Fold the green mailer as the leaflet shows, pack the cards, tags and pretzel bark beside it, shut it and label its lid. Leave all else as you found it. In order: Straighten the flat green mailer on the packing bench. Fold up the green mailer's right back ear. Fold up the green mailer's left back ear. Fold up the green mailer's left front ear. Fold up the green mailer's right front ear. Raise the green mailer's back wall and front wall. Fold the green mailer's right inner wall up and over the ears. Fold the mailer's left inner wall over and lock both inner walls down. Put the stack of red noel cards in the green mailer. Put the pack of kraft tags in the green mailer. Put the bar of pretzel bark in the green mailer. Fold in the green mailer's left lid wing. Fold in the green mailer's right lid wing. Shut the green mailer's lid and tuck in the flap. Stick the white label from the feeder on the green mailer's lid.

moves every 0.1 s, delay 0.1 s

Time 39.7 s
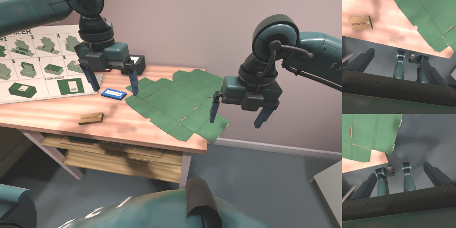C545 R545575316500600500599500484110e610537284 L460562335499600499599501484110e396519300 E509545

hold
R500498500 L500498500
R500492500e500492500 L500492500e500492500
R500484500e500484500 L500484500e500483500
R500478500e500479500 L500478500e500479500
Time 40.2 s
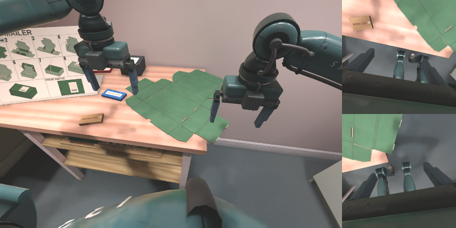C545 R545574316500600500599500484110e610537284 L460561335499600499599500484110e396519300 E509545

R500475500e499477500 L500474500e501478500
R500478500e500479500 L500478500e500480500
R500480500e500480500 L500481500e500480500
R500480500e500480500 L500480500e500480500
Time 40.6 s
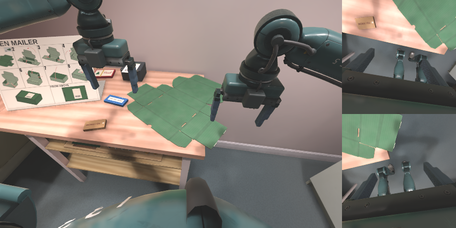C545 R545573316500600500599500484110e610537284 L460560335499600499599501484110e396520300 E509545

R500481500e500481500 L500481500e500481500
R500482500e500482500 L500482500e500482500
R500482500e500482500 L500483500e500482500
R500483500e500482500 L500483500e500482500
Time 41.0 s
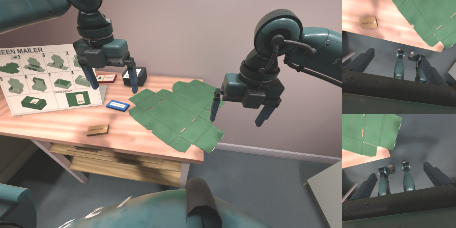C545 R545573316500600500599500484110e610537284 L460560335499600499599501484110e396520300 E509545

R500487500e500484500 L500487500e499483500
R500494500e501491500 L500494500e499490500
hold
hold
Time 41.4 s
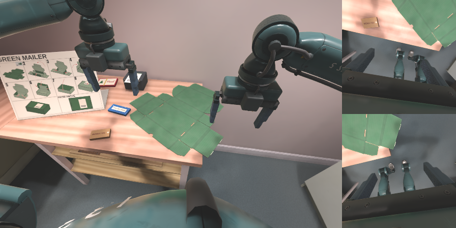C545 R545575316500600500599500484110e610537284 L460562335499600499599501484110e396520300 E509545

hold
hold
hold
R499500500
R497501499499501502500
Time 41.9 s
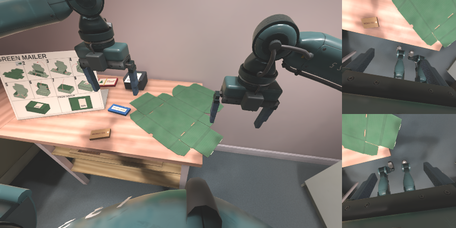C545 R545575316500600500599500484110e610537284 L460562335499600499599500484110e396519300 E509545

R493502498499503505500
R490503497498505507500
R487503496497506509500e504502497
R483503495496508512500e504502496
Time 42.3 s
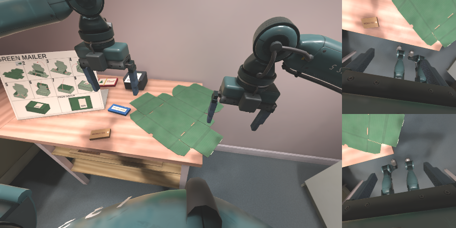C545 R542576315494600498598506480110e611539283 L460562335499600499599501484110e396519300 E509545

R479502494495510514500e506504495
R476501493494512516500e505509495
R474498493492514518500e506508494
R472495494490517520500e508508492
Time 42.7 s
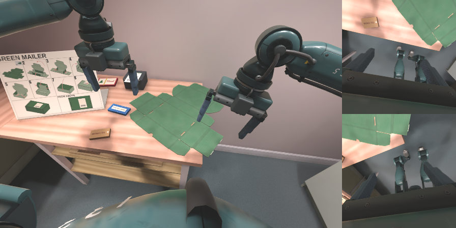C545 R533577312473596493591523465110e613540282 L460562335499600499599501484110e396519300 E509545

R471492494488519522500e506511492
R471487496486520523500e507511491
R472482499483522525500e507511490
R473477502480524526500e508511489
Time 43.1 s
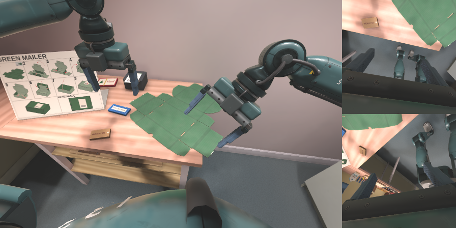C545 R519572310437577489561541432110e617546277 L460562335499600500599501484110e396519300 E509545

R477472506477525527500e507510489
R481468511474526528500e509511487
R487463516471527529500e508510487
R495460522468527530500e508511486
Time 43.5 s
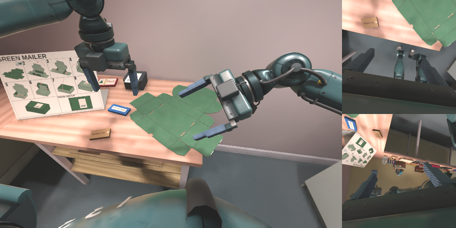C545 R509559313409541498513524404110e620550272 L460562335499600499599500484110e396519300 E509545

R503459528465526531500e509508486
R512459533463526533500e508507486
R521462537461526535500e507507486
R530467539458525536500
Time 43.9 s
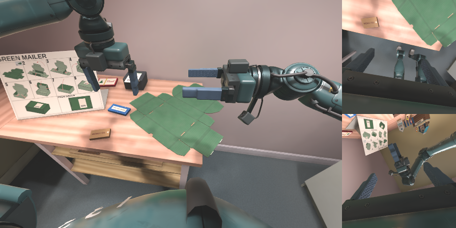C545 R512541326404501526475465410110e624553266 L460562335499600499599500484110e396519300 E509545

R539475541456524538500
R545485540456523539500
R549497538456522540500
R551509533457522539500
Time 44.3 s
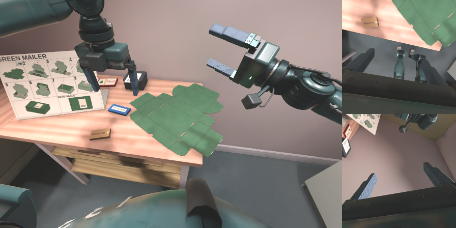C545 R527532342423482562485411456110e626554261 L460562335499600499599500484110e396519300 E509545

R551521526457523538500
R550532517458523536500
R547541508460523534500
R543546498461524532500
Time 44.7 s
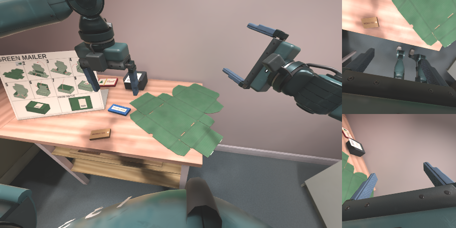C545 R549541354457499590537409517110e629554256 L460562335499600499599500484110e396519300 E509545

R537549488463524529500
R532550480464524526500
R527548473466524522500
R523545466468523519500
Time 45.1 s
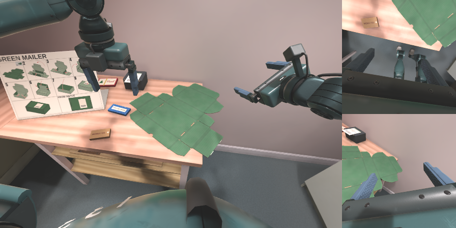C545 R568564348485545588584460535110e631554250 L460562335499600499599500484110e396519300 E509545

R519540461470522516500
R515535459472520512500
R512529459475518509500
R511523461477517507500
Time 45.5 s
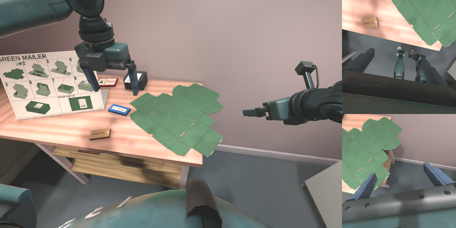C545 R576582330497578563599492515110e632553246 L460562335499600499599500484110e396519300 E509545

R509518463479515505500
R507514466482512503500
R506510470485510502500
R504507475488508501500e500502498
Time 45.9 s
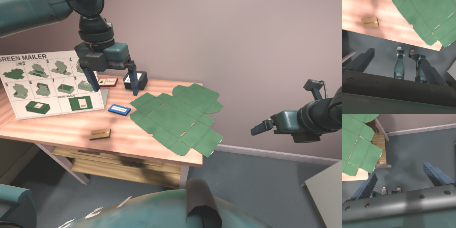C545 R580589314502593537600501494110e633552243 L460562335499600499599500484110e396519300 E509545

R503505480490506501500
R502503486493505500500
R502501492496503500500
hold
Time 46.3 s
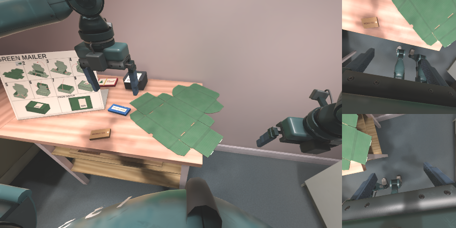C545 R581591307504597525599500485110e633552243 L460562335499600499599501484110e396519300 E509545

hold
hold
B501501500
B505507501
B512515502
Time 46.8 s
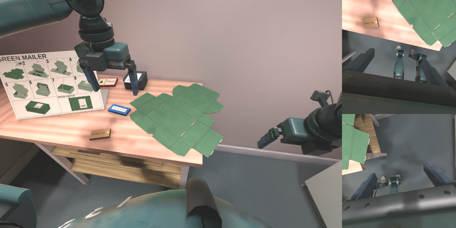C545 R581591306503597524599500485110e632552244 L460562335499600500599501484110e395519301 E509545

B518523503
B521527503
B522528503
B519525503
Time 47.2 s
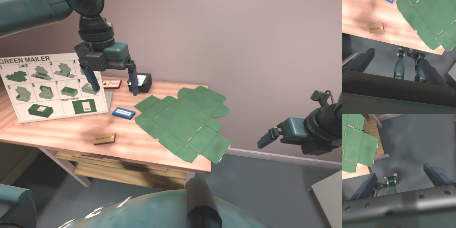C545 R581591306503597524599500485110e632552244 L460562335499600499599501484110e395519302 E509545

B514519503
B508511502
hold
hold
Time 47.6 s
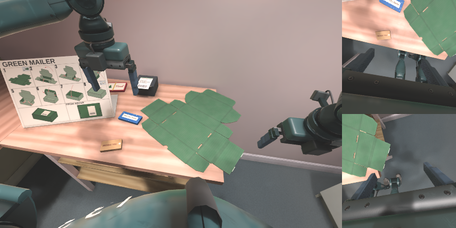C545 R581591306504597524599500485110e634552242 L460562335500600499599500484110e396519300 E509545

hold
hold
hold
hold
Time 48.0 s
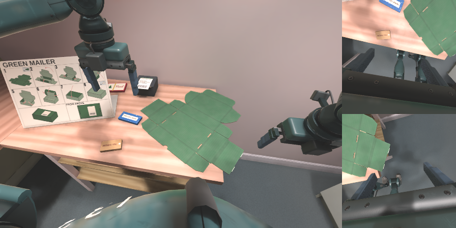C545 R581591306504597524599500485110e633552243 L460562335499600499599500484110e396519300 E509545

hold
R490512508500508501480 L503515518504504497460
R480523516501516502500 L506530536508508494460
R476528520501518501500 L507535543510510493460
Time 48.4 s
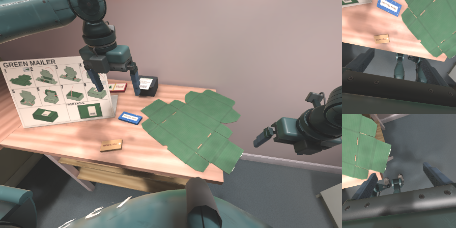C544 R578594309504597524597502476103e632554246 L461566341503600503598498480110e396521301 E509545

R476527519501519501500 L507534543511510493500
R476526517501519502500 L507533542511510493500e502517505
R477527517501518502500 L507533542511510493460e503516505
R477527518501518502500 L508534542511509493460e505519506
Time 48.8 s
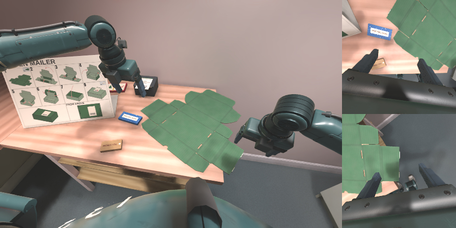C545 R568607317509597523586504450090e623565259 L464582359515597517593492465089e397529304 E509545

R478525517501517502500 L508534542510509492461e507521507
R487515510501510501500 L508533542510510492500e510520508
R496504503 L507533542511510493500
L508532541511509493500
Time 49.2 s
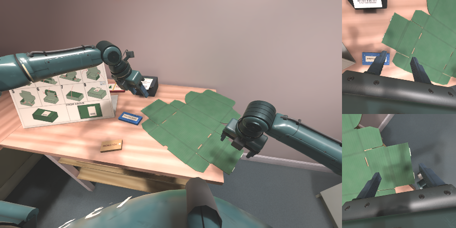C545 R561615322512597522574506434090e614573267 L467597378529592527586488450053e401537307 E509545

L508532541511509493500
R500500500 L507533541511510493500
L507530538510509493500
L504519524506505496500
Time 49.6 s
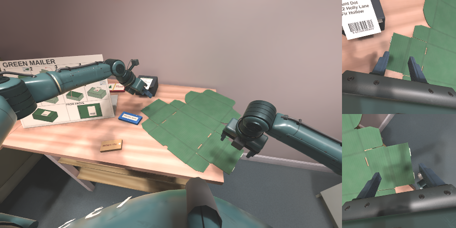C545 R561615322511597522575507434090e614573267 L471611396543583535576488436045e410550311 E509545

L501506508503501499500
hold
hold
R500518501 L502518501
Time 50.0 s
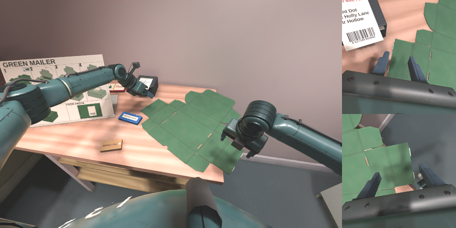C545 R561615322511597522575507434090e614573267 L471614399546581538574489434045e414555313 E509545

R499535501 L504534502
R499536501500501500500 L504537501500501500500e515517501
R499529501 L503529501e513512500
R499524500 L501523499
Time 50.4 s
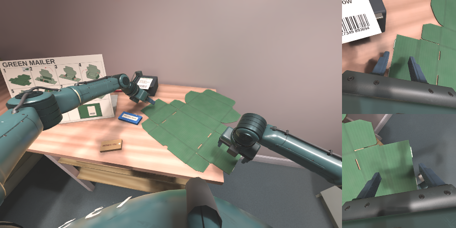C545 R560629323511597522574506433090e613578264 L473628400546580537573489433045e420562313 E509545

R499518501 L501518499
R499509500 L501510500
R500507500
hold
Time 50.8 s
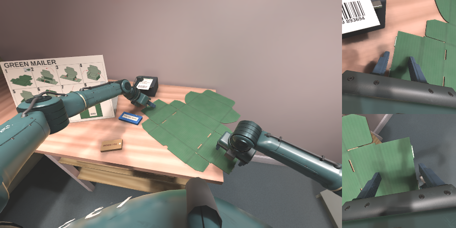C544 R560633324511597524574508433089e612580265 L473631401546580539574490433045e422564314 E509545

hold
R499502501500499501500 L502506499
R498499503501499502500 L504503499
R496498505501500502500 L507502497
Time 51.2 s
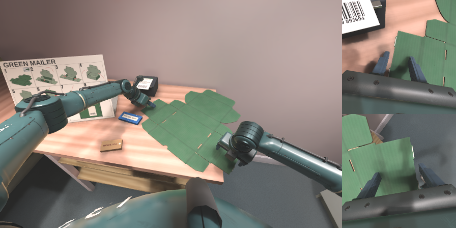C545 R560632323509596525574511434090e613580263 L473630400546580539574490433045e421563313 E509545

R494498505 L509502494
R495498504 L509502494
R500499503 L508501494
R514497499500498500500 L516499488496499501500
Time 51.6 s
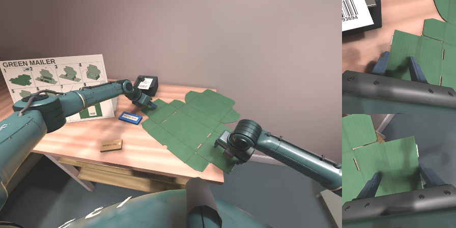C545 R558632325508596525574512434090e612580264 L475630399545580539574490434046e421563313 E509545

R528495496500496500500e520485485 L525498480494498502500
R532497494500493501500 L525497471494496503500
R529498494501491501500 L517499465494493503500
R522498495501490501500 L509500461493492503500e486482499
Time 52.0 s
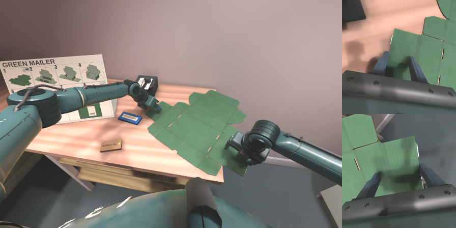C545 R570631322507597525579510439091e619575258 L481630390538585536579490439047e419559314 E509545

R517499497501489501500 L503500459493491502500
R512499498501489501500 L499500459494491502500
R508499499501489501500 L497501460494491501500
R503499501501488501500 L494501460494490501500
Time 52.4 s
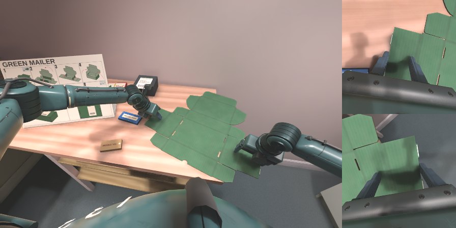C545 R578630321503596526587510452091e625570251 L481630374529589534587490452047e412552312 E509545

R500500502500488502500 L491500461493490501500
R496500504500488502500 L489499462493491500500e483493491
R492499506501489501500 L487500464494491500500
R486499508501489501500 L483500466494490501500
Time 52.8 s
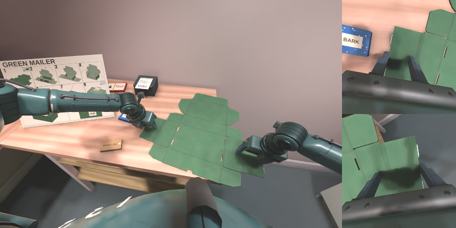C545 R579631322499597526595510469091e626568249 L473630356520593530595490469047e402550307 E509545

R481499510500488502500 L480500468493490500500
R475499514500488502500 L475500473492491500500
R472499515501490502500 L474499479493492500500
R479495510501494502500 L486495488496495499500
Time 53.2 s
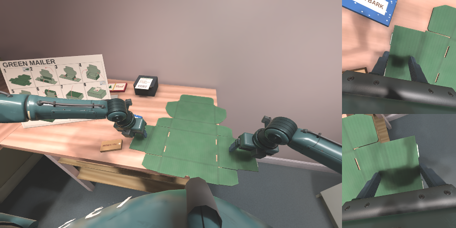C545 R573631326495597525598510483091e624570254 L463631346514596525598490482047e396549302 E509545

R488490504 L499490495
R490484502 L508483498
R487479501 L513479498
R482479502e497494511 L517478497
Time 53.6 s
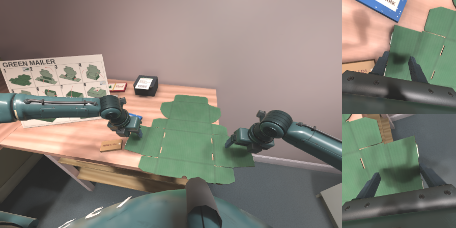C545 R569625328494597525598510485092e622570258 L461625344513596523599490486047e392547299 E509545

R479482502 L520481496
R476486502 L524485496499500498500e510493510
R481490503 L519490497
R499499501 L501499500
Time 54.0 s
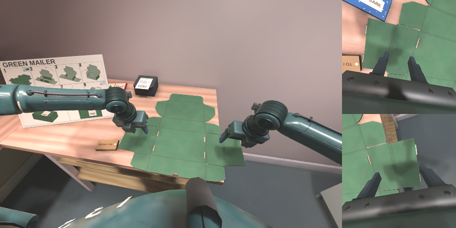C545 R561618329493596525598511486090e620569263 L469618343514596523598489486045e395544302 E509545

R518511497 L482511502
R524518496 L475518503
R523518497 L477517504
R519508498 L482508504
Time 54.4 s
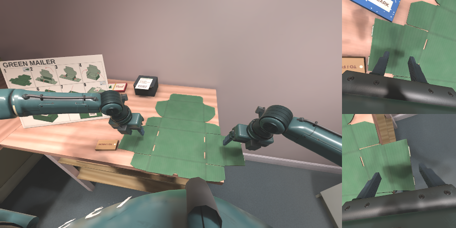C545 R567623328492596526598512486090e622569260 L462623344514596522598489486045e393545300 E509545

R514496495499500500500 L487496499
R508487480496499500500 L495486483497501500500
R502483466494499501500 L504482466493501501500
R487487464493499503500 L516487459492501501500e501493502
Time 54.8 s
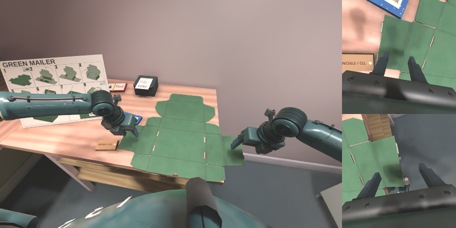C545 R573619320491597521598512486090e627565252 L459619337514597517598488485045e388544295 E509545

R473495468493499504500 L524494460492501501500
R464500472493499505500 L529499462492501501500
R462502475493499505500 L529500465493501501500
R476501484 L518500478496500500500
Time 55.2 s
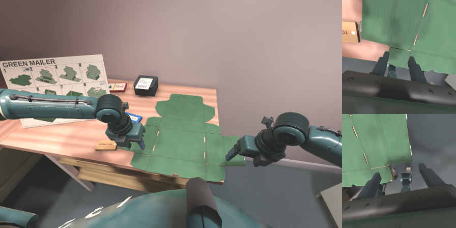C545 R561618308485598512598516487090e626566253 L469618322513599507598488485045e391543299 E509545

R492500495 L506500493
hold
hold
hold
hold
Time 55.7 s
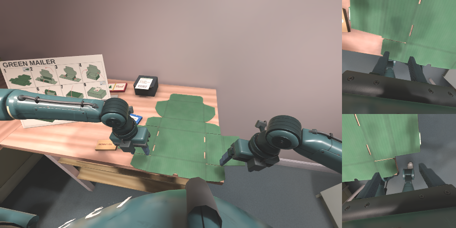C545 R556618305484598510598517486090e624568254 L472618318513599505598488486045e394544301 E509545

R488505517501500496460 L487501518503500500500
R475510533501501493460e470513543 L473502536506500500500
R469512540502501491461 L468503543507500499500
R471512539502501491500 L469503542507500499500
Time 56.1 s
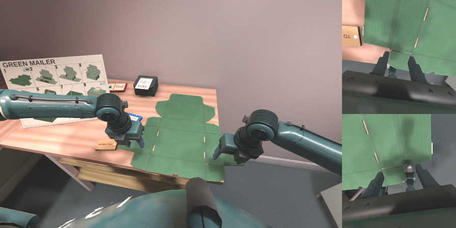C545 R548622317493599511599509486066e614572269 L463618330514598512598488485045e389544297 E509545

R474515534502501493500 L469502541507500499500e490496489
R479519528502501494500 L471505539507500500500
R488523516502501496500 L479517529505500500500
R496524505 L488529515503500500500
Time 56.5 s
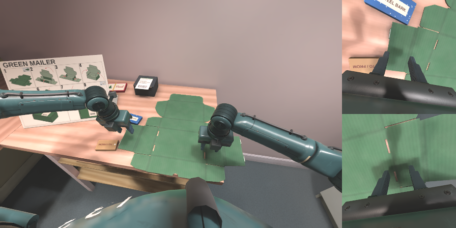C545 R539629329502599513599500485045e601576279 L452621346515597520598489484045e386543294 E509545

R500516500 L496529506
L502524501
L506515500
L509505499
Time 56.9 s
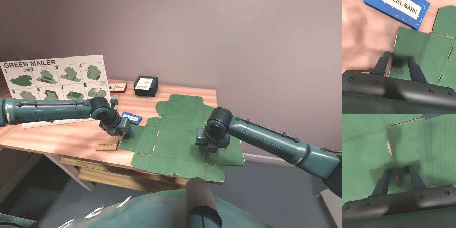C544 R539632330502599515599500484045e599578280 L450632349514596523598490484046e388548296 E509545

L510505499
L511504498
L510499498
L508494499
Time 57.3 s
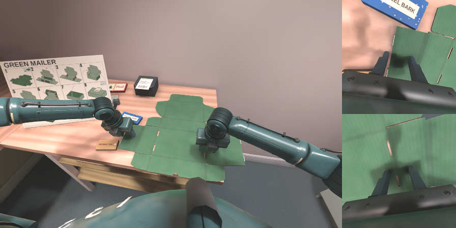C544 R539632330502599514599500484045e599578280 L453631348513597522598491484046e390548297 E509545

L507484500
L511477499500500498500e499489501
L517478498
L521481497
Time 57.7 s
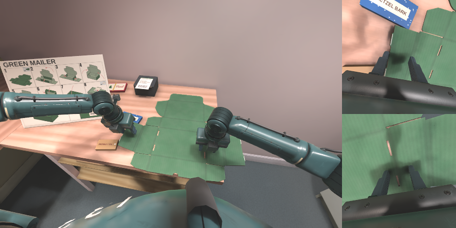C544 R539632330502599514599500484045e599577280 L455624348513596523598490485047e389545297 E509545

L525485496
L522491497
L503500500
R501507499 L484508503
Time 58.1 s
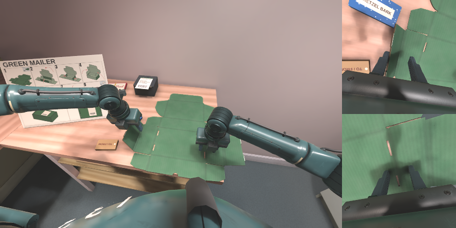C545 R538632330502599514599500484045e599577280 L462619347514596523598490484046e392543300 E509545

R503493496 L477516504
R505478491499500501500 L478517504
R511473478499500506500 L481507504
R517480463498499510500e537491470 L486496499
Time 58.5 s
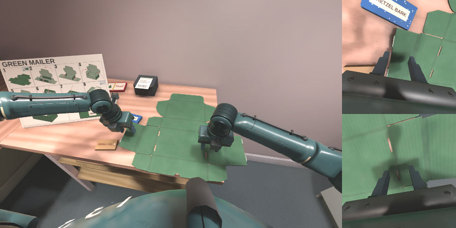C545 R540625326500599513599502484045e601576279 L453625348515596522598489484045e388545295 E509545

R521485455497499511500e542489461 L495486483497500501500
R520487457497500511500 L505482466493501501500
R512492473498500507500 L515487460492501501500
L523494460492500501500e504496506
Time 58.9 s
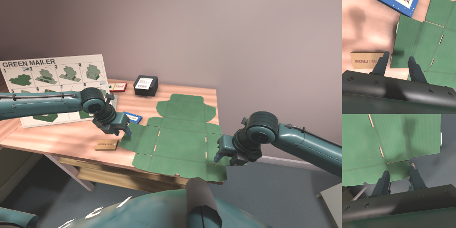C545 R548619308484598510597517484045e619571262 L453618336514598515598488484045e384543292 E509545

L528499462492501501500e510497513
R500501500 L528501465493501501500
L518501478
L506500493
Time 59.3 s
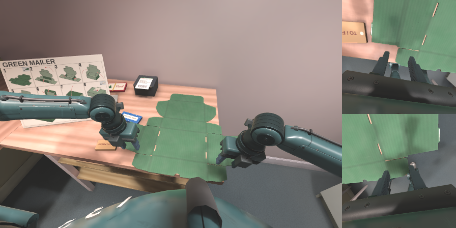C545 R548619308484598510597518485045e619571261 L463618322513599506598488484045e388543296 E509545

hold
hold
R502518500500500501500 L504520499
R503535500501499502500 L508538498
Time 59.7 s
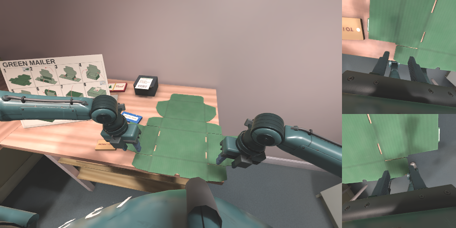C545 R549620308484598510597518485045e619571261 L464619322513599506598488484045e389543297 E509545

R501534501501499503500 L507537498
R498523501501500504500 L504525499
R495511500 L505512498
R493504501 L508507499499500499500
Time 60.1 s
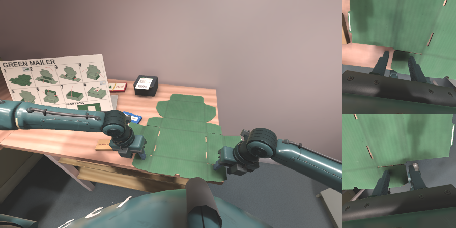C545 R549632308479597511596522485045e619576257 L467632321512599506598489484046e393550300 E509545

R493501502 L509506498
R495500502 L510504498
R498498501 L511502498500500496500
R499495501 L509498498
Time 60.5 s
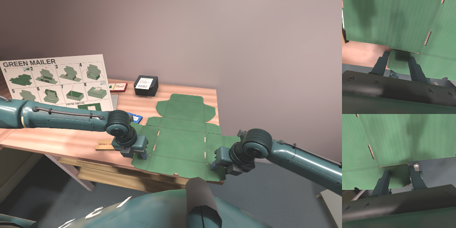C545 R546633308479597511596522485045e618577258 L468631321510599505598491485048e395550302 E509545

R497487501499500498500 L509488498499500493500e494494496
R491479501499500496500 L510478498499500491500e491489494
R485477501 L514475498499501492500
R480479502500499503500 L519477497499501494500
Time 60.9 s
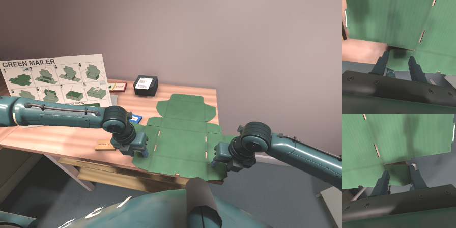C545 R546626309485598510597516484047e617576262 L470626321516599505598485485048e394547301 E509545

R477482503501499509500 L523481496499500491500
R479482504502500513500 L521484497498499487500
R480485502503500515500 L520487496497500485500
R480490503503500515500 L520491497498500484500
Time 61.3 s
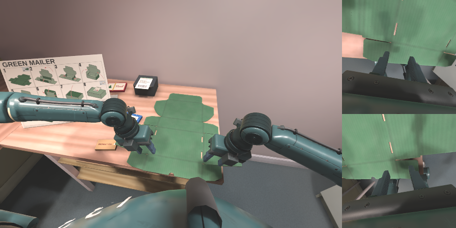C545 R535617310468594512593533486045e615576264 L481617319533594501593467485045e393546300 E509545

R479497503502500514500 L521496497498500486500
R479502504502500512500 L521501496498500488500
R480508503501500508500 L521508497499500492500
R481512502e490508505 L519513497500500496500
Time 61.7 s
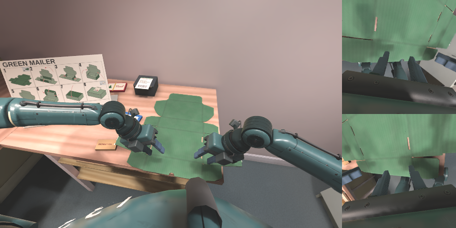C545 R527617311453587514587548487045e614579262 L489617318549587500587452487045e392549299 E509545

R484516502500500501500 L516515497
R487516503 L513516497
R491516502 L510516498
R494513501 L506514499e507504505
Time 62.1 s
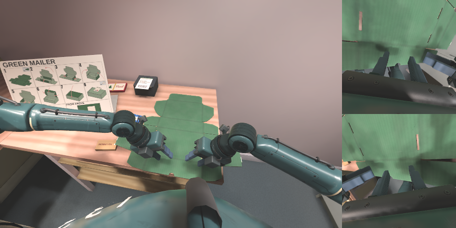C545 R520625312452586514586550487045e609584264 L496625316550586500586450487045e398555303 E509545

R497508500 L503508500
R500502499500500499500 L500501500500500501500
R504493499500500494500 L496493501500500506500
R508485499499500489500 L491485502502500511500
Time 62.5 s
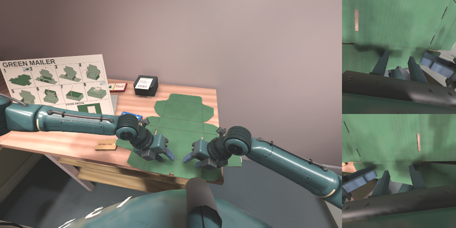C545 R520626312455588514587547487045e608584265 L496626316547588500588453487045e400554305 E509545

R514483498497500485500 L486484502503500515500
R520486497497500483500 L481487503502500517500
R525492496497500482500 L475492504502500518500
R528497499497500483500 L472497507503500517500
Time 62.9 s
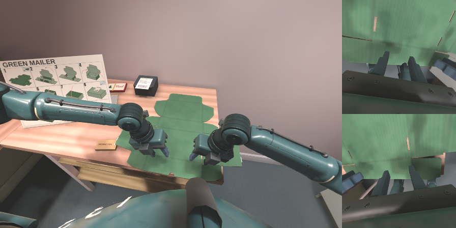C545 R527620311475596511595527486045e606580271 L489620318527596503595473485045e402549307 E509545

R527499516500500490500 L479499523503500510500
R524501533502501497500 L487500540503500503500
R523501541503501500500 L491500547503500501500e502495502
R523500542503500500500 L492500547504500500500e504496503
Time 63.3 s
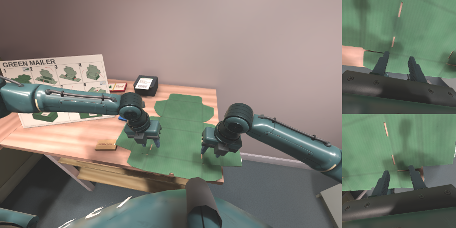C545 R538620320487598512598515485045e607575274 L481619330515599507598486485045e403546308 E509545

R523499541503500500500 L492499546504499500500e506497504
R522500541504501501500 L491500546503499500500
R522500542504501501500 L491500547504500500500
R522500542504500500500 L491500547504500500500
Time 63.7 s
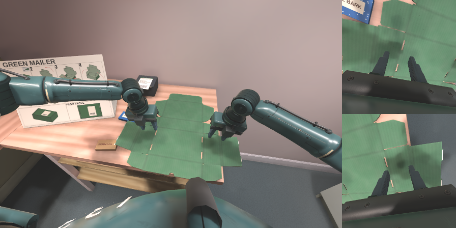C545 R550620342486598517597516485045e607572277 L476619353515598513598487484045e406545310 E509545

R522500541504500500500e494491511 L492500546504499500500
R521499538503501500500 L492499542503499500500
R513500523502501500500 L495499526502500500500
hold
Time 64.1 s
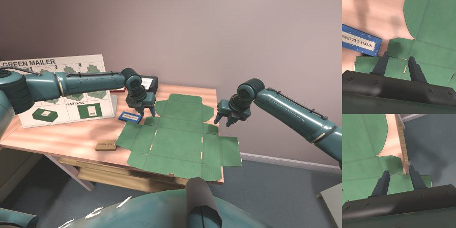C545 R558620356486597521597517485045e604569280 L473619369515598516598488485045e410546312 E509545

hold
hold
R500500500
hold
R495506499500501499500 L508504499500500503500
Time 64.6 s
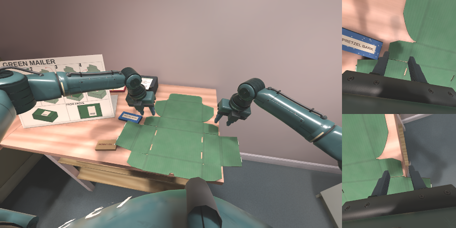C545 R558620357486597521597517485045e604569281 L473619370515597517598488484045e411546313 E509545

R485516499499502496500 L522512498499501509500e532500514
R484523499499502495500 L529521497498502511500
R491522499 L524526498499502509500
R496517499 L513527497499501506500
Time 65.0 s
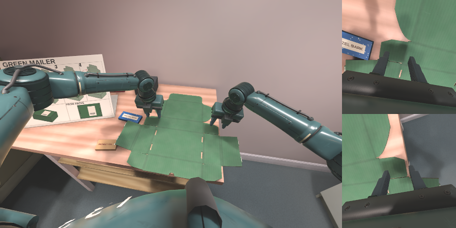C545 R553625356491597521598513483045e600571283 L481624369505599515599498483045e422547317 E509545

R498512500 L505523498
R498509501 L501515500
R497505501
R496503502 L499511500
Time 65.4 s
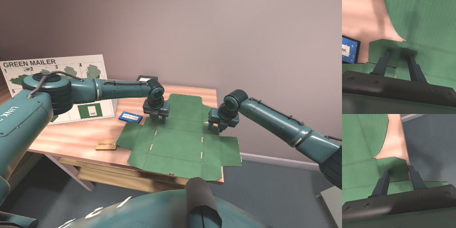C544 R552632357492597521598512482045e598574284 L485632370501599514598502482045e429552319 E509545

R495501502
R494499502
R495497502
R494491502
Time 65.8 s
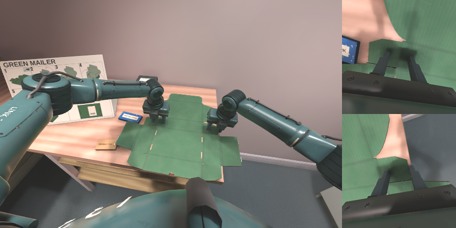C544 R551631357493598521598511482046e597574284 L484631369501599514598502482045e429552319 E509545

R492482503
R488477504500500503500
R483476504501499506500
R478478505502499510500
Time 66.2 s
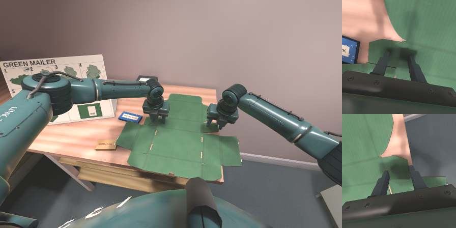C544 R549623357491597521598512482047e597571286 L484631369501599514598502482045e429552319 E509545

R475483505503500514500
R473488505503500517500e502503497
R474495505503499518500
R474502505502499517500
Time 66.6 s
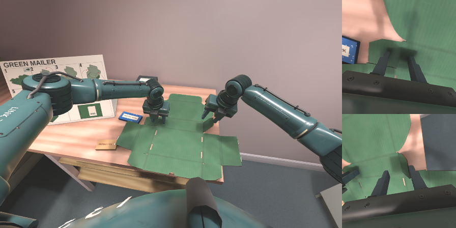C544 R540614359473593525593532483045e598571285 L484632370501599514598502482045e429552319 E509545

R475510505502500514500
R477517505501500511500
R481524504500500506500
R481516505501500504500 L499511500
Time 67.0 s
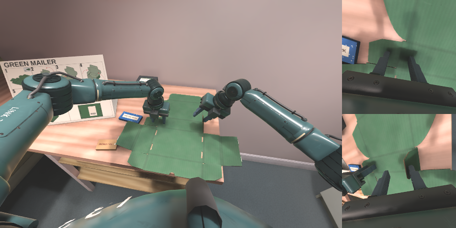C544 R530617360457586527586548484045e594577284 L485631369501599514598502482045e429552319 E509545

R484516504
R489517503
R493516503
R496512502
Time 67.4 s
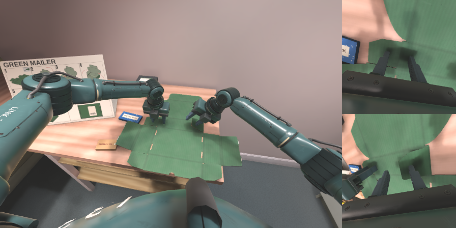C544 R525623362455585528585550484045e591579284 L485632369501599514598501482045e429552319 E509545

R498507501
R502499501499500497500
R506490500498500491500
R511485499497500486500
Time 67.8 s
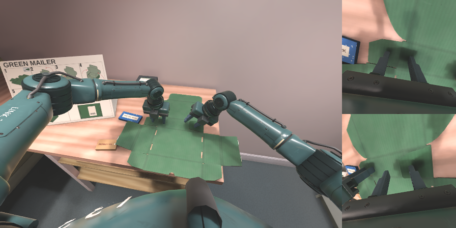C544 R524624362458587527587547484045e589578286 L485632369501599514598502482045e429552319 E509545

R517485498497500484500
R523489498497500483500
R527496497496500483500
R523500498497500486500
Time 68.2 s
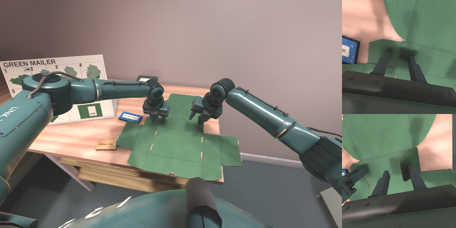C544 R531619360478595524595527483045e589572289 L485632369501599514598502482045e429552319 E509545

R511501500
hold
R500501501499500500500
hold
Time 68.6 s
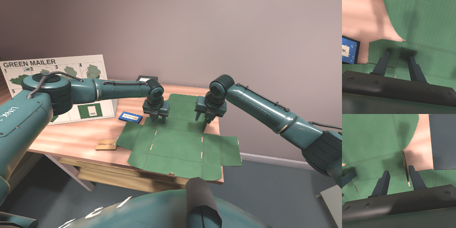C544 R537618359490597522597514482045e590570290 L485632369501599514598502482045e429552319 E509545

hold
hold
hold
R500503502
hold
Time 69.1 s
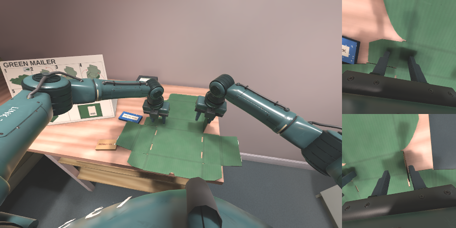C544 R537618359490597521597514482045e590570290 L485632369501599514598502482045e429552319 E509545

hold
hold
R503509502497500494500 L498501500
R506517502494499489500 L493493501501500499500
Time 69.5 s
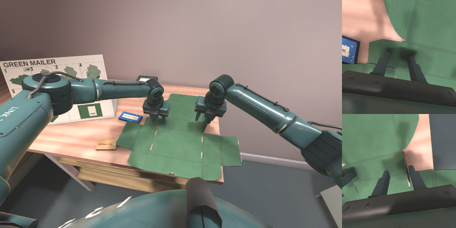C544 R537619360490597521597514482045e589570290 L485632369501599514598502482045e429552319 E509545

R505522501495499490500e484497508 L480491505502500493500
R503525499496500492500 L469492507503499488500
R502524499 L472499505502499490500e467499488
R501520500 L481504504500500495500
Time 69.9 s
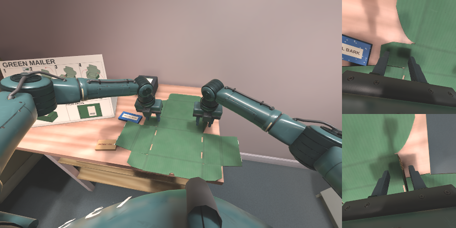C545 R539628360504599514598498482045e582569293 L476629370510598516598493483045e418551315 E509545

R501512500 L491507502
L498509501
L502507500500500500500
L505503500
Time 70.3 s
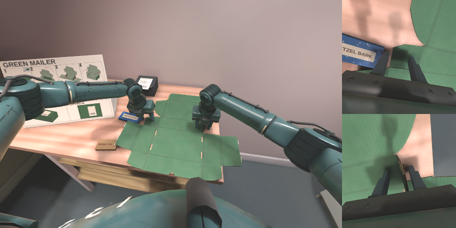C545 R539632360504599514598498483044e581571293 L472631372515598516598488482045e414552314 E509545

L507502499
L508500499
L505499500
L504495500
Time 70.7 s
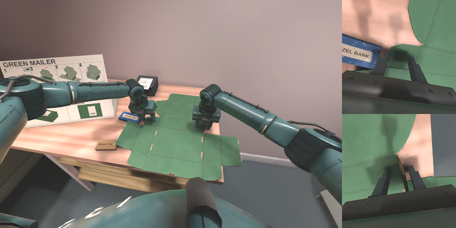C545 R539632360504599514598499483044e581571293 L473631371514598517598489483046e415552314 E509545

L506487500
L508479499
L513476498499500496500
L518478498499500492500
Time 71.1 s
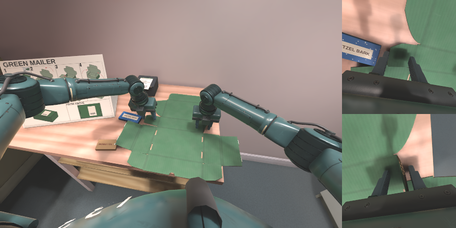C545 R539632360504599513598499482044e582571293 L474626371514598517598489483046e414549314 E509545

L521481497498500488500
L525484496497501485500
L526490496497501483500e495505497
L526497496497500483500e497509497
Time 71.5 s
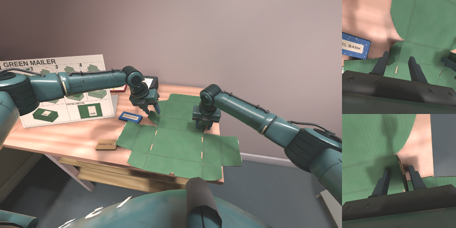C544 R539632360504599514598498482044e582571293 L481616370528595515595475483046e412548314 E509545

L525505496497500485500e500513498
L524512496497500487500
L522521497497500491500
L519524497
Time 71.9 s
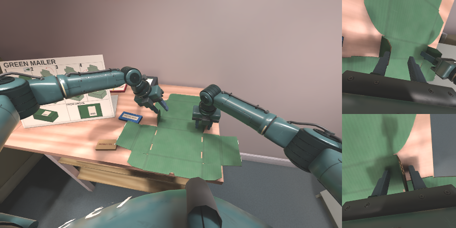C544 R539632360504599514598499482045e581571294 L491613368548587512587454484045e411551313 E509545

L518516497500501498500
L514516498
L510516499500500499500
L506514500
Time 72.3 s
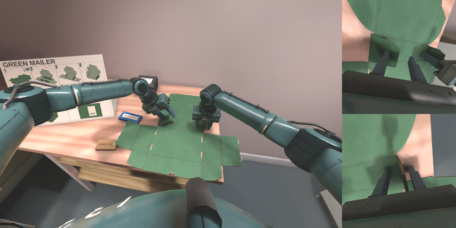C545 R539632360504599514598499482044e581571293 L499622366551585510585450484045e417558314 E509545

L503510500
L500503501500500501500
L496494501501500506500
L492486502502500511500
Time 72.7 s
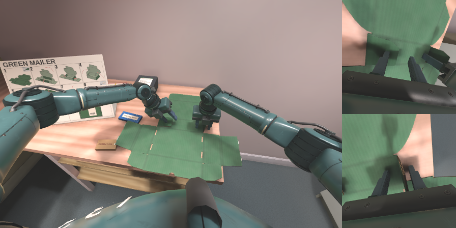C545 R539632360504599513598499483044e581571293 L500625366551585510585450484045e418559314 E509545

L486484504503500515500e504475507
L481487505503500517500e504474506
L476493505503500518500
L474498506502500517500
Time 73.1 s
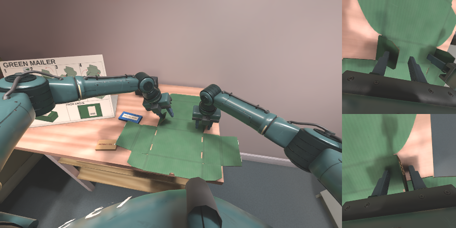C545 R539632360504599514598499483044e581571293 L494619367532594514594470483045e419549316 E509545

L483500504501500510500
hold
L499501501
L500501501500500500500
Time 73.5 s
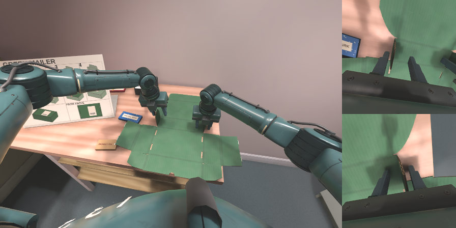C545 R539632360504599514598499483044e581571293 L487618369517597516597486482045e420545317 E509545

hold
hold
R499499491 L490504483499500500500
R497492480499500499500 L480508466497500501500
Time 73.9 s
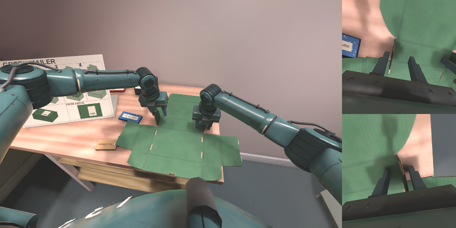C545 R539631359504599514598499482045e582571292 L487618368517597516597486482045e417545316 E509545

R493491465498500500500 L477508459497500501500e469497486
R491495453498500501500 L477508458497501501500e472496486
R491500447498500501500 L477508459496501501500
R491501446497500501500e519509483 L477508459496500501500
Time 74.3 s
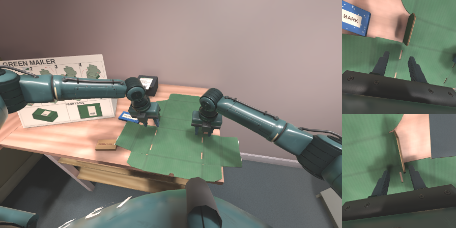C545 R536629345504599511598498483045e589573288 L478621352515598513598487482045e407544311 E509545

R491501448497500502500e516507485 L477508460497500501500
R491503451497500502500 L477509460497501501500
R494511468 L477510460496501501500
R498516487 L480510464496500501500
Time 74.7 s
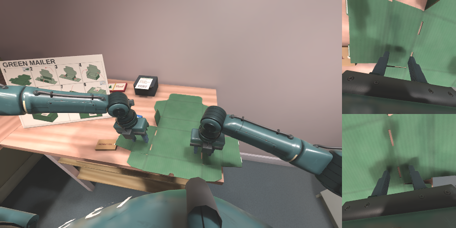C545 R532630322501600508599500483045e597578281 L467625334514599508598487482045e395545302 E509545

R500512497 L489513477
L498516491
L505511498
L509504499
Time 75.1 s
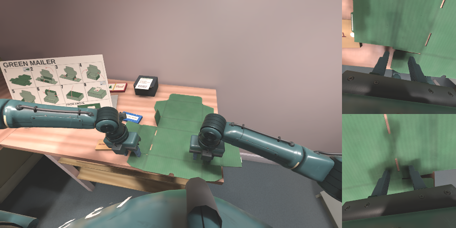C545 R532632319501600508599501483045e597579280 L462631323513599505598488483045e390547298 E509545

L509500499
L507498500
L507488500
L510478499e501488503
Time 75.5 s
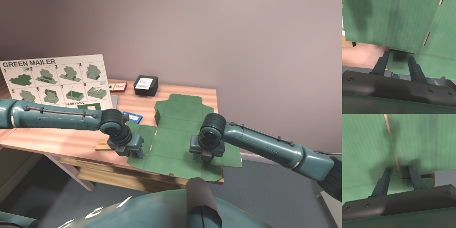C545 R532632319501600508599500483045e597579280 L464631322512599505598489483047e392548299 E509545

L514475499499501496500
L518477498499501493500
L521480497498500488500
L521483497497500485500
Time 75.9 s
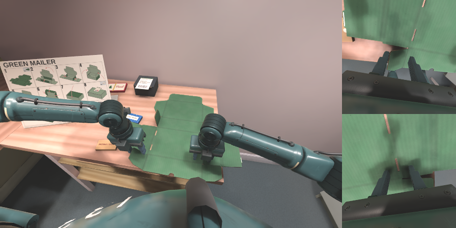C545 R532632319501600508599501483045e597579280 L469621322517598504597484482046e392544300 E509545

L521488497497500484500
L521492497497500484500
L522497497497500486500
L522503497498500489500
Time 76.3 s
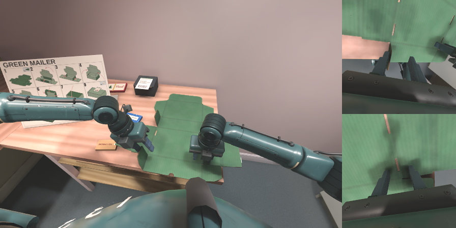C545 R532632319501600508599501483045e597579280 L479616320541591500590459484046e389546297 E509545

L521508497499500492500
L519513497
L516516497500500498500
L513517498e512508509
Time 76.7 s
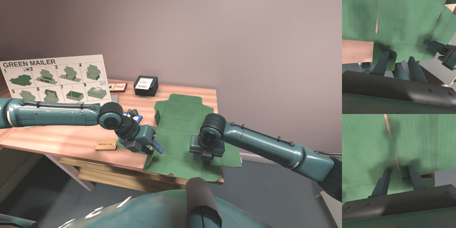C545 R532632319501600508599500483045e597579280 L488619318550587498586451485045e392549299 E509545

L509516499e510505508
L506513500
L503509500
L501503500500500501500
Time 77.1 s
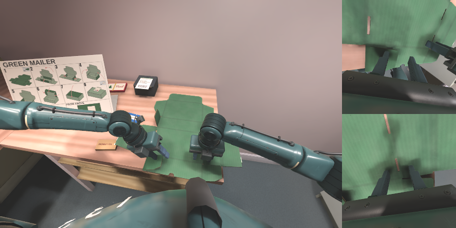C545 R532632319501600508599501483045e597579280 L492625318550586499585450484045e396552302 E509545

L497494501500500506500
L492486502501500511500
L486484504503500515500
L480487504503500517500
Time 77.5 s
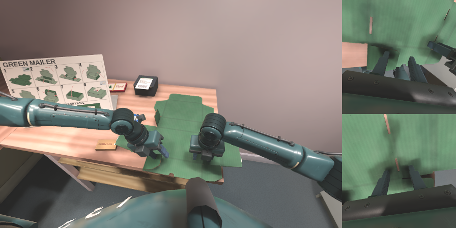C545 R532632319501600508599501483045e597579280 L490623318543590499589458484045e398550304 E509545

L475492505503500518500
L474497506503500517500
L483500504502500510500
hold
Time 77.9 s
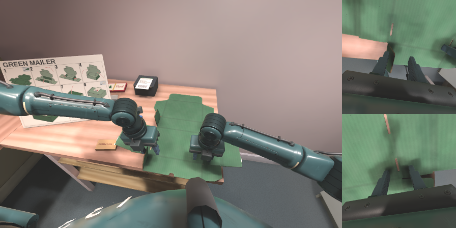C545 R532632319501600508599501483045e597579280 L480619320518598504597483483045e400544306 E509545

hold
hold
hold
hold
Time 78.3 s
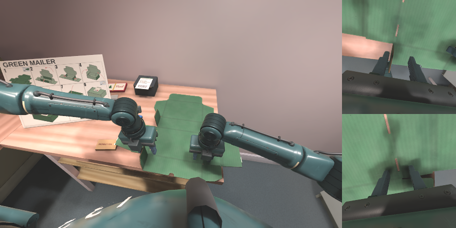C545 R532632319501600508599501483045e597579280 L479619320515599505597486483045e400543306 E509545

L501501501
hold
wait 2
R500495498 L497508501501500506500
R503483496 L494517501502500512500
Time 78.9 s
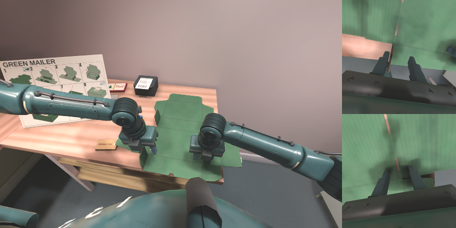C545 R532632319501600507598500483045e597579280 L479619320514599505598487483045e401544307 E509545

R514481489501500504500 L494524501502500512500e522505513
R524490479501500507500 L496527500501500508500e517509509
R528497475501501508500 L498524499501500504500e511509505
R525501478501501507500 L499519499e507509502
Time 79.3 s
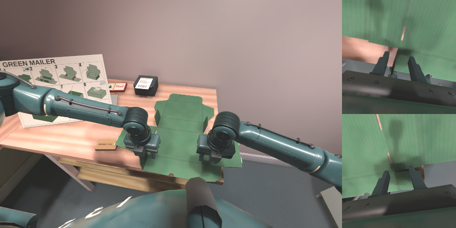C545 R539626312494599508598507483045e610576270 L476630320499600507598502482045e408547311 E509545

R514509487 L500511500
R502516496
R493512502
R489503503
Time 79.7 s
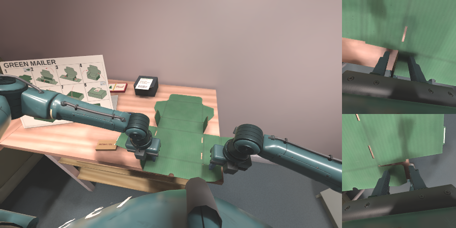C544 R544630307490599509598512482045e614577265 L477632320500600508598502482045e408548312 E509545

R490492503
R492484503500500501500
R488479503501499504500
R484478504501499507500
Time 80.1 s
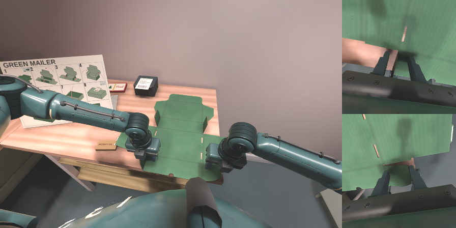C545 R540627308490599509598512482046e611578268 L476632320500600508598502482044e408548311 E509545

R481481504502500511500
R480484505503500515500
R480488505503500516500e505501493
R479492505503500516500
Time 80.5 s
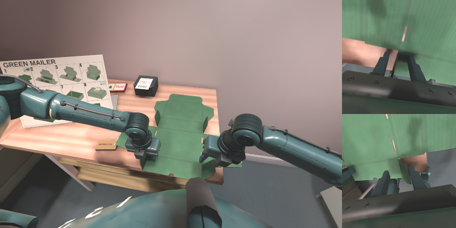C545 R533618309475596512595527483045e612577268 L477632320500600507598501482045e408548311 E509545

R478498505502500514500
R478503505502500511500
R480509505501500507500
R481514504500500504500
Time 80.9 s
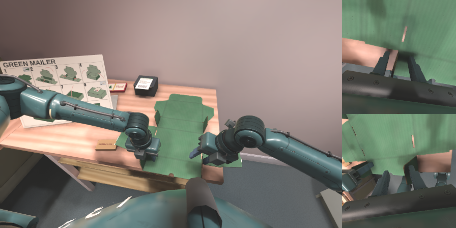C545 R522617312454588516586548484045e610581266 L477632320500600507598501482045e408548311 E509545

R484516503
R487517503
R491516503
R494514502
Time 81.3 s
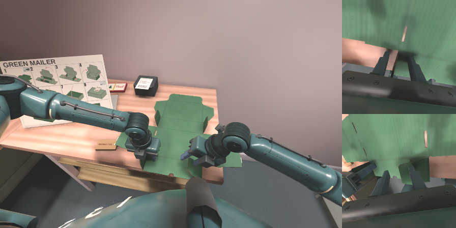C545 R515624313452587515585550484045e605586267 L477632320500600507598501482045e408548311 E509545

R497509501
hold
R504494500499500495500
R509486499498500489500
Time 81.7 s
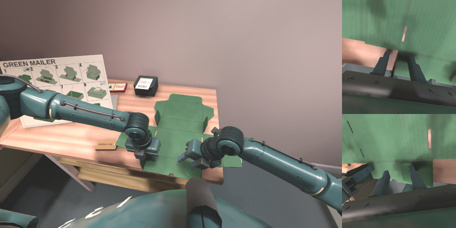C545 R514626313453587516585550484045e604586267 L477632320500600507598501482045e408548311 E509545

R514484498497500485500
R519486497497500483500
R525491496497500482500
R527497496498500483500 L499506500
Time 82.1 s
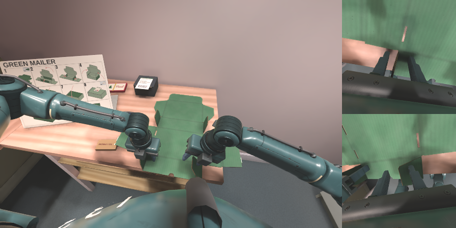C545 R522620311475596512595527483045e603580275 L477632320500600507598501482045e408548311 E509545

R518501497505501487500 L500494504
R508503498513501491500 L501482511499500502500
R503503497517501493500 L505482526498500501500
R502503496518501494500e501503497 L507492540497500500500
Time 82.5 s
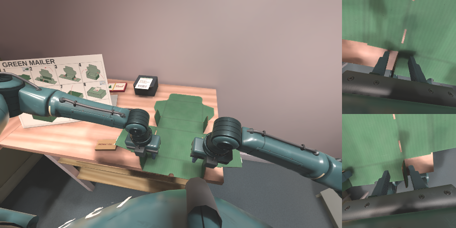C545 R528620310492598521598512483045e603579275 L477628322499600506598502482045e408546311 E509545

R502504497518501494500e499504497 L508498547496500500500
R502503497517501494500e497506497 L509498548496500500500
R501502496517501494500 L509497547496500500500
R501502496518501494500 L508498547496500501500
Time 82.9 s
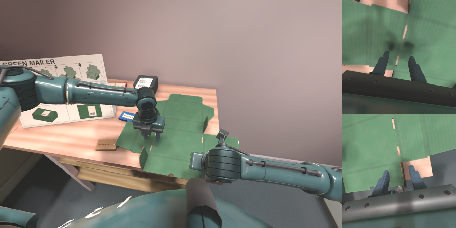C545 R529621308501589546598507484045e602581274 L480626341499600500598501482045e416545315 E509545

R501502497518501494500 L508499547497500501500
R502501496517501494500 L508499546497500500500e538505509
R502500496516501495500 L506499543497500500500
R501501497514501495500 L505498538498500501500
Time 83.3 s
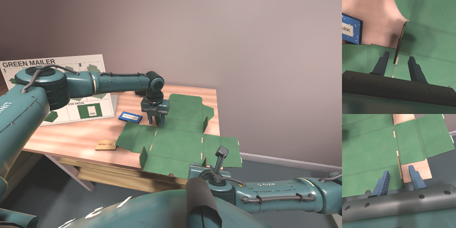C545 R530622306510573568599502483045e599585273 L484625362498600493598500482045e431548319 E509545

R501501498511501496500e492505502 L504499530498499501500
R500500499506501498500 L502500516
hold
hold
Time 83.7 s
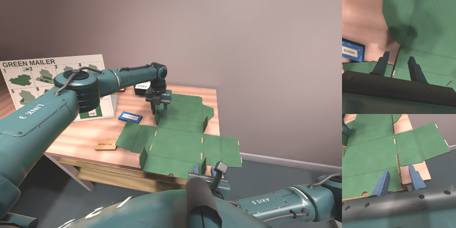C545 R530622305514560579598500482045e596587273 L486624374498599489598500482045e446551320 E509545

hold
hold
hold
R501500499 L499500500
hold
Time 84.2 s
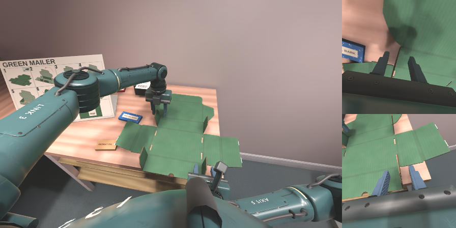C545 R530622305514560578598500482045e596587273 L486624374498599490598500482045e446551320 E509545

hold
hold
R499499503502500500460 L500499499500500500460
R498499505504500499460 L500498499500500500460
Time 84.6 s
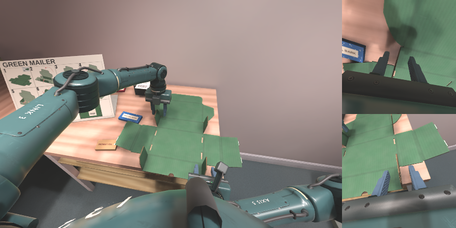C545 R530622305514559579598500482042e596587273 L486624374498599490598500482039e445551320 E509545

R499499504503500499460 L500498500500500500461
R500500501501500500467
R500500500
hold
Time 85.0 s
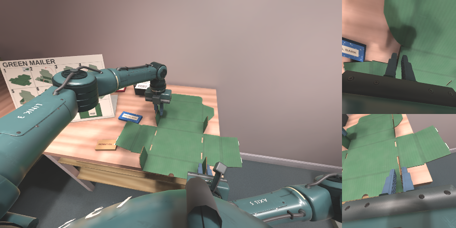C545 R530621306515557581598500482010e596587273 L486623374498599490598500482008e445550320 E509545

hold
hold
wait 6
R500498503492500501504 L500500500500500500504
R501496506485500503500
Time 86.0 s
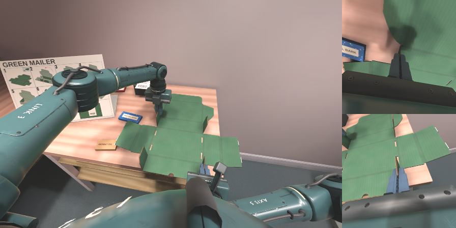C545 R530621306515557581598500482002e596587273 L486623374498599490598500482002e445550320 E509545

R502495507483500503500
R502496508482500503500e506489506
R501497508482501504500e505488507
R501498508482501504500 L500500500501500499500
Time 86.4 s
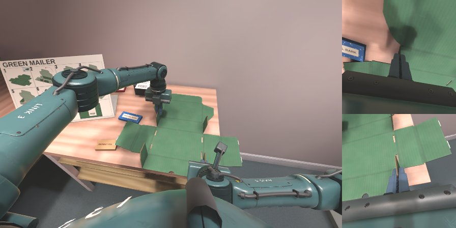C545 R530619309512576564598499483002e599583275 L486623374498599490598500482003e445550320 E509545

R502498509483500503500 L500497497507500498500
R502499509483500503500 L499494495514501497500
R501500509483501503500 L499493493517501496500
R501501510482501503500 L499493492517500496500e465484495
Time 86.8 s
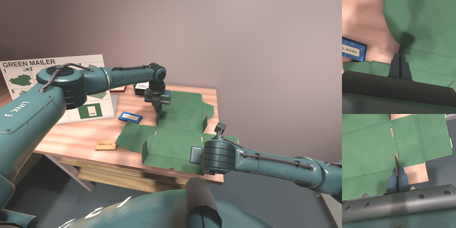C545 R531618313507591541599500483002e600580277 L485622373499600502598501482003e436547320 E509545

R501502510482501504500 L500494491516501496500
R501503510483501504500 L500494490516501496500
R501503510484501503500 L500495489517501496500
R501504510484501503500 L501496489516502496500
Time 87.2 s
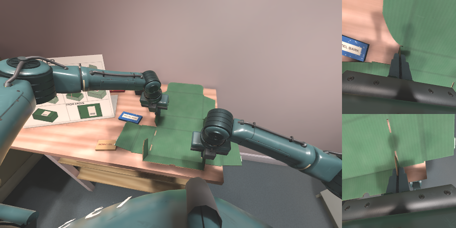C545 R532619316503599514599500483002e598578280 L484619370504595530599501483003e422542318 E509545

R502505510484501503500 L501498489515502496500
R501506511485501503500 L501499488516501496500
R502508512492501501500 L501501487516501496500
R502510514499501500500 L501504487515502496500e489511494
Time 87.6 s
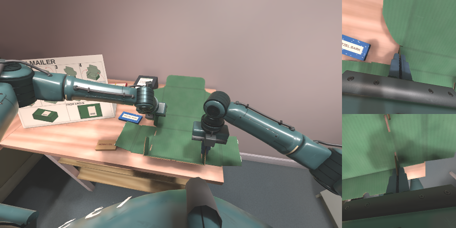C545 R533620321498599486599500483003e593577284 L483617366509581558599501484003e412544314 E509545

R502512514 L501506487515502496500
R502514514 L501508487514502497500
R502516514502502499504 L500512485509502498500
R502516512 L500515483505502498500
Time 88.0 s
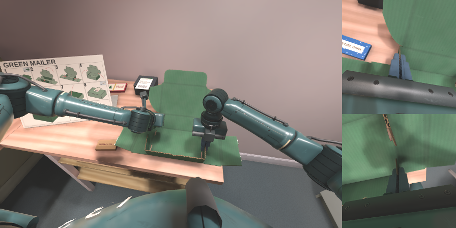C545 R533623326497599485599500484003e591577286 L483616363512565575599501484003e409549312 E509545

R500512508 L500518482503502499500
L500521482502502500504e500514497
L501523483501502499500e501514497
R500505501 L501523486501502499500e502515497
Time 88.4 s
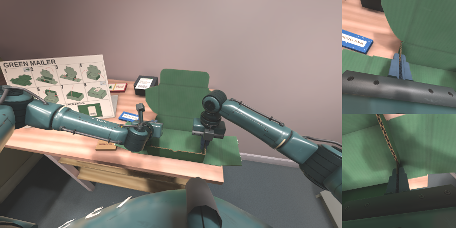C544 R534626329497599486598500483003e590577286 L482619357513555582599500484003e408555310 E509545

L502518491
L502512497498502500500
hold
hold
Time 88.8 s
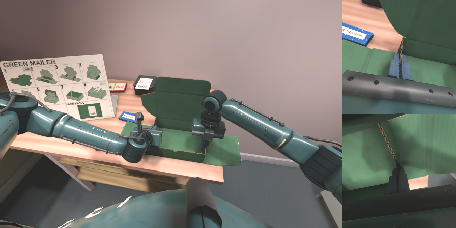C544 R534626329497599486598500482002e590577286 L481622353514553584599500483003e408558309 E509545

hold
hold
R499501501500500500538
R499497501
R499494500e502494503
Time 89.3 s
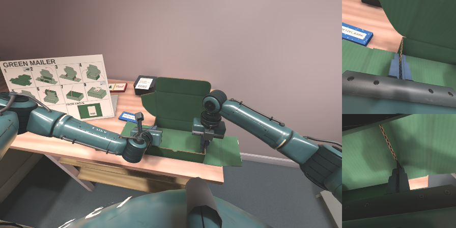C545 R534626329497599486599501483008e590577286 L482622353515554583598500483003e408558309 E509545

R500490499502500499500e504493502
R501477500507500498500
R505466501513500497500
R521474501514500497500
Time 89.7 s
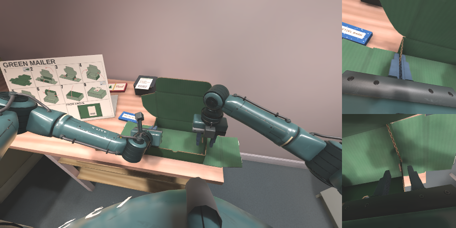C545 R534618328499600494599500483040e592574286 L482622352515554583598500482003e408558309 E509545

R538488500512500498500
R547500500509501498500
R549506501507500498500
R549512501505500498500
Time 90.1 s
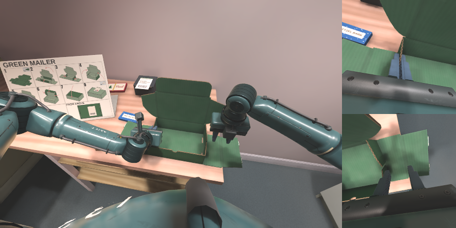C545 R551613328502599511598500482040e606571279 L482622353515554583598500482003e408558309 E509545

R549516500504500498500
R548517500503500498500
R546517500503500497500e521493473
R535521500503500498500e515495479
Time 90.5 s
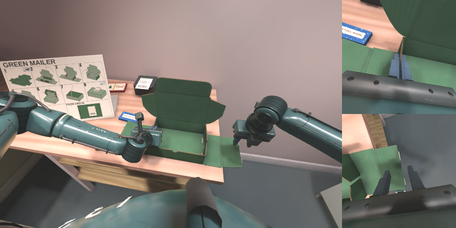C545 R572619328505598518598498482040e618569265 L482622352515554583598500482003e408558309 E509545

R522526501502500499500
R509530501
R500530501
R498518501
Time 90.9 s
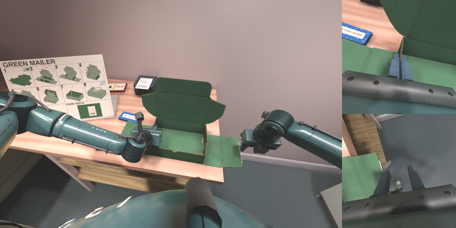C545 R580632328507598520598497483040e621571258 L482622352515554583598500482003e408558309 E509545

R499506500
hold
hold
R494499500500501501500
R488497500500501502500
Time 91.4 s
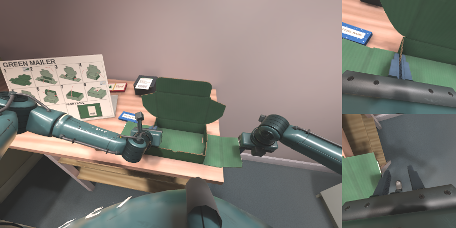C545 R580634328507598520598497483040e621571258 L482622352515554583598500482003e408558309 E509545

R487490501500501502500
R484484502500500503500
R481484503501499504500
R477489504501499505500
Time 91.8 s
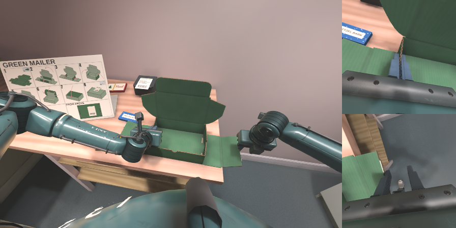C545 R576629328505598520598499481038e620571260 L481622353515554583598500482003e407558309 E509545

R467496507501499506500
R458500509501500507500
R463496507500500508500
R475488505500500508500
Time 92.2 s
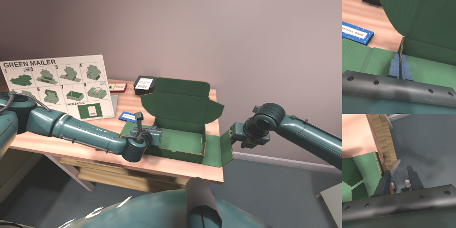C544 R564623331496597523598509482040e618573264 L481622353514554583599500483003e408558309 E509545

R473479507502499509500e496496509
R471478509502500509500
R468483510502500509500
R465489510502500509500
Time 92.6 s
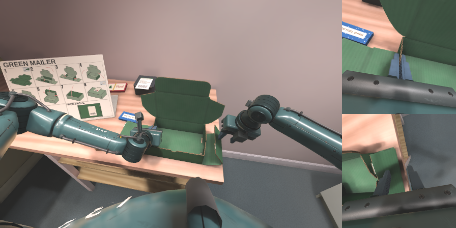C545 R553616333484596524596521482040e615572268 L481622353514554583599500483003e408558309 E509545

R463497510502500508500
R464505510501500505500
R470509508503501499500
R479509507505502494500
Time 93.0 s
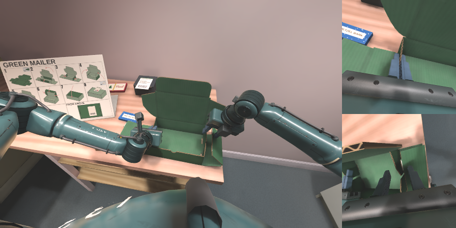C545 R537614337474593526593531482041e607576274 L481622353515554583598500483003e408558309 E509545

R489510504506502489500
R498512502507502486500
R502511500508502485500
R503510500508501486500
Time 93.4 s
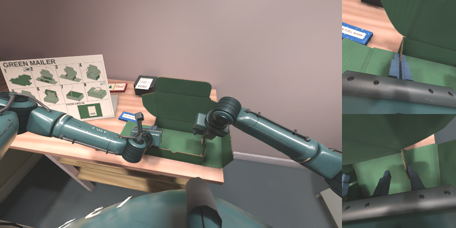C545 R532619339491593537597516482040e599578280 L482622353515554583598500483003e408558309 E509545

R502506501505501491500
hold
hold
hold
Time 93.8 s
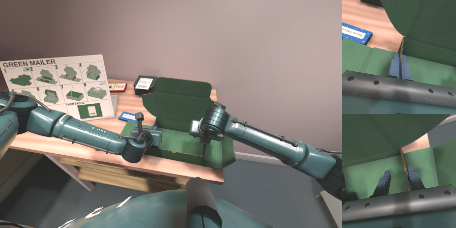C545 R532621339502590543598507481040e597579281 L482622353515554583598500482003e408558309 E509545

hold
hold
R500501501
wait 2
R501484496497501501500
R503469492494502502500e504486507
R513471491493501503500e513485501
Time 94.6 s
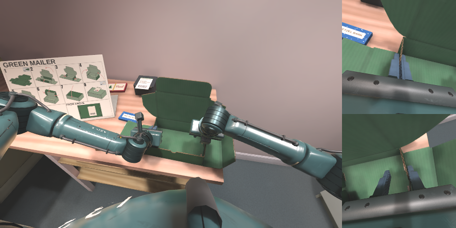C545 R532618338502591541598507480040e597578281 L482622352515554583598500482003e408558309 E509545

R525483490493501503500e523489490
R536493489494500504500
R543499488496500504500
R546502487496500504500
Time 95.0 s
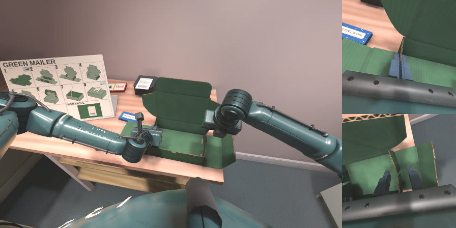C545 R543609333498595532597510479040e606572277 L482622352515554583598500482003e408558309 E509545

R546502488496499505500
R545503489496499505500
R541506490496500505500
R526519494498500506500
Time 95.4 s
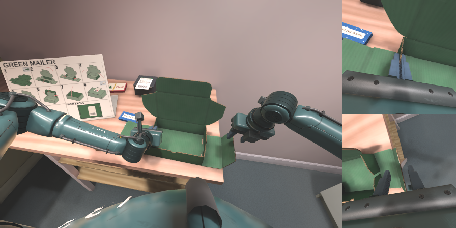C545 R565610327490596526596516479040e623567258 L482622353515554583598500482003e408558309 E509545

R509532498500500506500
R496538501501500505500
R489538503501500504500e494513499
R484533505
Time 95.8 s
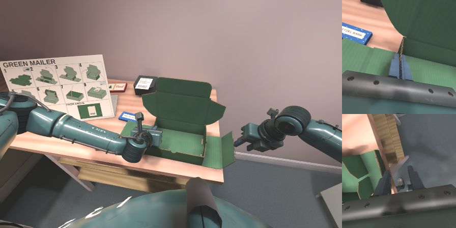C545 R569622326482595526595524479040e624570253 L482622353515554583598500482003e408558309 E509545

R483526506500500501500
R485515505
R488503504
R490489503
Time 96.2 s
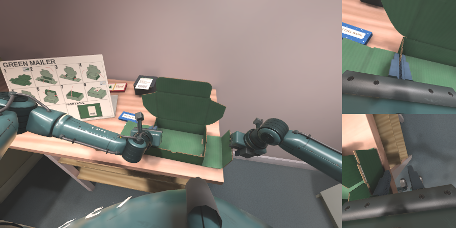C545 R562633328480594526594526479040e620576256 L482622352515554583598500482003e408558309 E509545

R488478504
R483473506
R478473507
R473478508
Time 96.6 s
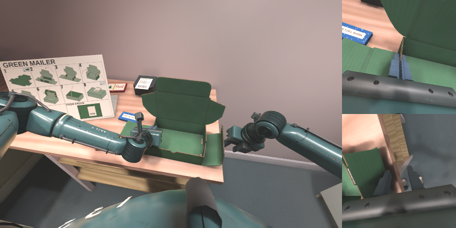C545 R558625329481595526594525479039e618575259 L481622353514554583599500483003e407558309 E509545

R472485509500500502500
R474490508500500503500
R477493508501500503500
R482491507501500502500
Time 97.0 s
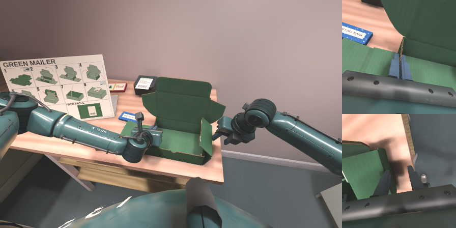C545 R547617332478594526594528479040e613576267 L482622353514554583599500483003e408558309 E509545

R485490506501500502500
R481494506501500503500
R472501508501500503500
R467506508503500500500e480505516
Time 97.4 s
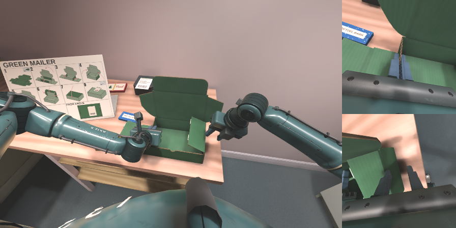C544 R540614335476593527593530479036e607577273 L480622353513554583599500485004e407558309 E509545

R468509508505501496500 L508509497500504499504
R475510506507501492500 L512509495500506499504
R480512504509501489500 L514509493500507499504
R484518503509501488500 L515509493500507498504
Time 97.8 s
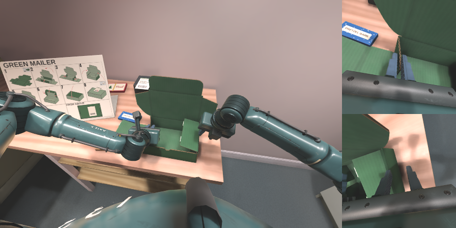C544 R535616337490593534596519477034e601577279 L478623355510554584599501488011e407558309 E509545

R486522502507500489500 L514509493499507498504
R499502502497500503500 L499502502499500500504
R499502503497500503500
R499502506502501498495 L501502502501501501504
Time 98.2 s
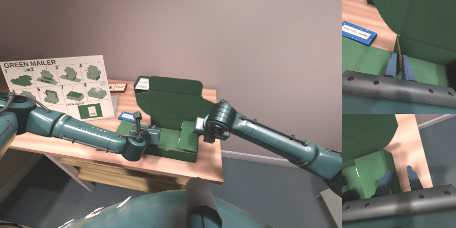C545 R536615336497592539597512477040e600577279 L477622354509554583599501489009e407558308 E509545

L502503499501502500504
R498501501 L503503499
L504503499501503500504
R501500502499499503500 L503503499500504500500
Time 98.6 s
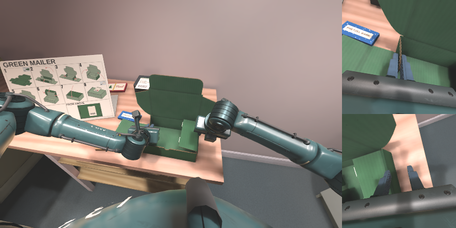C545 R535616337500592540597510477039e600577279 L477622355508554584599501490007e407558308 E509545

R504499503497497506500 L502504499500506500504
R504497503495497508500 L501506499501507500500
R503494502494499508500 L499507499501507500504
R499494501495500508500 L497508499501506500500
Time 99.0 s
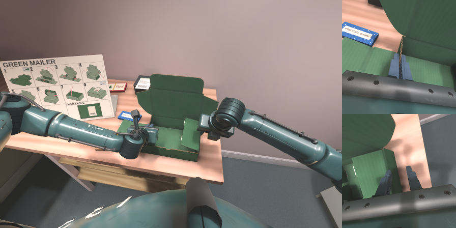C545 R536615337492593537597516481034e603576277 L477622355512554583599500486004e405557307 E509545

R497494502496500508500 L496509500501506500500
R494497503496500508500
R491501504496500507500
R491503504497500505500
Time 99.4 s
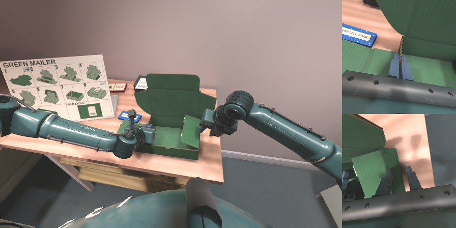C544 R535613338481593531595526481033e604576276 L476622355518554582598498480004e401556305 E509545

R492502502498500503500
hold
R493502500
hold
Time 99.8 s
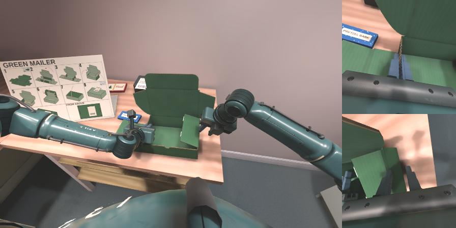C545 R534613339478593530594528481032e603577277 L475622355517554583598499480004e401556305 E509545

hold
hold
R493502501
R493502501499500502500
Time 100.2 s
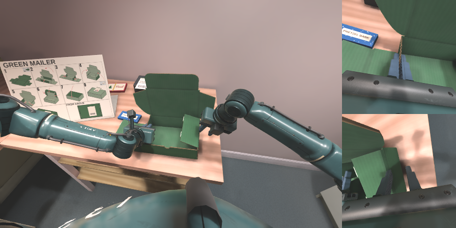C545 R534613339478593530594528481032e603577277 L475622355518554583598499480004e401556305 E509545

hold
hold
hold
hold
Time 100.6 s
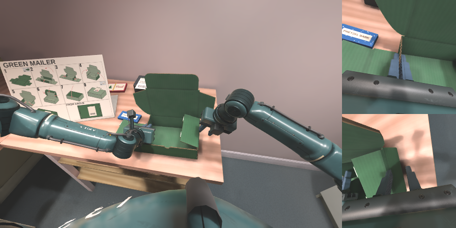C545 R534613339478593529594529481032e603577277 L475622355517553583598499480004e401556305 E509545

hold
hold
R505508497498500503500
R517513494498499505500
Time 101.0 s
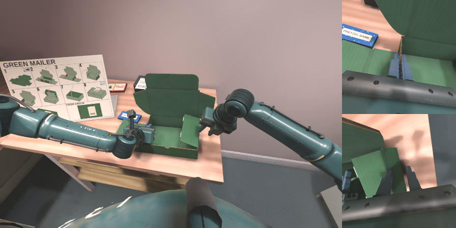C545 R534613339478593529594529481032e603577277 L475622355517553583598499480004e401556305 E509545

R528515493499500505500
R533514491500500506500 L499508499501501501504
R535512490501500507500e527494467 Le502501501
R533507491501500506500
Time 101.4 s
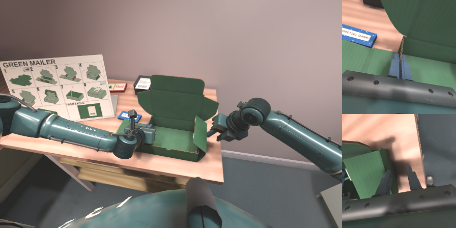C545 R547619334469591528591537482034e616577262 L476622355518554582598499479003e402555306 E509545

R521503495
R507501499500500501500
hold
hold
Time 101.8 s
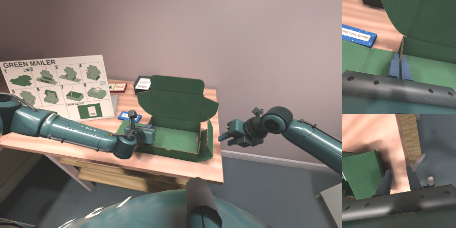C545 R554620333465589529589541483034e619575257 L476623355518554582598499479003e402555306 E509545

R494494502499500502510 L498511500500499501500
R488489503499500503500 L498513500500498501500
R485492505500500504500
R483497506501500504500
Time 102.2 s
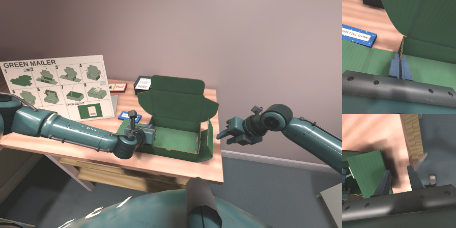C544 R552618333463588529588543482043e618576259 L476623355518554583598500479003e402555306 E509545

R479498507 L498513500
R476497508
R473498509
R472499509
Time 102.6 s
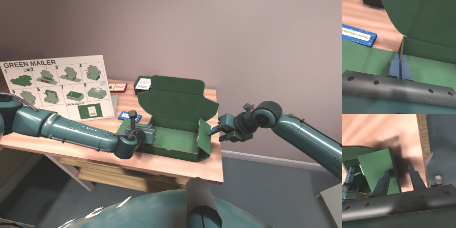C544 R543616336459586529587547483044e614578264 L476623355518554582598500479003e402555306 E509545

R473501508499501496500
R476502507498501491500
R477504507500501487500
R479507507502502484500
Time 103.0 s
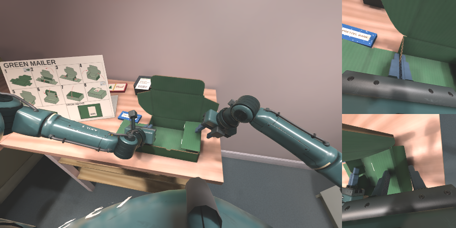C544 R531616339465589529589541481044e605579274 L476623355517554582598500479003e402555306 E509545

R487510505504502483500 L498513500500499501500
R496511503507502483500
R498513501508502485500
R500513501507501487500
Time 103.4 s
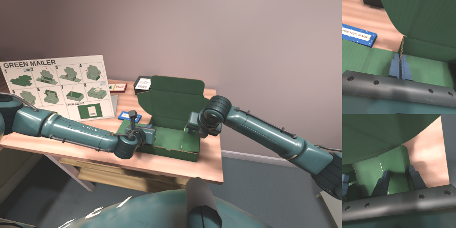C544 R526618341490593536596518480045e594579282 L476623355517554582598500480003e402556307 E509545

R500509501505500493497
R500504501502500498496
hold
hold
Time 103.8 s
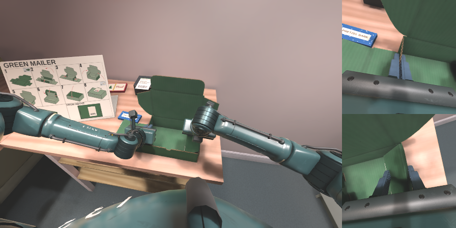C544 R526621341503590543598506480041e591579284 L476623355517554582598500480003e402555306 E509545

hold
hold
R504506500504500495490e501498501
R508509499508500489490
R506509499508499490490
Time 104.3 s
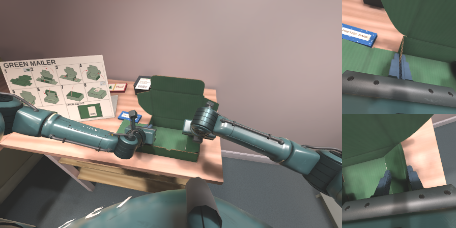C544 R528622340509588547598501480032e591579284 L476623355517554582598500480003e402555307 E509545

R505506500506499494490
R504504500505500496483
R503504500505500496500
R502505499504500495500
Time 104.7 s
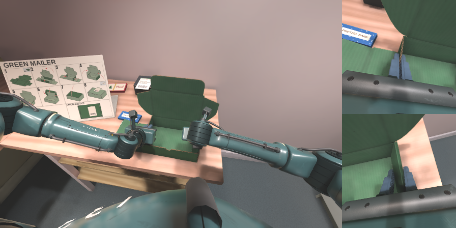C544 R529624340515582555598495480020e591580284 L476623355517554582598500480003e402555306 E509545

R502505499504500494500
R503506499505500494500
R503507499504500494494
R503513499502501496500
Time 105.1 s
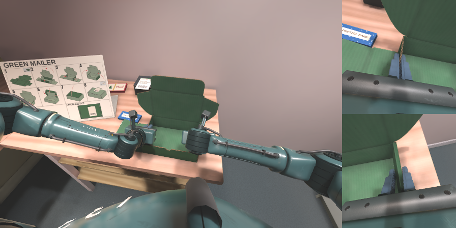C544 R530624340519575563598491481016e591580283 L476623355517554582598500480003e402555307 E509545

R502519499
R502522499
R501523500
R501523500
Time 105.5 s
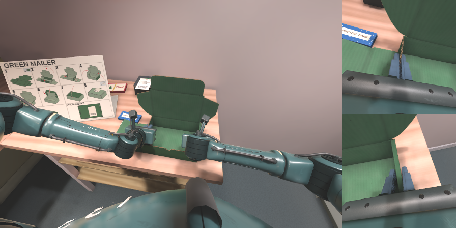C544 R531626340520573565598490481016e591582283 L476623356517554582598500480003e402555307 E509545

hold
R501519502502500498507
R501518502502500497506
R501510502
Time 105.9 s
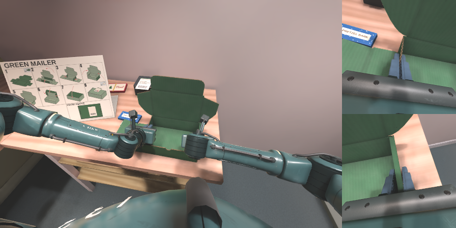C544 R531628340521576562597489480016e590582283 L476623356517554582598500480003e402556307 E509545

R501503502e500498502
R501501502503500498500
hold
hold
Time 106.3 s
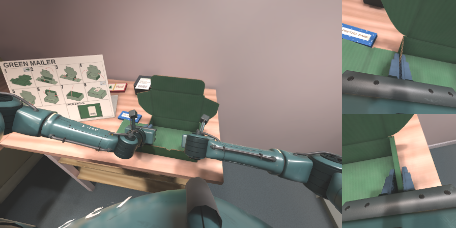C544 R531627339521575562597489480015e590581283 L476623355517554582598500480003e402555307 E509545

hold
L498507500501499501540
L498501499499499501540
L497491491493499502536
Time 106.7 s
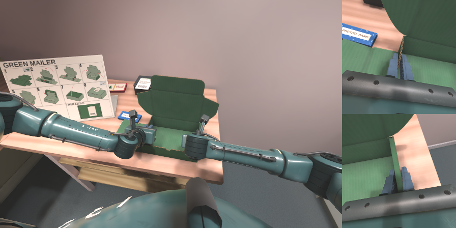C545 R531627339521575563597489480015e590581283 L476623355517555582598500480012e402555306 E509545

L495482482488499503500
L492478480484499504500
L488481483482499504500e488471495
L479489491482500504500e485473490
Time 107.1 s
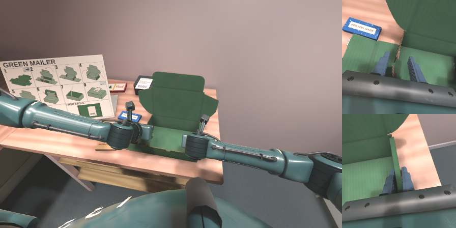C545 R531627339521575563598489481014e591581283 L473615347513572568598500481044e398547305 E509545

L469496500482500505500e481477486
Re497501500 L463500506483500505500e482481484
L462502508484500504500
L458507512486499503500
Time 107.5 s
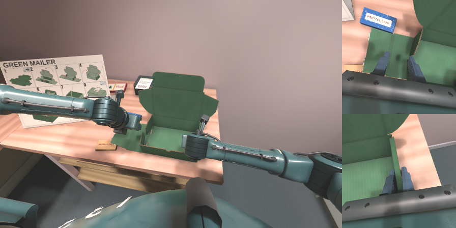C545 R531627339521575563598489481014e590581283 L460613346508588547598501480044e391537299 E509545

L455512517488499504500
L453514519489500504500
L454515518490500504500
L459518516491499504500e501501501
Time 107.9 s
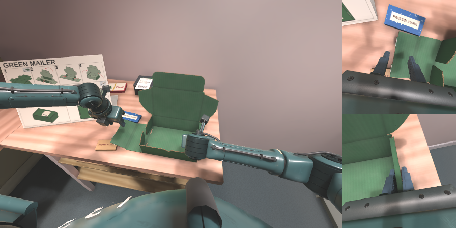C545 R531627339521575563598489481014e590581282 L440618353504595530598502480044e386536293 E509545

L470522513493500503500e506501507
L486528507e507507509
L498531501499500501500
L502520500
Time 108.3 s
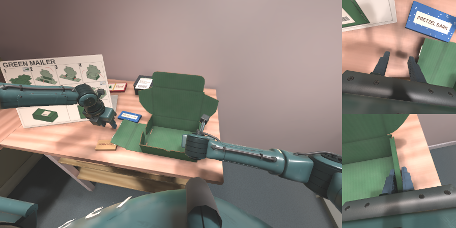C545 R531627339521575563598489481014e591581283 L430630357501598521598504480044e388539296 E509545

hold
hold
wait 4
L501501501
hold
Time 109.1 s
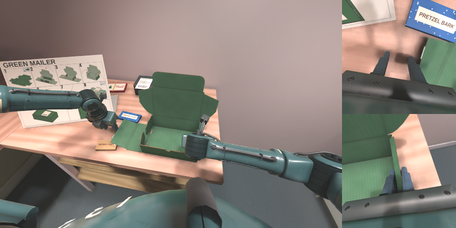C545 R531627339521575563598489481014e590581283 L430632357500598521598504480044e389539297 E509545

hold
hold
L505500497500499499500
L510499495499499498500
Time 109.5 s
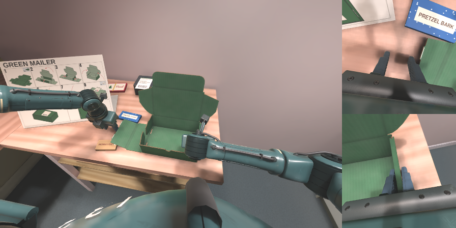C545 R531627339521575563598489481014e591581283 L430632357500598521598504481044e389539297 E509545

L510497496499500496500
L510494498499500494500
L514493497498500492500
L521494496498500491500
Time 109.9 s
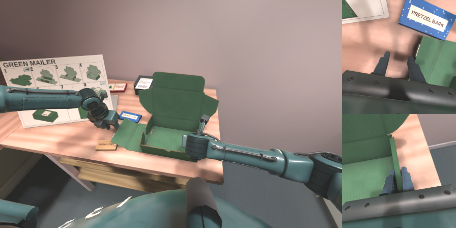C545 R531627339521575563598489481014e591581283 L434629356507598520598497482042e388539296 E509545

L531501495498500491500
L538506493497501490500
L536501493497501487500
L521487499498500486500e496498496
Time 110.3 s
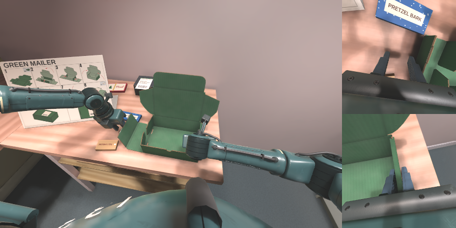C545 R531627339521575563598489481014e591581282 L446629353521596517597482482043e388540297 E509545

L518478498497500485500
L523478498497500485500
L528483497498500487500
L532487497498500490500
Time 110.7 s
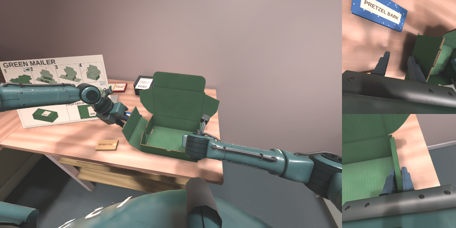C545 R531627339522575563597489480014e591581283 L455619353542590513590460483043e387540295 E509545

L533493497
L532499497
L528502496501500504500e516493517
L525503496502500508500
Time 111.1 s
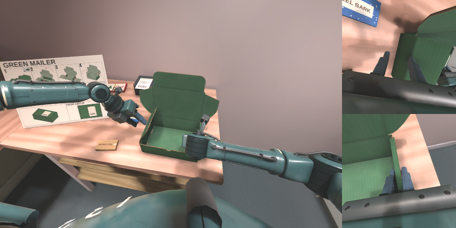C545 R531627339522575563597489480014e591581283 L469616351547587512588455483043e390541298 E509545

L527505496505499512500
L528509495507499514500
L518515497510498514500
L504518499512497513500
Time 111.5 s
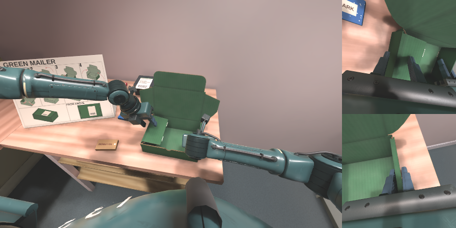C544 R531627340522575563597489480014e590581283 L479616350531593522594473481043e400535307 E509545

L498523499512498513500
L497528499511498513500
L497530499506499510500
hold
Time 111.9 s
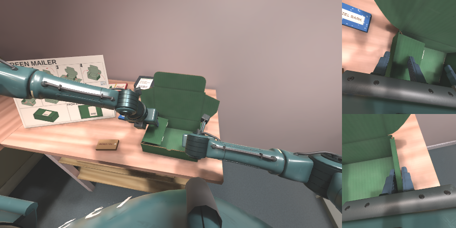C544 R532627340522575563597489479014e591581284 L479615351518589542598489481043e405534311 E509545

R500503503499500500500 L500503503499500500500
hold
hold
hold
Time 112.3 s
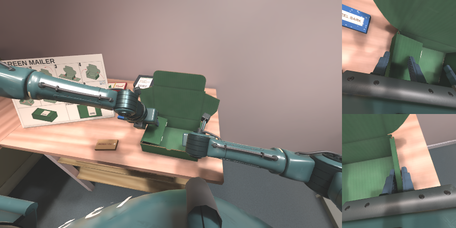C545 R531626340521575562597489480014e591581283 L480614350519589542597488481044e404534309 E509545

hold
hold
hold
hold
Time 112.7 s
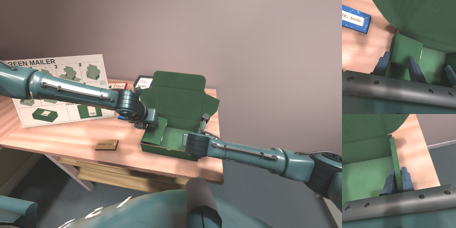C545 R531627340521575562597489480014e591581283 L480615350519589542597489481044e404534310 E509545

hold
hold
hold
hold
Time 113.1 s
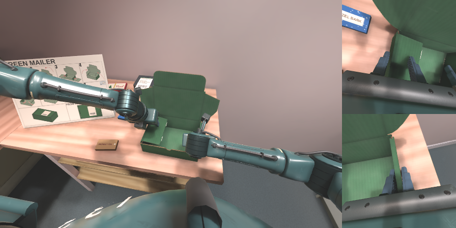C545 R531627340521575562597489480014e591581283 L480615350518589542597489481044e405534310 E509545

hold
L496500501495501496500
L493498501490502491500
L490498502490501489500
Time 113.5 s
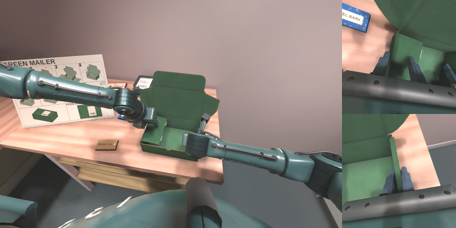C545 R531627340521575562597489480014e591581283 L479614350523590537597483480044e403534309 E509545

L491500503492501490500
L494501503
L497502502499500499500
L499502501
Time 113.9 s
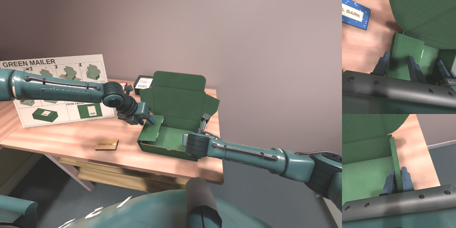C545 R532627340521575562597489480014e591581283 L476614351534590528594470481044e397534304 E509545

hold
L499501501500500500500
R501507501501501498500
R501512501
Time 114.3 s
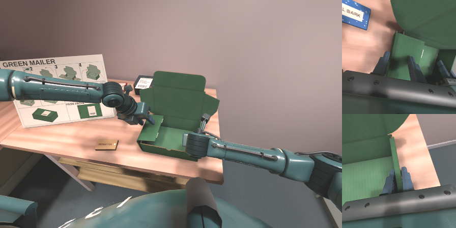C545 R531627340521575562597489480014e591581283 L476614351535590528593470481044e397534304 E509545

R501517501502501497500
R501521501502502497508
R501522500
hold
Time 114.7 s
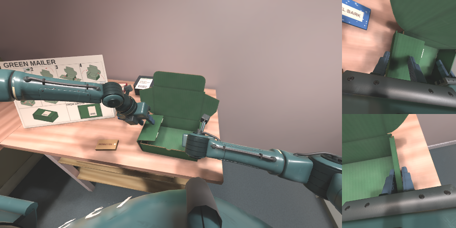C544 R531628340521575562597490480015e590582283 L476614351534590528593470481044e397535305 E509545

R501521501
R501520501
R501511501
R501503501 L500502502
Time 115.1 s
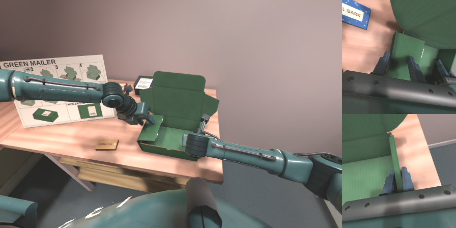C544 R531628340521576562597489480015e590582283 L476614351535590528593470481044e397534305 E509545

R501501501
R500502501503501497508
hold
hold
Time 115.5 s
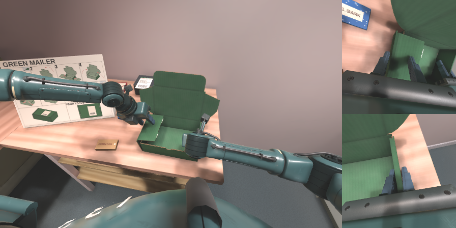C545 R531627340522575563597488480015e590581282 L476614351534590528593470481044e397534304 E509545

hold
hold
R500509501
R501513501
R501518500e495504499
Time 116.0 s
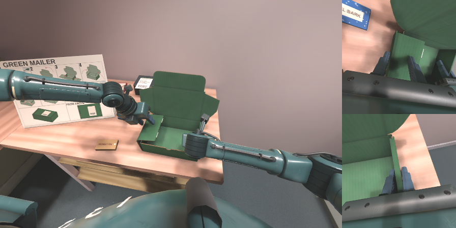C544 R531627340522575563597488480015e590582283 L476614351534590528593470481044e397534304 E509545

R501522500
hold
R501520501
hold
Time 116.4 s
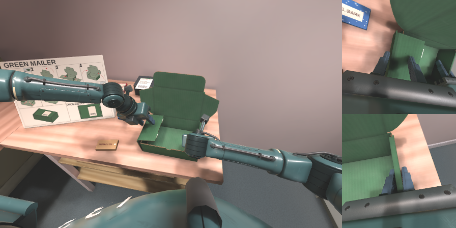C544 R531628340521576562597489480015e590581283 L476614351534590528593470481044e397535305 E509545

hold
hold
R501519501504501497500
hold
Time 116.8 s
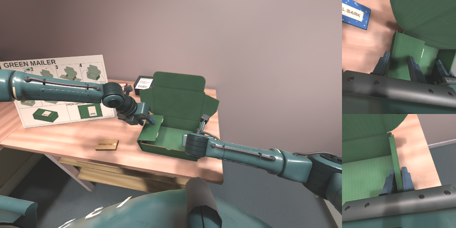C544 R531628340521576561597489480015e590581283 L476614351534590528593470481044e397535305 E509545

hold
hold
hold
hold
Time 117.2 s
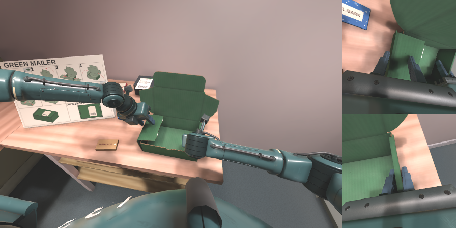C544 R531628340521576562597489480015e590581283 L476614351534590528593470481044e397535305 E509545

hold
hold
R503519501502502491510
R504519500501502487504
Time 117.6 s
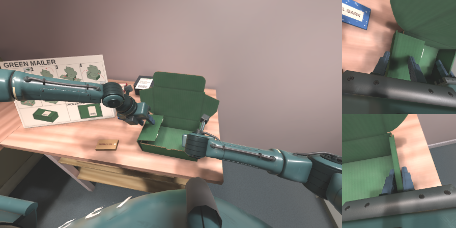C544 R531628340522576561597488480016e590581283 L476614351534590528593470481044e397535305 E509545

R503520500502502489500
hold
R502515500
R502509500
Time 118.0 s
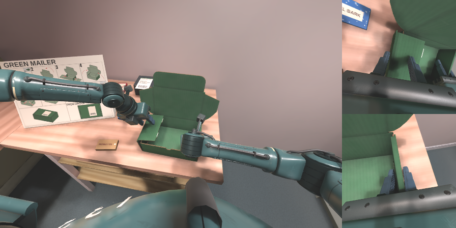C544 R532628340528575560596480481020e587581285 L476614351534590528593470481044e397535305 E509545

R501503500
R501498501
R501498501
hold
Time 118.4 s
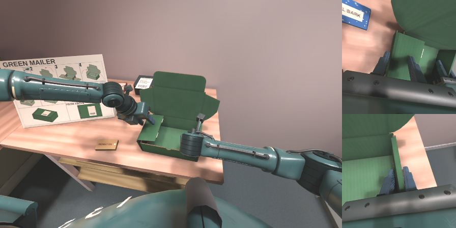C545 R532627339530574561595478479021e587581284 L476614351535590527593470481044e397534304 E509545

hold
hold
hold
R499504501502500504500 L505507501501500502500
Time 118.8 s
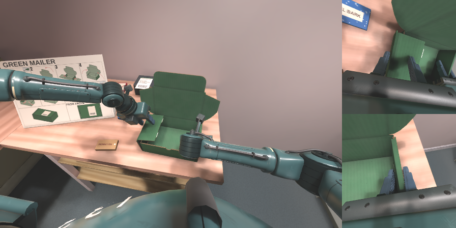C545 R532627339530573561595478479021e587581284 L476614351535590528593470481044e397534304 E509545

R498506501503500509500e509502494 L510512501503501505500
R499507501502500507500 L509514501505501508500e518500513
R500507500 L504514501506500509500e518501512
L501513500507499511500e517503511
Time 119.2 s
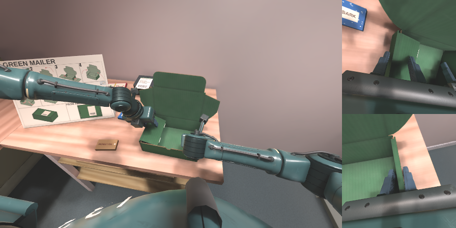C545 R531627340524574563597487478020e589581283 L479619351525591534596481479044e403535309 E509545

R501506500501500499497 L500512500507499511500e516503510
R501506500501500499496 L500508500504499507500
L500504501501500503500
R500506500501499500500
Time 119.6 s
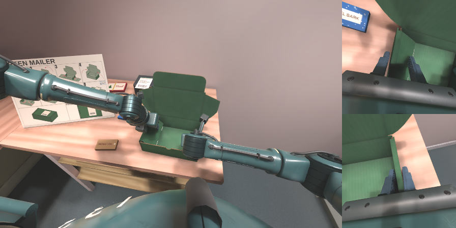C545 R531627340525574563597487478018e589581283 L479621351515590540598493479044e408535312 E509545

hold
hold
hold
L499501500
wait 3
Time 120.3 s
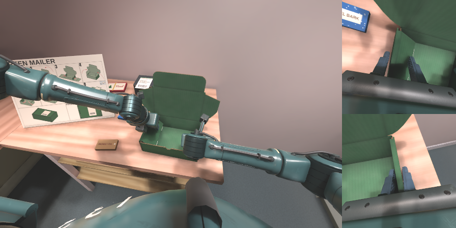C545 R531627340524574563597487478017e589581283 L479621351515590540597493479044e408535312 E509545

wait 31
L498503501502500502497
L497504502504500503496
L496504502505500503500
L496504502505500503497
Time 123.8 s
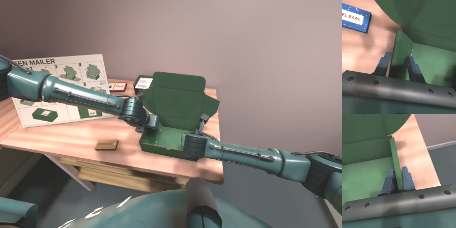C545 R531627340524574563597487478017e589581283 L478622351513589545598497478041e408536312 E509545

L496504502505500503500
L497504501506500503497
L497504501507500503500
L497504501508500503497
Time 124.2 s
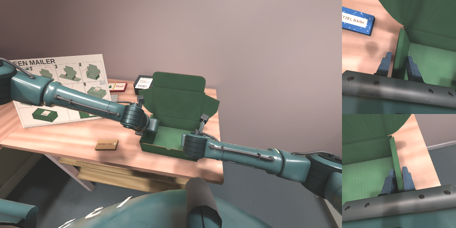C545 R531627340524574563597488478017e589581283 L477623352509585552598503478035e409538312 E509545

L496504501508500503500
L496504501508501503497
L495506501509501503500
L493506502508500503497e503506501
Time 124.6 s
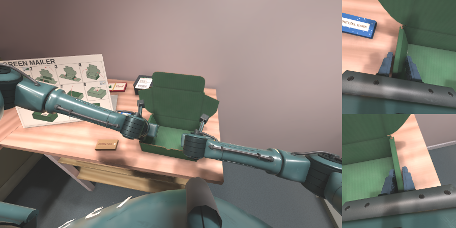C545 R531627340524574563597488478017e589581283 L476623352508578563597509477031e409541312 E509545

L493506502504499502500
hold
R502506500501500499497
R502506500501500499496
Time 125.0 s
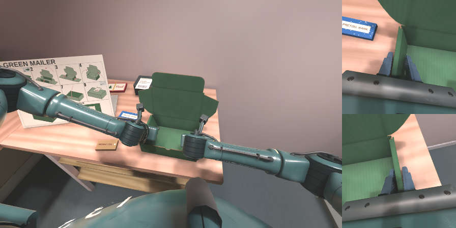C545 R531627340524574563597488478017e589582283 L476624352508573567597510477029e409543313 E509545

R502506500501499499508
R502506500501500498508
R502506500500500498500
hold
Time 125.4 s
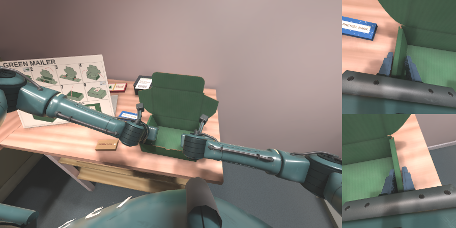C545 R531627340523574563597488479016e589582283 L476624352508573567597510477029e409543313 E509545

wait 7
L494504502
L494502502
L494500503
L495498503
L495497503
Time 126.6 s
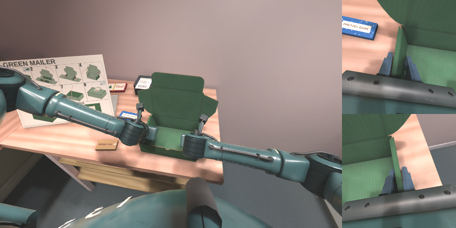C545 R530627340523574563597488479016e589582283 L476624352508574567597510477029e409543312 E509545

hold
hold
L497499502
hold
L497499502
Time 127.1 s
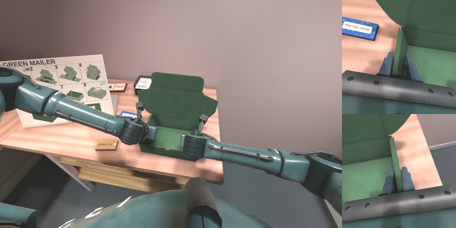C545 R530627340523574563597488479016e589581283 L476623352507574567597511478029e409542312 E509545

L497499502
L497499502
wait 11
L497501502
hold
L497502502
L497503502500499502500
L497503502500499502484
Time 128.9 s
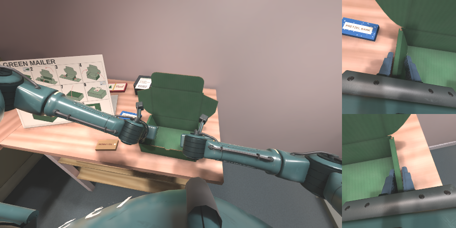C545 R530627340523574563597488479016e589582283 L475623352507574567597511478029e409542312 E509545

L497504502
hold
hold
hold
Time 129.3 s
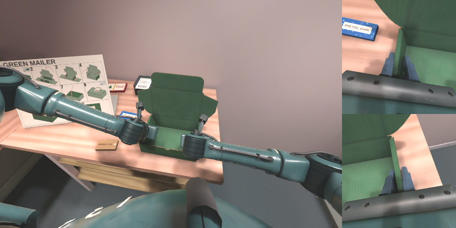C545 R530627340523574563597488479016e589582283 L476623352508574567597510478022e409542312 E509545

hold
hold
L496504502500499504490
hold
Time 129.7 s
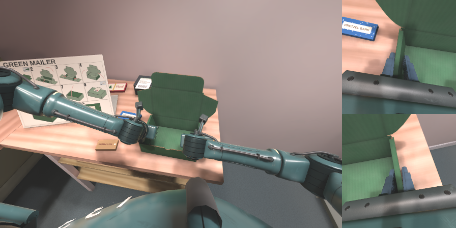C545 R530627340523574563597488479016e589582283 L476623352509574567597509477020e408542312 E509545

hold
hold
hold
hold
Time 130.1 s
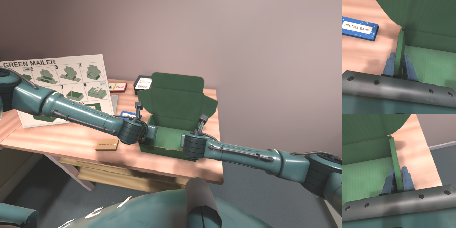C545 R530627340523574563597488479016e589582283 L476623352509574567597508477019e408542312 E509545

L497503502500499501500
L498503502499499497500
L499502501499499496500
L501501501498499495494
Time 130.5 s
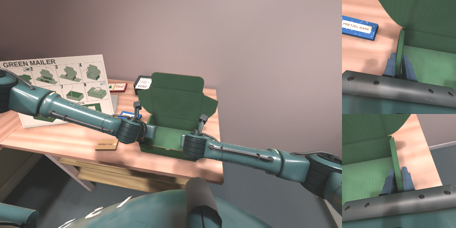C545 R530627340523574563597488479016e589582283 L475623352513574566597503478014e405543310 E509545

L502501500498499494500
R504506500 L502500500498500494500
L503500499499501496500
hold
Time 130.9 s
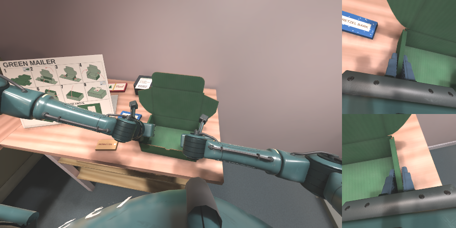C545 R531627340523574563597488479015e589582283 L475622352518574565598495479011e402544308 E509545

R504506500501500499500
hold
hold
hold
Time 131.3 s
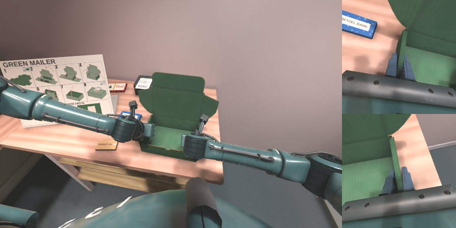C545 R531627340523574563597488479015e590582283 L476622352518574565598494479011e402544308 E509545

L501502499500501501500
L501503500501501504500e507497505
L500505500501501506500
L500506500501501507500
L499507500500500507500
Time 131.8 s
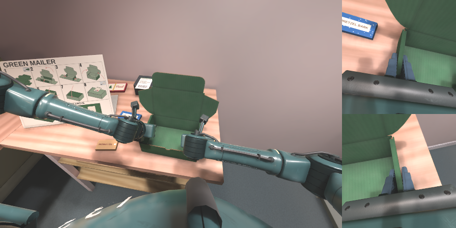C545 R531627340523574563597488479015e590582283 L476623352514574566598500479011e405543310 E509545

L498508500500500506500
L498508500500500507500
L497509500500500508500
hold
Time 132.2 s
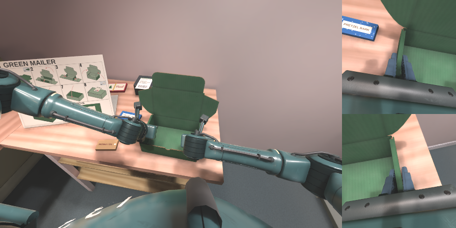C544 R531627340523574563597488479015e590582283 L476623352510573567597507478013e407543312 E509545

hold
L497512500499499503508
L497515500e504511501
L497516501499499503508e503514500
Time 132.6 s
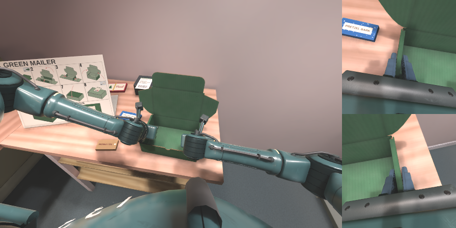C544 R531627340523574563597488479015e590582283 L476623352508573568597510478015e408543312 E509545

L497516501e501514499
L497514501499500502508e503510500
L497516501
L497519501
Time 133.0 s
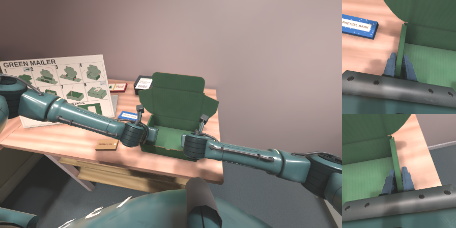C544 R531627340523574563597488479015e589582283 L475626352507574567597511478017e408547312 E509545

L497521501501499502500
L496521502502499505500
L495521502503499507500
L494521503504499509508
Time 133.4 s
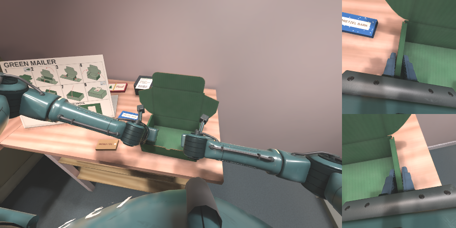C544 R531627340523574563597488479015e590582284 L475627353506575565597512477017e409547312 E509545

L494522503505498510500
L494523503505497508508
L495523503504496505508
hold
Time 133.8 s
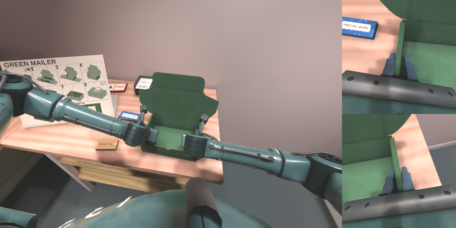C544 R531627341523574563597488479015e590582284 L475627353503575566595518475020e410547313 E509545

L495523503504496504508
L495520502504496502500
L496516502504496500500
L497512502504497498500
L497508502504497497500
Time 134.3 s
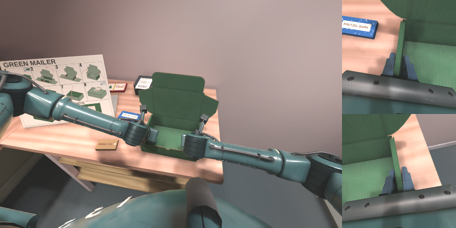C544 R531627340523574563597488479015e590582283 L475627352503576565595517476020e410547313 E509545

L498504502503498497500
L498501502503499497500
L499501502503499498500
L498502502502500499508
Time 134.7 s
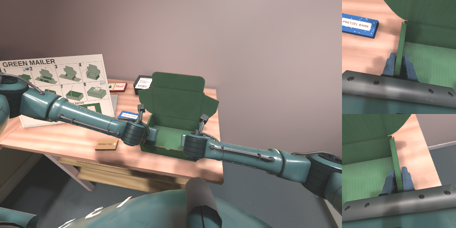C545 R531627340523574563597488479015e590581283 L475626352505575566597513478019e408547311 E509545

L498503501
L498503501
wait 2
L498503501501500499490e500499500
L499503501501500498500
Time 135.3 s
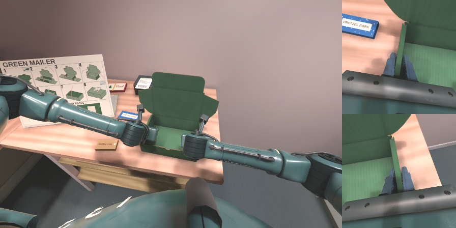C545 R531627340523574563597488479015e590581283 L475626352506575566597511479017e408547311 E509545

L499503501501501499500
L499502501501501500500
L499502501501500500500
L499502501501500500496
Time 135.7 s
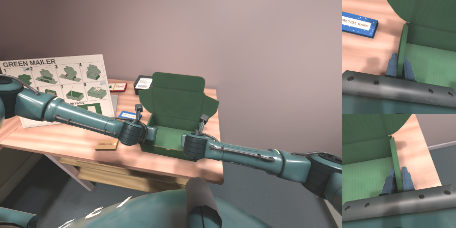C545 R531627340523574563597488479015e590581283 L475626352510575565597506478010e406547310 E509545

hold
hold
L498503501502500504507
L498505501502500505500
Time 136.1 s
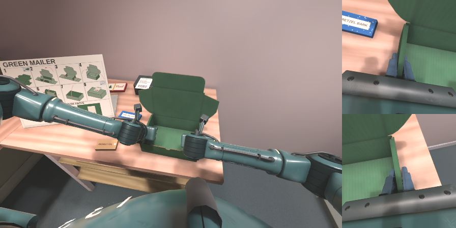C545 R531627340523574563597488479015e590581283 L475626352511575565597505478010e406547310 E509545

L498506501502499505500
L498508501502499505507
L498511501
L498514501501499503507
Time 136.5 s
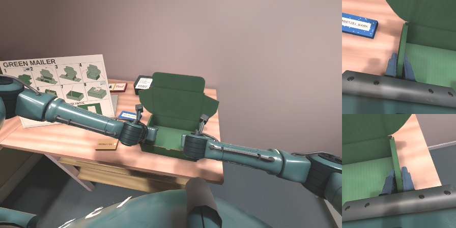C544 R531627340523574563597488479015e590581283 L475626352508574566597509477012e407547311 E509545

L498518501
L498520501501499503507
L497521501502499506500
L496521501503499508500
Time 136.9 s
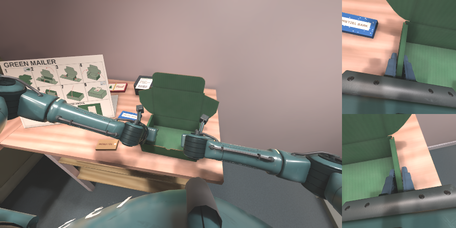C544 R531627340523574563597488479015e590582284 L475627353508575566597510477013e408548312 E509545

L496521502504498509507
L495522502504497510500
L495523502504496508507
L495523502504496506507
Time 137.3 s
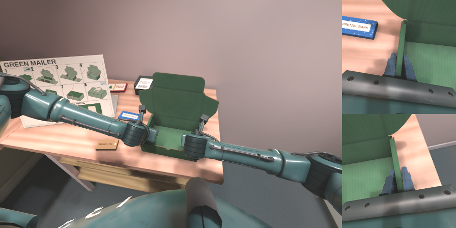C544 R531627340523574563597488479015e590582284 L475627353505575566595516475016e409547313 E509545

hold
L496523502503496505507
Le515514505
L496523502504496504500
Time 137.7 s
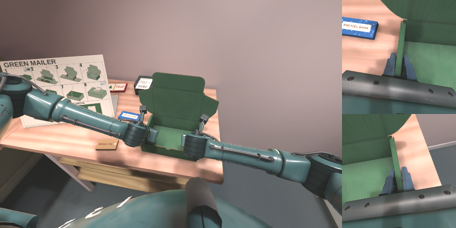C544 R531627341523574563597488479015e590582284 L475627353503575566595518475017e410547313 E509545

hold
hold
L497518502503496502500
L497514501503496500500
L498509502503497499500
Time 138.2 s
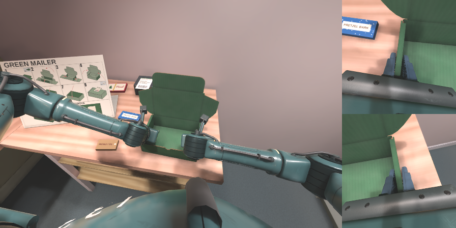C544 R531627340523574563597488479015e590582283 L475628353503575566595518475017e410547313 E509545

L499505502503497498500
L500501502503498497500
L500497502503499497500e498498499
L500497502503500498507
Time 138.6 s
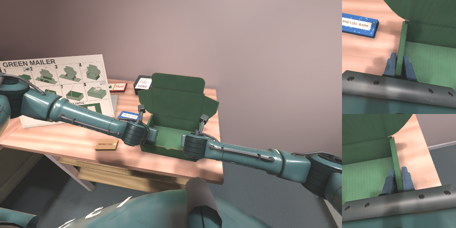C545 R531627340523574563597488479015e590581283 L475627352505576565597513478016e409547312 E509545

hold
L499501501501500500507
hold
hold
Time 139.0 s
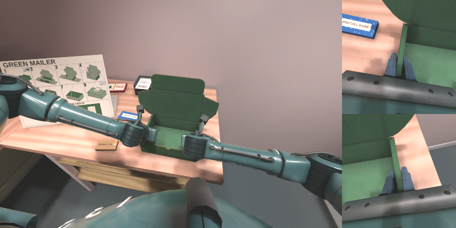C545 R531627340523574563597488479015e590582283 L475627352507574567597511478013e408547311 E509545

L499501501501499501507
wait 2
R502505500501501500530 L499500501501500502532
R502504500 L499501501501500501500
R501502500501500501500 L501501500500499498500
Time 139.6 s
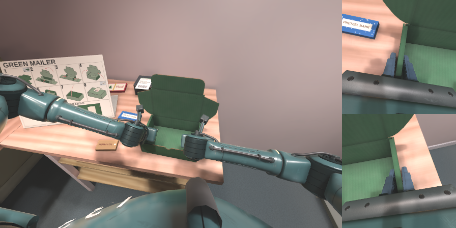C545 R531627340523574563597489478019e590582282 L475627352506574567597512478022e408547311 E509545

R500501500501500502500 L502498498498499496500
R500500500502500502500 L500480493492500496500
R500496499501500502500 L499461488486500497500
R498481493495500505500 L500458484486502499500
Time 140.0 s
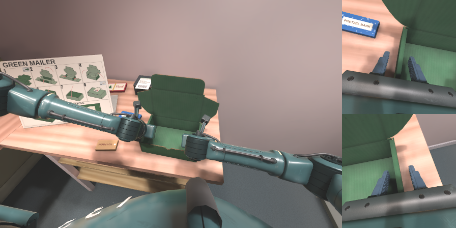C545 R531627339521574564597491478045e590582282 L475620350510579560597505478045e405544309 E509545

R496464488489501507500 L502465482488506500500e488470491
R497458485488500507500 L504479482493512500500e489480491
R501459483489498506500e510483506 L505491482497516501500e491491492
R512463479491494503500e520482498 L506496482499518501500e492495492
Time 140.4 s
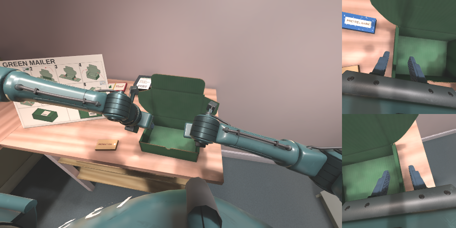C545 R530611334513584552598498479045e593577284 L476607342517587546594500465045e399532305 E509545

R522468476494490501500e529482490 L507497482500519501500
R526470474495488500500 L507497481500519501500
R527470474496488499500 L506497481499518501500
R526471474496488499500 L505497482499518501500
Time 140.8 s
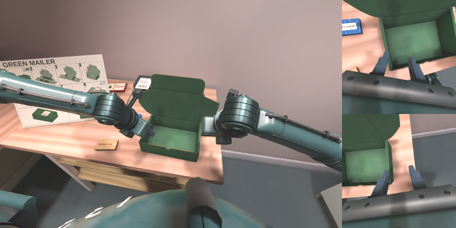C545 R539596323504589546600498495045e604570280 L479606334528588539580502440045e395530302 E509545

R527471474495488499500 L506497481499519501500
R527470474495488499500 L506496481499519501500
R527470474496488500500 L506496481499519501500
R527470475496488500500 L505496482500518501500e496500496
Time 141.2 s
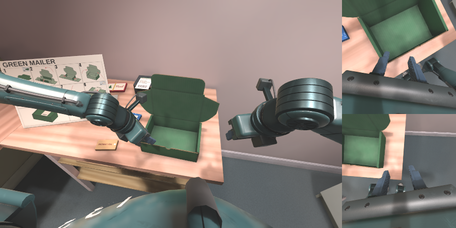C545 R551583311498591540599497513045e618561271 L481604325536589528559501419045e393528300 E509545

R528470476495488499500 L505497481500518501500e494503496
R527469475495488499500 L505497480499519501500e498499498
R527470474496488500500 L505496481499519501500
R527470472496488500500 L505496481499518501500
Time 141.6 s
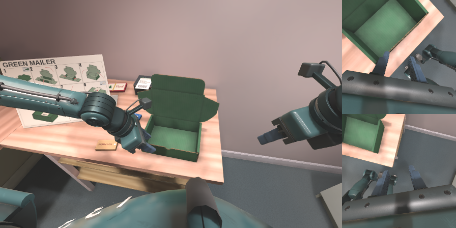C545 R563570300492594534595497532045e629551257 L484603316542590516534501406045e392528298 E509545

R527469470496488499500 L505497481500519501500
R527469471496488499500 L505497481500519501500
R525472474496489500500 L504496481499518501500
R516483485497494500500 L504496481499518501500
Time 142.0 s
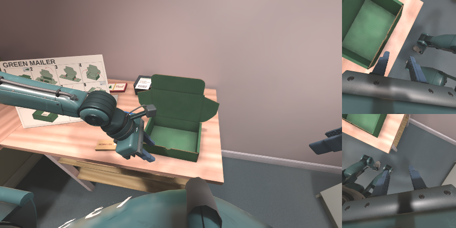C545 R576555286487596525586499550045e636541234 L486601307543590501502500400045e393526299 E509545

L504497482499517501500
L502499489500511500500
R500501500500500500500 L501500497500504500500
L500500500
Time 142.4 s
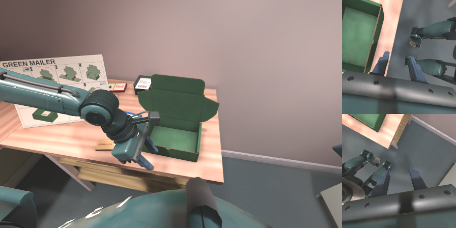C545 R577554285486596524586499551045e636540233 L487600301542591493485500401045e394525300 E509545

R500500500
hold
hold
L499500500
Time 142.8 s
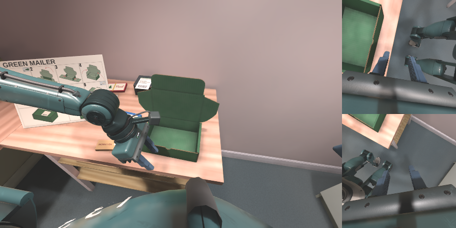C545 R578554284486596524586499551045e636540233 L487600302542591493485500401045e394525300 E509545

hold
hold
R500500501
hold
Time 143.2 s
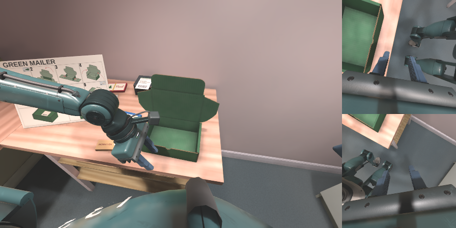C545 R578554285486596524586499551045e636540233 L487600302542591493485500401045e394525300 E509545

hold
B501501503
B502506510
R499500500 B504512520
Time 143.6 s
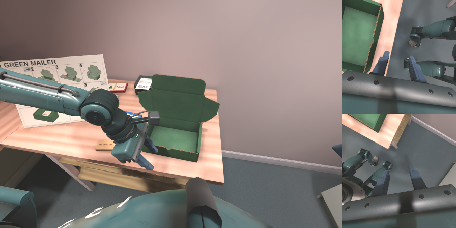C545 R577554285486596524586499551045e636540232 L487600302542591493485500401045e394525300 E509545

B507517530
B509522539
B510527546
B511531552
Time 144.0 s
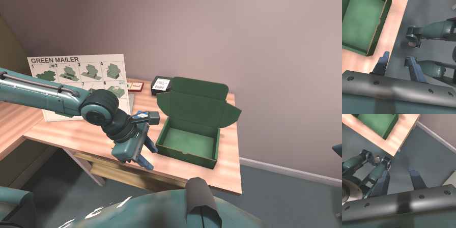C545 R577554285486596524586499551045e637540230 L487600302542591493485500401045e396525301 E509545

R499499500 B511534558
B512535560
B512535561
B512534560
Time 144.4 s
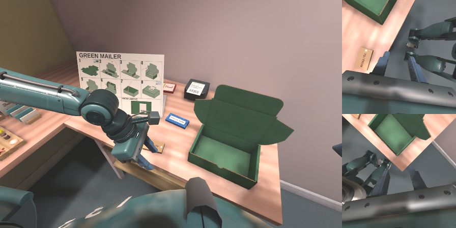C545 R577554285486596524586499551045e638540229 L487600302542591493485500401045e397525301 E509545

B512533557
B511531552
B509527547
B508522539
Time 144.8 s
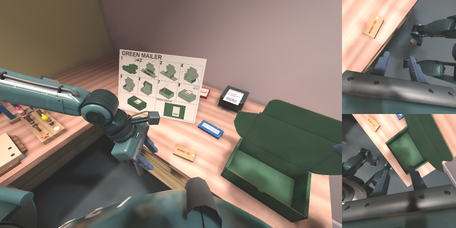C545 R577554285487596524586499551045e638540230 L487600302542591493485500401045e397525301 E509545

B507517530
B505512521
B502506511
B502503506
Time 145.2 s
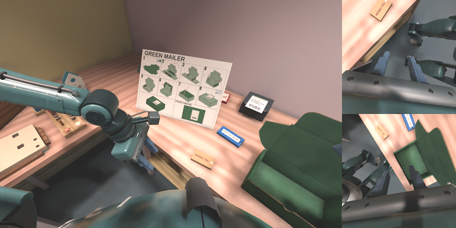C545 R578554285487596524586499551045e636540233 L487600302542591493485500401045e394525300 E509545

B507504513
B513510527
B520516542
B525520553
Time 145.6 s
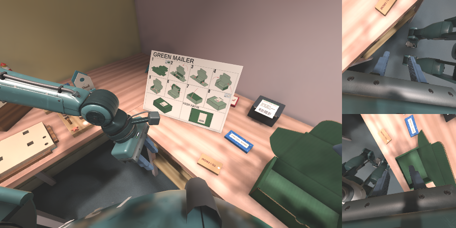C545 R577554285486596524586499551045e636540230 L487600302541591493485500401045e395525301 E509545

B529523562
L500500500 B531526567
B533528571
B533528572
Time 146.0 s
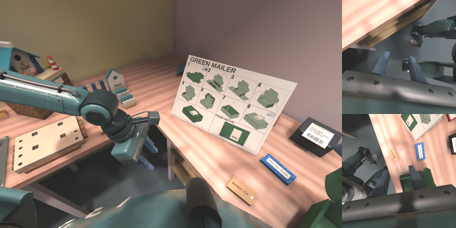C545 R577554285486596524586499551045e637540227 L487600302542591493485500401045e397525301 E509545

B532527570
B529524564
B526521556
B521517546
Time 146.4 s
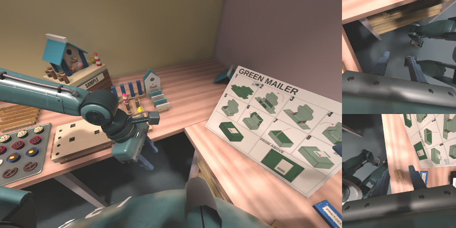C545 R577554285486596524586499551045e637540228 L487600301542591493485500401045e396525300 E509545

B516512534
B510507521
hold
hold
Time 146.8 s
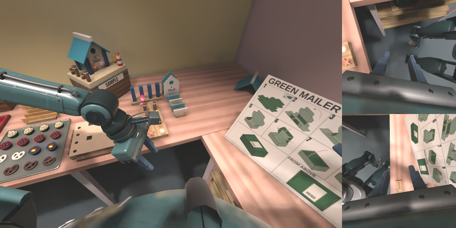C545 R577554285487596524586499551045e636540232 L487600301542591493485499401045e394525300 E509545

B500500500
E492500
E471500
E440500
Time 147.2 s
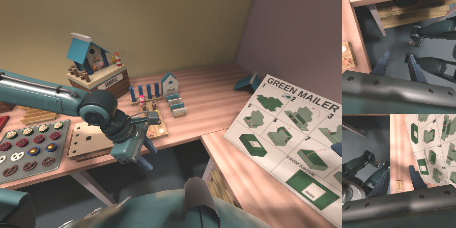C545 R575554288486596524584499555045e636540238 L484600301542591495489500401045e391525296 E507545

E408500
E380500
E361500
E353500
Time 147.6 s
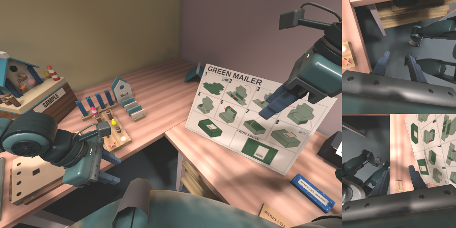C545 R548554311478596516557499582045e622540289 L458600289541591511527500404045e374525249 E485545

E357500
E370500
E394500
E426500
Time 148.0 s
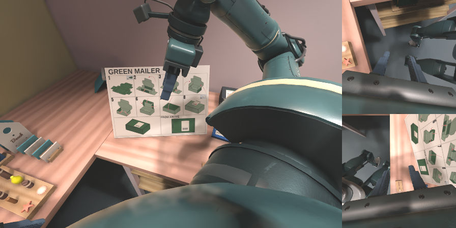C545 R492554323472596500499499600045e566540348 L432600253527591533578500437045e386525172 E449545

hold
hold
hold
hold
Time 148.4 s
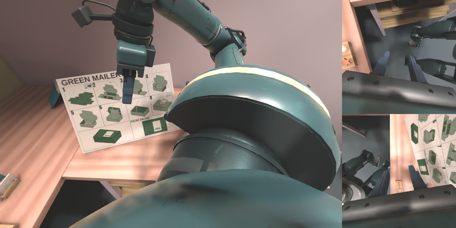C545 R474554320473596495480499598045e542540358 L429600240520591537588500453045e400525151 E438545

hold
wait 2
R506497521500500500540
R511495542500501501540
R514494549499501502540
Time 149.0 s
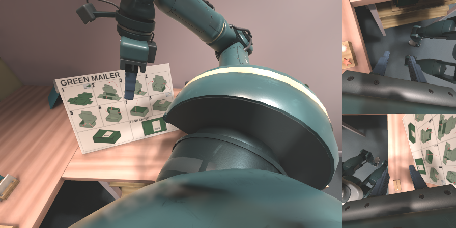C545 R476552329472596495480499598057e552537355 L429600239520591537588500453045e400525151 E438545

R514493549499501502540
R513493549500501501538
R513494548500501501500
R512496549500501501500
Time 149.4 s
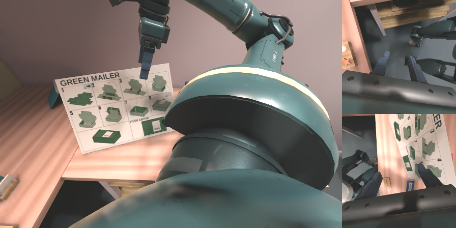C545 R481550347471595494481500598088e564531349 L429600239520591537588500453045e400525151 E438545

R511497549
R508499549501501500500
R506501549
R506501550
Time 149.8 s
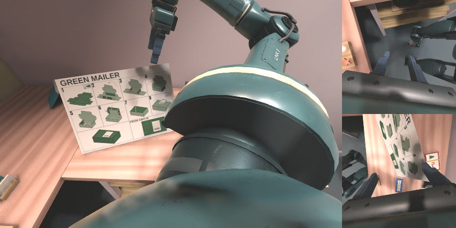C545 R486549372469595494482500598104e564531349 L429600239520591537589500453045e400525151 E438545

R505502550
R504502550
R504502549
R504504548e463514515
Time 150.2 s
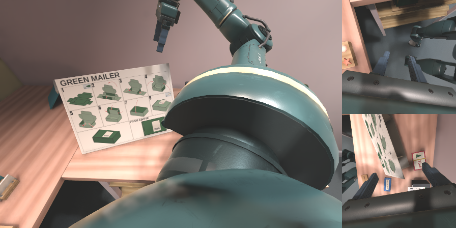C545 R489549395469595494482500598104e552538355 L429600239520591537589500453045e400525151 E438545

R503507545e465507512
R501513538500500499500e471503508
R500521530
R498530522
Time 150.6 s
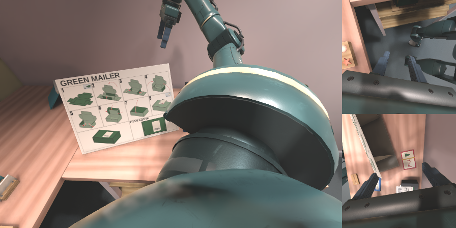C545 R491553411469595494482501598104e541540358 L429600239520591537589500453045e400525151 E438545

R496538515
R495545509
R495548505
R495549504
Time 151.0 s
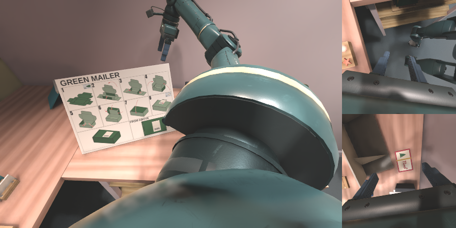C545 R489571416470595494482500598104e540543358 L429600239520591537588500453045e400525151 E438545

R496550504
R496550503
R496549503
R495549504
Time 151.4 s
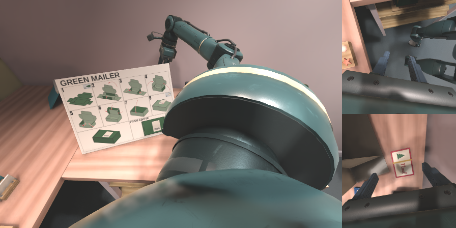C545 R487596418470595494482500598104e542550357 L429600239520591537589500453045e400525151 E438545

R495546503e491513500
R498529502
R500508501
hold
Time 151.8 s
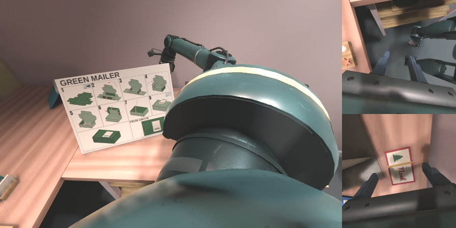C545 R486609419470595494482500598104e539554357 L429600239520591537589500453045e400525151 E438545

hold
R500500500
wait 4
R502515500501501499503
R503530499501501497500
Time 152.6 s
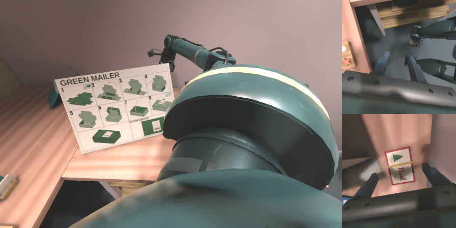C545 R486609419470595494482500598104e539554357 L429600239520591537588500453045e400525151 E438545

R503533499500501496500
R502530500500501497500
R501524500
R501520500
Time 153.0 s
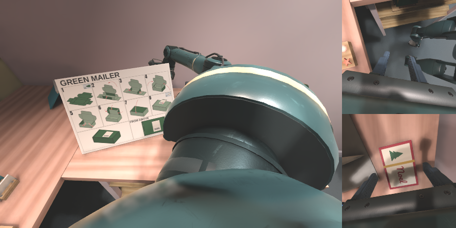C545 R487624419474596495484500599107e536560356 L429600239520591537588500453045e400525151 E438545

R500517500
R500515500
R500510500
hold
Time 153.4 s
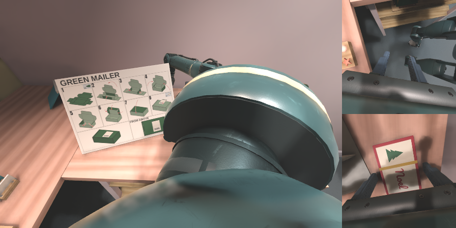C545 R487630419474596495484500599107e534562356 L429600239520591537588500453045e400525151 E438545

hold
hold
R500499500500500500477
hold
R500500500
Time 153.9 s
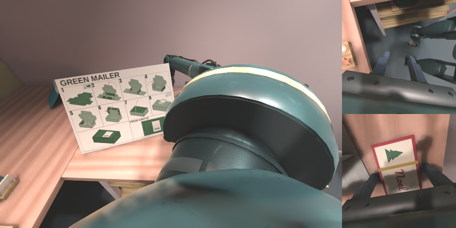C545 R487631419474596495484500599099e534562356 L429600239520591537588500453045e400525151 E438545

hold
hold
hold
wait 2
R500490500
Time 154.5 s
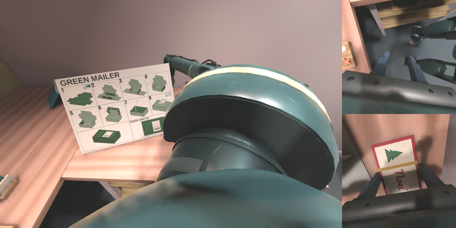C545 R487631419474596495484500599087e534562356 L429600239520591537588500453045e400525151 E438545

R500471500
R500457501
R500454500
R500455500500500500500
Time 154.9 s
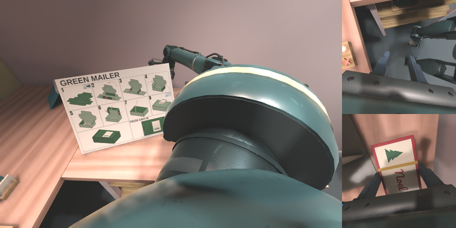C545 R487618419474597496484500599087e537558357 L429600239520591537588500453045e400525151 E438545

R500455500
R500465500
R500484500
hold
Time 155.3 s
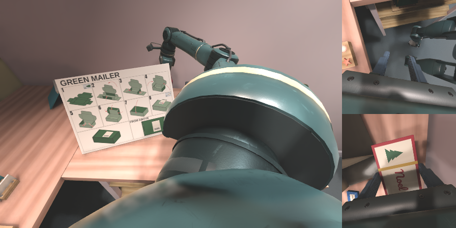C545 R487601419474597496484500599087e540551357 L429600239520591537588500453045e400525151 E438545

hold
hold
R501477499
R503454499
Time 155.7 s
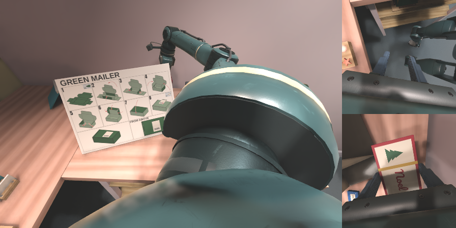C545 R487598419474597496483500599087e540550357 L429600239520591537588500453045e400525151 E438545

R505445499
R504447498
R503448498
R503448498e488483504
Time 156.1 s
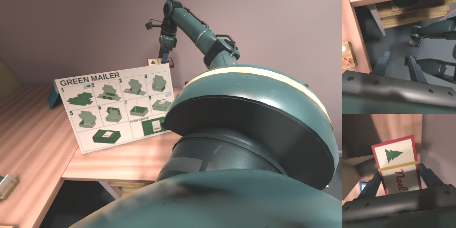C545 R489576418474597496484500599087e539546358 L429600239520591537589500453045e400525151 E438545

R503449496
R502452493
R499460486e499484500 Le500500499
R497468478e514485497 Le500500499
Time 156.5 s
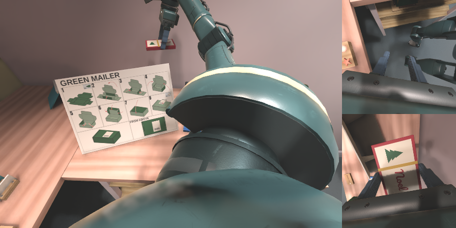C545 R490553415474597496484500599087e535537359 L429600239520591537588500453045e400525151 E438545

R495480468e525493494
R492490459
R490496453
R488499449
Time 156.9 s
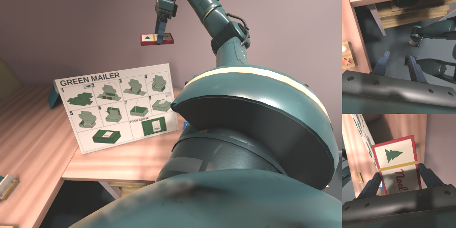C545 R487547400475597497484499599087e543535358 L429600239520591537588500453045e400525151 E438545

R488500447
R488500448
R488499448
R488499447
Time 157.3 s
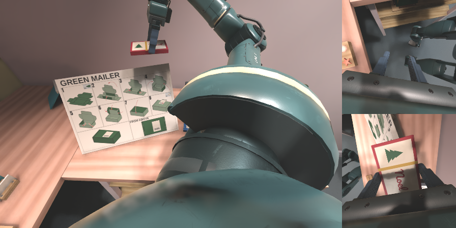C545 R482547377475597496484500599087e552536355 L429600239520591537588500453045e400525151 E438545

R488500447
R487500448
R486501449
R485503450
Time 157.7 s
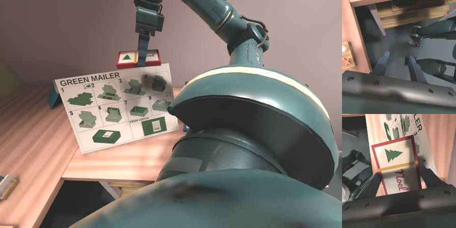C545 R477547354475597496484500599087e554536354 L429600239520591537588500453045e400525151 E438545

R484509453499498501500
R481516458500495501500
R478524463500492500500
R475530468499490500500e478506507
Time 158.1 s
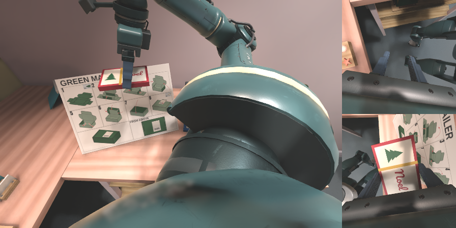C545 R470553334475597496479499598087e547537357 L429600239520591537588500453045e400525151 E438545

R474535471499489500500e476506506
R474537473500488501500
R473538473500488501500
R473538474500488500500
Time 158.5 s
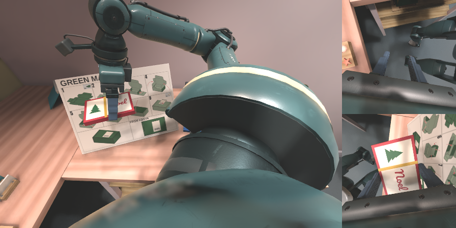C545 R459569322476597491463500593087e536540359 L429600239520591537589500453045e400525151 E438545

R473538474500489500500
R474538474500489500500
R474539474500489501500
R476536476500489501500
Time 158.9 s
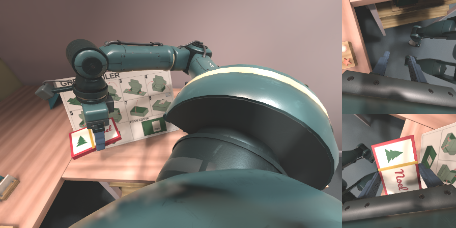C545 R446588308478597486445500584087e517551359 L429600239520591537589500453045e400525151 E438545

R485521485e482508497
R495506495500498500500e493500499
hold
hold
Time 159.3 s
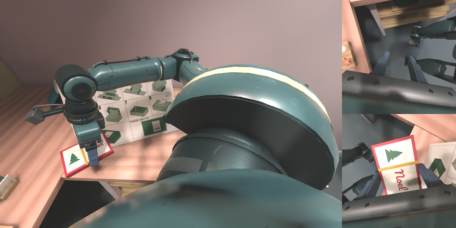C545 R442593304479597485440500580087e511554358 L429600239520591537588500453045e400525151 E438545

hold
hold
Re502495502
Re502487503
Re502480504
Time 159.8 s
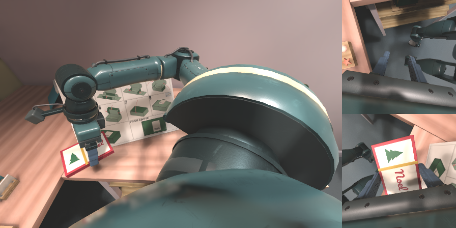C545 R442593305479597485440500580087e512551358 L429600239520591537588500453045e400525151 E438545

Re501480503
Re500479502
Re501479502
R500499501e501480501 Le500500500
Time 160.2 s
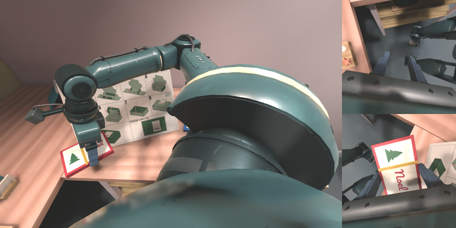C545 R442593305479597485440500580087e512544359 L429600239520591537589500453045e400525151 E438545

Re501486501
hold
R500500500
hold
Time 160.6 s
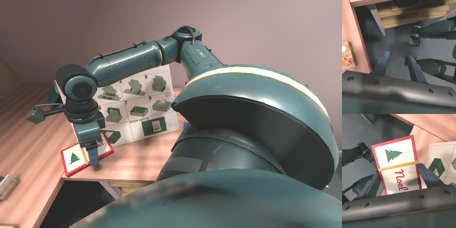C545 R442593305479597485440500580087e512538359 L429600239520591537588500453045e400525151 E438545

hold
B500500499
B497498493
B492495481
B487491467
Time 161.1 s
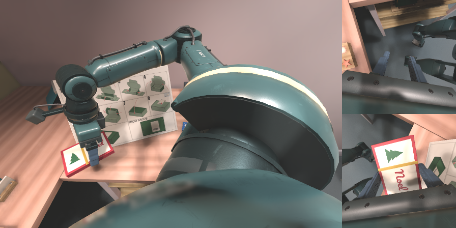C545 R442594305480597485440500580087e512539360 L429600239520591537588499453045e400525151 E438545

B483488454
B478486444
B475485436
B473483431
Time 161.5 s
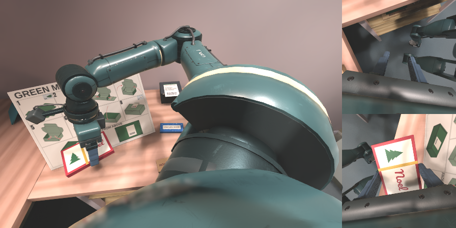C545 R442594305479597485440500580087e512539359 L429600239520591537588499453045e400525151 E438545

B472482428
B472483429
B473484431
B475485437
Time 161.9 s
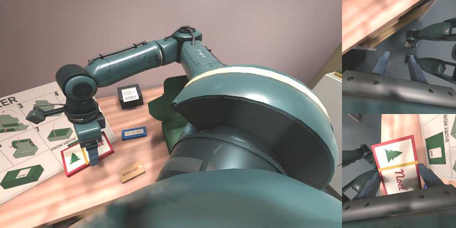C545 R442594305479597484440500580087e507539359 L429600239520591537588499453045e400525148 E438545

B478486445
B483489455
B488492468
B493495481
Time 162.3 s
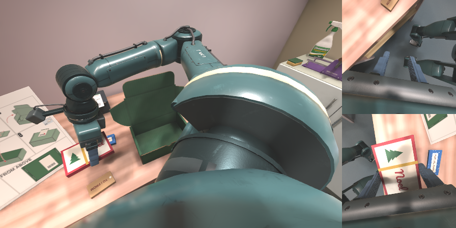C545 R442593305479597484440500580087e509539359 L428600239520591537589500453045e399525149 E438545

B497498492
B498496491
B497491479
B494485464
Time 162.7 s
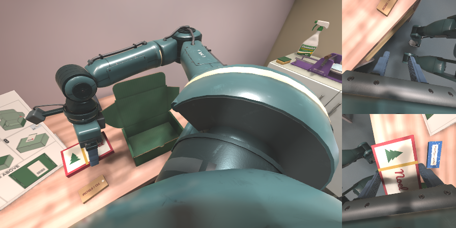C544 R442594305480597485440500580087e511539360 L429600240520591537588500453045e401525150 E438545

B491479452
B488475442
B487472434
B486471429
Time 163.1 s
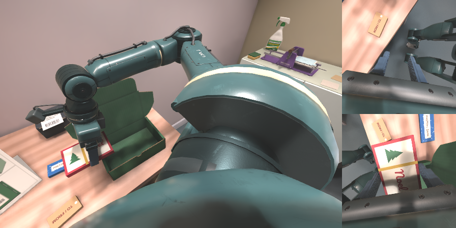C545 R442594305479597485440500580087e507539358 L429600239520591537588499453045e401525147 E438545

B485470428
B485470429
B487472432
B488475438
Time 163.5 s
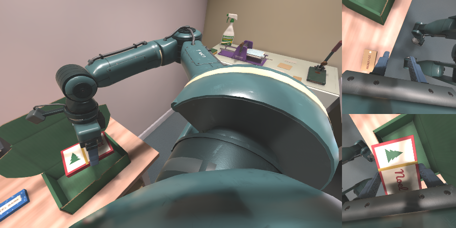C545 R442593305479597484440500580087e512539359 L429600239520591537588500453045e399525151 E438545

B490478447
B492482458
B494487470
B497493483
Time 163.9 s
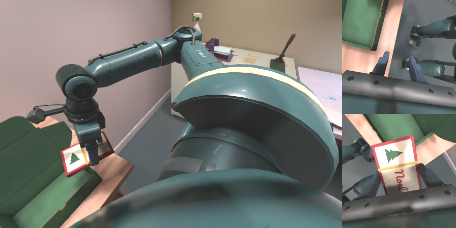C545 R442594305479597484440500580087e510539359 L429600239520591537588500453045e400525149 E438545

hold
hold
hold
hold
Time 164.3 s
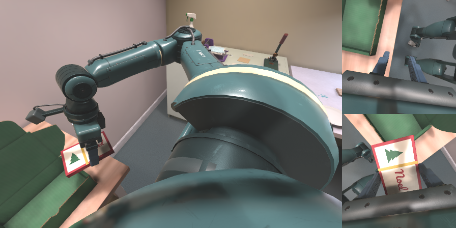C545 R442594305479597485440500580087e512539360 L429600239520591537588500453045e400525151 E438545

hold
E505500
E525500
E555500
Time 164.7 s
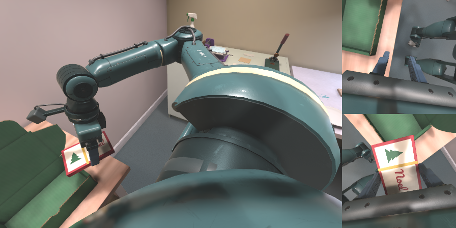C545 R443593305479597485441500581087e514539359 L429600240520591537588500452045e399525152 E439545

E588500
E616500
E635500
E644500
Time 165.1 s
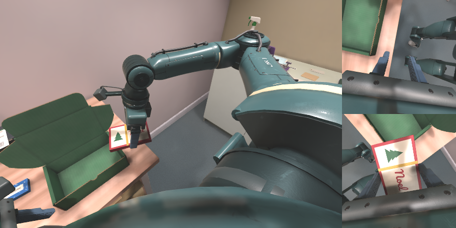C545 R476593322475597494476500597087e562539345 L438600267533591526563500422045e377525197 E461545

E640500
E625500
E599500
E565500
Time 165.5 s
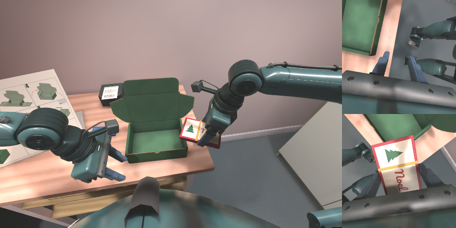C545 R532593320476597509535500594087e616539291 L470600296542591503509500400045e380525273 E495545

hold
hold
hold
hold
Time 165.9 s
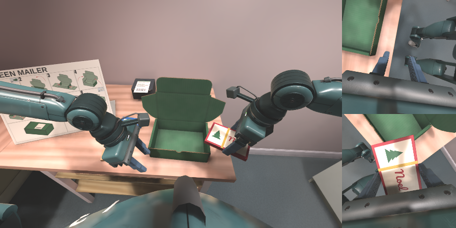C545 R547594314478597513550500587087e625539271 L482600300542591496492500400045e389525292 E505545

hold
hold
R497501502500499500500
R484507511500494500500
R470514521501490500500
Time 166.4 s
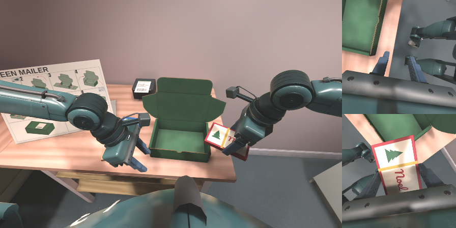C545 R546594315477597513549500587087e624539271 L482600300542591496492500400045e389525292 E505545

R464517525501488499500
R463517525501487499500
R464517525502487500500
R464517525502487500500e467507527
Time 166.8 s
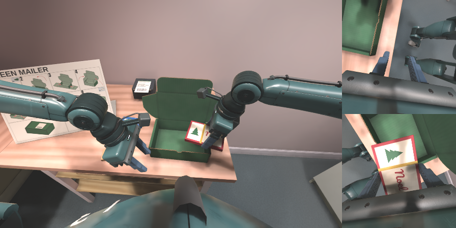C545 R528603327476597509529498596087e608544289 L482600300542591496492500400045e389525292 E505545

R464517525502488500500
R465517524501488500500
R475522517501491500500
R487527509501496500500
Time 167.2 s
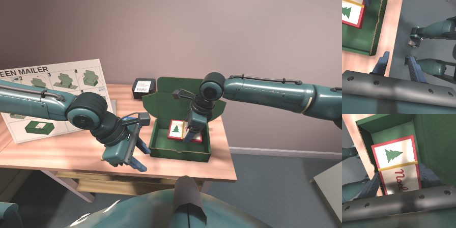C545 R515609336475597506513497599087e596546298 L482600300542591496492500400045e389525292 E505545

R495531504501498501500
R499531501
R501529500500500500500e496512499
R501525500e496510499
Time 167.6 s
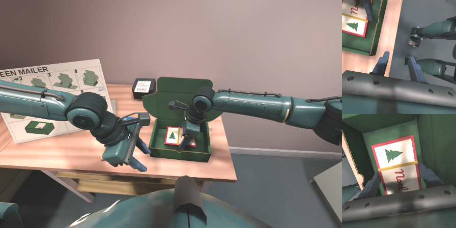C545 R512625338474597506510497599087e590555299 L482600300542591496492500400045e389525292 E505545

R500520500e496509499
R500516500e496507500
R500509500
hold
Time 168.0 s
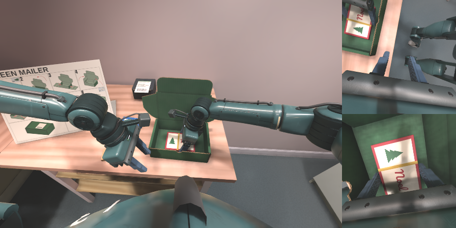C545 R512631338474596506511497599087e589558299 L482600300542591496492500400045e389525292 E505545

hold
R500501500501500500511 L481505512500497505527
L462509524500494509500
R500500500 L456511527500494510500
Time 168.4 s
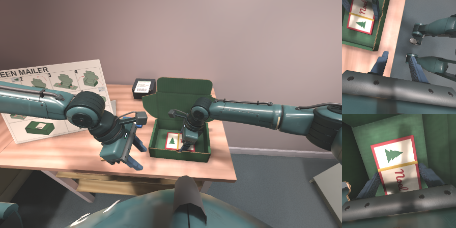C545 R512631338474596506511497599094e589558299 L476601304538593497495499400054e388526291 E505545

R500496499 L456511526500494511500e488508486
R501480500 L456510527500493512500
R500463501 L456511527500493511500
R500456500 L457511526501494511500
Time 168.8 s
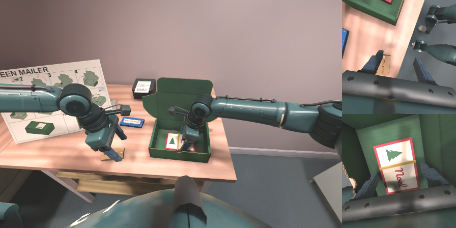C545 R512623338474596507511496599098e591554299 L454607317520598500506499400072e381529283 E505545

R502457498 L460509524501495511500
R514467492499500501500 L475505515500496507500
R528479484499500502500e532487484 L492502505
R538488478499499504500
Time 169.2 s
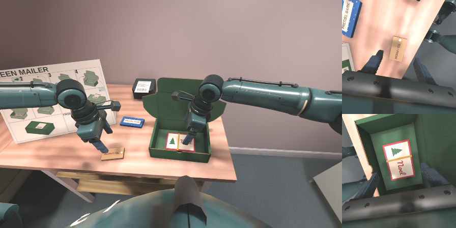C545 R517609335474596506511497599098e595548298 L443610324511599501512500401072e380530282 E505545

R542492475500499504500
R544494474499499504500
R545494474499499504500
R545494474499500504500
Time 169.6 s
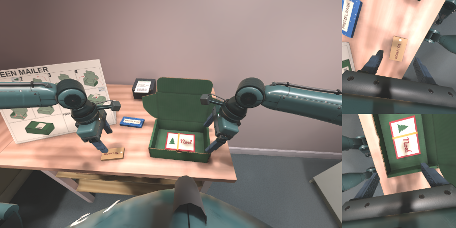C545 R538605323467594505510498600098e619546279 L443609324510599501512500401072e380530282 E505545

R545493474499500504500
R544493474499499504500e528491450
R544494474499499504500
R545494474499499504500
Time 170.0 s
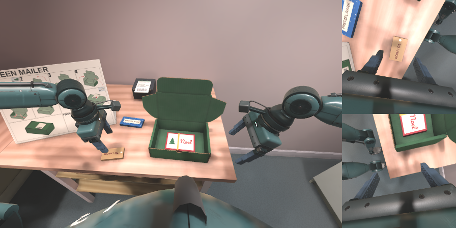C545 R556602313461592505509499600098e629544262 L443609324510599501512500401072e380530282 E505545

R542494475499499503500
R525496485
R508499496
R500500501500500500500
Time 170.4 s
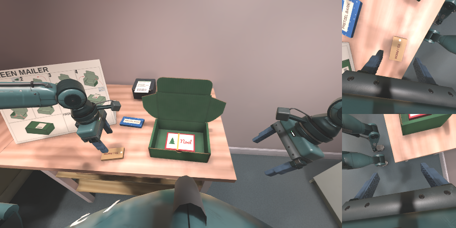C545 R569600304458591504508500600098e635541242 L443609324510599501512500401072e380530282 E505545

hold
R500500500 L500502499
L500515500
L500529500
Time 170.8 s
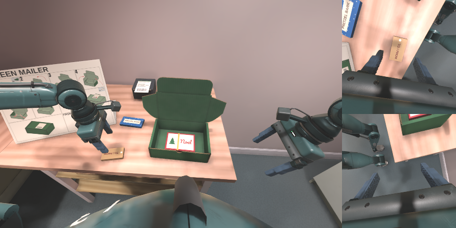C545 R570600304458591504508500600098e635541242 L443610324510599501512500401072e380530282 E505545

L499534500e502517506
L499532500e502519505
L500526500
L500520500
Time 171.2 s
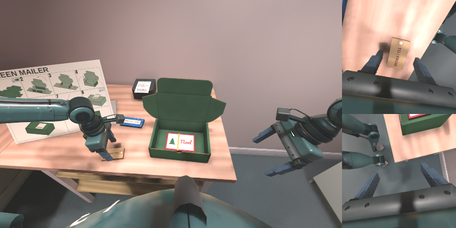C545 R570600304458591504508500600098e636541242 L443625324510599501512500401072e382536285 E505545

L500518500
L500517500500501500500
L500510500
hold
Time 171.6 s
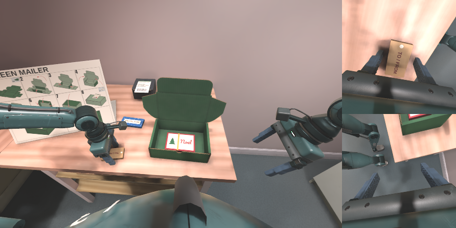C545 R570600304458591504508500600098e636541242 L443632324510599501511500401072e384540287 E505545

hold
hold
hold
L500500500500500500473
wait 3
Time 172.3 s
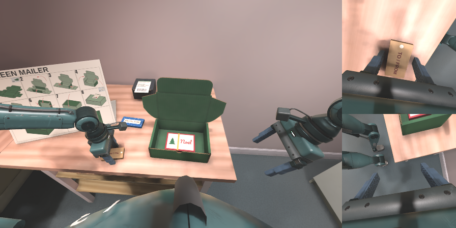C545 R570600304458591504508500600098e636541242 L443633324510599501511500401062e384540288 E505545

hold
hold
L500487500
L500465500500500500497
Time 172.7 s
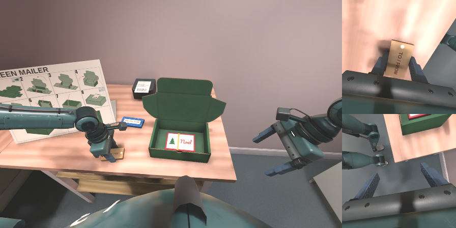C545 R570600304458591504508500600098e636541242 L443633324510599501511500401048e384540288 E505545

L500450501
L500447500e492481487
L500460500
L500481500
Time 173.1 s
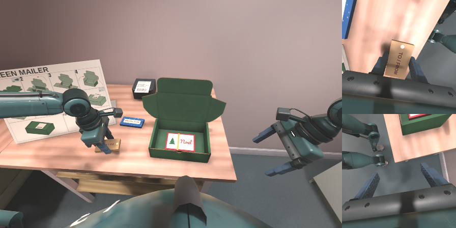C545 R570600304458591504508500600098e636541242 L443613324510599501511500401047e380534282 E505545

hold
hold
L523501504500502500500
L545501507501504500500
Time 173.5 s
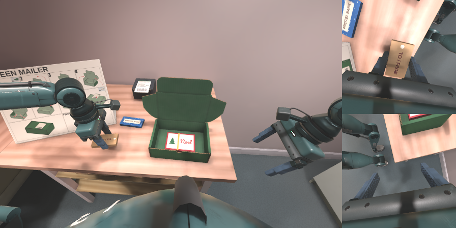C545 R570600304458591504508500600098e636541242 L444608324510599501511500401047e382532285 E505545

L553502508501504500500e535493540
L552501508501504500500
L551500508501505500500
L552501508501505499500
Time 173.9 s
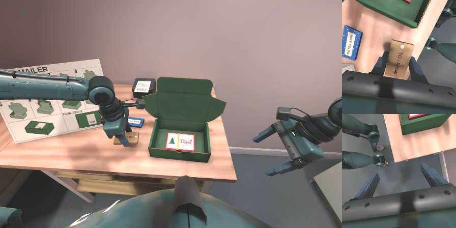C545 R569600304458591504508500600098e635541242 L464609327510600502505501400047e394529298 E505545

L552501508501505499500
L552501508501505499500e546500524
L552501508501505500500
L551501509501504500500
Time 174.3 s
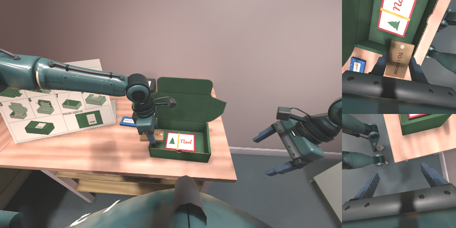C545 R570600304458591504508500600098e636541242 L487609331510599502497502400047e414530310 E505545

L549502508501504499500
L545504507501505499500
L528516504e529510505
L511528502e515512502
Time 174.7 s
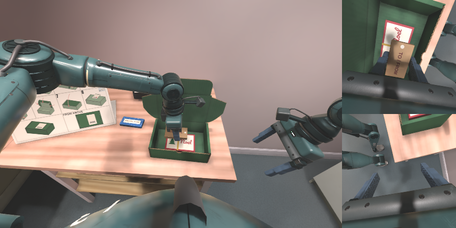C545 R570600304458591504508500600098e635541242 L509611335511599502490503401047e434534316 E505545

L501531501
L499528501
L500524500
L500519500
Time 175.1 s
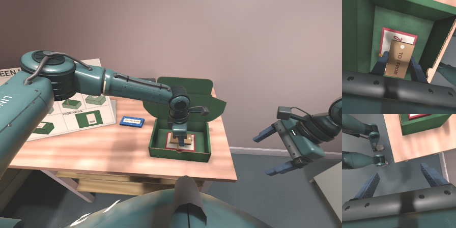C545 R569599304458591504508500600098e636541241 L512624335511599502490503401047e439541317 E505545

L499510500
hold
hold
L500500500500500500511
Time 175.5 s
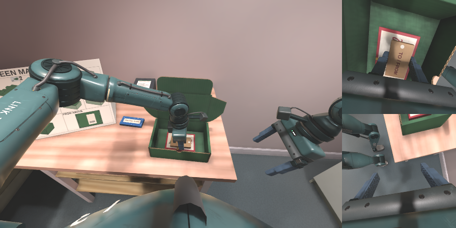C545 R570599304458591504508500600098e636541242 L512628335511599502490503401048e440543317 E505545

L500499500
hold
L500495500
L500481500
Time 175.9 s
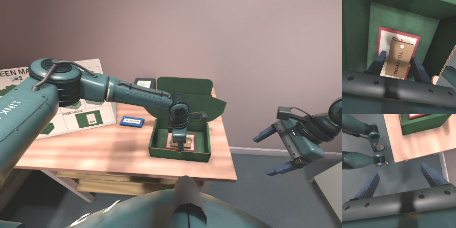C545 R570599304458591504508500600098e636541241 L512627335511599502490503401059e440543317 E505545

L500466500
L499459500e492474499
L494463501
L478477503500500501500
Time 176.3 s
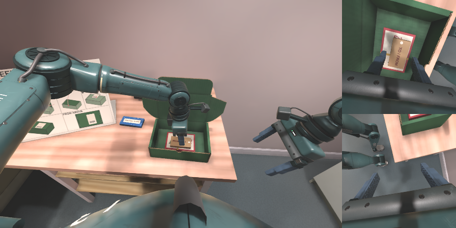C545 R570600304458591504508500600098e636541242 L511615335511599503490504401059e437536317 E505545

L460491504499501502500
L451498505499501502500
L449500505500501502500e460495488
L449500505500501502500e462495486
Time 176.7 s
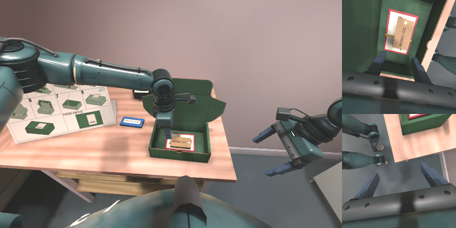C545 R570600304458591504508500600098e636541242 L496609337509600502488503401059e424532314 E505545

L449500505500501502500e463498484
L448501505499501502500e464499482
L450500505499501502500e467499481
L452500507500500503500e471499481
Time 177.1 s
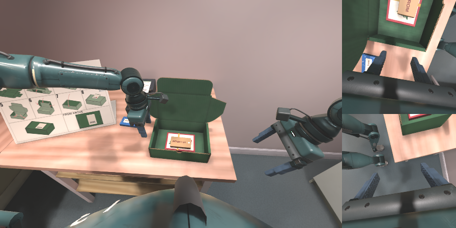C545 R570600304458591504508500600098e636541242 L473609339507600501487502401059e406531307 E505545

L455501509500500503500e475500482
L464500516500501502500e487500490
L476501524500501502500
L489501533500501502500
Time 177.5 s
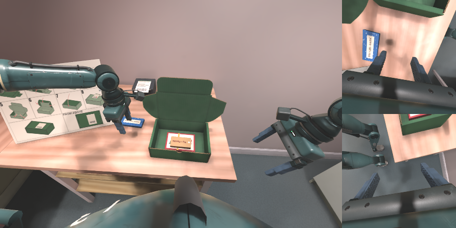C545 R570600304458591504508500600098e636541242 L454609343504600501486502401059e396530300 E505545

L500502541499501502500
L507502545499501503500
L511502544
L508501527501500501500
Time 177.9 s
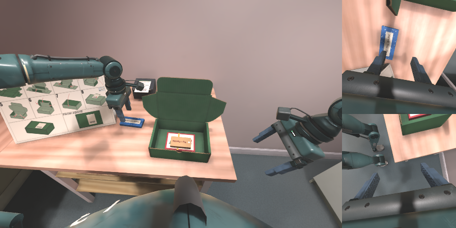C545 R570600304458591504508500600098e636541241 L452609360501600499484500401059e405533306 E505545

L503500509
hold
hold
L498515500500500500518e502503501
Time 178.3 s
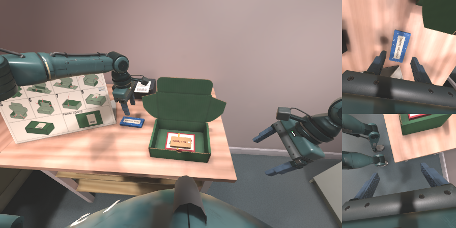C545 R570600304458591504508500600098e636541242 L454610367500600500484500401059e411534310 E505545

L496530499
L496534499
L497530499
L498524500
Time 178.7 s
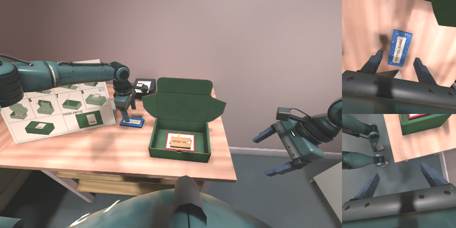C545 R570600304458591504508500600098e636541241 L453622367500600500484500401077e413541310 E505545

L499520500
L500518500
L500516500
L500509500
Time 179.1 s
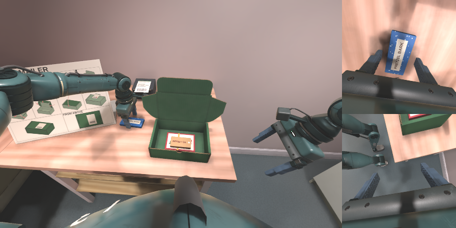C545 R570600304458591504508500600098e636541242 L452630367500600500484500401077e414545311 E505545

L500502500
hold
hold
L500500500500500500472
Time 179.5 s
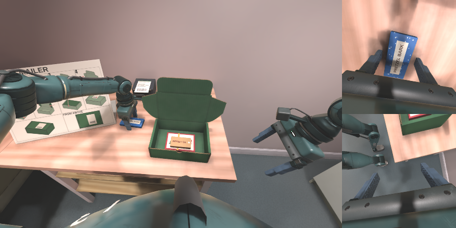C545 R570600304458591504508500600098e636541242 L453632367500600500484500401077e414546311 E505545

hold
hold
hold
hold
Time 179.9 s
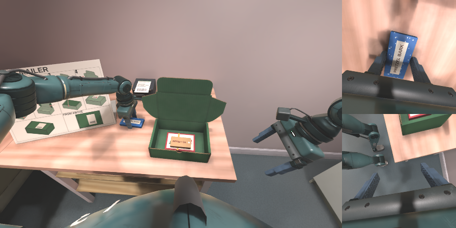C545 R570600304458591504508500600098e636541242 L453632367500600500484500401052e414546311 E505545

hold
L500496500
L500477500e495485499
L500456501e491472498
L500446500
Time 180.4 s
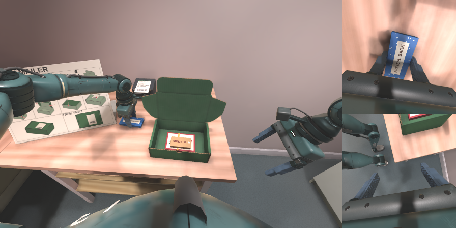C545 R570600304458591504508500600098e636541241 L453628367500600500484500401052e413543310 E505545

L500450499
L500470500
L500490500
hold
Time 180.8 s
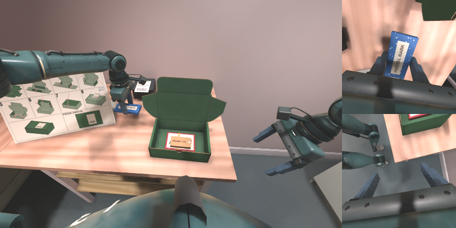C545 R570599304458591504508500600098e636541242 L453608367500600500484500401052e410533309 E505545

hold
L496500477501499500500
L493501455e467490480
L496500450
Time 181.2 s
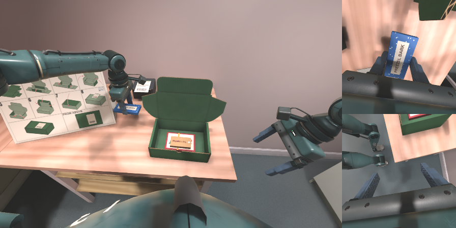C545 R569600304458591504508500600098e635541241 L451608360500600501485501401052e402531304 E505545

L503500455499499500500
L515501464499499500500
L527501474500499500500
L540501484e522495515
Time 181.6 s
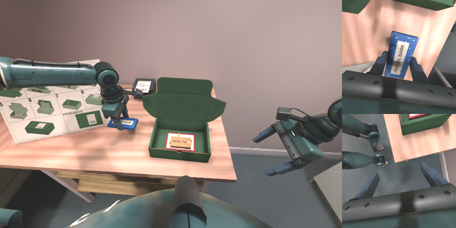C545 R570600304458591504508500600098e636541242 L454608344500600501486501401052e397530300 E505545

L550502491500499499500
L553502495
L553502495501499500500
L553501495e544499518
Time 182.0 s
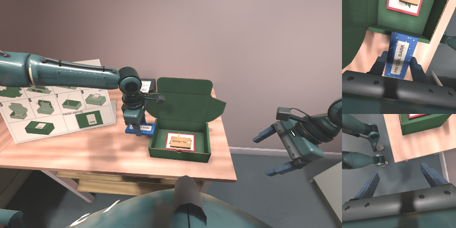C545 R569600304458591504508500600098e635541242 L474609339500600502487502401052e410529308 E505545

L553501495501499499500
L553501495
L551503494
L540510495
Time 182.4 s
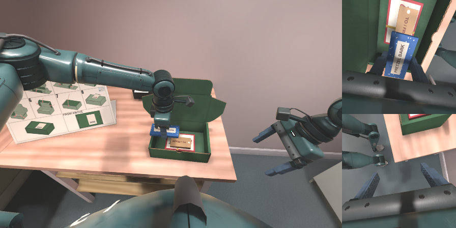C545 R570600304458591504508500600098e635541242 L497610337500600503489503401052e430531316 E505545

L528517498501499499500e528509503
L514524499
L503527500
L499525500
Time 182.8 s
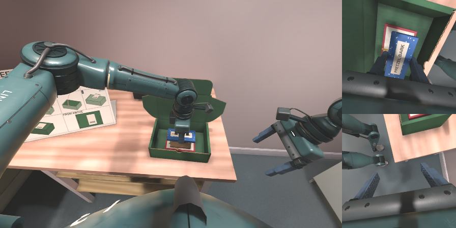C545 R569600304458591504508500600098e635541242 L511617335500600504490504401052e443536317 E505545

L500518500
L500509500
L499503500
hold
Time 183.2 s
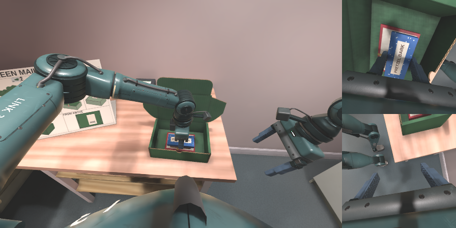C545 R570600304458591504508500600098e636541242 L511625336501600504490504401052e444540317 E505545

hold
R494496512500501506500 L499502500500500501510
R487492523501501511500 L499501500
R485491527501501513500 L500500500
R485491526501501513500 L500495500
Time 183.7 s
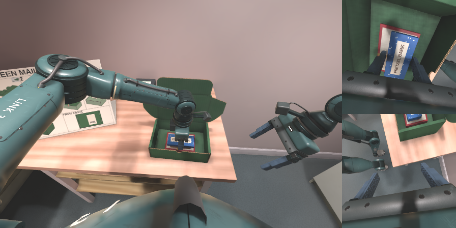C545 R567598309451587505509500600098e635542245 L510625335500600503490503401062e444541317 E505545

R486491526502501513500 L500480500
R487492525502501512500 L499466500500500499500e493480500
R492495515501500507500 L494463500500500497500e482477498
R497498504e499499504 L485468499499500494500e472483497
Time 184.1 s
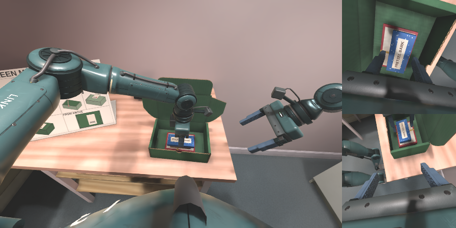C545 R560594322434575507511500599098e633545253 L510615335501600504490504401062e440534317 E505545

L473476498498501489500e450491492
L463484498497501485500
L458488498497500483500
L457488498497500483500
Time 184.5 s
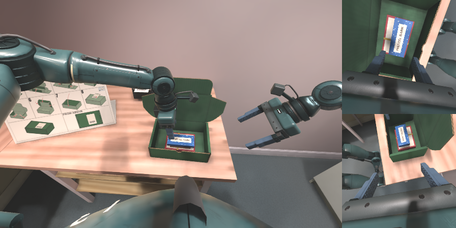C545 R560593322433574507510500599098e633544253 L499605335516599501489503401062e422531314 E505545

L457488498497500483500
L457487498497500483500e445510461
L457487498497501483500e452510459
L457487498497501483500e459510458
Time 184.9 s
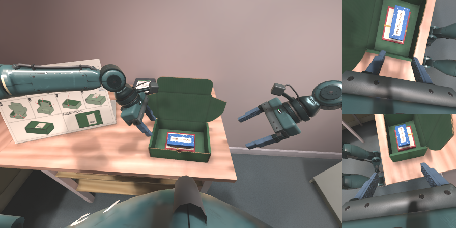C545 R560593322433574507510500599098e633544253 L478599333545589497490502401062e389537294 E505545

L456487498497500483500e466509458
L460487498497500484500e475508464
L475492499498500490500
hold
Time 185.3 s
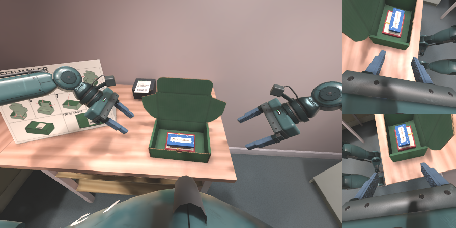C545 R560594322433574507510500599098e633544253 L462594332564576493490500401062e378540280 E505545

hold
hold
R498488519500500505460 L500501512501494497483
R497477539501501509460 L500501525501487495500
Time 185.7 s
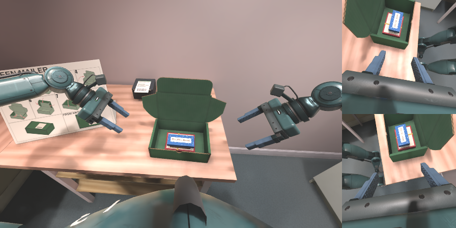C545 R560594322433574507510500599098e633544253 L460593332567574493490500401062e377541278 E505545

R497474546501500510460 L500502530501485494500
R497474544501500510460 L501502529501485494500
R494478540501501510500 L500502527501485494500
R490484535501501508500 L500501528501485493500
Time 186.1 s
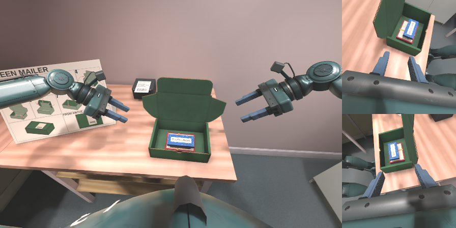C545 R558582343422562508511500599062e625546269 L460594345573568511514501401045e378543279 E505545

R479498523501500505500e486502521 L500501529501484493500e502501503
R468511511 L500501529502485494500
R464517505 L502503529502487495500
R463519504 L506507530501490496500
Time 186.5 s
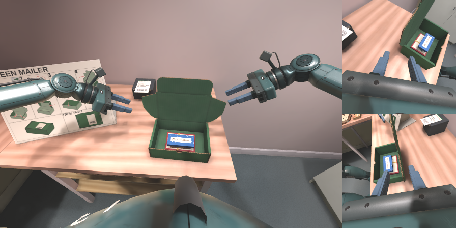C545 R548582351418557509511500599045e619549278 L460595358575560529536501407045e380545282 E505545

R463519504 L514511529
R465518503e486506514 L520512525500501499500
R479511502 L526508514500506500500
R494503501 L527502503500509500500
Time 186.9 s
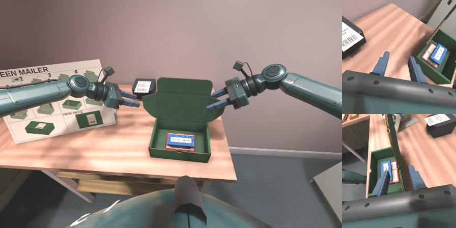C545 R533590353418557509511500599045e614552283 L466599369575557533541500409045e386548290 E505545

L517499499500506500500
hold
L500500499
hold
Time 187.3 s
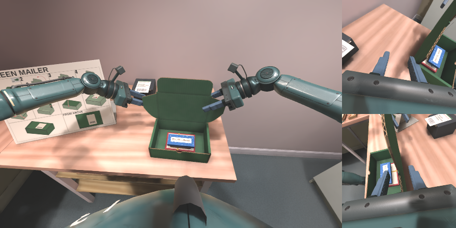C545 R532591353418557509511500599045e613552283 L473599370577557527533500406045e391550295 E505545

R500500500500500500460
R500500500500500500460
R500500500500500500460
R500500500500500500466
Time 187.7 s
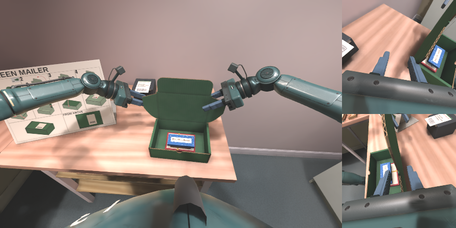C545 R532591353418557509511500599029e613552283 L473599370577557527533500406045e391550295 E505545

hold
hold
hold
hold
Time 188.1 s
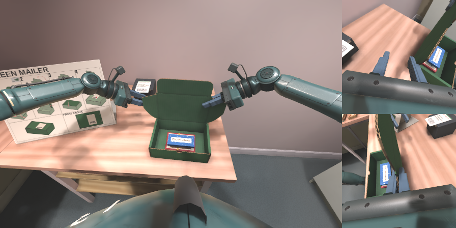C545 R532591353418557509511500599003e613552283 L473599370577557527533500406045e391550295 E505545

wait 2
L500500498
L501500485500502500500e493495494
L503500473500504500500e488494489
L509500470501509500500e493499493
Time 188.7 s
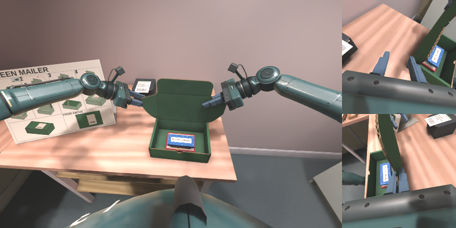C545 R532591353418557509511500599002e614552283 L473599367578557526532500405045e390549293 E505545

L517500473500514500500e502502502
R499500501 L523501481499518500500
L528501488500519500500
L531501495500519500500
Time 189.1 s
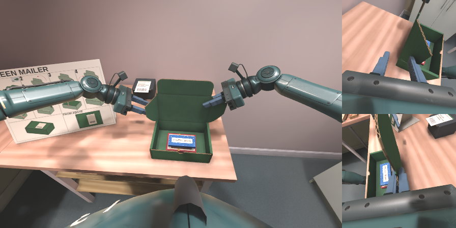C545 R532590353418557508510500599002e613552283 L479599357581558511513500401045e390549294 E505545

L530501500500518500500
L520500501500511500500
hold
hold
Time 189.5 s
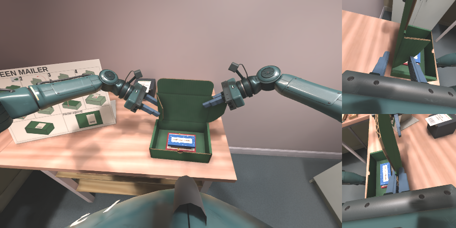C545 R532590353418557509511500599002e613552283 L489599355581558491489500401045e400553302 E505545

hold
L505501501500500500460
L509501501500500500460
L509500501500500500460
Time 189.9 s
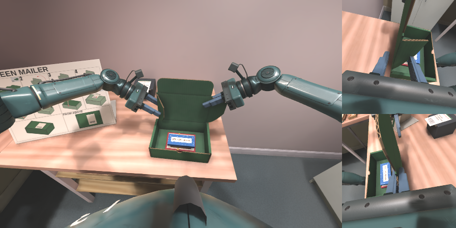C545 R532590353418557509511500599002e614552283 L490599355581558491488500401045e401553302 E505545

L507500501500499500465
L506500502
L506500501
hold
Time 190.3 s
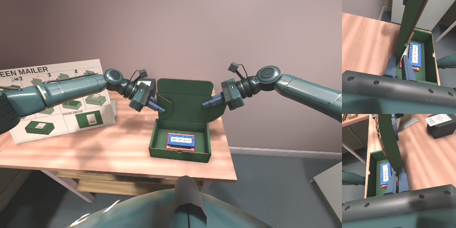C545 R532590353418557509511500599002e614552283 L494599356581558491489500401008e404553304 E505545

hold
L502500500
hold
R499500500500501500540
R500500500500501500540
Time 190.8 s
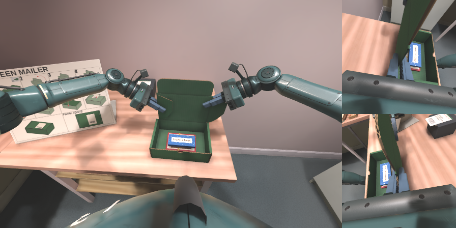C545 R532590353418557509511500599002e614552283 L494599356581558490488500401006e404553304 E505545

R501499500500500500540
R503499501500500500534
R508499501
R525497499
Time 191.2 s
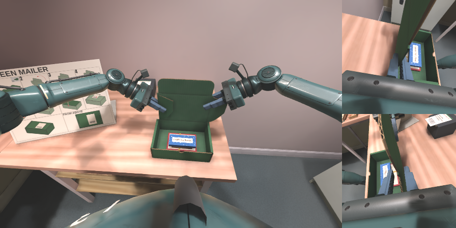C545 R533590353418557509511500599034e614552283 L494599356581558491489500401006e404553304 E505545

R542495498
R547496500e512496487
R544501505e506496494
R533512516
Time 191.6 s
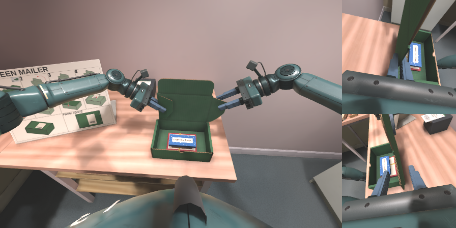C545 R548588353418557509511500599045e618551278 L494599356581558491489500401006e404553304 E505545

R520523525
R501524523
R486519514
R482513500
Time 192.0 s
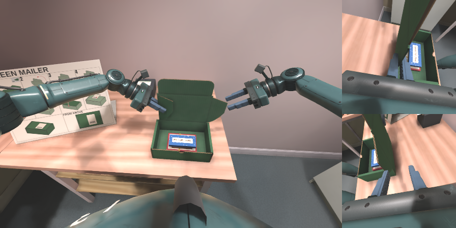C545 R557596361418557509511500599045e613554283 L494599356581558491489500401006e404553304 E505545

R485507488
R487503479 L500500500500500500500
R486501475e516496484
R479501477
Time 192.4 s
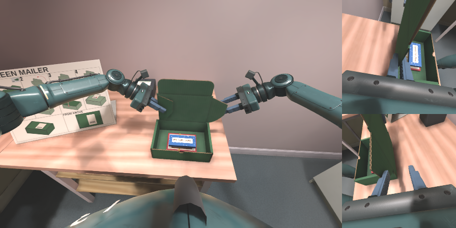C545 R551600357418557509511500599045e614557281 L494599356581558490488500401006e404553304 E505545

R473500483
R469500494
R470500503
R481500504
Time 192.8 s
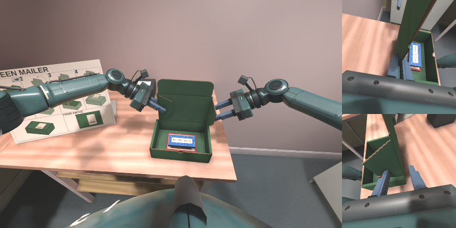C545 R539600351418557509511500599045e615556280 L494599356581558490488500401006e404553304 E505545

R494500502500500500500
hold
hold
R496499503500499500460
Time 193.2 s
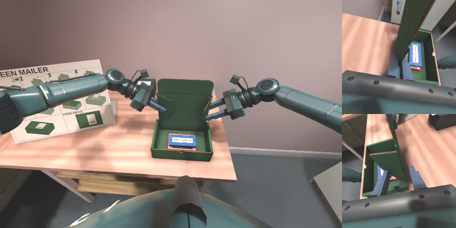C545 R536600351419557509510500599045e614556281 L494599356581558491489500401006e404553304 E505545

R492498505500498500460
R492498506500498500460
R493499506
R494499504
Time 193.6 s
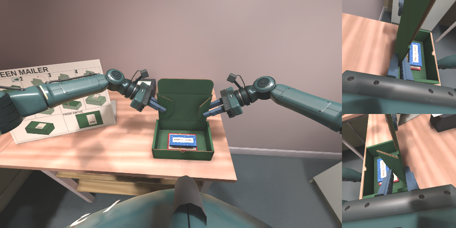C545 R534600353418557506508500600023e612557283 L494599356581558491489500401006e404553304 E505545

R495500503
hold
R498500502
hold
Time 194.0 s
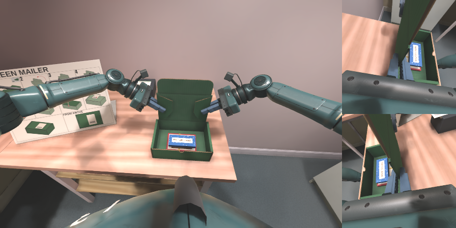C545 R532600354418558505506500600006e610557285 L494599356581558491489500401006e404553304 E505545

hold
L501499500500498499540
L499496500500495499540
L490490501500490500540e483488491
L480485502500485500540
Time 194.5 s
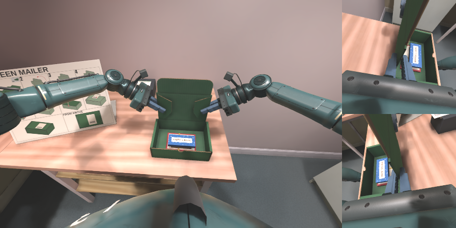C545 R532599354418557505507500600006e610557285 L494599356582557494492500400017e402553303 E505545

L476482503500483499534
L476482503500483499500
L479479504500485500500
L484474507500488500500
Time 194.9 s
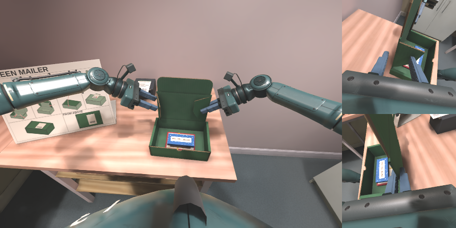C545 R532599354418557506508500600006e610557285 L483590357580557516520500402057e389544293 E505545

L492466513500494500500e497481498
L499460518
L505464517499503503500
L508474514499507506500
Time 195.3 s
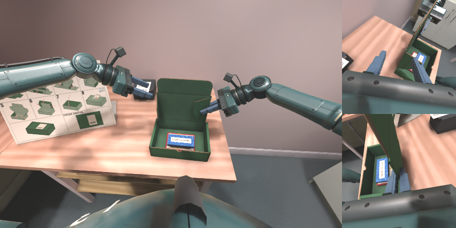C545 R532600354418557506508500600006e610557285 L480578363579557523528501404060e389539294 E505545

L511482512499511508500
L512489509499513510500
L512490509499514510500
L513490508499514510500
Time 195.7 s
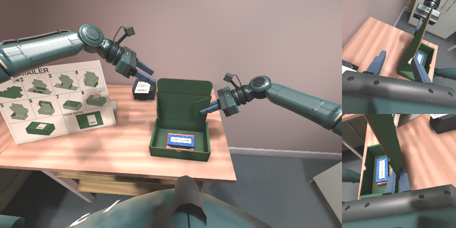C545 R532600354418557506508500600006e610557285 L484569368574567510512501401060e399534302 E505545

L517492506500512510500e537485518
Re501499501 L524495504500509509500e538486516
L534499501500505508500e538490514
L542502498500502508500e537492510
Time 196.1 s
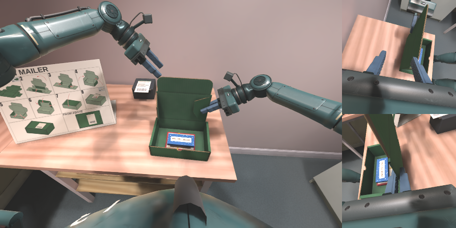C545 R532599354418557506508500600006e610556285 L492564371564577496494500400060e416527311 E505545

L546504496501500507500e538492509
L548504496501499506500e541492507
L547505496501499506500e545494506
L544505496501500506500e544496502
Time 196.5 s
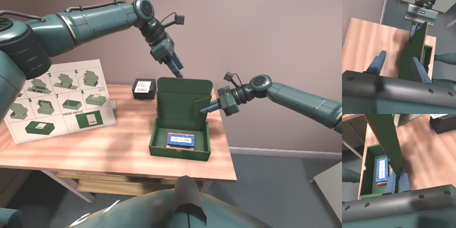C545 R532599354418557506508500600006e610556285 L512566369555583495492500400060e434524315 E505545

L527502497501500504500
L508500499
hold
hold
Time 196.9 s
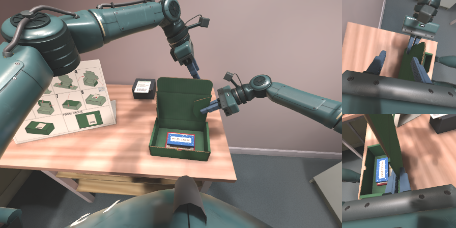C545 R532599354418557506508500600006e610556285 L524567368550587496492500400060e446523316 E505545

R500500498503500500500 L499499488500502500500
R499500496507500499500 L496499475500504500500
R499501494511500499500 L494503465
R500502493514500498500 L494511458e466494495
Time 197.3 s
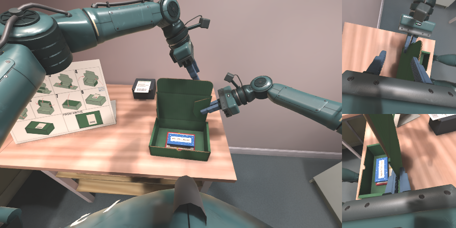C545 R531599353419557511507492599006e613557282 L523567361550587495489501401059e437521315 E505545

R500503493515501498500 L495521457501501500500e470494494
R500503494516501499500 L495529460503501500500
R500504494517501499500 L496534467504501500500
R501505493517501498500 L496535475505501500500
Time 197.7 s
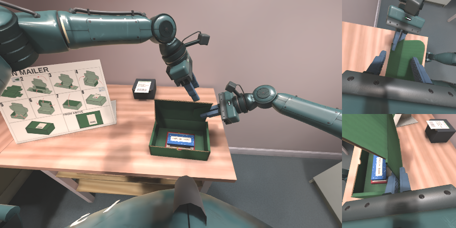C545 R531601350420556522506471595006e617557278 L522574346551586498489504401060e428519313 E505545

R500506493517501498500e510502485 L497532482506501500500
R500506493517501498500e508502487 L497530487507500500500
R500507492517500498500e507504487 L498527492507500500500
R500508492517500498500e506506487 L499525495507500500500
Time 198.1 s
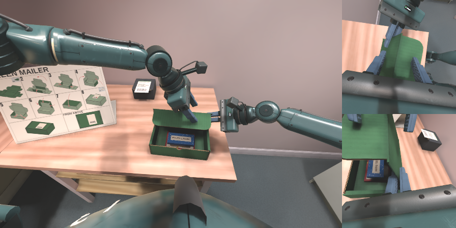C545 R531602346422550538506445583006e622559271 L521586336552585505489513401060e423521312 E505545

R499508492516499498500e504509488 L499523496507500500500
R499508492515499498500e503510489 L499520498506500500500
R499506494509499499500e502506493 L499513501
R499503496e500502498 L500505503
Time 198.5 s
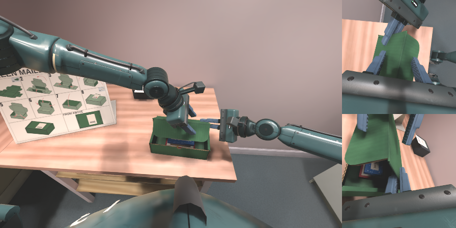C545 R531605344424540551505425566006e624562265 L520596333552584512489521403061e424521312 E505545

Re500501499
hold
R499502497499499500500 L500502504502500501500
R499504496503499499500 L499506505503502501500
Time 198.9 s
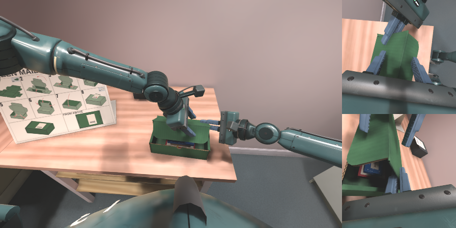C545 R531605343424538552505423563006e624562265 L520597332552584512489521403061e424521313 E505545

R499506495506499499500 L499510505503503500500
R498508495509499498500 L499513505
R497509494511499498500 L499515503e504504502
R497510494512498498500 L499515502e505503502
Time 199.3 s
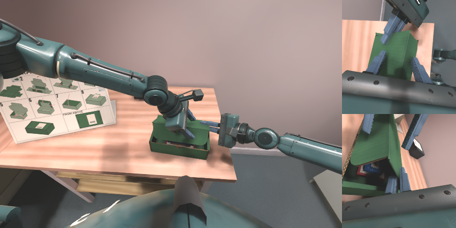C545 R531607343424533556504416555006e624566263 L520600332553584512486523404061e424523313 E505545

R497511494512498497500 L500515501
R498511495511499497500 L499514499
R498511495509499498500 L499513498
R498511495505499498500 L499511499
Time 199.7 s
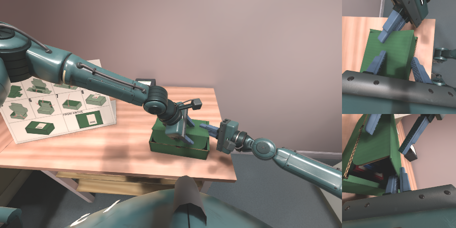C545 R530609342425524562501407537006e620580253 L519606330553584513486523404061e425525314 E505545

L499510500500500501500
hold
hold
R497507497494499500500 L499503504499502502500
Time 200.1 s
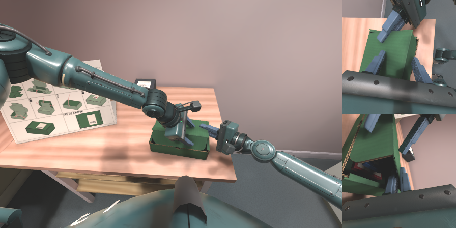C545 R531609342425522563501406533007e619584251 L520607330554583514486525404063e425526314 E505545

R498503497488499501500 L499497507499503502500
R498501498487498501500 L500494510
R499499499490498501500 L500493511
R499500498494499500500 L501495510
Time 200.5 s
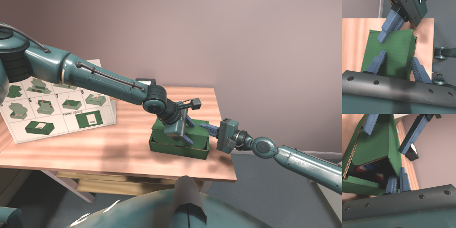C545 R530608342425527560502410544006e622575257 L519605331553584511483523404061e425525314 E505545

L500499509
hold
L500500506
hold
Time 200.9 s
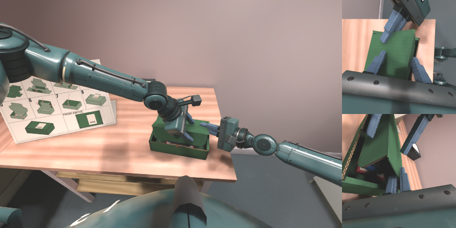C545 R530608342425530559503412548006e623572259 L519605332553584511483523404061e425525314 E505545

hold
R498504497502499499500 L500503504502501500500
R498506496505499499500 L499506504
R497508496507498498500 L499508504501501501500
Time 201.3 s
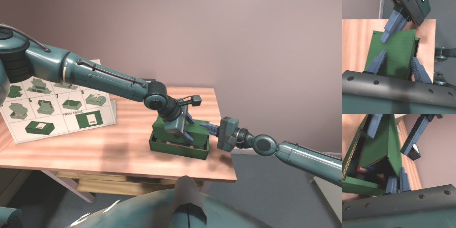C545 R530608342425528560502411545006e622575256 L519606332553584511482524405061e425526314 E505545

R498509496507498498500 L499508503
R498509496506499498500 L499507500
R499509496505499498500 L499505497e502497500
R499507497503499499500 L499503498
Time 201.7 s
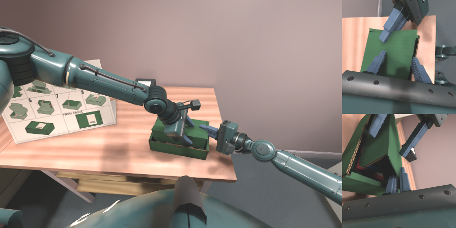C545 R530610341425523562500406535006e619582251 L519608332553584510481524405061e425527314 E505545

hold
hold
hold
R500504498498499499510
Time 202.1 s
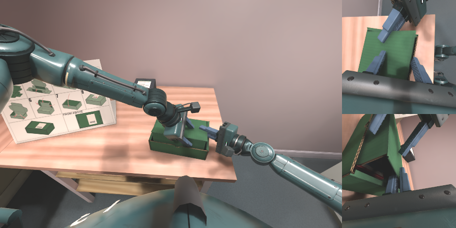C545 R530610341425521563500405531006e617586249 L519609331553584511481524405061e426526314 E505545

R501504498
hold
R504503498
R515502496
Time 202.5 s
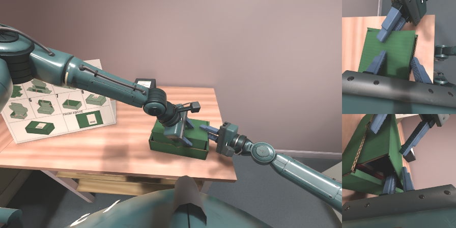C545 R530611341425522563499405532015e618585249 L519609331553584511481524405060e426526314 E505545

R528501493
R533497493
R534495494e508495478
R523495497e506494487
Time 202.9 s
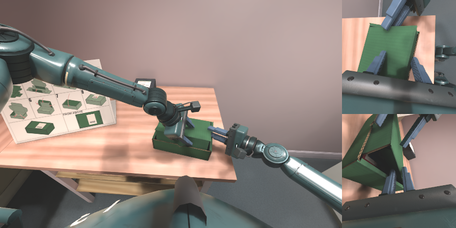C545 R540610338425523562499406533015e619586241 L519608331553584511481525405060e426526314 E505545

R508498499e503496496
Re500499499
hold
R500500500 L500500500500500500500
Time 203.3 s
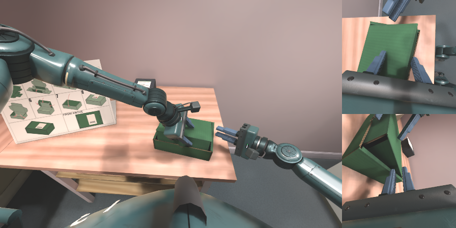C545 R546609337425523562498406533016e621584238 L519609331553584511481525405060e426526314 E505545

R503499500
R513492498 L499501501
R521488496 L498502501499499500500
R515492497
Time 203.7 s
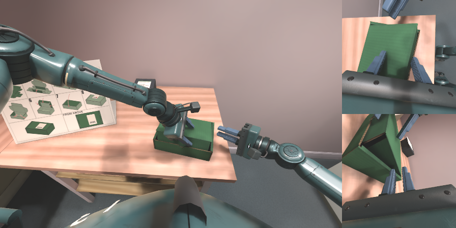C545 R548608337425523562499406533016e622583236 L519609331553584511481525405060e426526314 E505545

R504497499
hold
hold
L499502500500500501524
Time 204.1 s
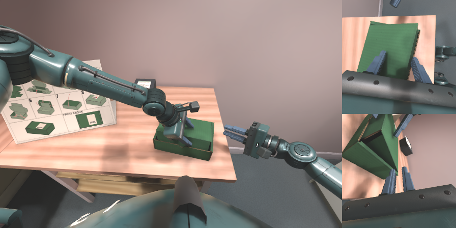C545 R552605336425523562498406533016e623582234 L519609331554584511482524405060e425527314 E505545

L498503499500501501500
L499503498
L499501498500501500500
L499500497
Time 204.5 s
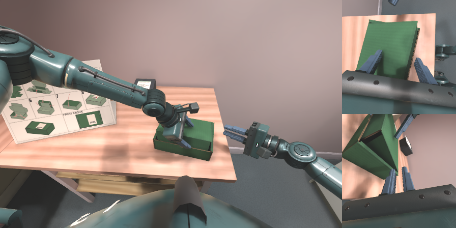C545 R552606336425523562498406533016e623582234 L518610331553584511481524405081e425527314 E505545

L499501498500501500500
L500501498
L500501498500501500500
L499501498
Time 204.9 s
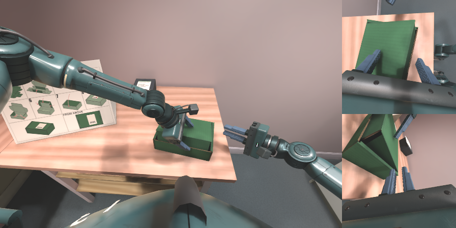C545 R552605336425523562498406533016e623582234 L518610330553584510479524405084e425527314 E505545

L499501497500501500500
L499502497
L499502497499501500500
L499503497499501500500
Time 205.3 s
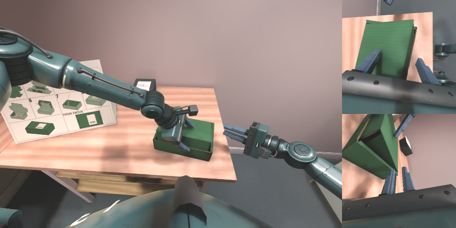C545 R552606336425523562498406533016e623582234 L518610329554584510478525406085e424527314 E505545

L499504497499501500500
L499510496
L499515497
L500518498
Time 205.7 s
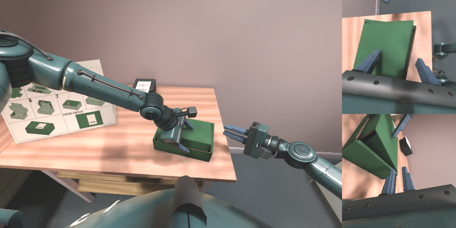C545 R552606336425523562498406533016e623582234 L517612328554584509477525406085e424528314 E505545

L500517498
L500511499
L500506499
hold
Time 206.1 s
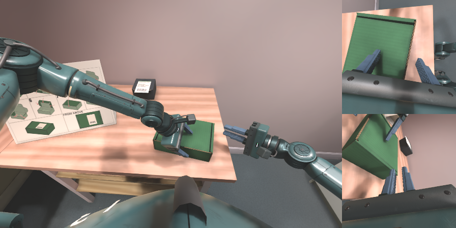C545 R552605336425523562498406533016e623582234 L517618328554583509477525406084e425532315 E505545

L499504498
L499494498
L499482499e500484498
L501473500
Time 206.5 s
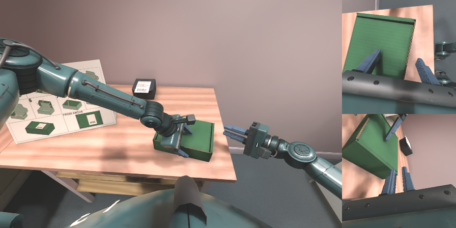C545 R552606336425523562498406533016e623582234 L517616327554584509477525406084e424529314 E505545

L501474500
L500484501
hold
L500500500
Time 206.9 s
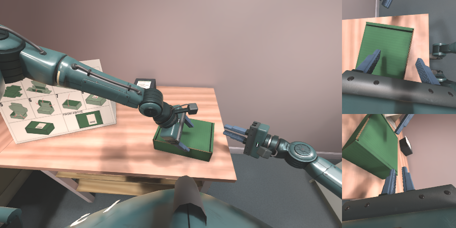C545 R552605336425523562498406533016e623581234 L517607327554584508477524406084e423525313 E505545

L500500500
R501500499500501499508 L497499499500499500460
R506497496498502493500 L482497496498493502460
R511494492496503487500 L466495492496487504460
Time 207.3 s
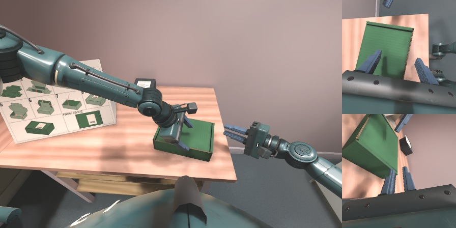C545 R552605335426525563497406534022e623581234 L515606327553584509479523405075e422525313 E505545

R513492491496504486500 L462494490495486504463e474487487
R513493491496504487500 L465495491495487503500e475488486
R513493491495503487500 L465495491495486503500e470498484
R514492490495504485500 L461494490494485504500e463504480
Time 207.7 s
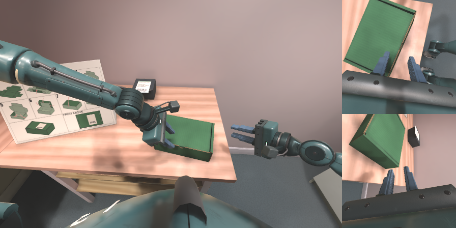C545 R558602331437543564480411540024e633560237 L499604323546588513498516401039e411520307 E505545

R514492492495506486500 L459493489494484504500e464502477
R514492496496509489500 L459493489495484504500e466505475
R513494499498512492500 L458494489494484505500e465509472
R510494502499515497500 L458494489494484505500
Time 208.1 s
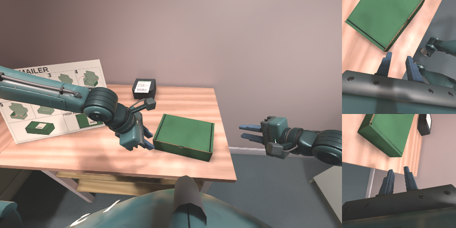C545 R564599328453558567468419548024e635552235 L481601318537591516522508403034e395522297 E505545

R509495504500517500500 L458494489494484504500e470509467
R509495505500517500500 L458493489494484504500e470513464
R508495505500517500500 L458493489494484505500
R507495504500518500500 L458494489495484505500
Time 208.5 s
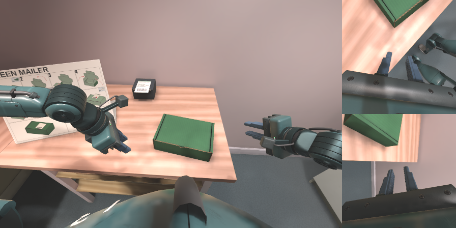C545 R568596330472559576479419555024e635555234 L462598312528595516546502411034e381526282 E505545

R508495504500518500500 L468495491496488504500
R508495504500517500500 L485498496
R507496503500513500500 L497500500499499501500
R503498501500506500500
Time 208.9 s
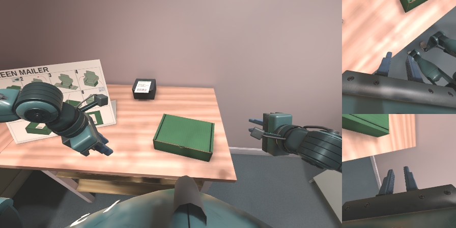C545 R571594332493559581495419559024e632563238 L452596309521597515557500418034e373530269 E505545

R500500500500502500500
hold
hold
B500501500
R500500500 B501506498
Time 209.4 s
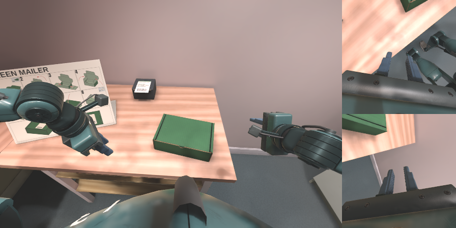C545 R572594332496559581497419559024e631565239 L452596309521597515558500418034e373530270 E505545

B502512496
B503518495
B504524494
B505528493
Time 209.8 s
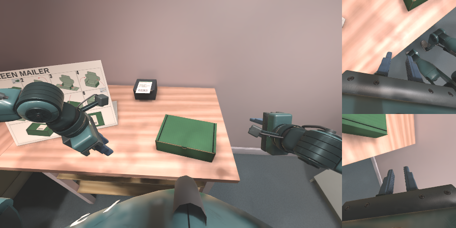C545 R572594332496559581497419559024e631565239 L452596309521597515558500418034e374530270 E505545

B505531491
B505533491
B506534491
B506533491
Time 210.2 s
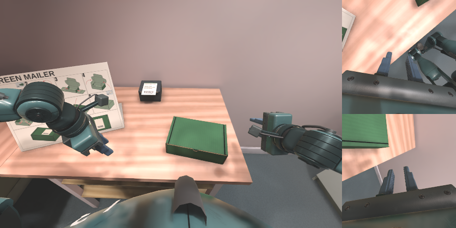C545 R572594332496559581497419559024e631565239 L452596309521597515558500418034e374530270 E505545

B505532491
B505529492
B504525493
B503520494
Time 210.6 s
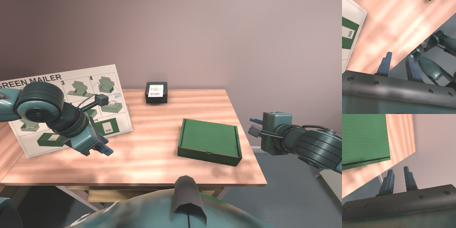C545 R572594332496559581497419559024e631565239 L452596309521597515558500418034e374530270 E505545

B503515495
B502510497
hold
hold
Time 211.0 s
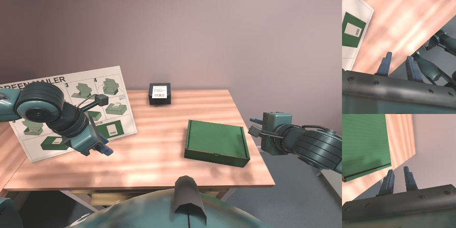C545 R572594332496559581497419559024e631565239 L452596309521597515558500418034e374530270 E505545

hold
hold
hold
hold
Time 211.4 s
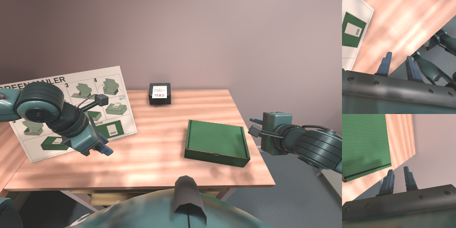C545 R572594332496559581497419559024e631565239 L452596309521597515558500418034e374530270 E505545

hold
R482501513501500500500
R463501526503500500500
R456501530504500500500
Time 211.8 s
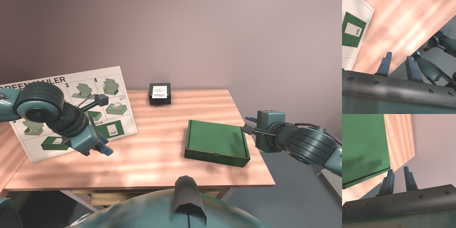C545 R564594338496557582497418557024e625575248 L452596309521597515558500418034e374530270 E505545

R456501529504500500500
R457501528503500500500
R457501529503500500500
R457501529504500500500
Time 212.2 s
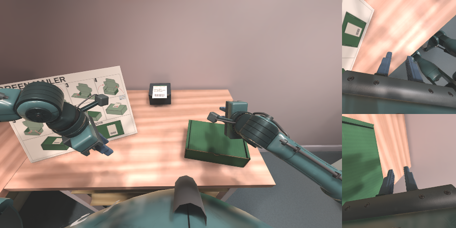C545 R547595349496553584497415553024e611586261 L452596309521597515558500418034e374530270 E505545

R457501529504500500500
R458501529504500501500
R458501528504500501500
R458501528504500500500
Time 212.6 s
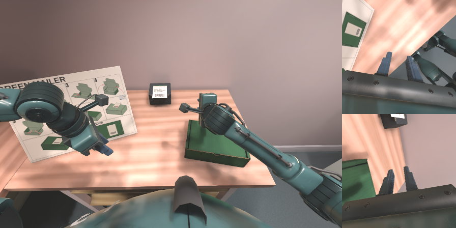C545 R528595362496548587498412548024e593592275 L452596309521597515558500418034e374530270 E505545

R458501529504500500500
R458501529504500501500
R459501529503500501500
R459501529503500500500
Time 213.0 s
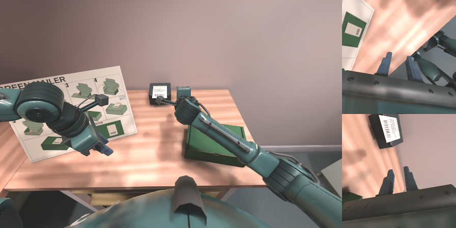C545 R509596375496543590498410543024e574592284 L452596309521597515558500418034e374530270 E505545

R459502529504500500500
R459502528504500501500
R462501526503500501500
R477501516
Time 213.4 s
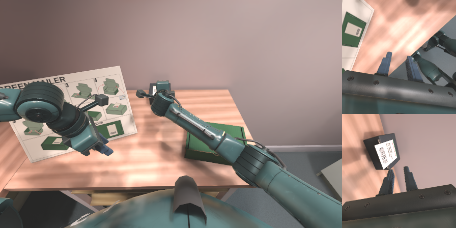C545 R490596388497538592498408538024e554586291 L452596309521597515558500418034e374530270 E505545

R493501506
hold
R502501500
R501503500501500500500
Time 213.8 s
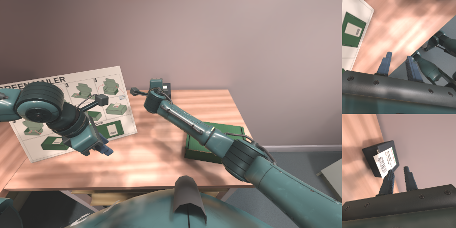C545 R486596391496538593499407538024e546582293 L452596309521597515558500418034e374530270 E505545

R500515501505500500500
R500529501509500500500
R499533500510500501500
R498530499509500501500
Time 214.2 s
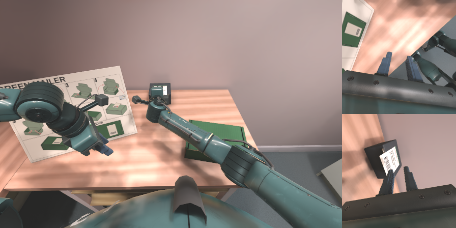C545 R487605391496529596499404529024e546585290 L452596309521597515558500418034e374530270 E505545

R499523501506500500500
R500515503
R500507508
R499502512
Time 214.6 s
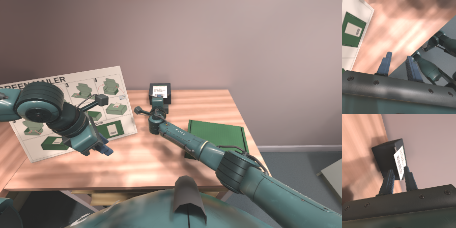C545 R486614393496522597499402522024e541586288 L452596309521597515558500418034e374530270 E505545

R499500514
R500500512
R501499507
R500500502
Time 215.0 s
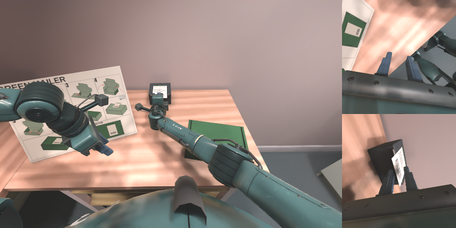C545 R486614397496522597499402522024e537582290 L452596309521597515558500418034e374530270 E505545

hold
hold
R500500500500500500476
hold
hold
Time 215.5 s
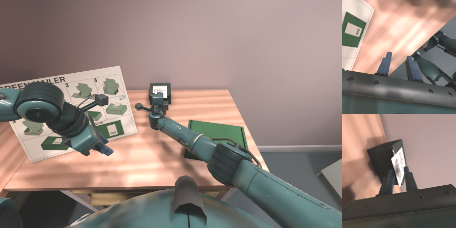C545 R486614398496522597499403522022e536582290 L452596309521597515558500418034e374530270 E505545

hold
hold
hold
hold
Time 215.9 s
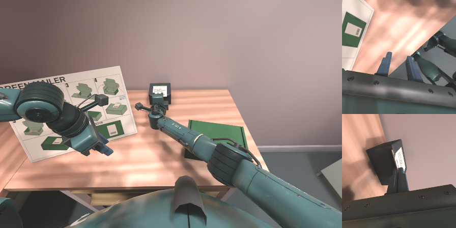C545 R486613398496522598499402522000e536582290 L452596309521597515558500418034e374530270 E505545

hold
R500491497
R500480494
R502471488502500500500e523508501
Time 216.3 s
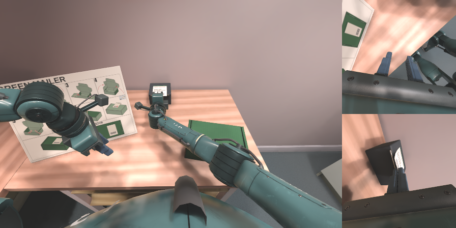C545 R486610397496522597499402522000e538582290 L452596309521597515558500418034e374530270 E505545

R504468481504501500500
R513473473504503500500
R523479467503505500500
R530485463502506500500
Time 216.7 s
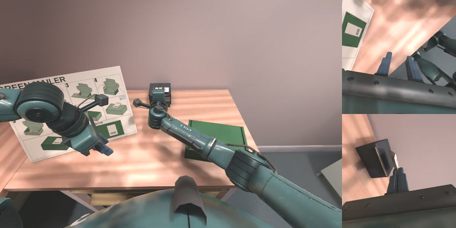C545 R490598387499518598500402518000e549588289 L452596309521597515558500418034e374530270 E505545

R532488460502507500500
R534489459502508500500
R535490460502508500500e529513483
R535491461502507500500
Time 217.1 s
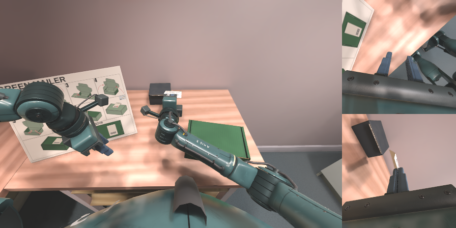C545 R504592369509515598501401515000e563596281 L452596309521597515558500418034e374530270 E505545

R535492461501507500500 L503500502
R536495461501505500500 L520500509499497501500
R537497461502503500500 L539500516498494502500
R538500463 L548500519498492502500
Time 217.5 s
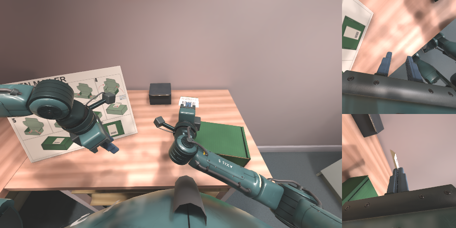C545 R522589349516514598502401513000e580602269 L460596313519597514561500421034e381525282 E505545

R538501463502501500500 L548501519498492501500e549483551
R538501462e542495470 L547501519498493501500e551486544
R538502463502501500500e542490469 L547500519498493502500e551491537
R537505466 L548500519498492501500e550495531
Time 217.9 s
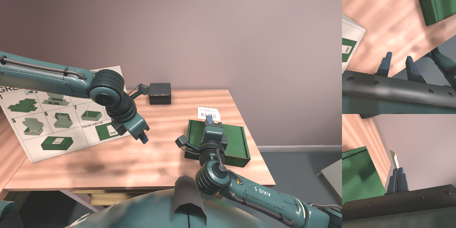C545 R536590334517512598502401512000e594601259 L479597321515598513569499428034e398520299 E505545

R532510469 L548500519498492501500
R521522480501500499500 L546500519498493502500
R510531491 L546500519499493502500
R503522497 L547500520499493501500
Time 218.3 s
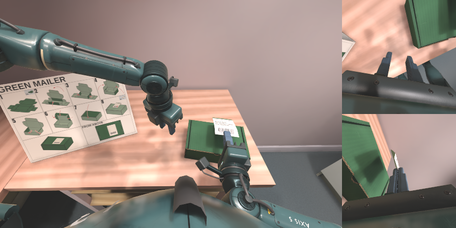C545 R548597323517511598502401511000e609596246 L500597330510599511577499437034e421519311 E505545

L547500519498493501500e551505509
L546500519498493501500e552505505
L546500520499492502500
R500500501 L546500520499492502500
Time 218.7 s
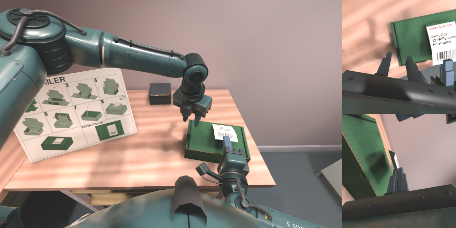C545 R548600322517511598502401510000e609596243 L521597338507599509584499446034e444522316 E505545

L544500518499493501500
L526500512
L507500505500499500500
hold
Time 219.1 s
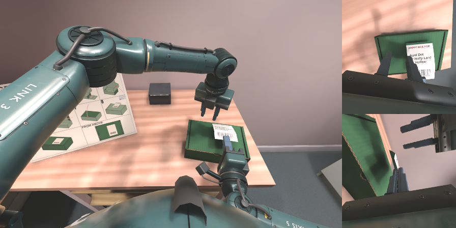C545 R548600323517511598502401511000e609596243 L535597344504600507588500453034e465528314 E505545

hold
R500505500500501500500 L519508501
R500510500 L537516502
R500514500500501500500 L540521501
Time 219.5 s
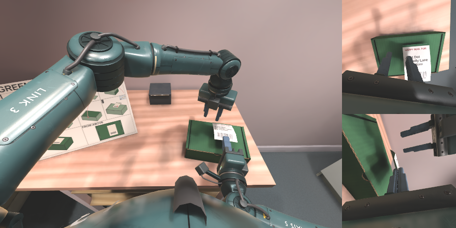C545 R548602323518511598502401510000e609596243 L541599345504600507588500453034e469529313 E505545

R500514500 L533523502
R499515500 L518526502
R500514500 L506528501
R499509500 L501524500
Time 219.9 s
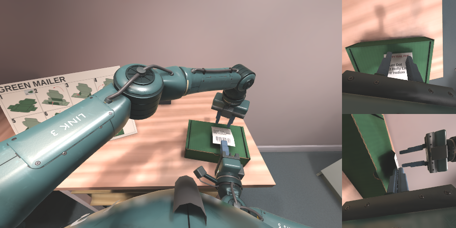C545 R548608323519510598502401510000e607598242 L552610345504600507588500453034e485540306 E505545

L500517500e500515498
R500500500 L500509500
L499505501
hold
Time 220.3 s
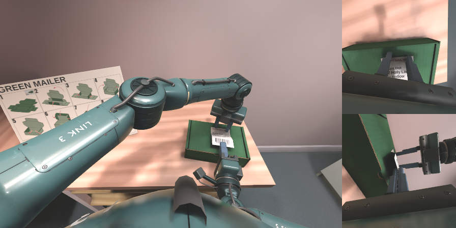C545 R548610323519511598502401510000e607598242 L553615345504600507588500453034e487546305 E505545

hold
R500499499500500500512
hold
hold
hold
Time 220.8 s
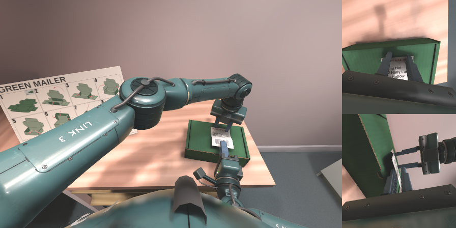C545 R548610323518511598502401510012e607598242 L552615345504600508588500453034e487546305 E505545

hold
hold
R499502494497500501500
R497503482491500502500e503498496
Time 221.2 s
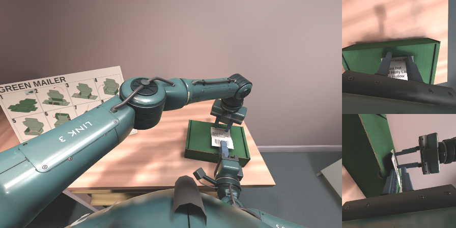C545 R548610322518512598502401512012e607598241 L552615345504600507588500453034e487546305 E505545

R496505478487499503500
R496507484487499502500
R498513491490500501500 L499504497
R500520497496500501500 L498505491
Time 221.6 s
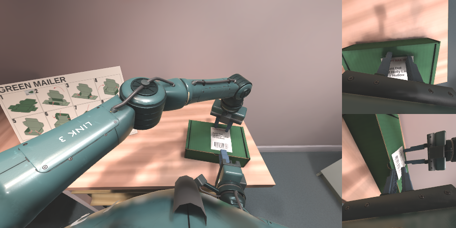C545 R546612314517529594505404528012e608598240 L552615345504600508588500453034e487546305 E505545

R501519501 L497505485
R501511502 L497505481
R501507503 L497505480
L497506479
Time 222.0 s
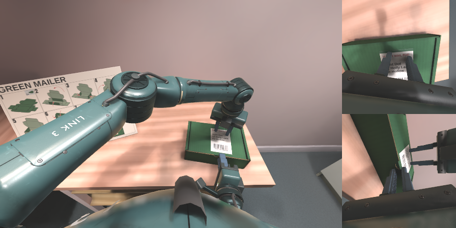C545 R546618314517529594506404529013e608598238 L551616340504599509588501453034e482545308 E505545

L497506478
L496506477
L496506476
L496506476
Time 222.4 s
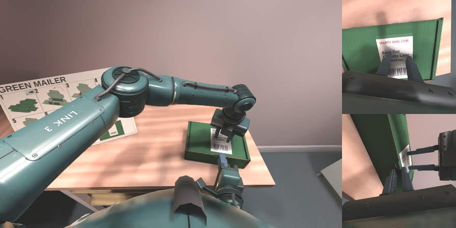C545 R546618314517529594506404528013e608598238 L550616332504599510588501453034e478543310 E505545

L496506477
L495506477e493497503
Re500500502 L496506482e496497502
L498506489
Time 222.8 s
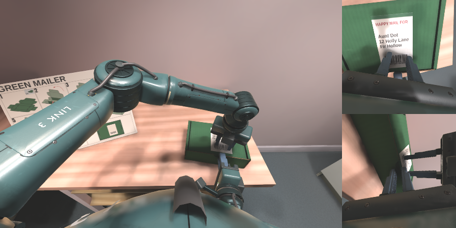C545 R546617314517529594506404528014e608598238 L549615324504599510588501453034e475541312 E505545

hold
hold
hold
R501501491498500500526 L499492497498500500516
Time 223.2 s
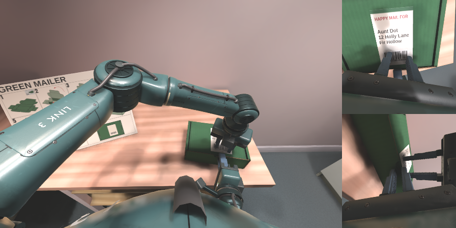C545 R546618314517529594506404528014e608598239 L548616323504599509588501453034e475541312 E505545

R504496480498499500500 L496479498
R519493478499495501500 L481476504500503499500
R534493482501490503500 L464482508502506498500e458484513
R542494486502487504500 L455487512502507498500e451484512
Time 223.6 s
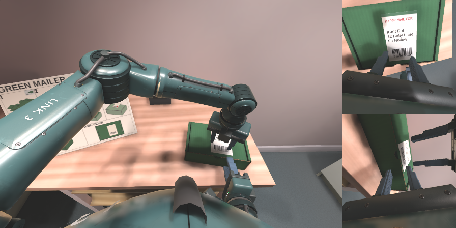C545 R552616307511530595505405530038e614593234 L542608323505599509586500450050e470537313 E505545

R545494486502486504500 L453488511502508498500e449486508
R546494486502486504500 L452488511502508498500e447488504
R546494486503487504500 L452488511503507499500e449489500
R547495486502487504500 L452488511503507499500e450490496
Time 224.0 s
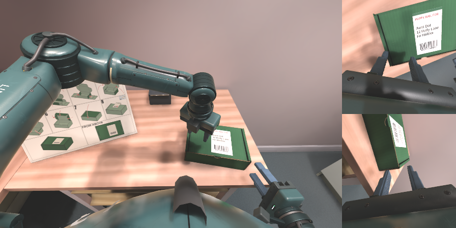C545 R574612299486526595505404527040e635550225 L518602328510599513579500439050e441529317 E505545

R543496486501487504500 L453488511502508499500e448491492
R526497491501492503500 L453488512502508499500e448492488
R508499497 L456489510502507499500
L474493506501504499500
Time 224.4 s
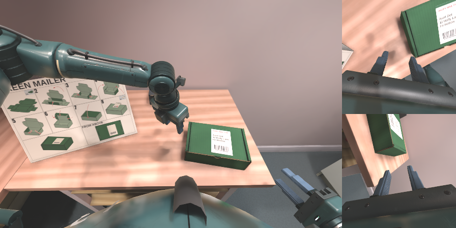C545 R586611295473525593505404527040e636535224 L500597332514598514572500431050e423526313 E505545

L492498502
hold
hold
hold
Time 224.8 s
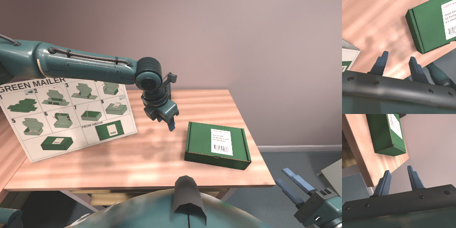C545 R586611295474525593505404527040e636535224 L496596333515598514570500429050e416526311 E505545

hold
hold
hold
hold
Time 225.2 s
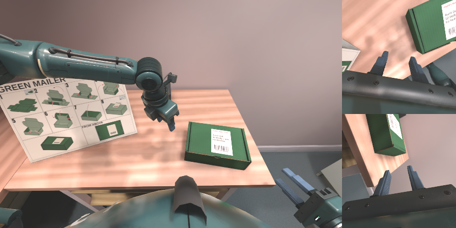C545 R586611295474525593505404527040e636535224 L496596333515598514571500429050e416526311 E505545

hold
hold
hold
hold
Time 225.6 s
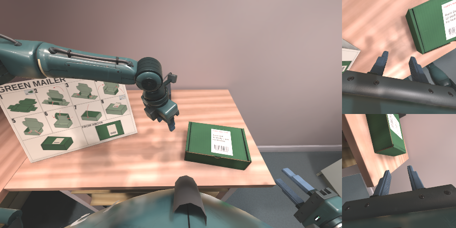C545 R586611295474525593505404527040e636535224 L496596333515598514571500429050e416526311 E505545

done
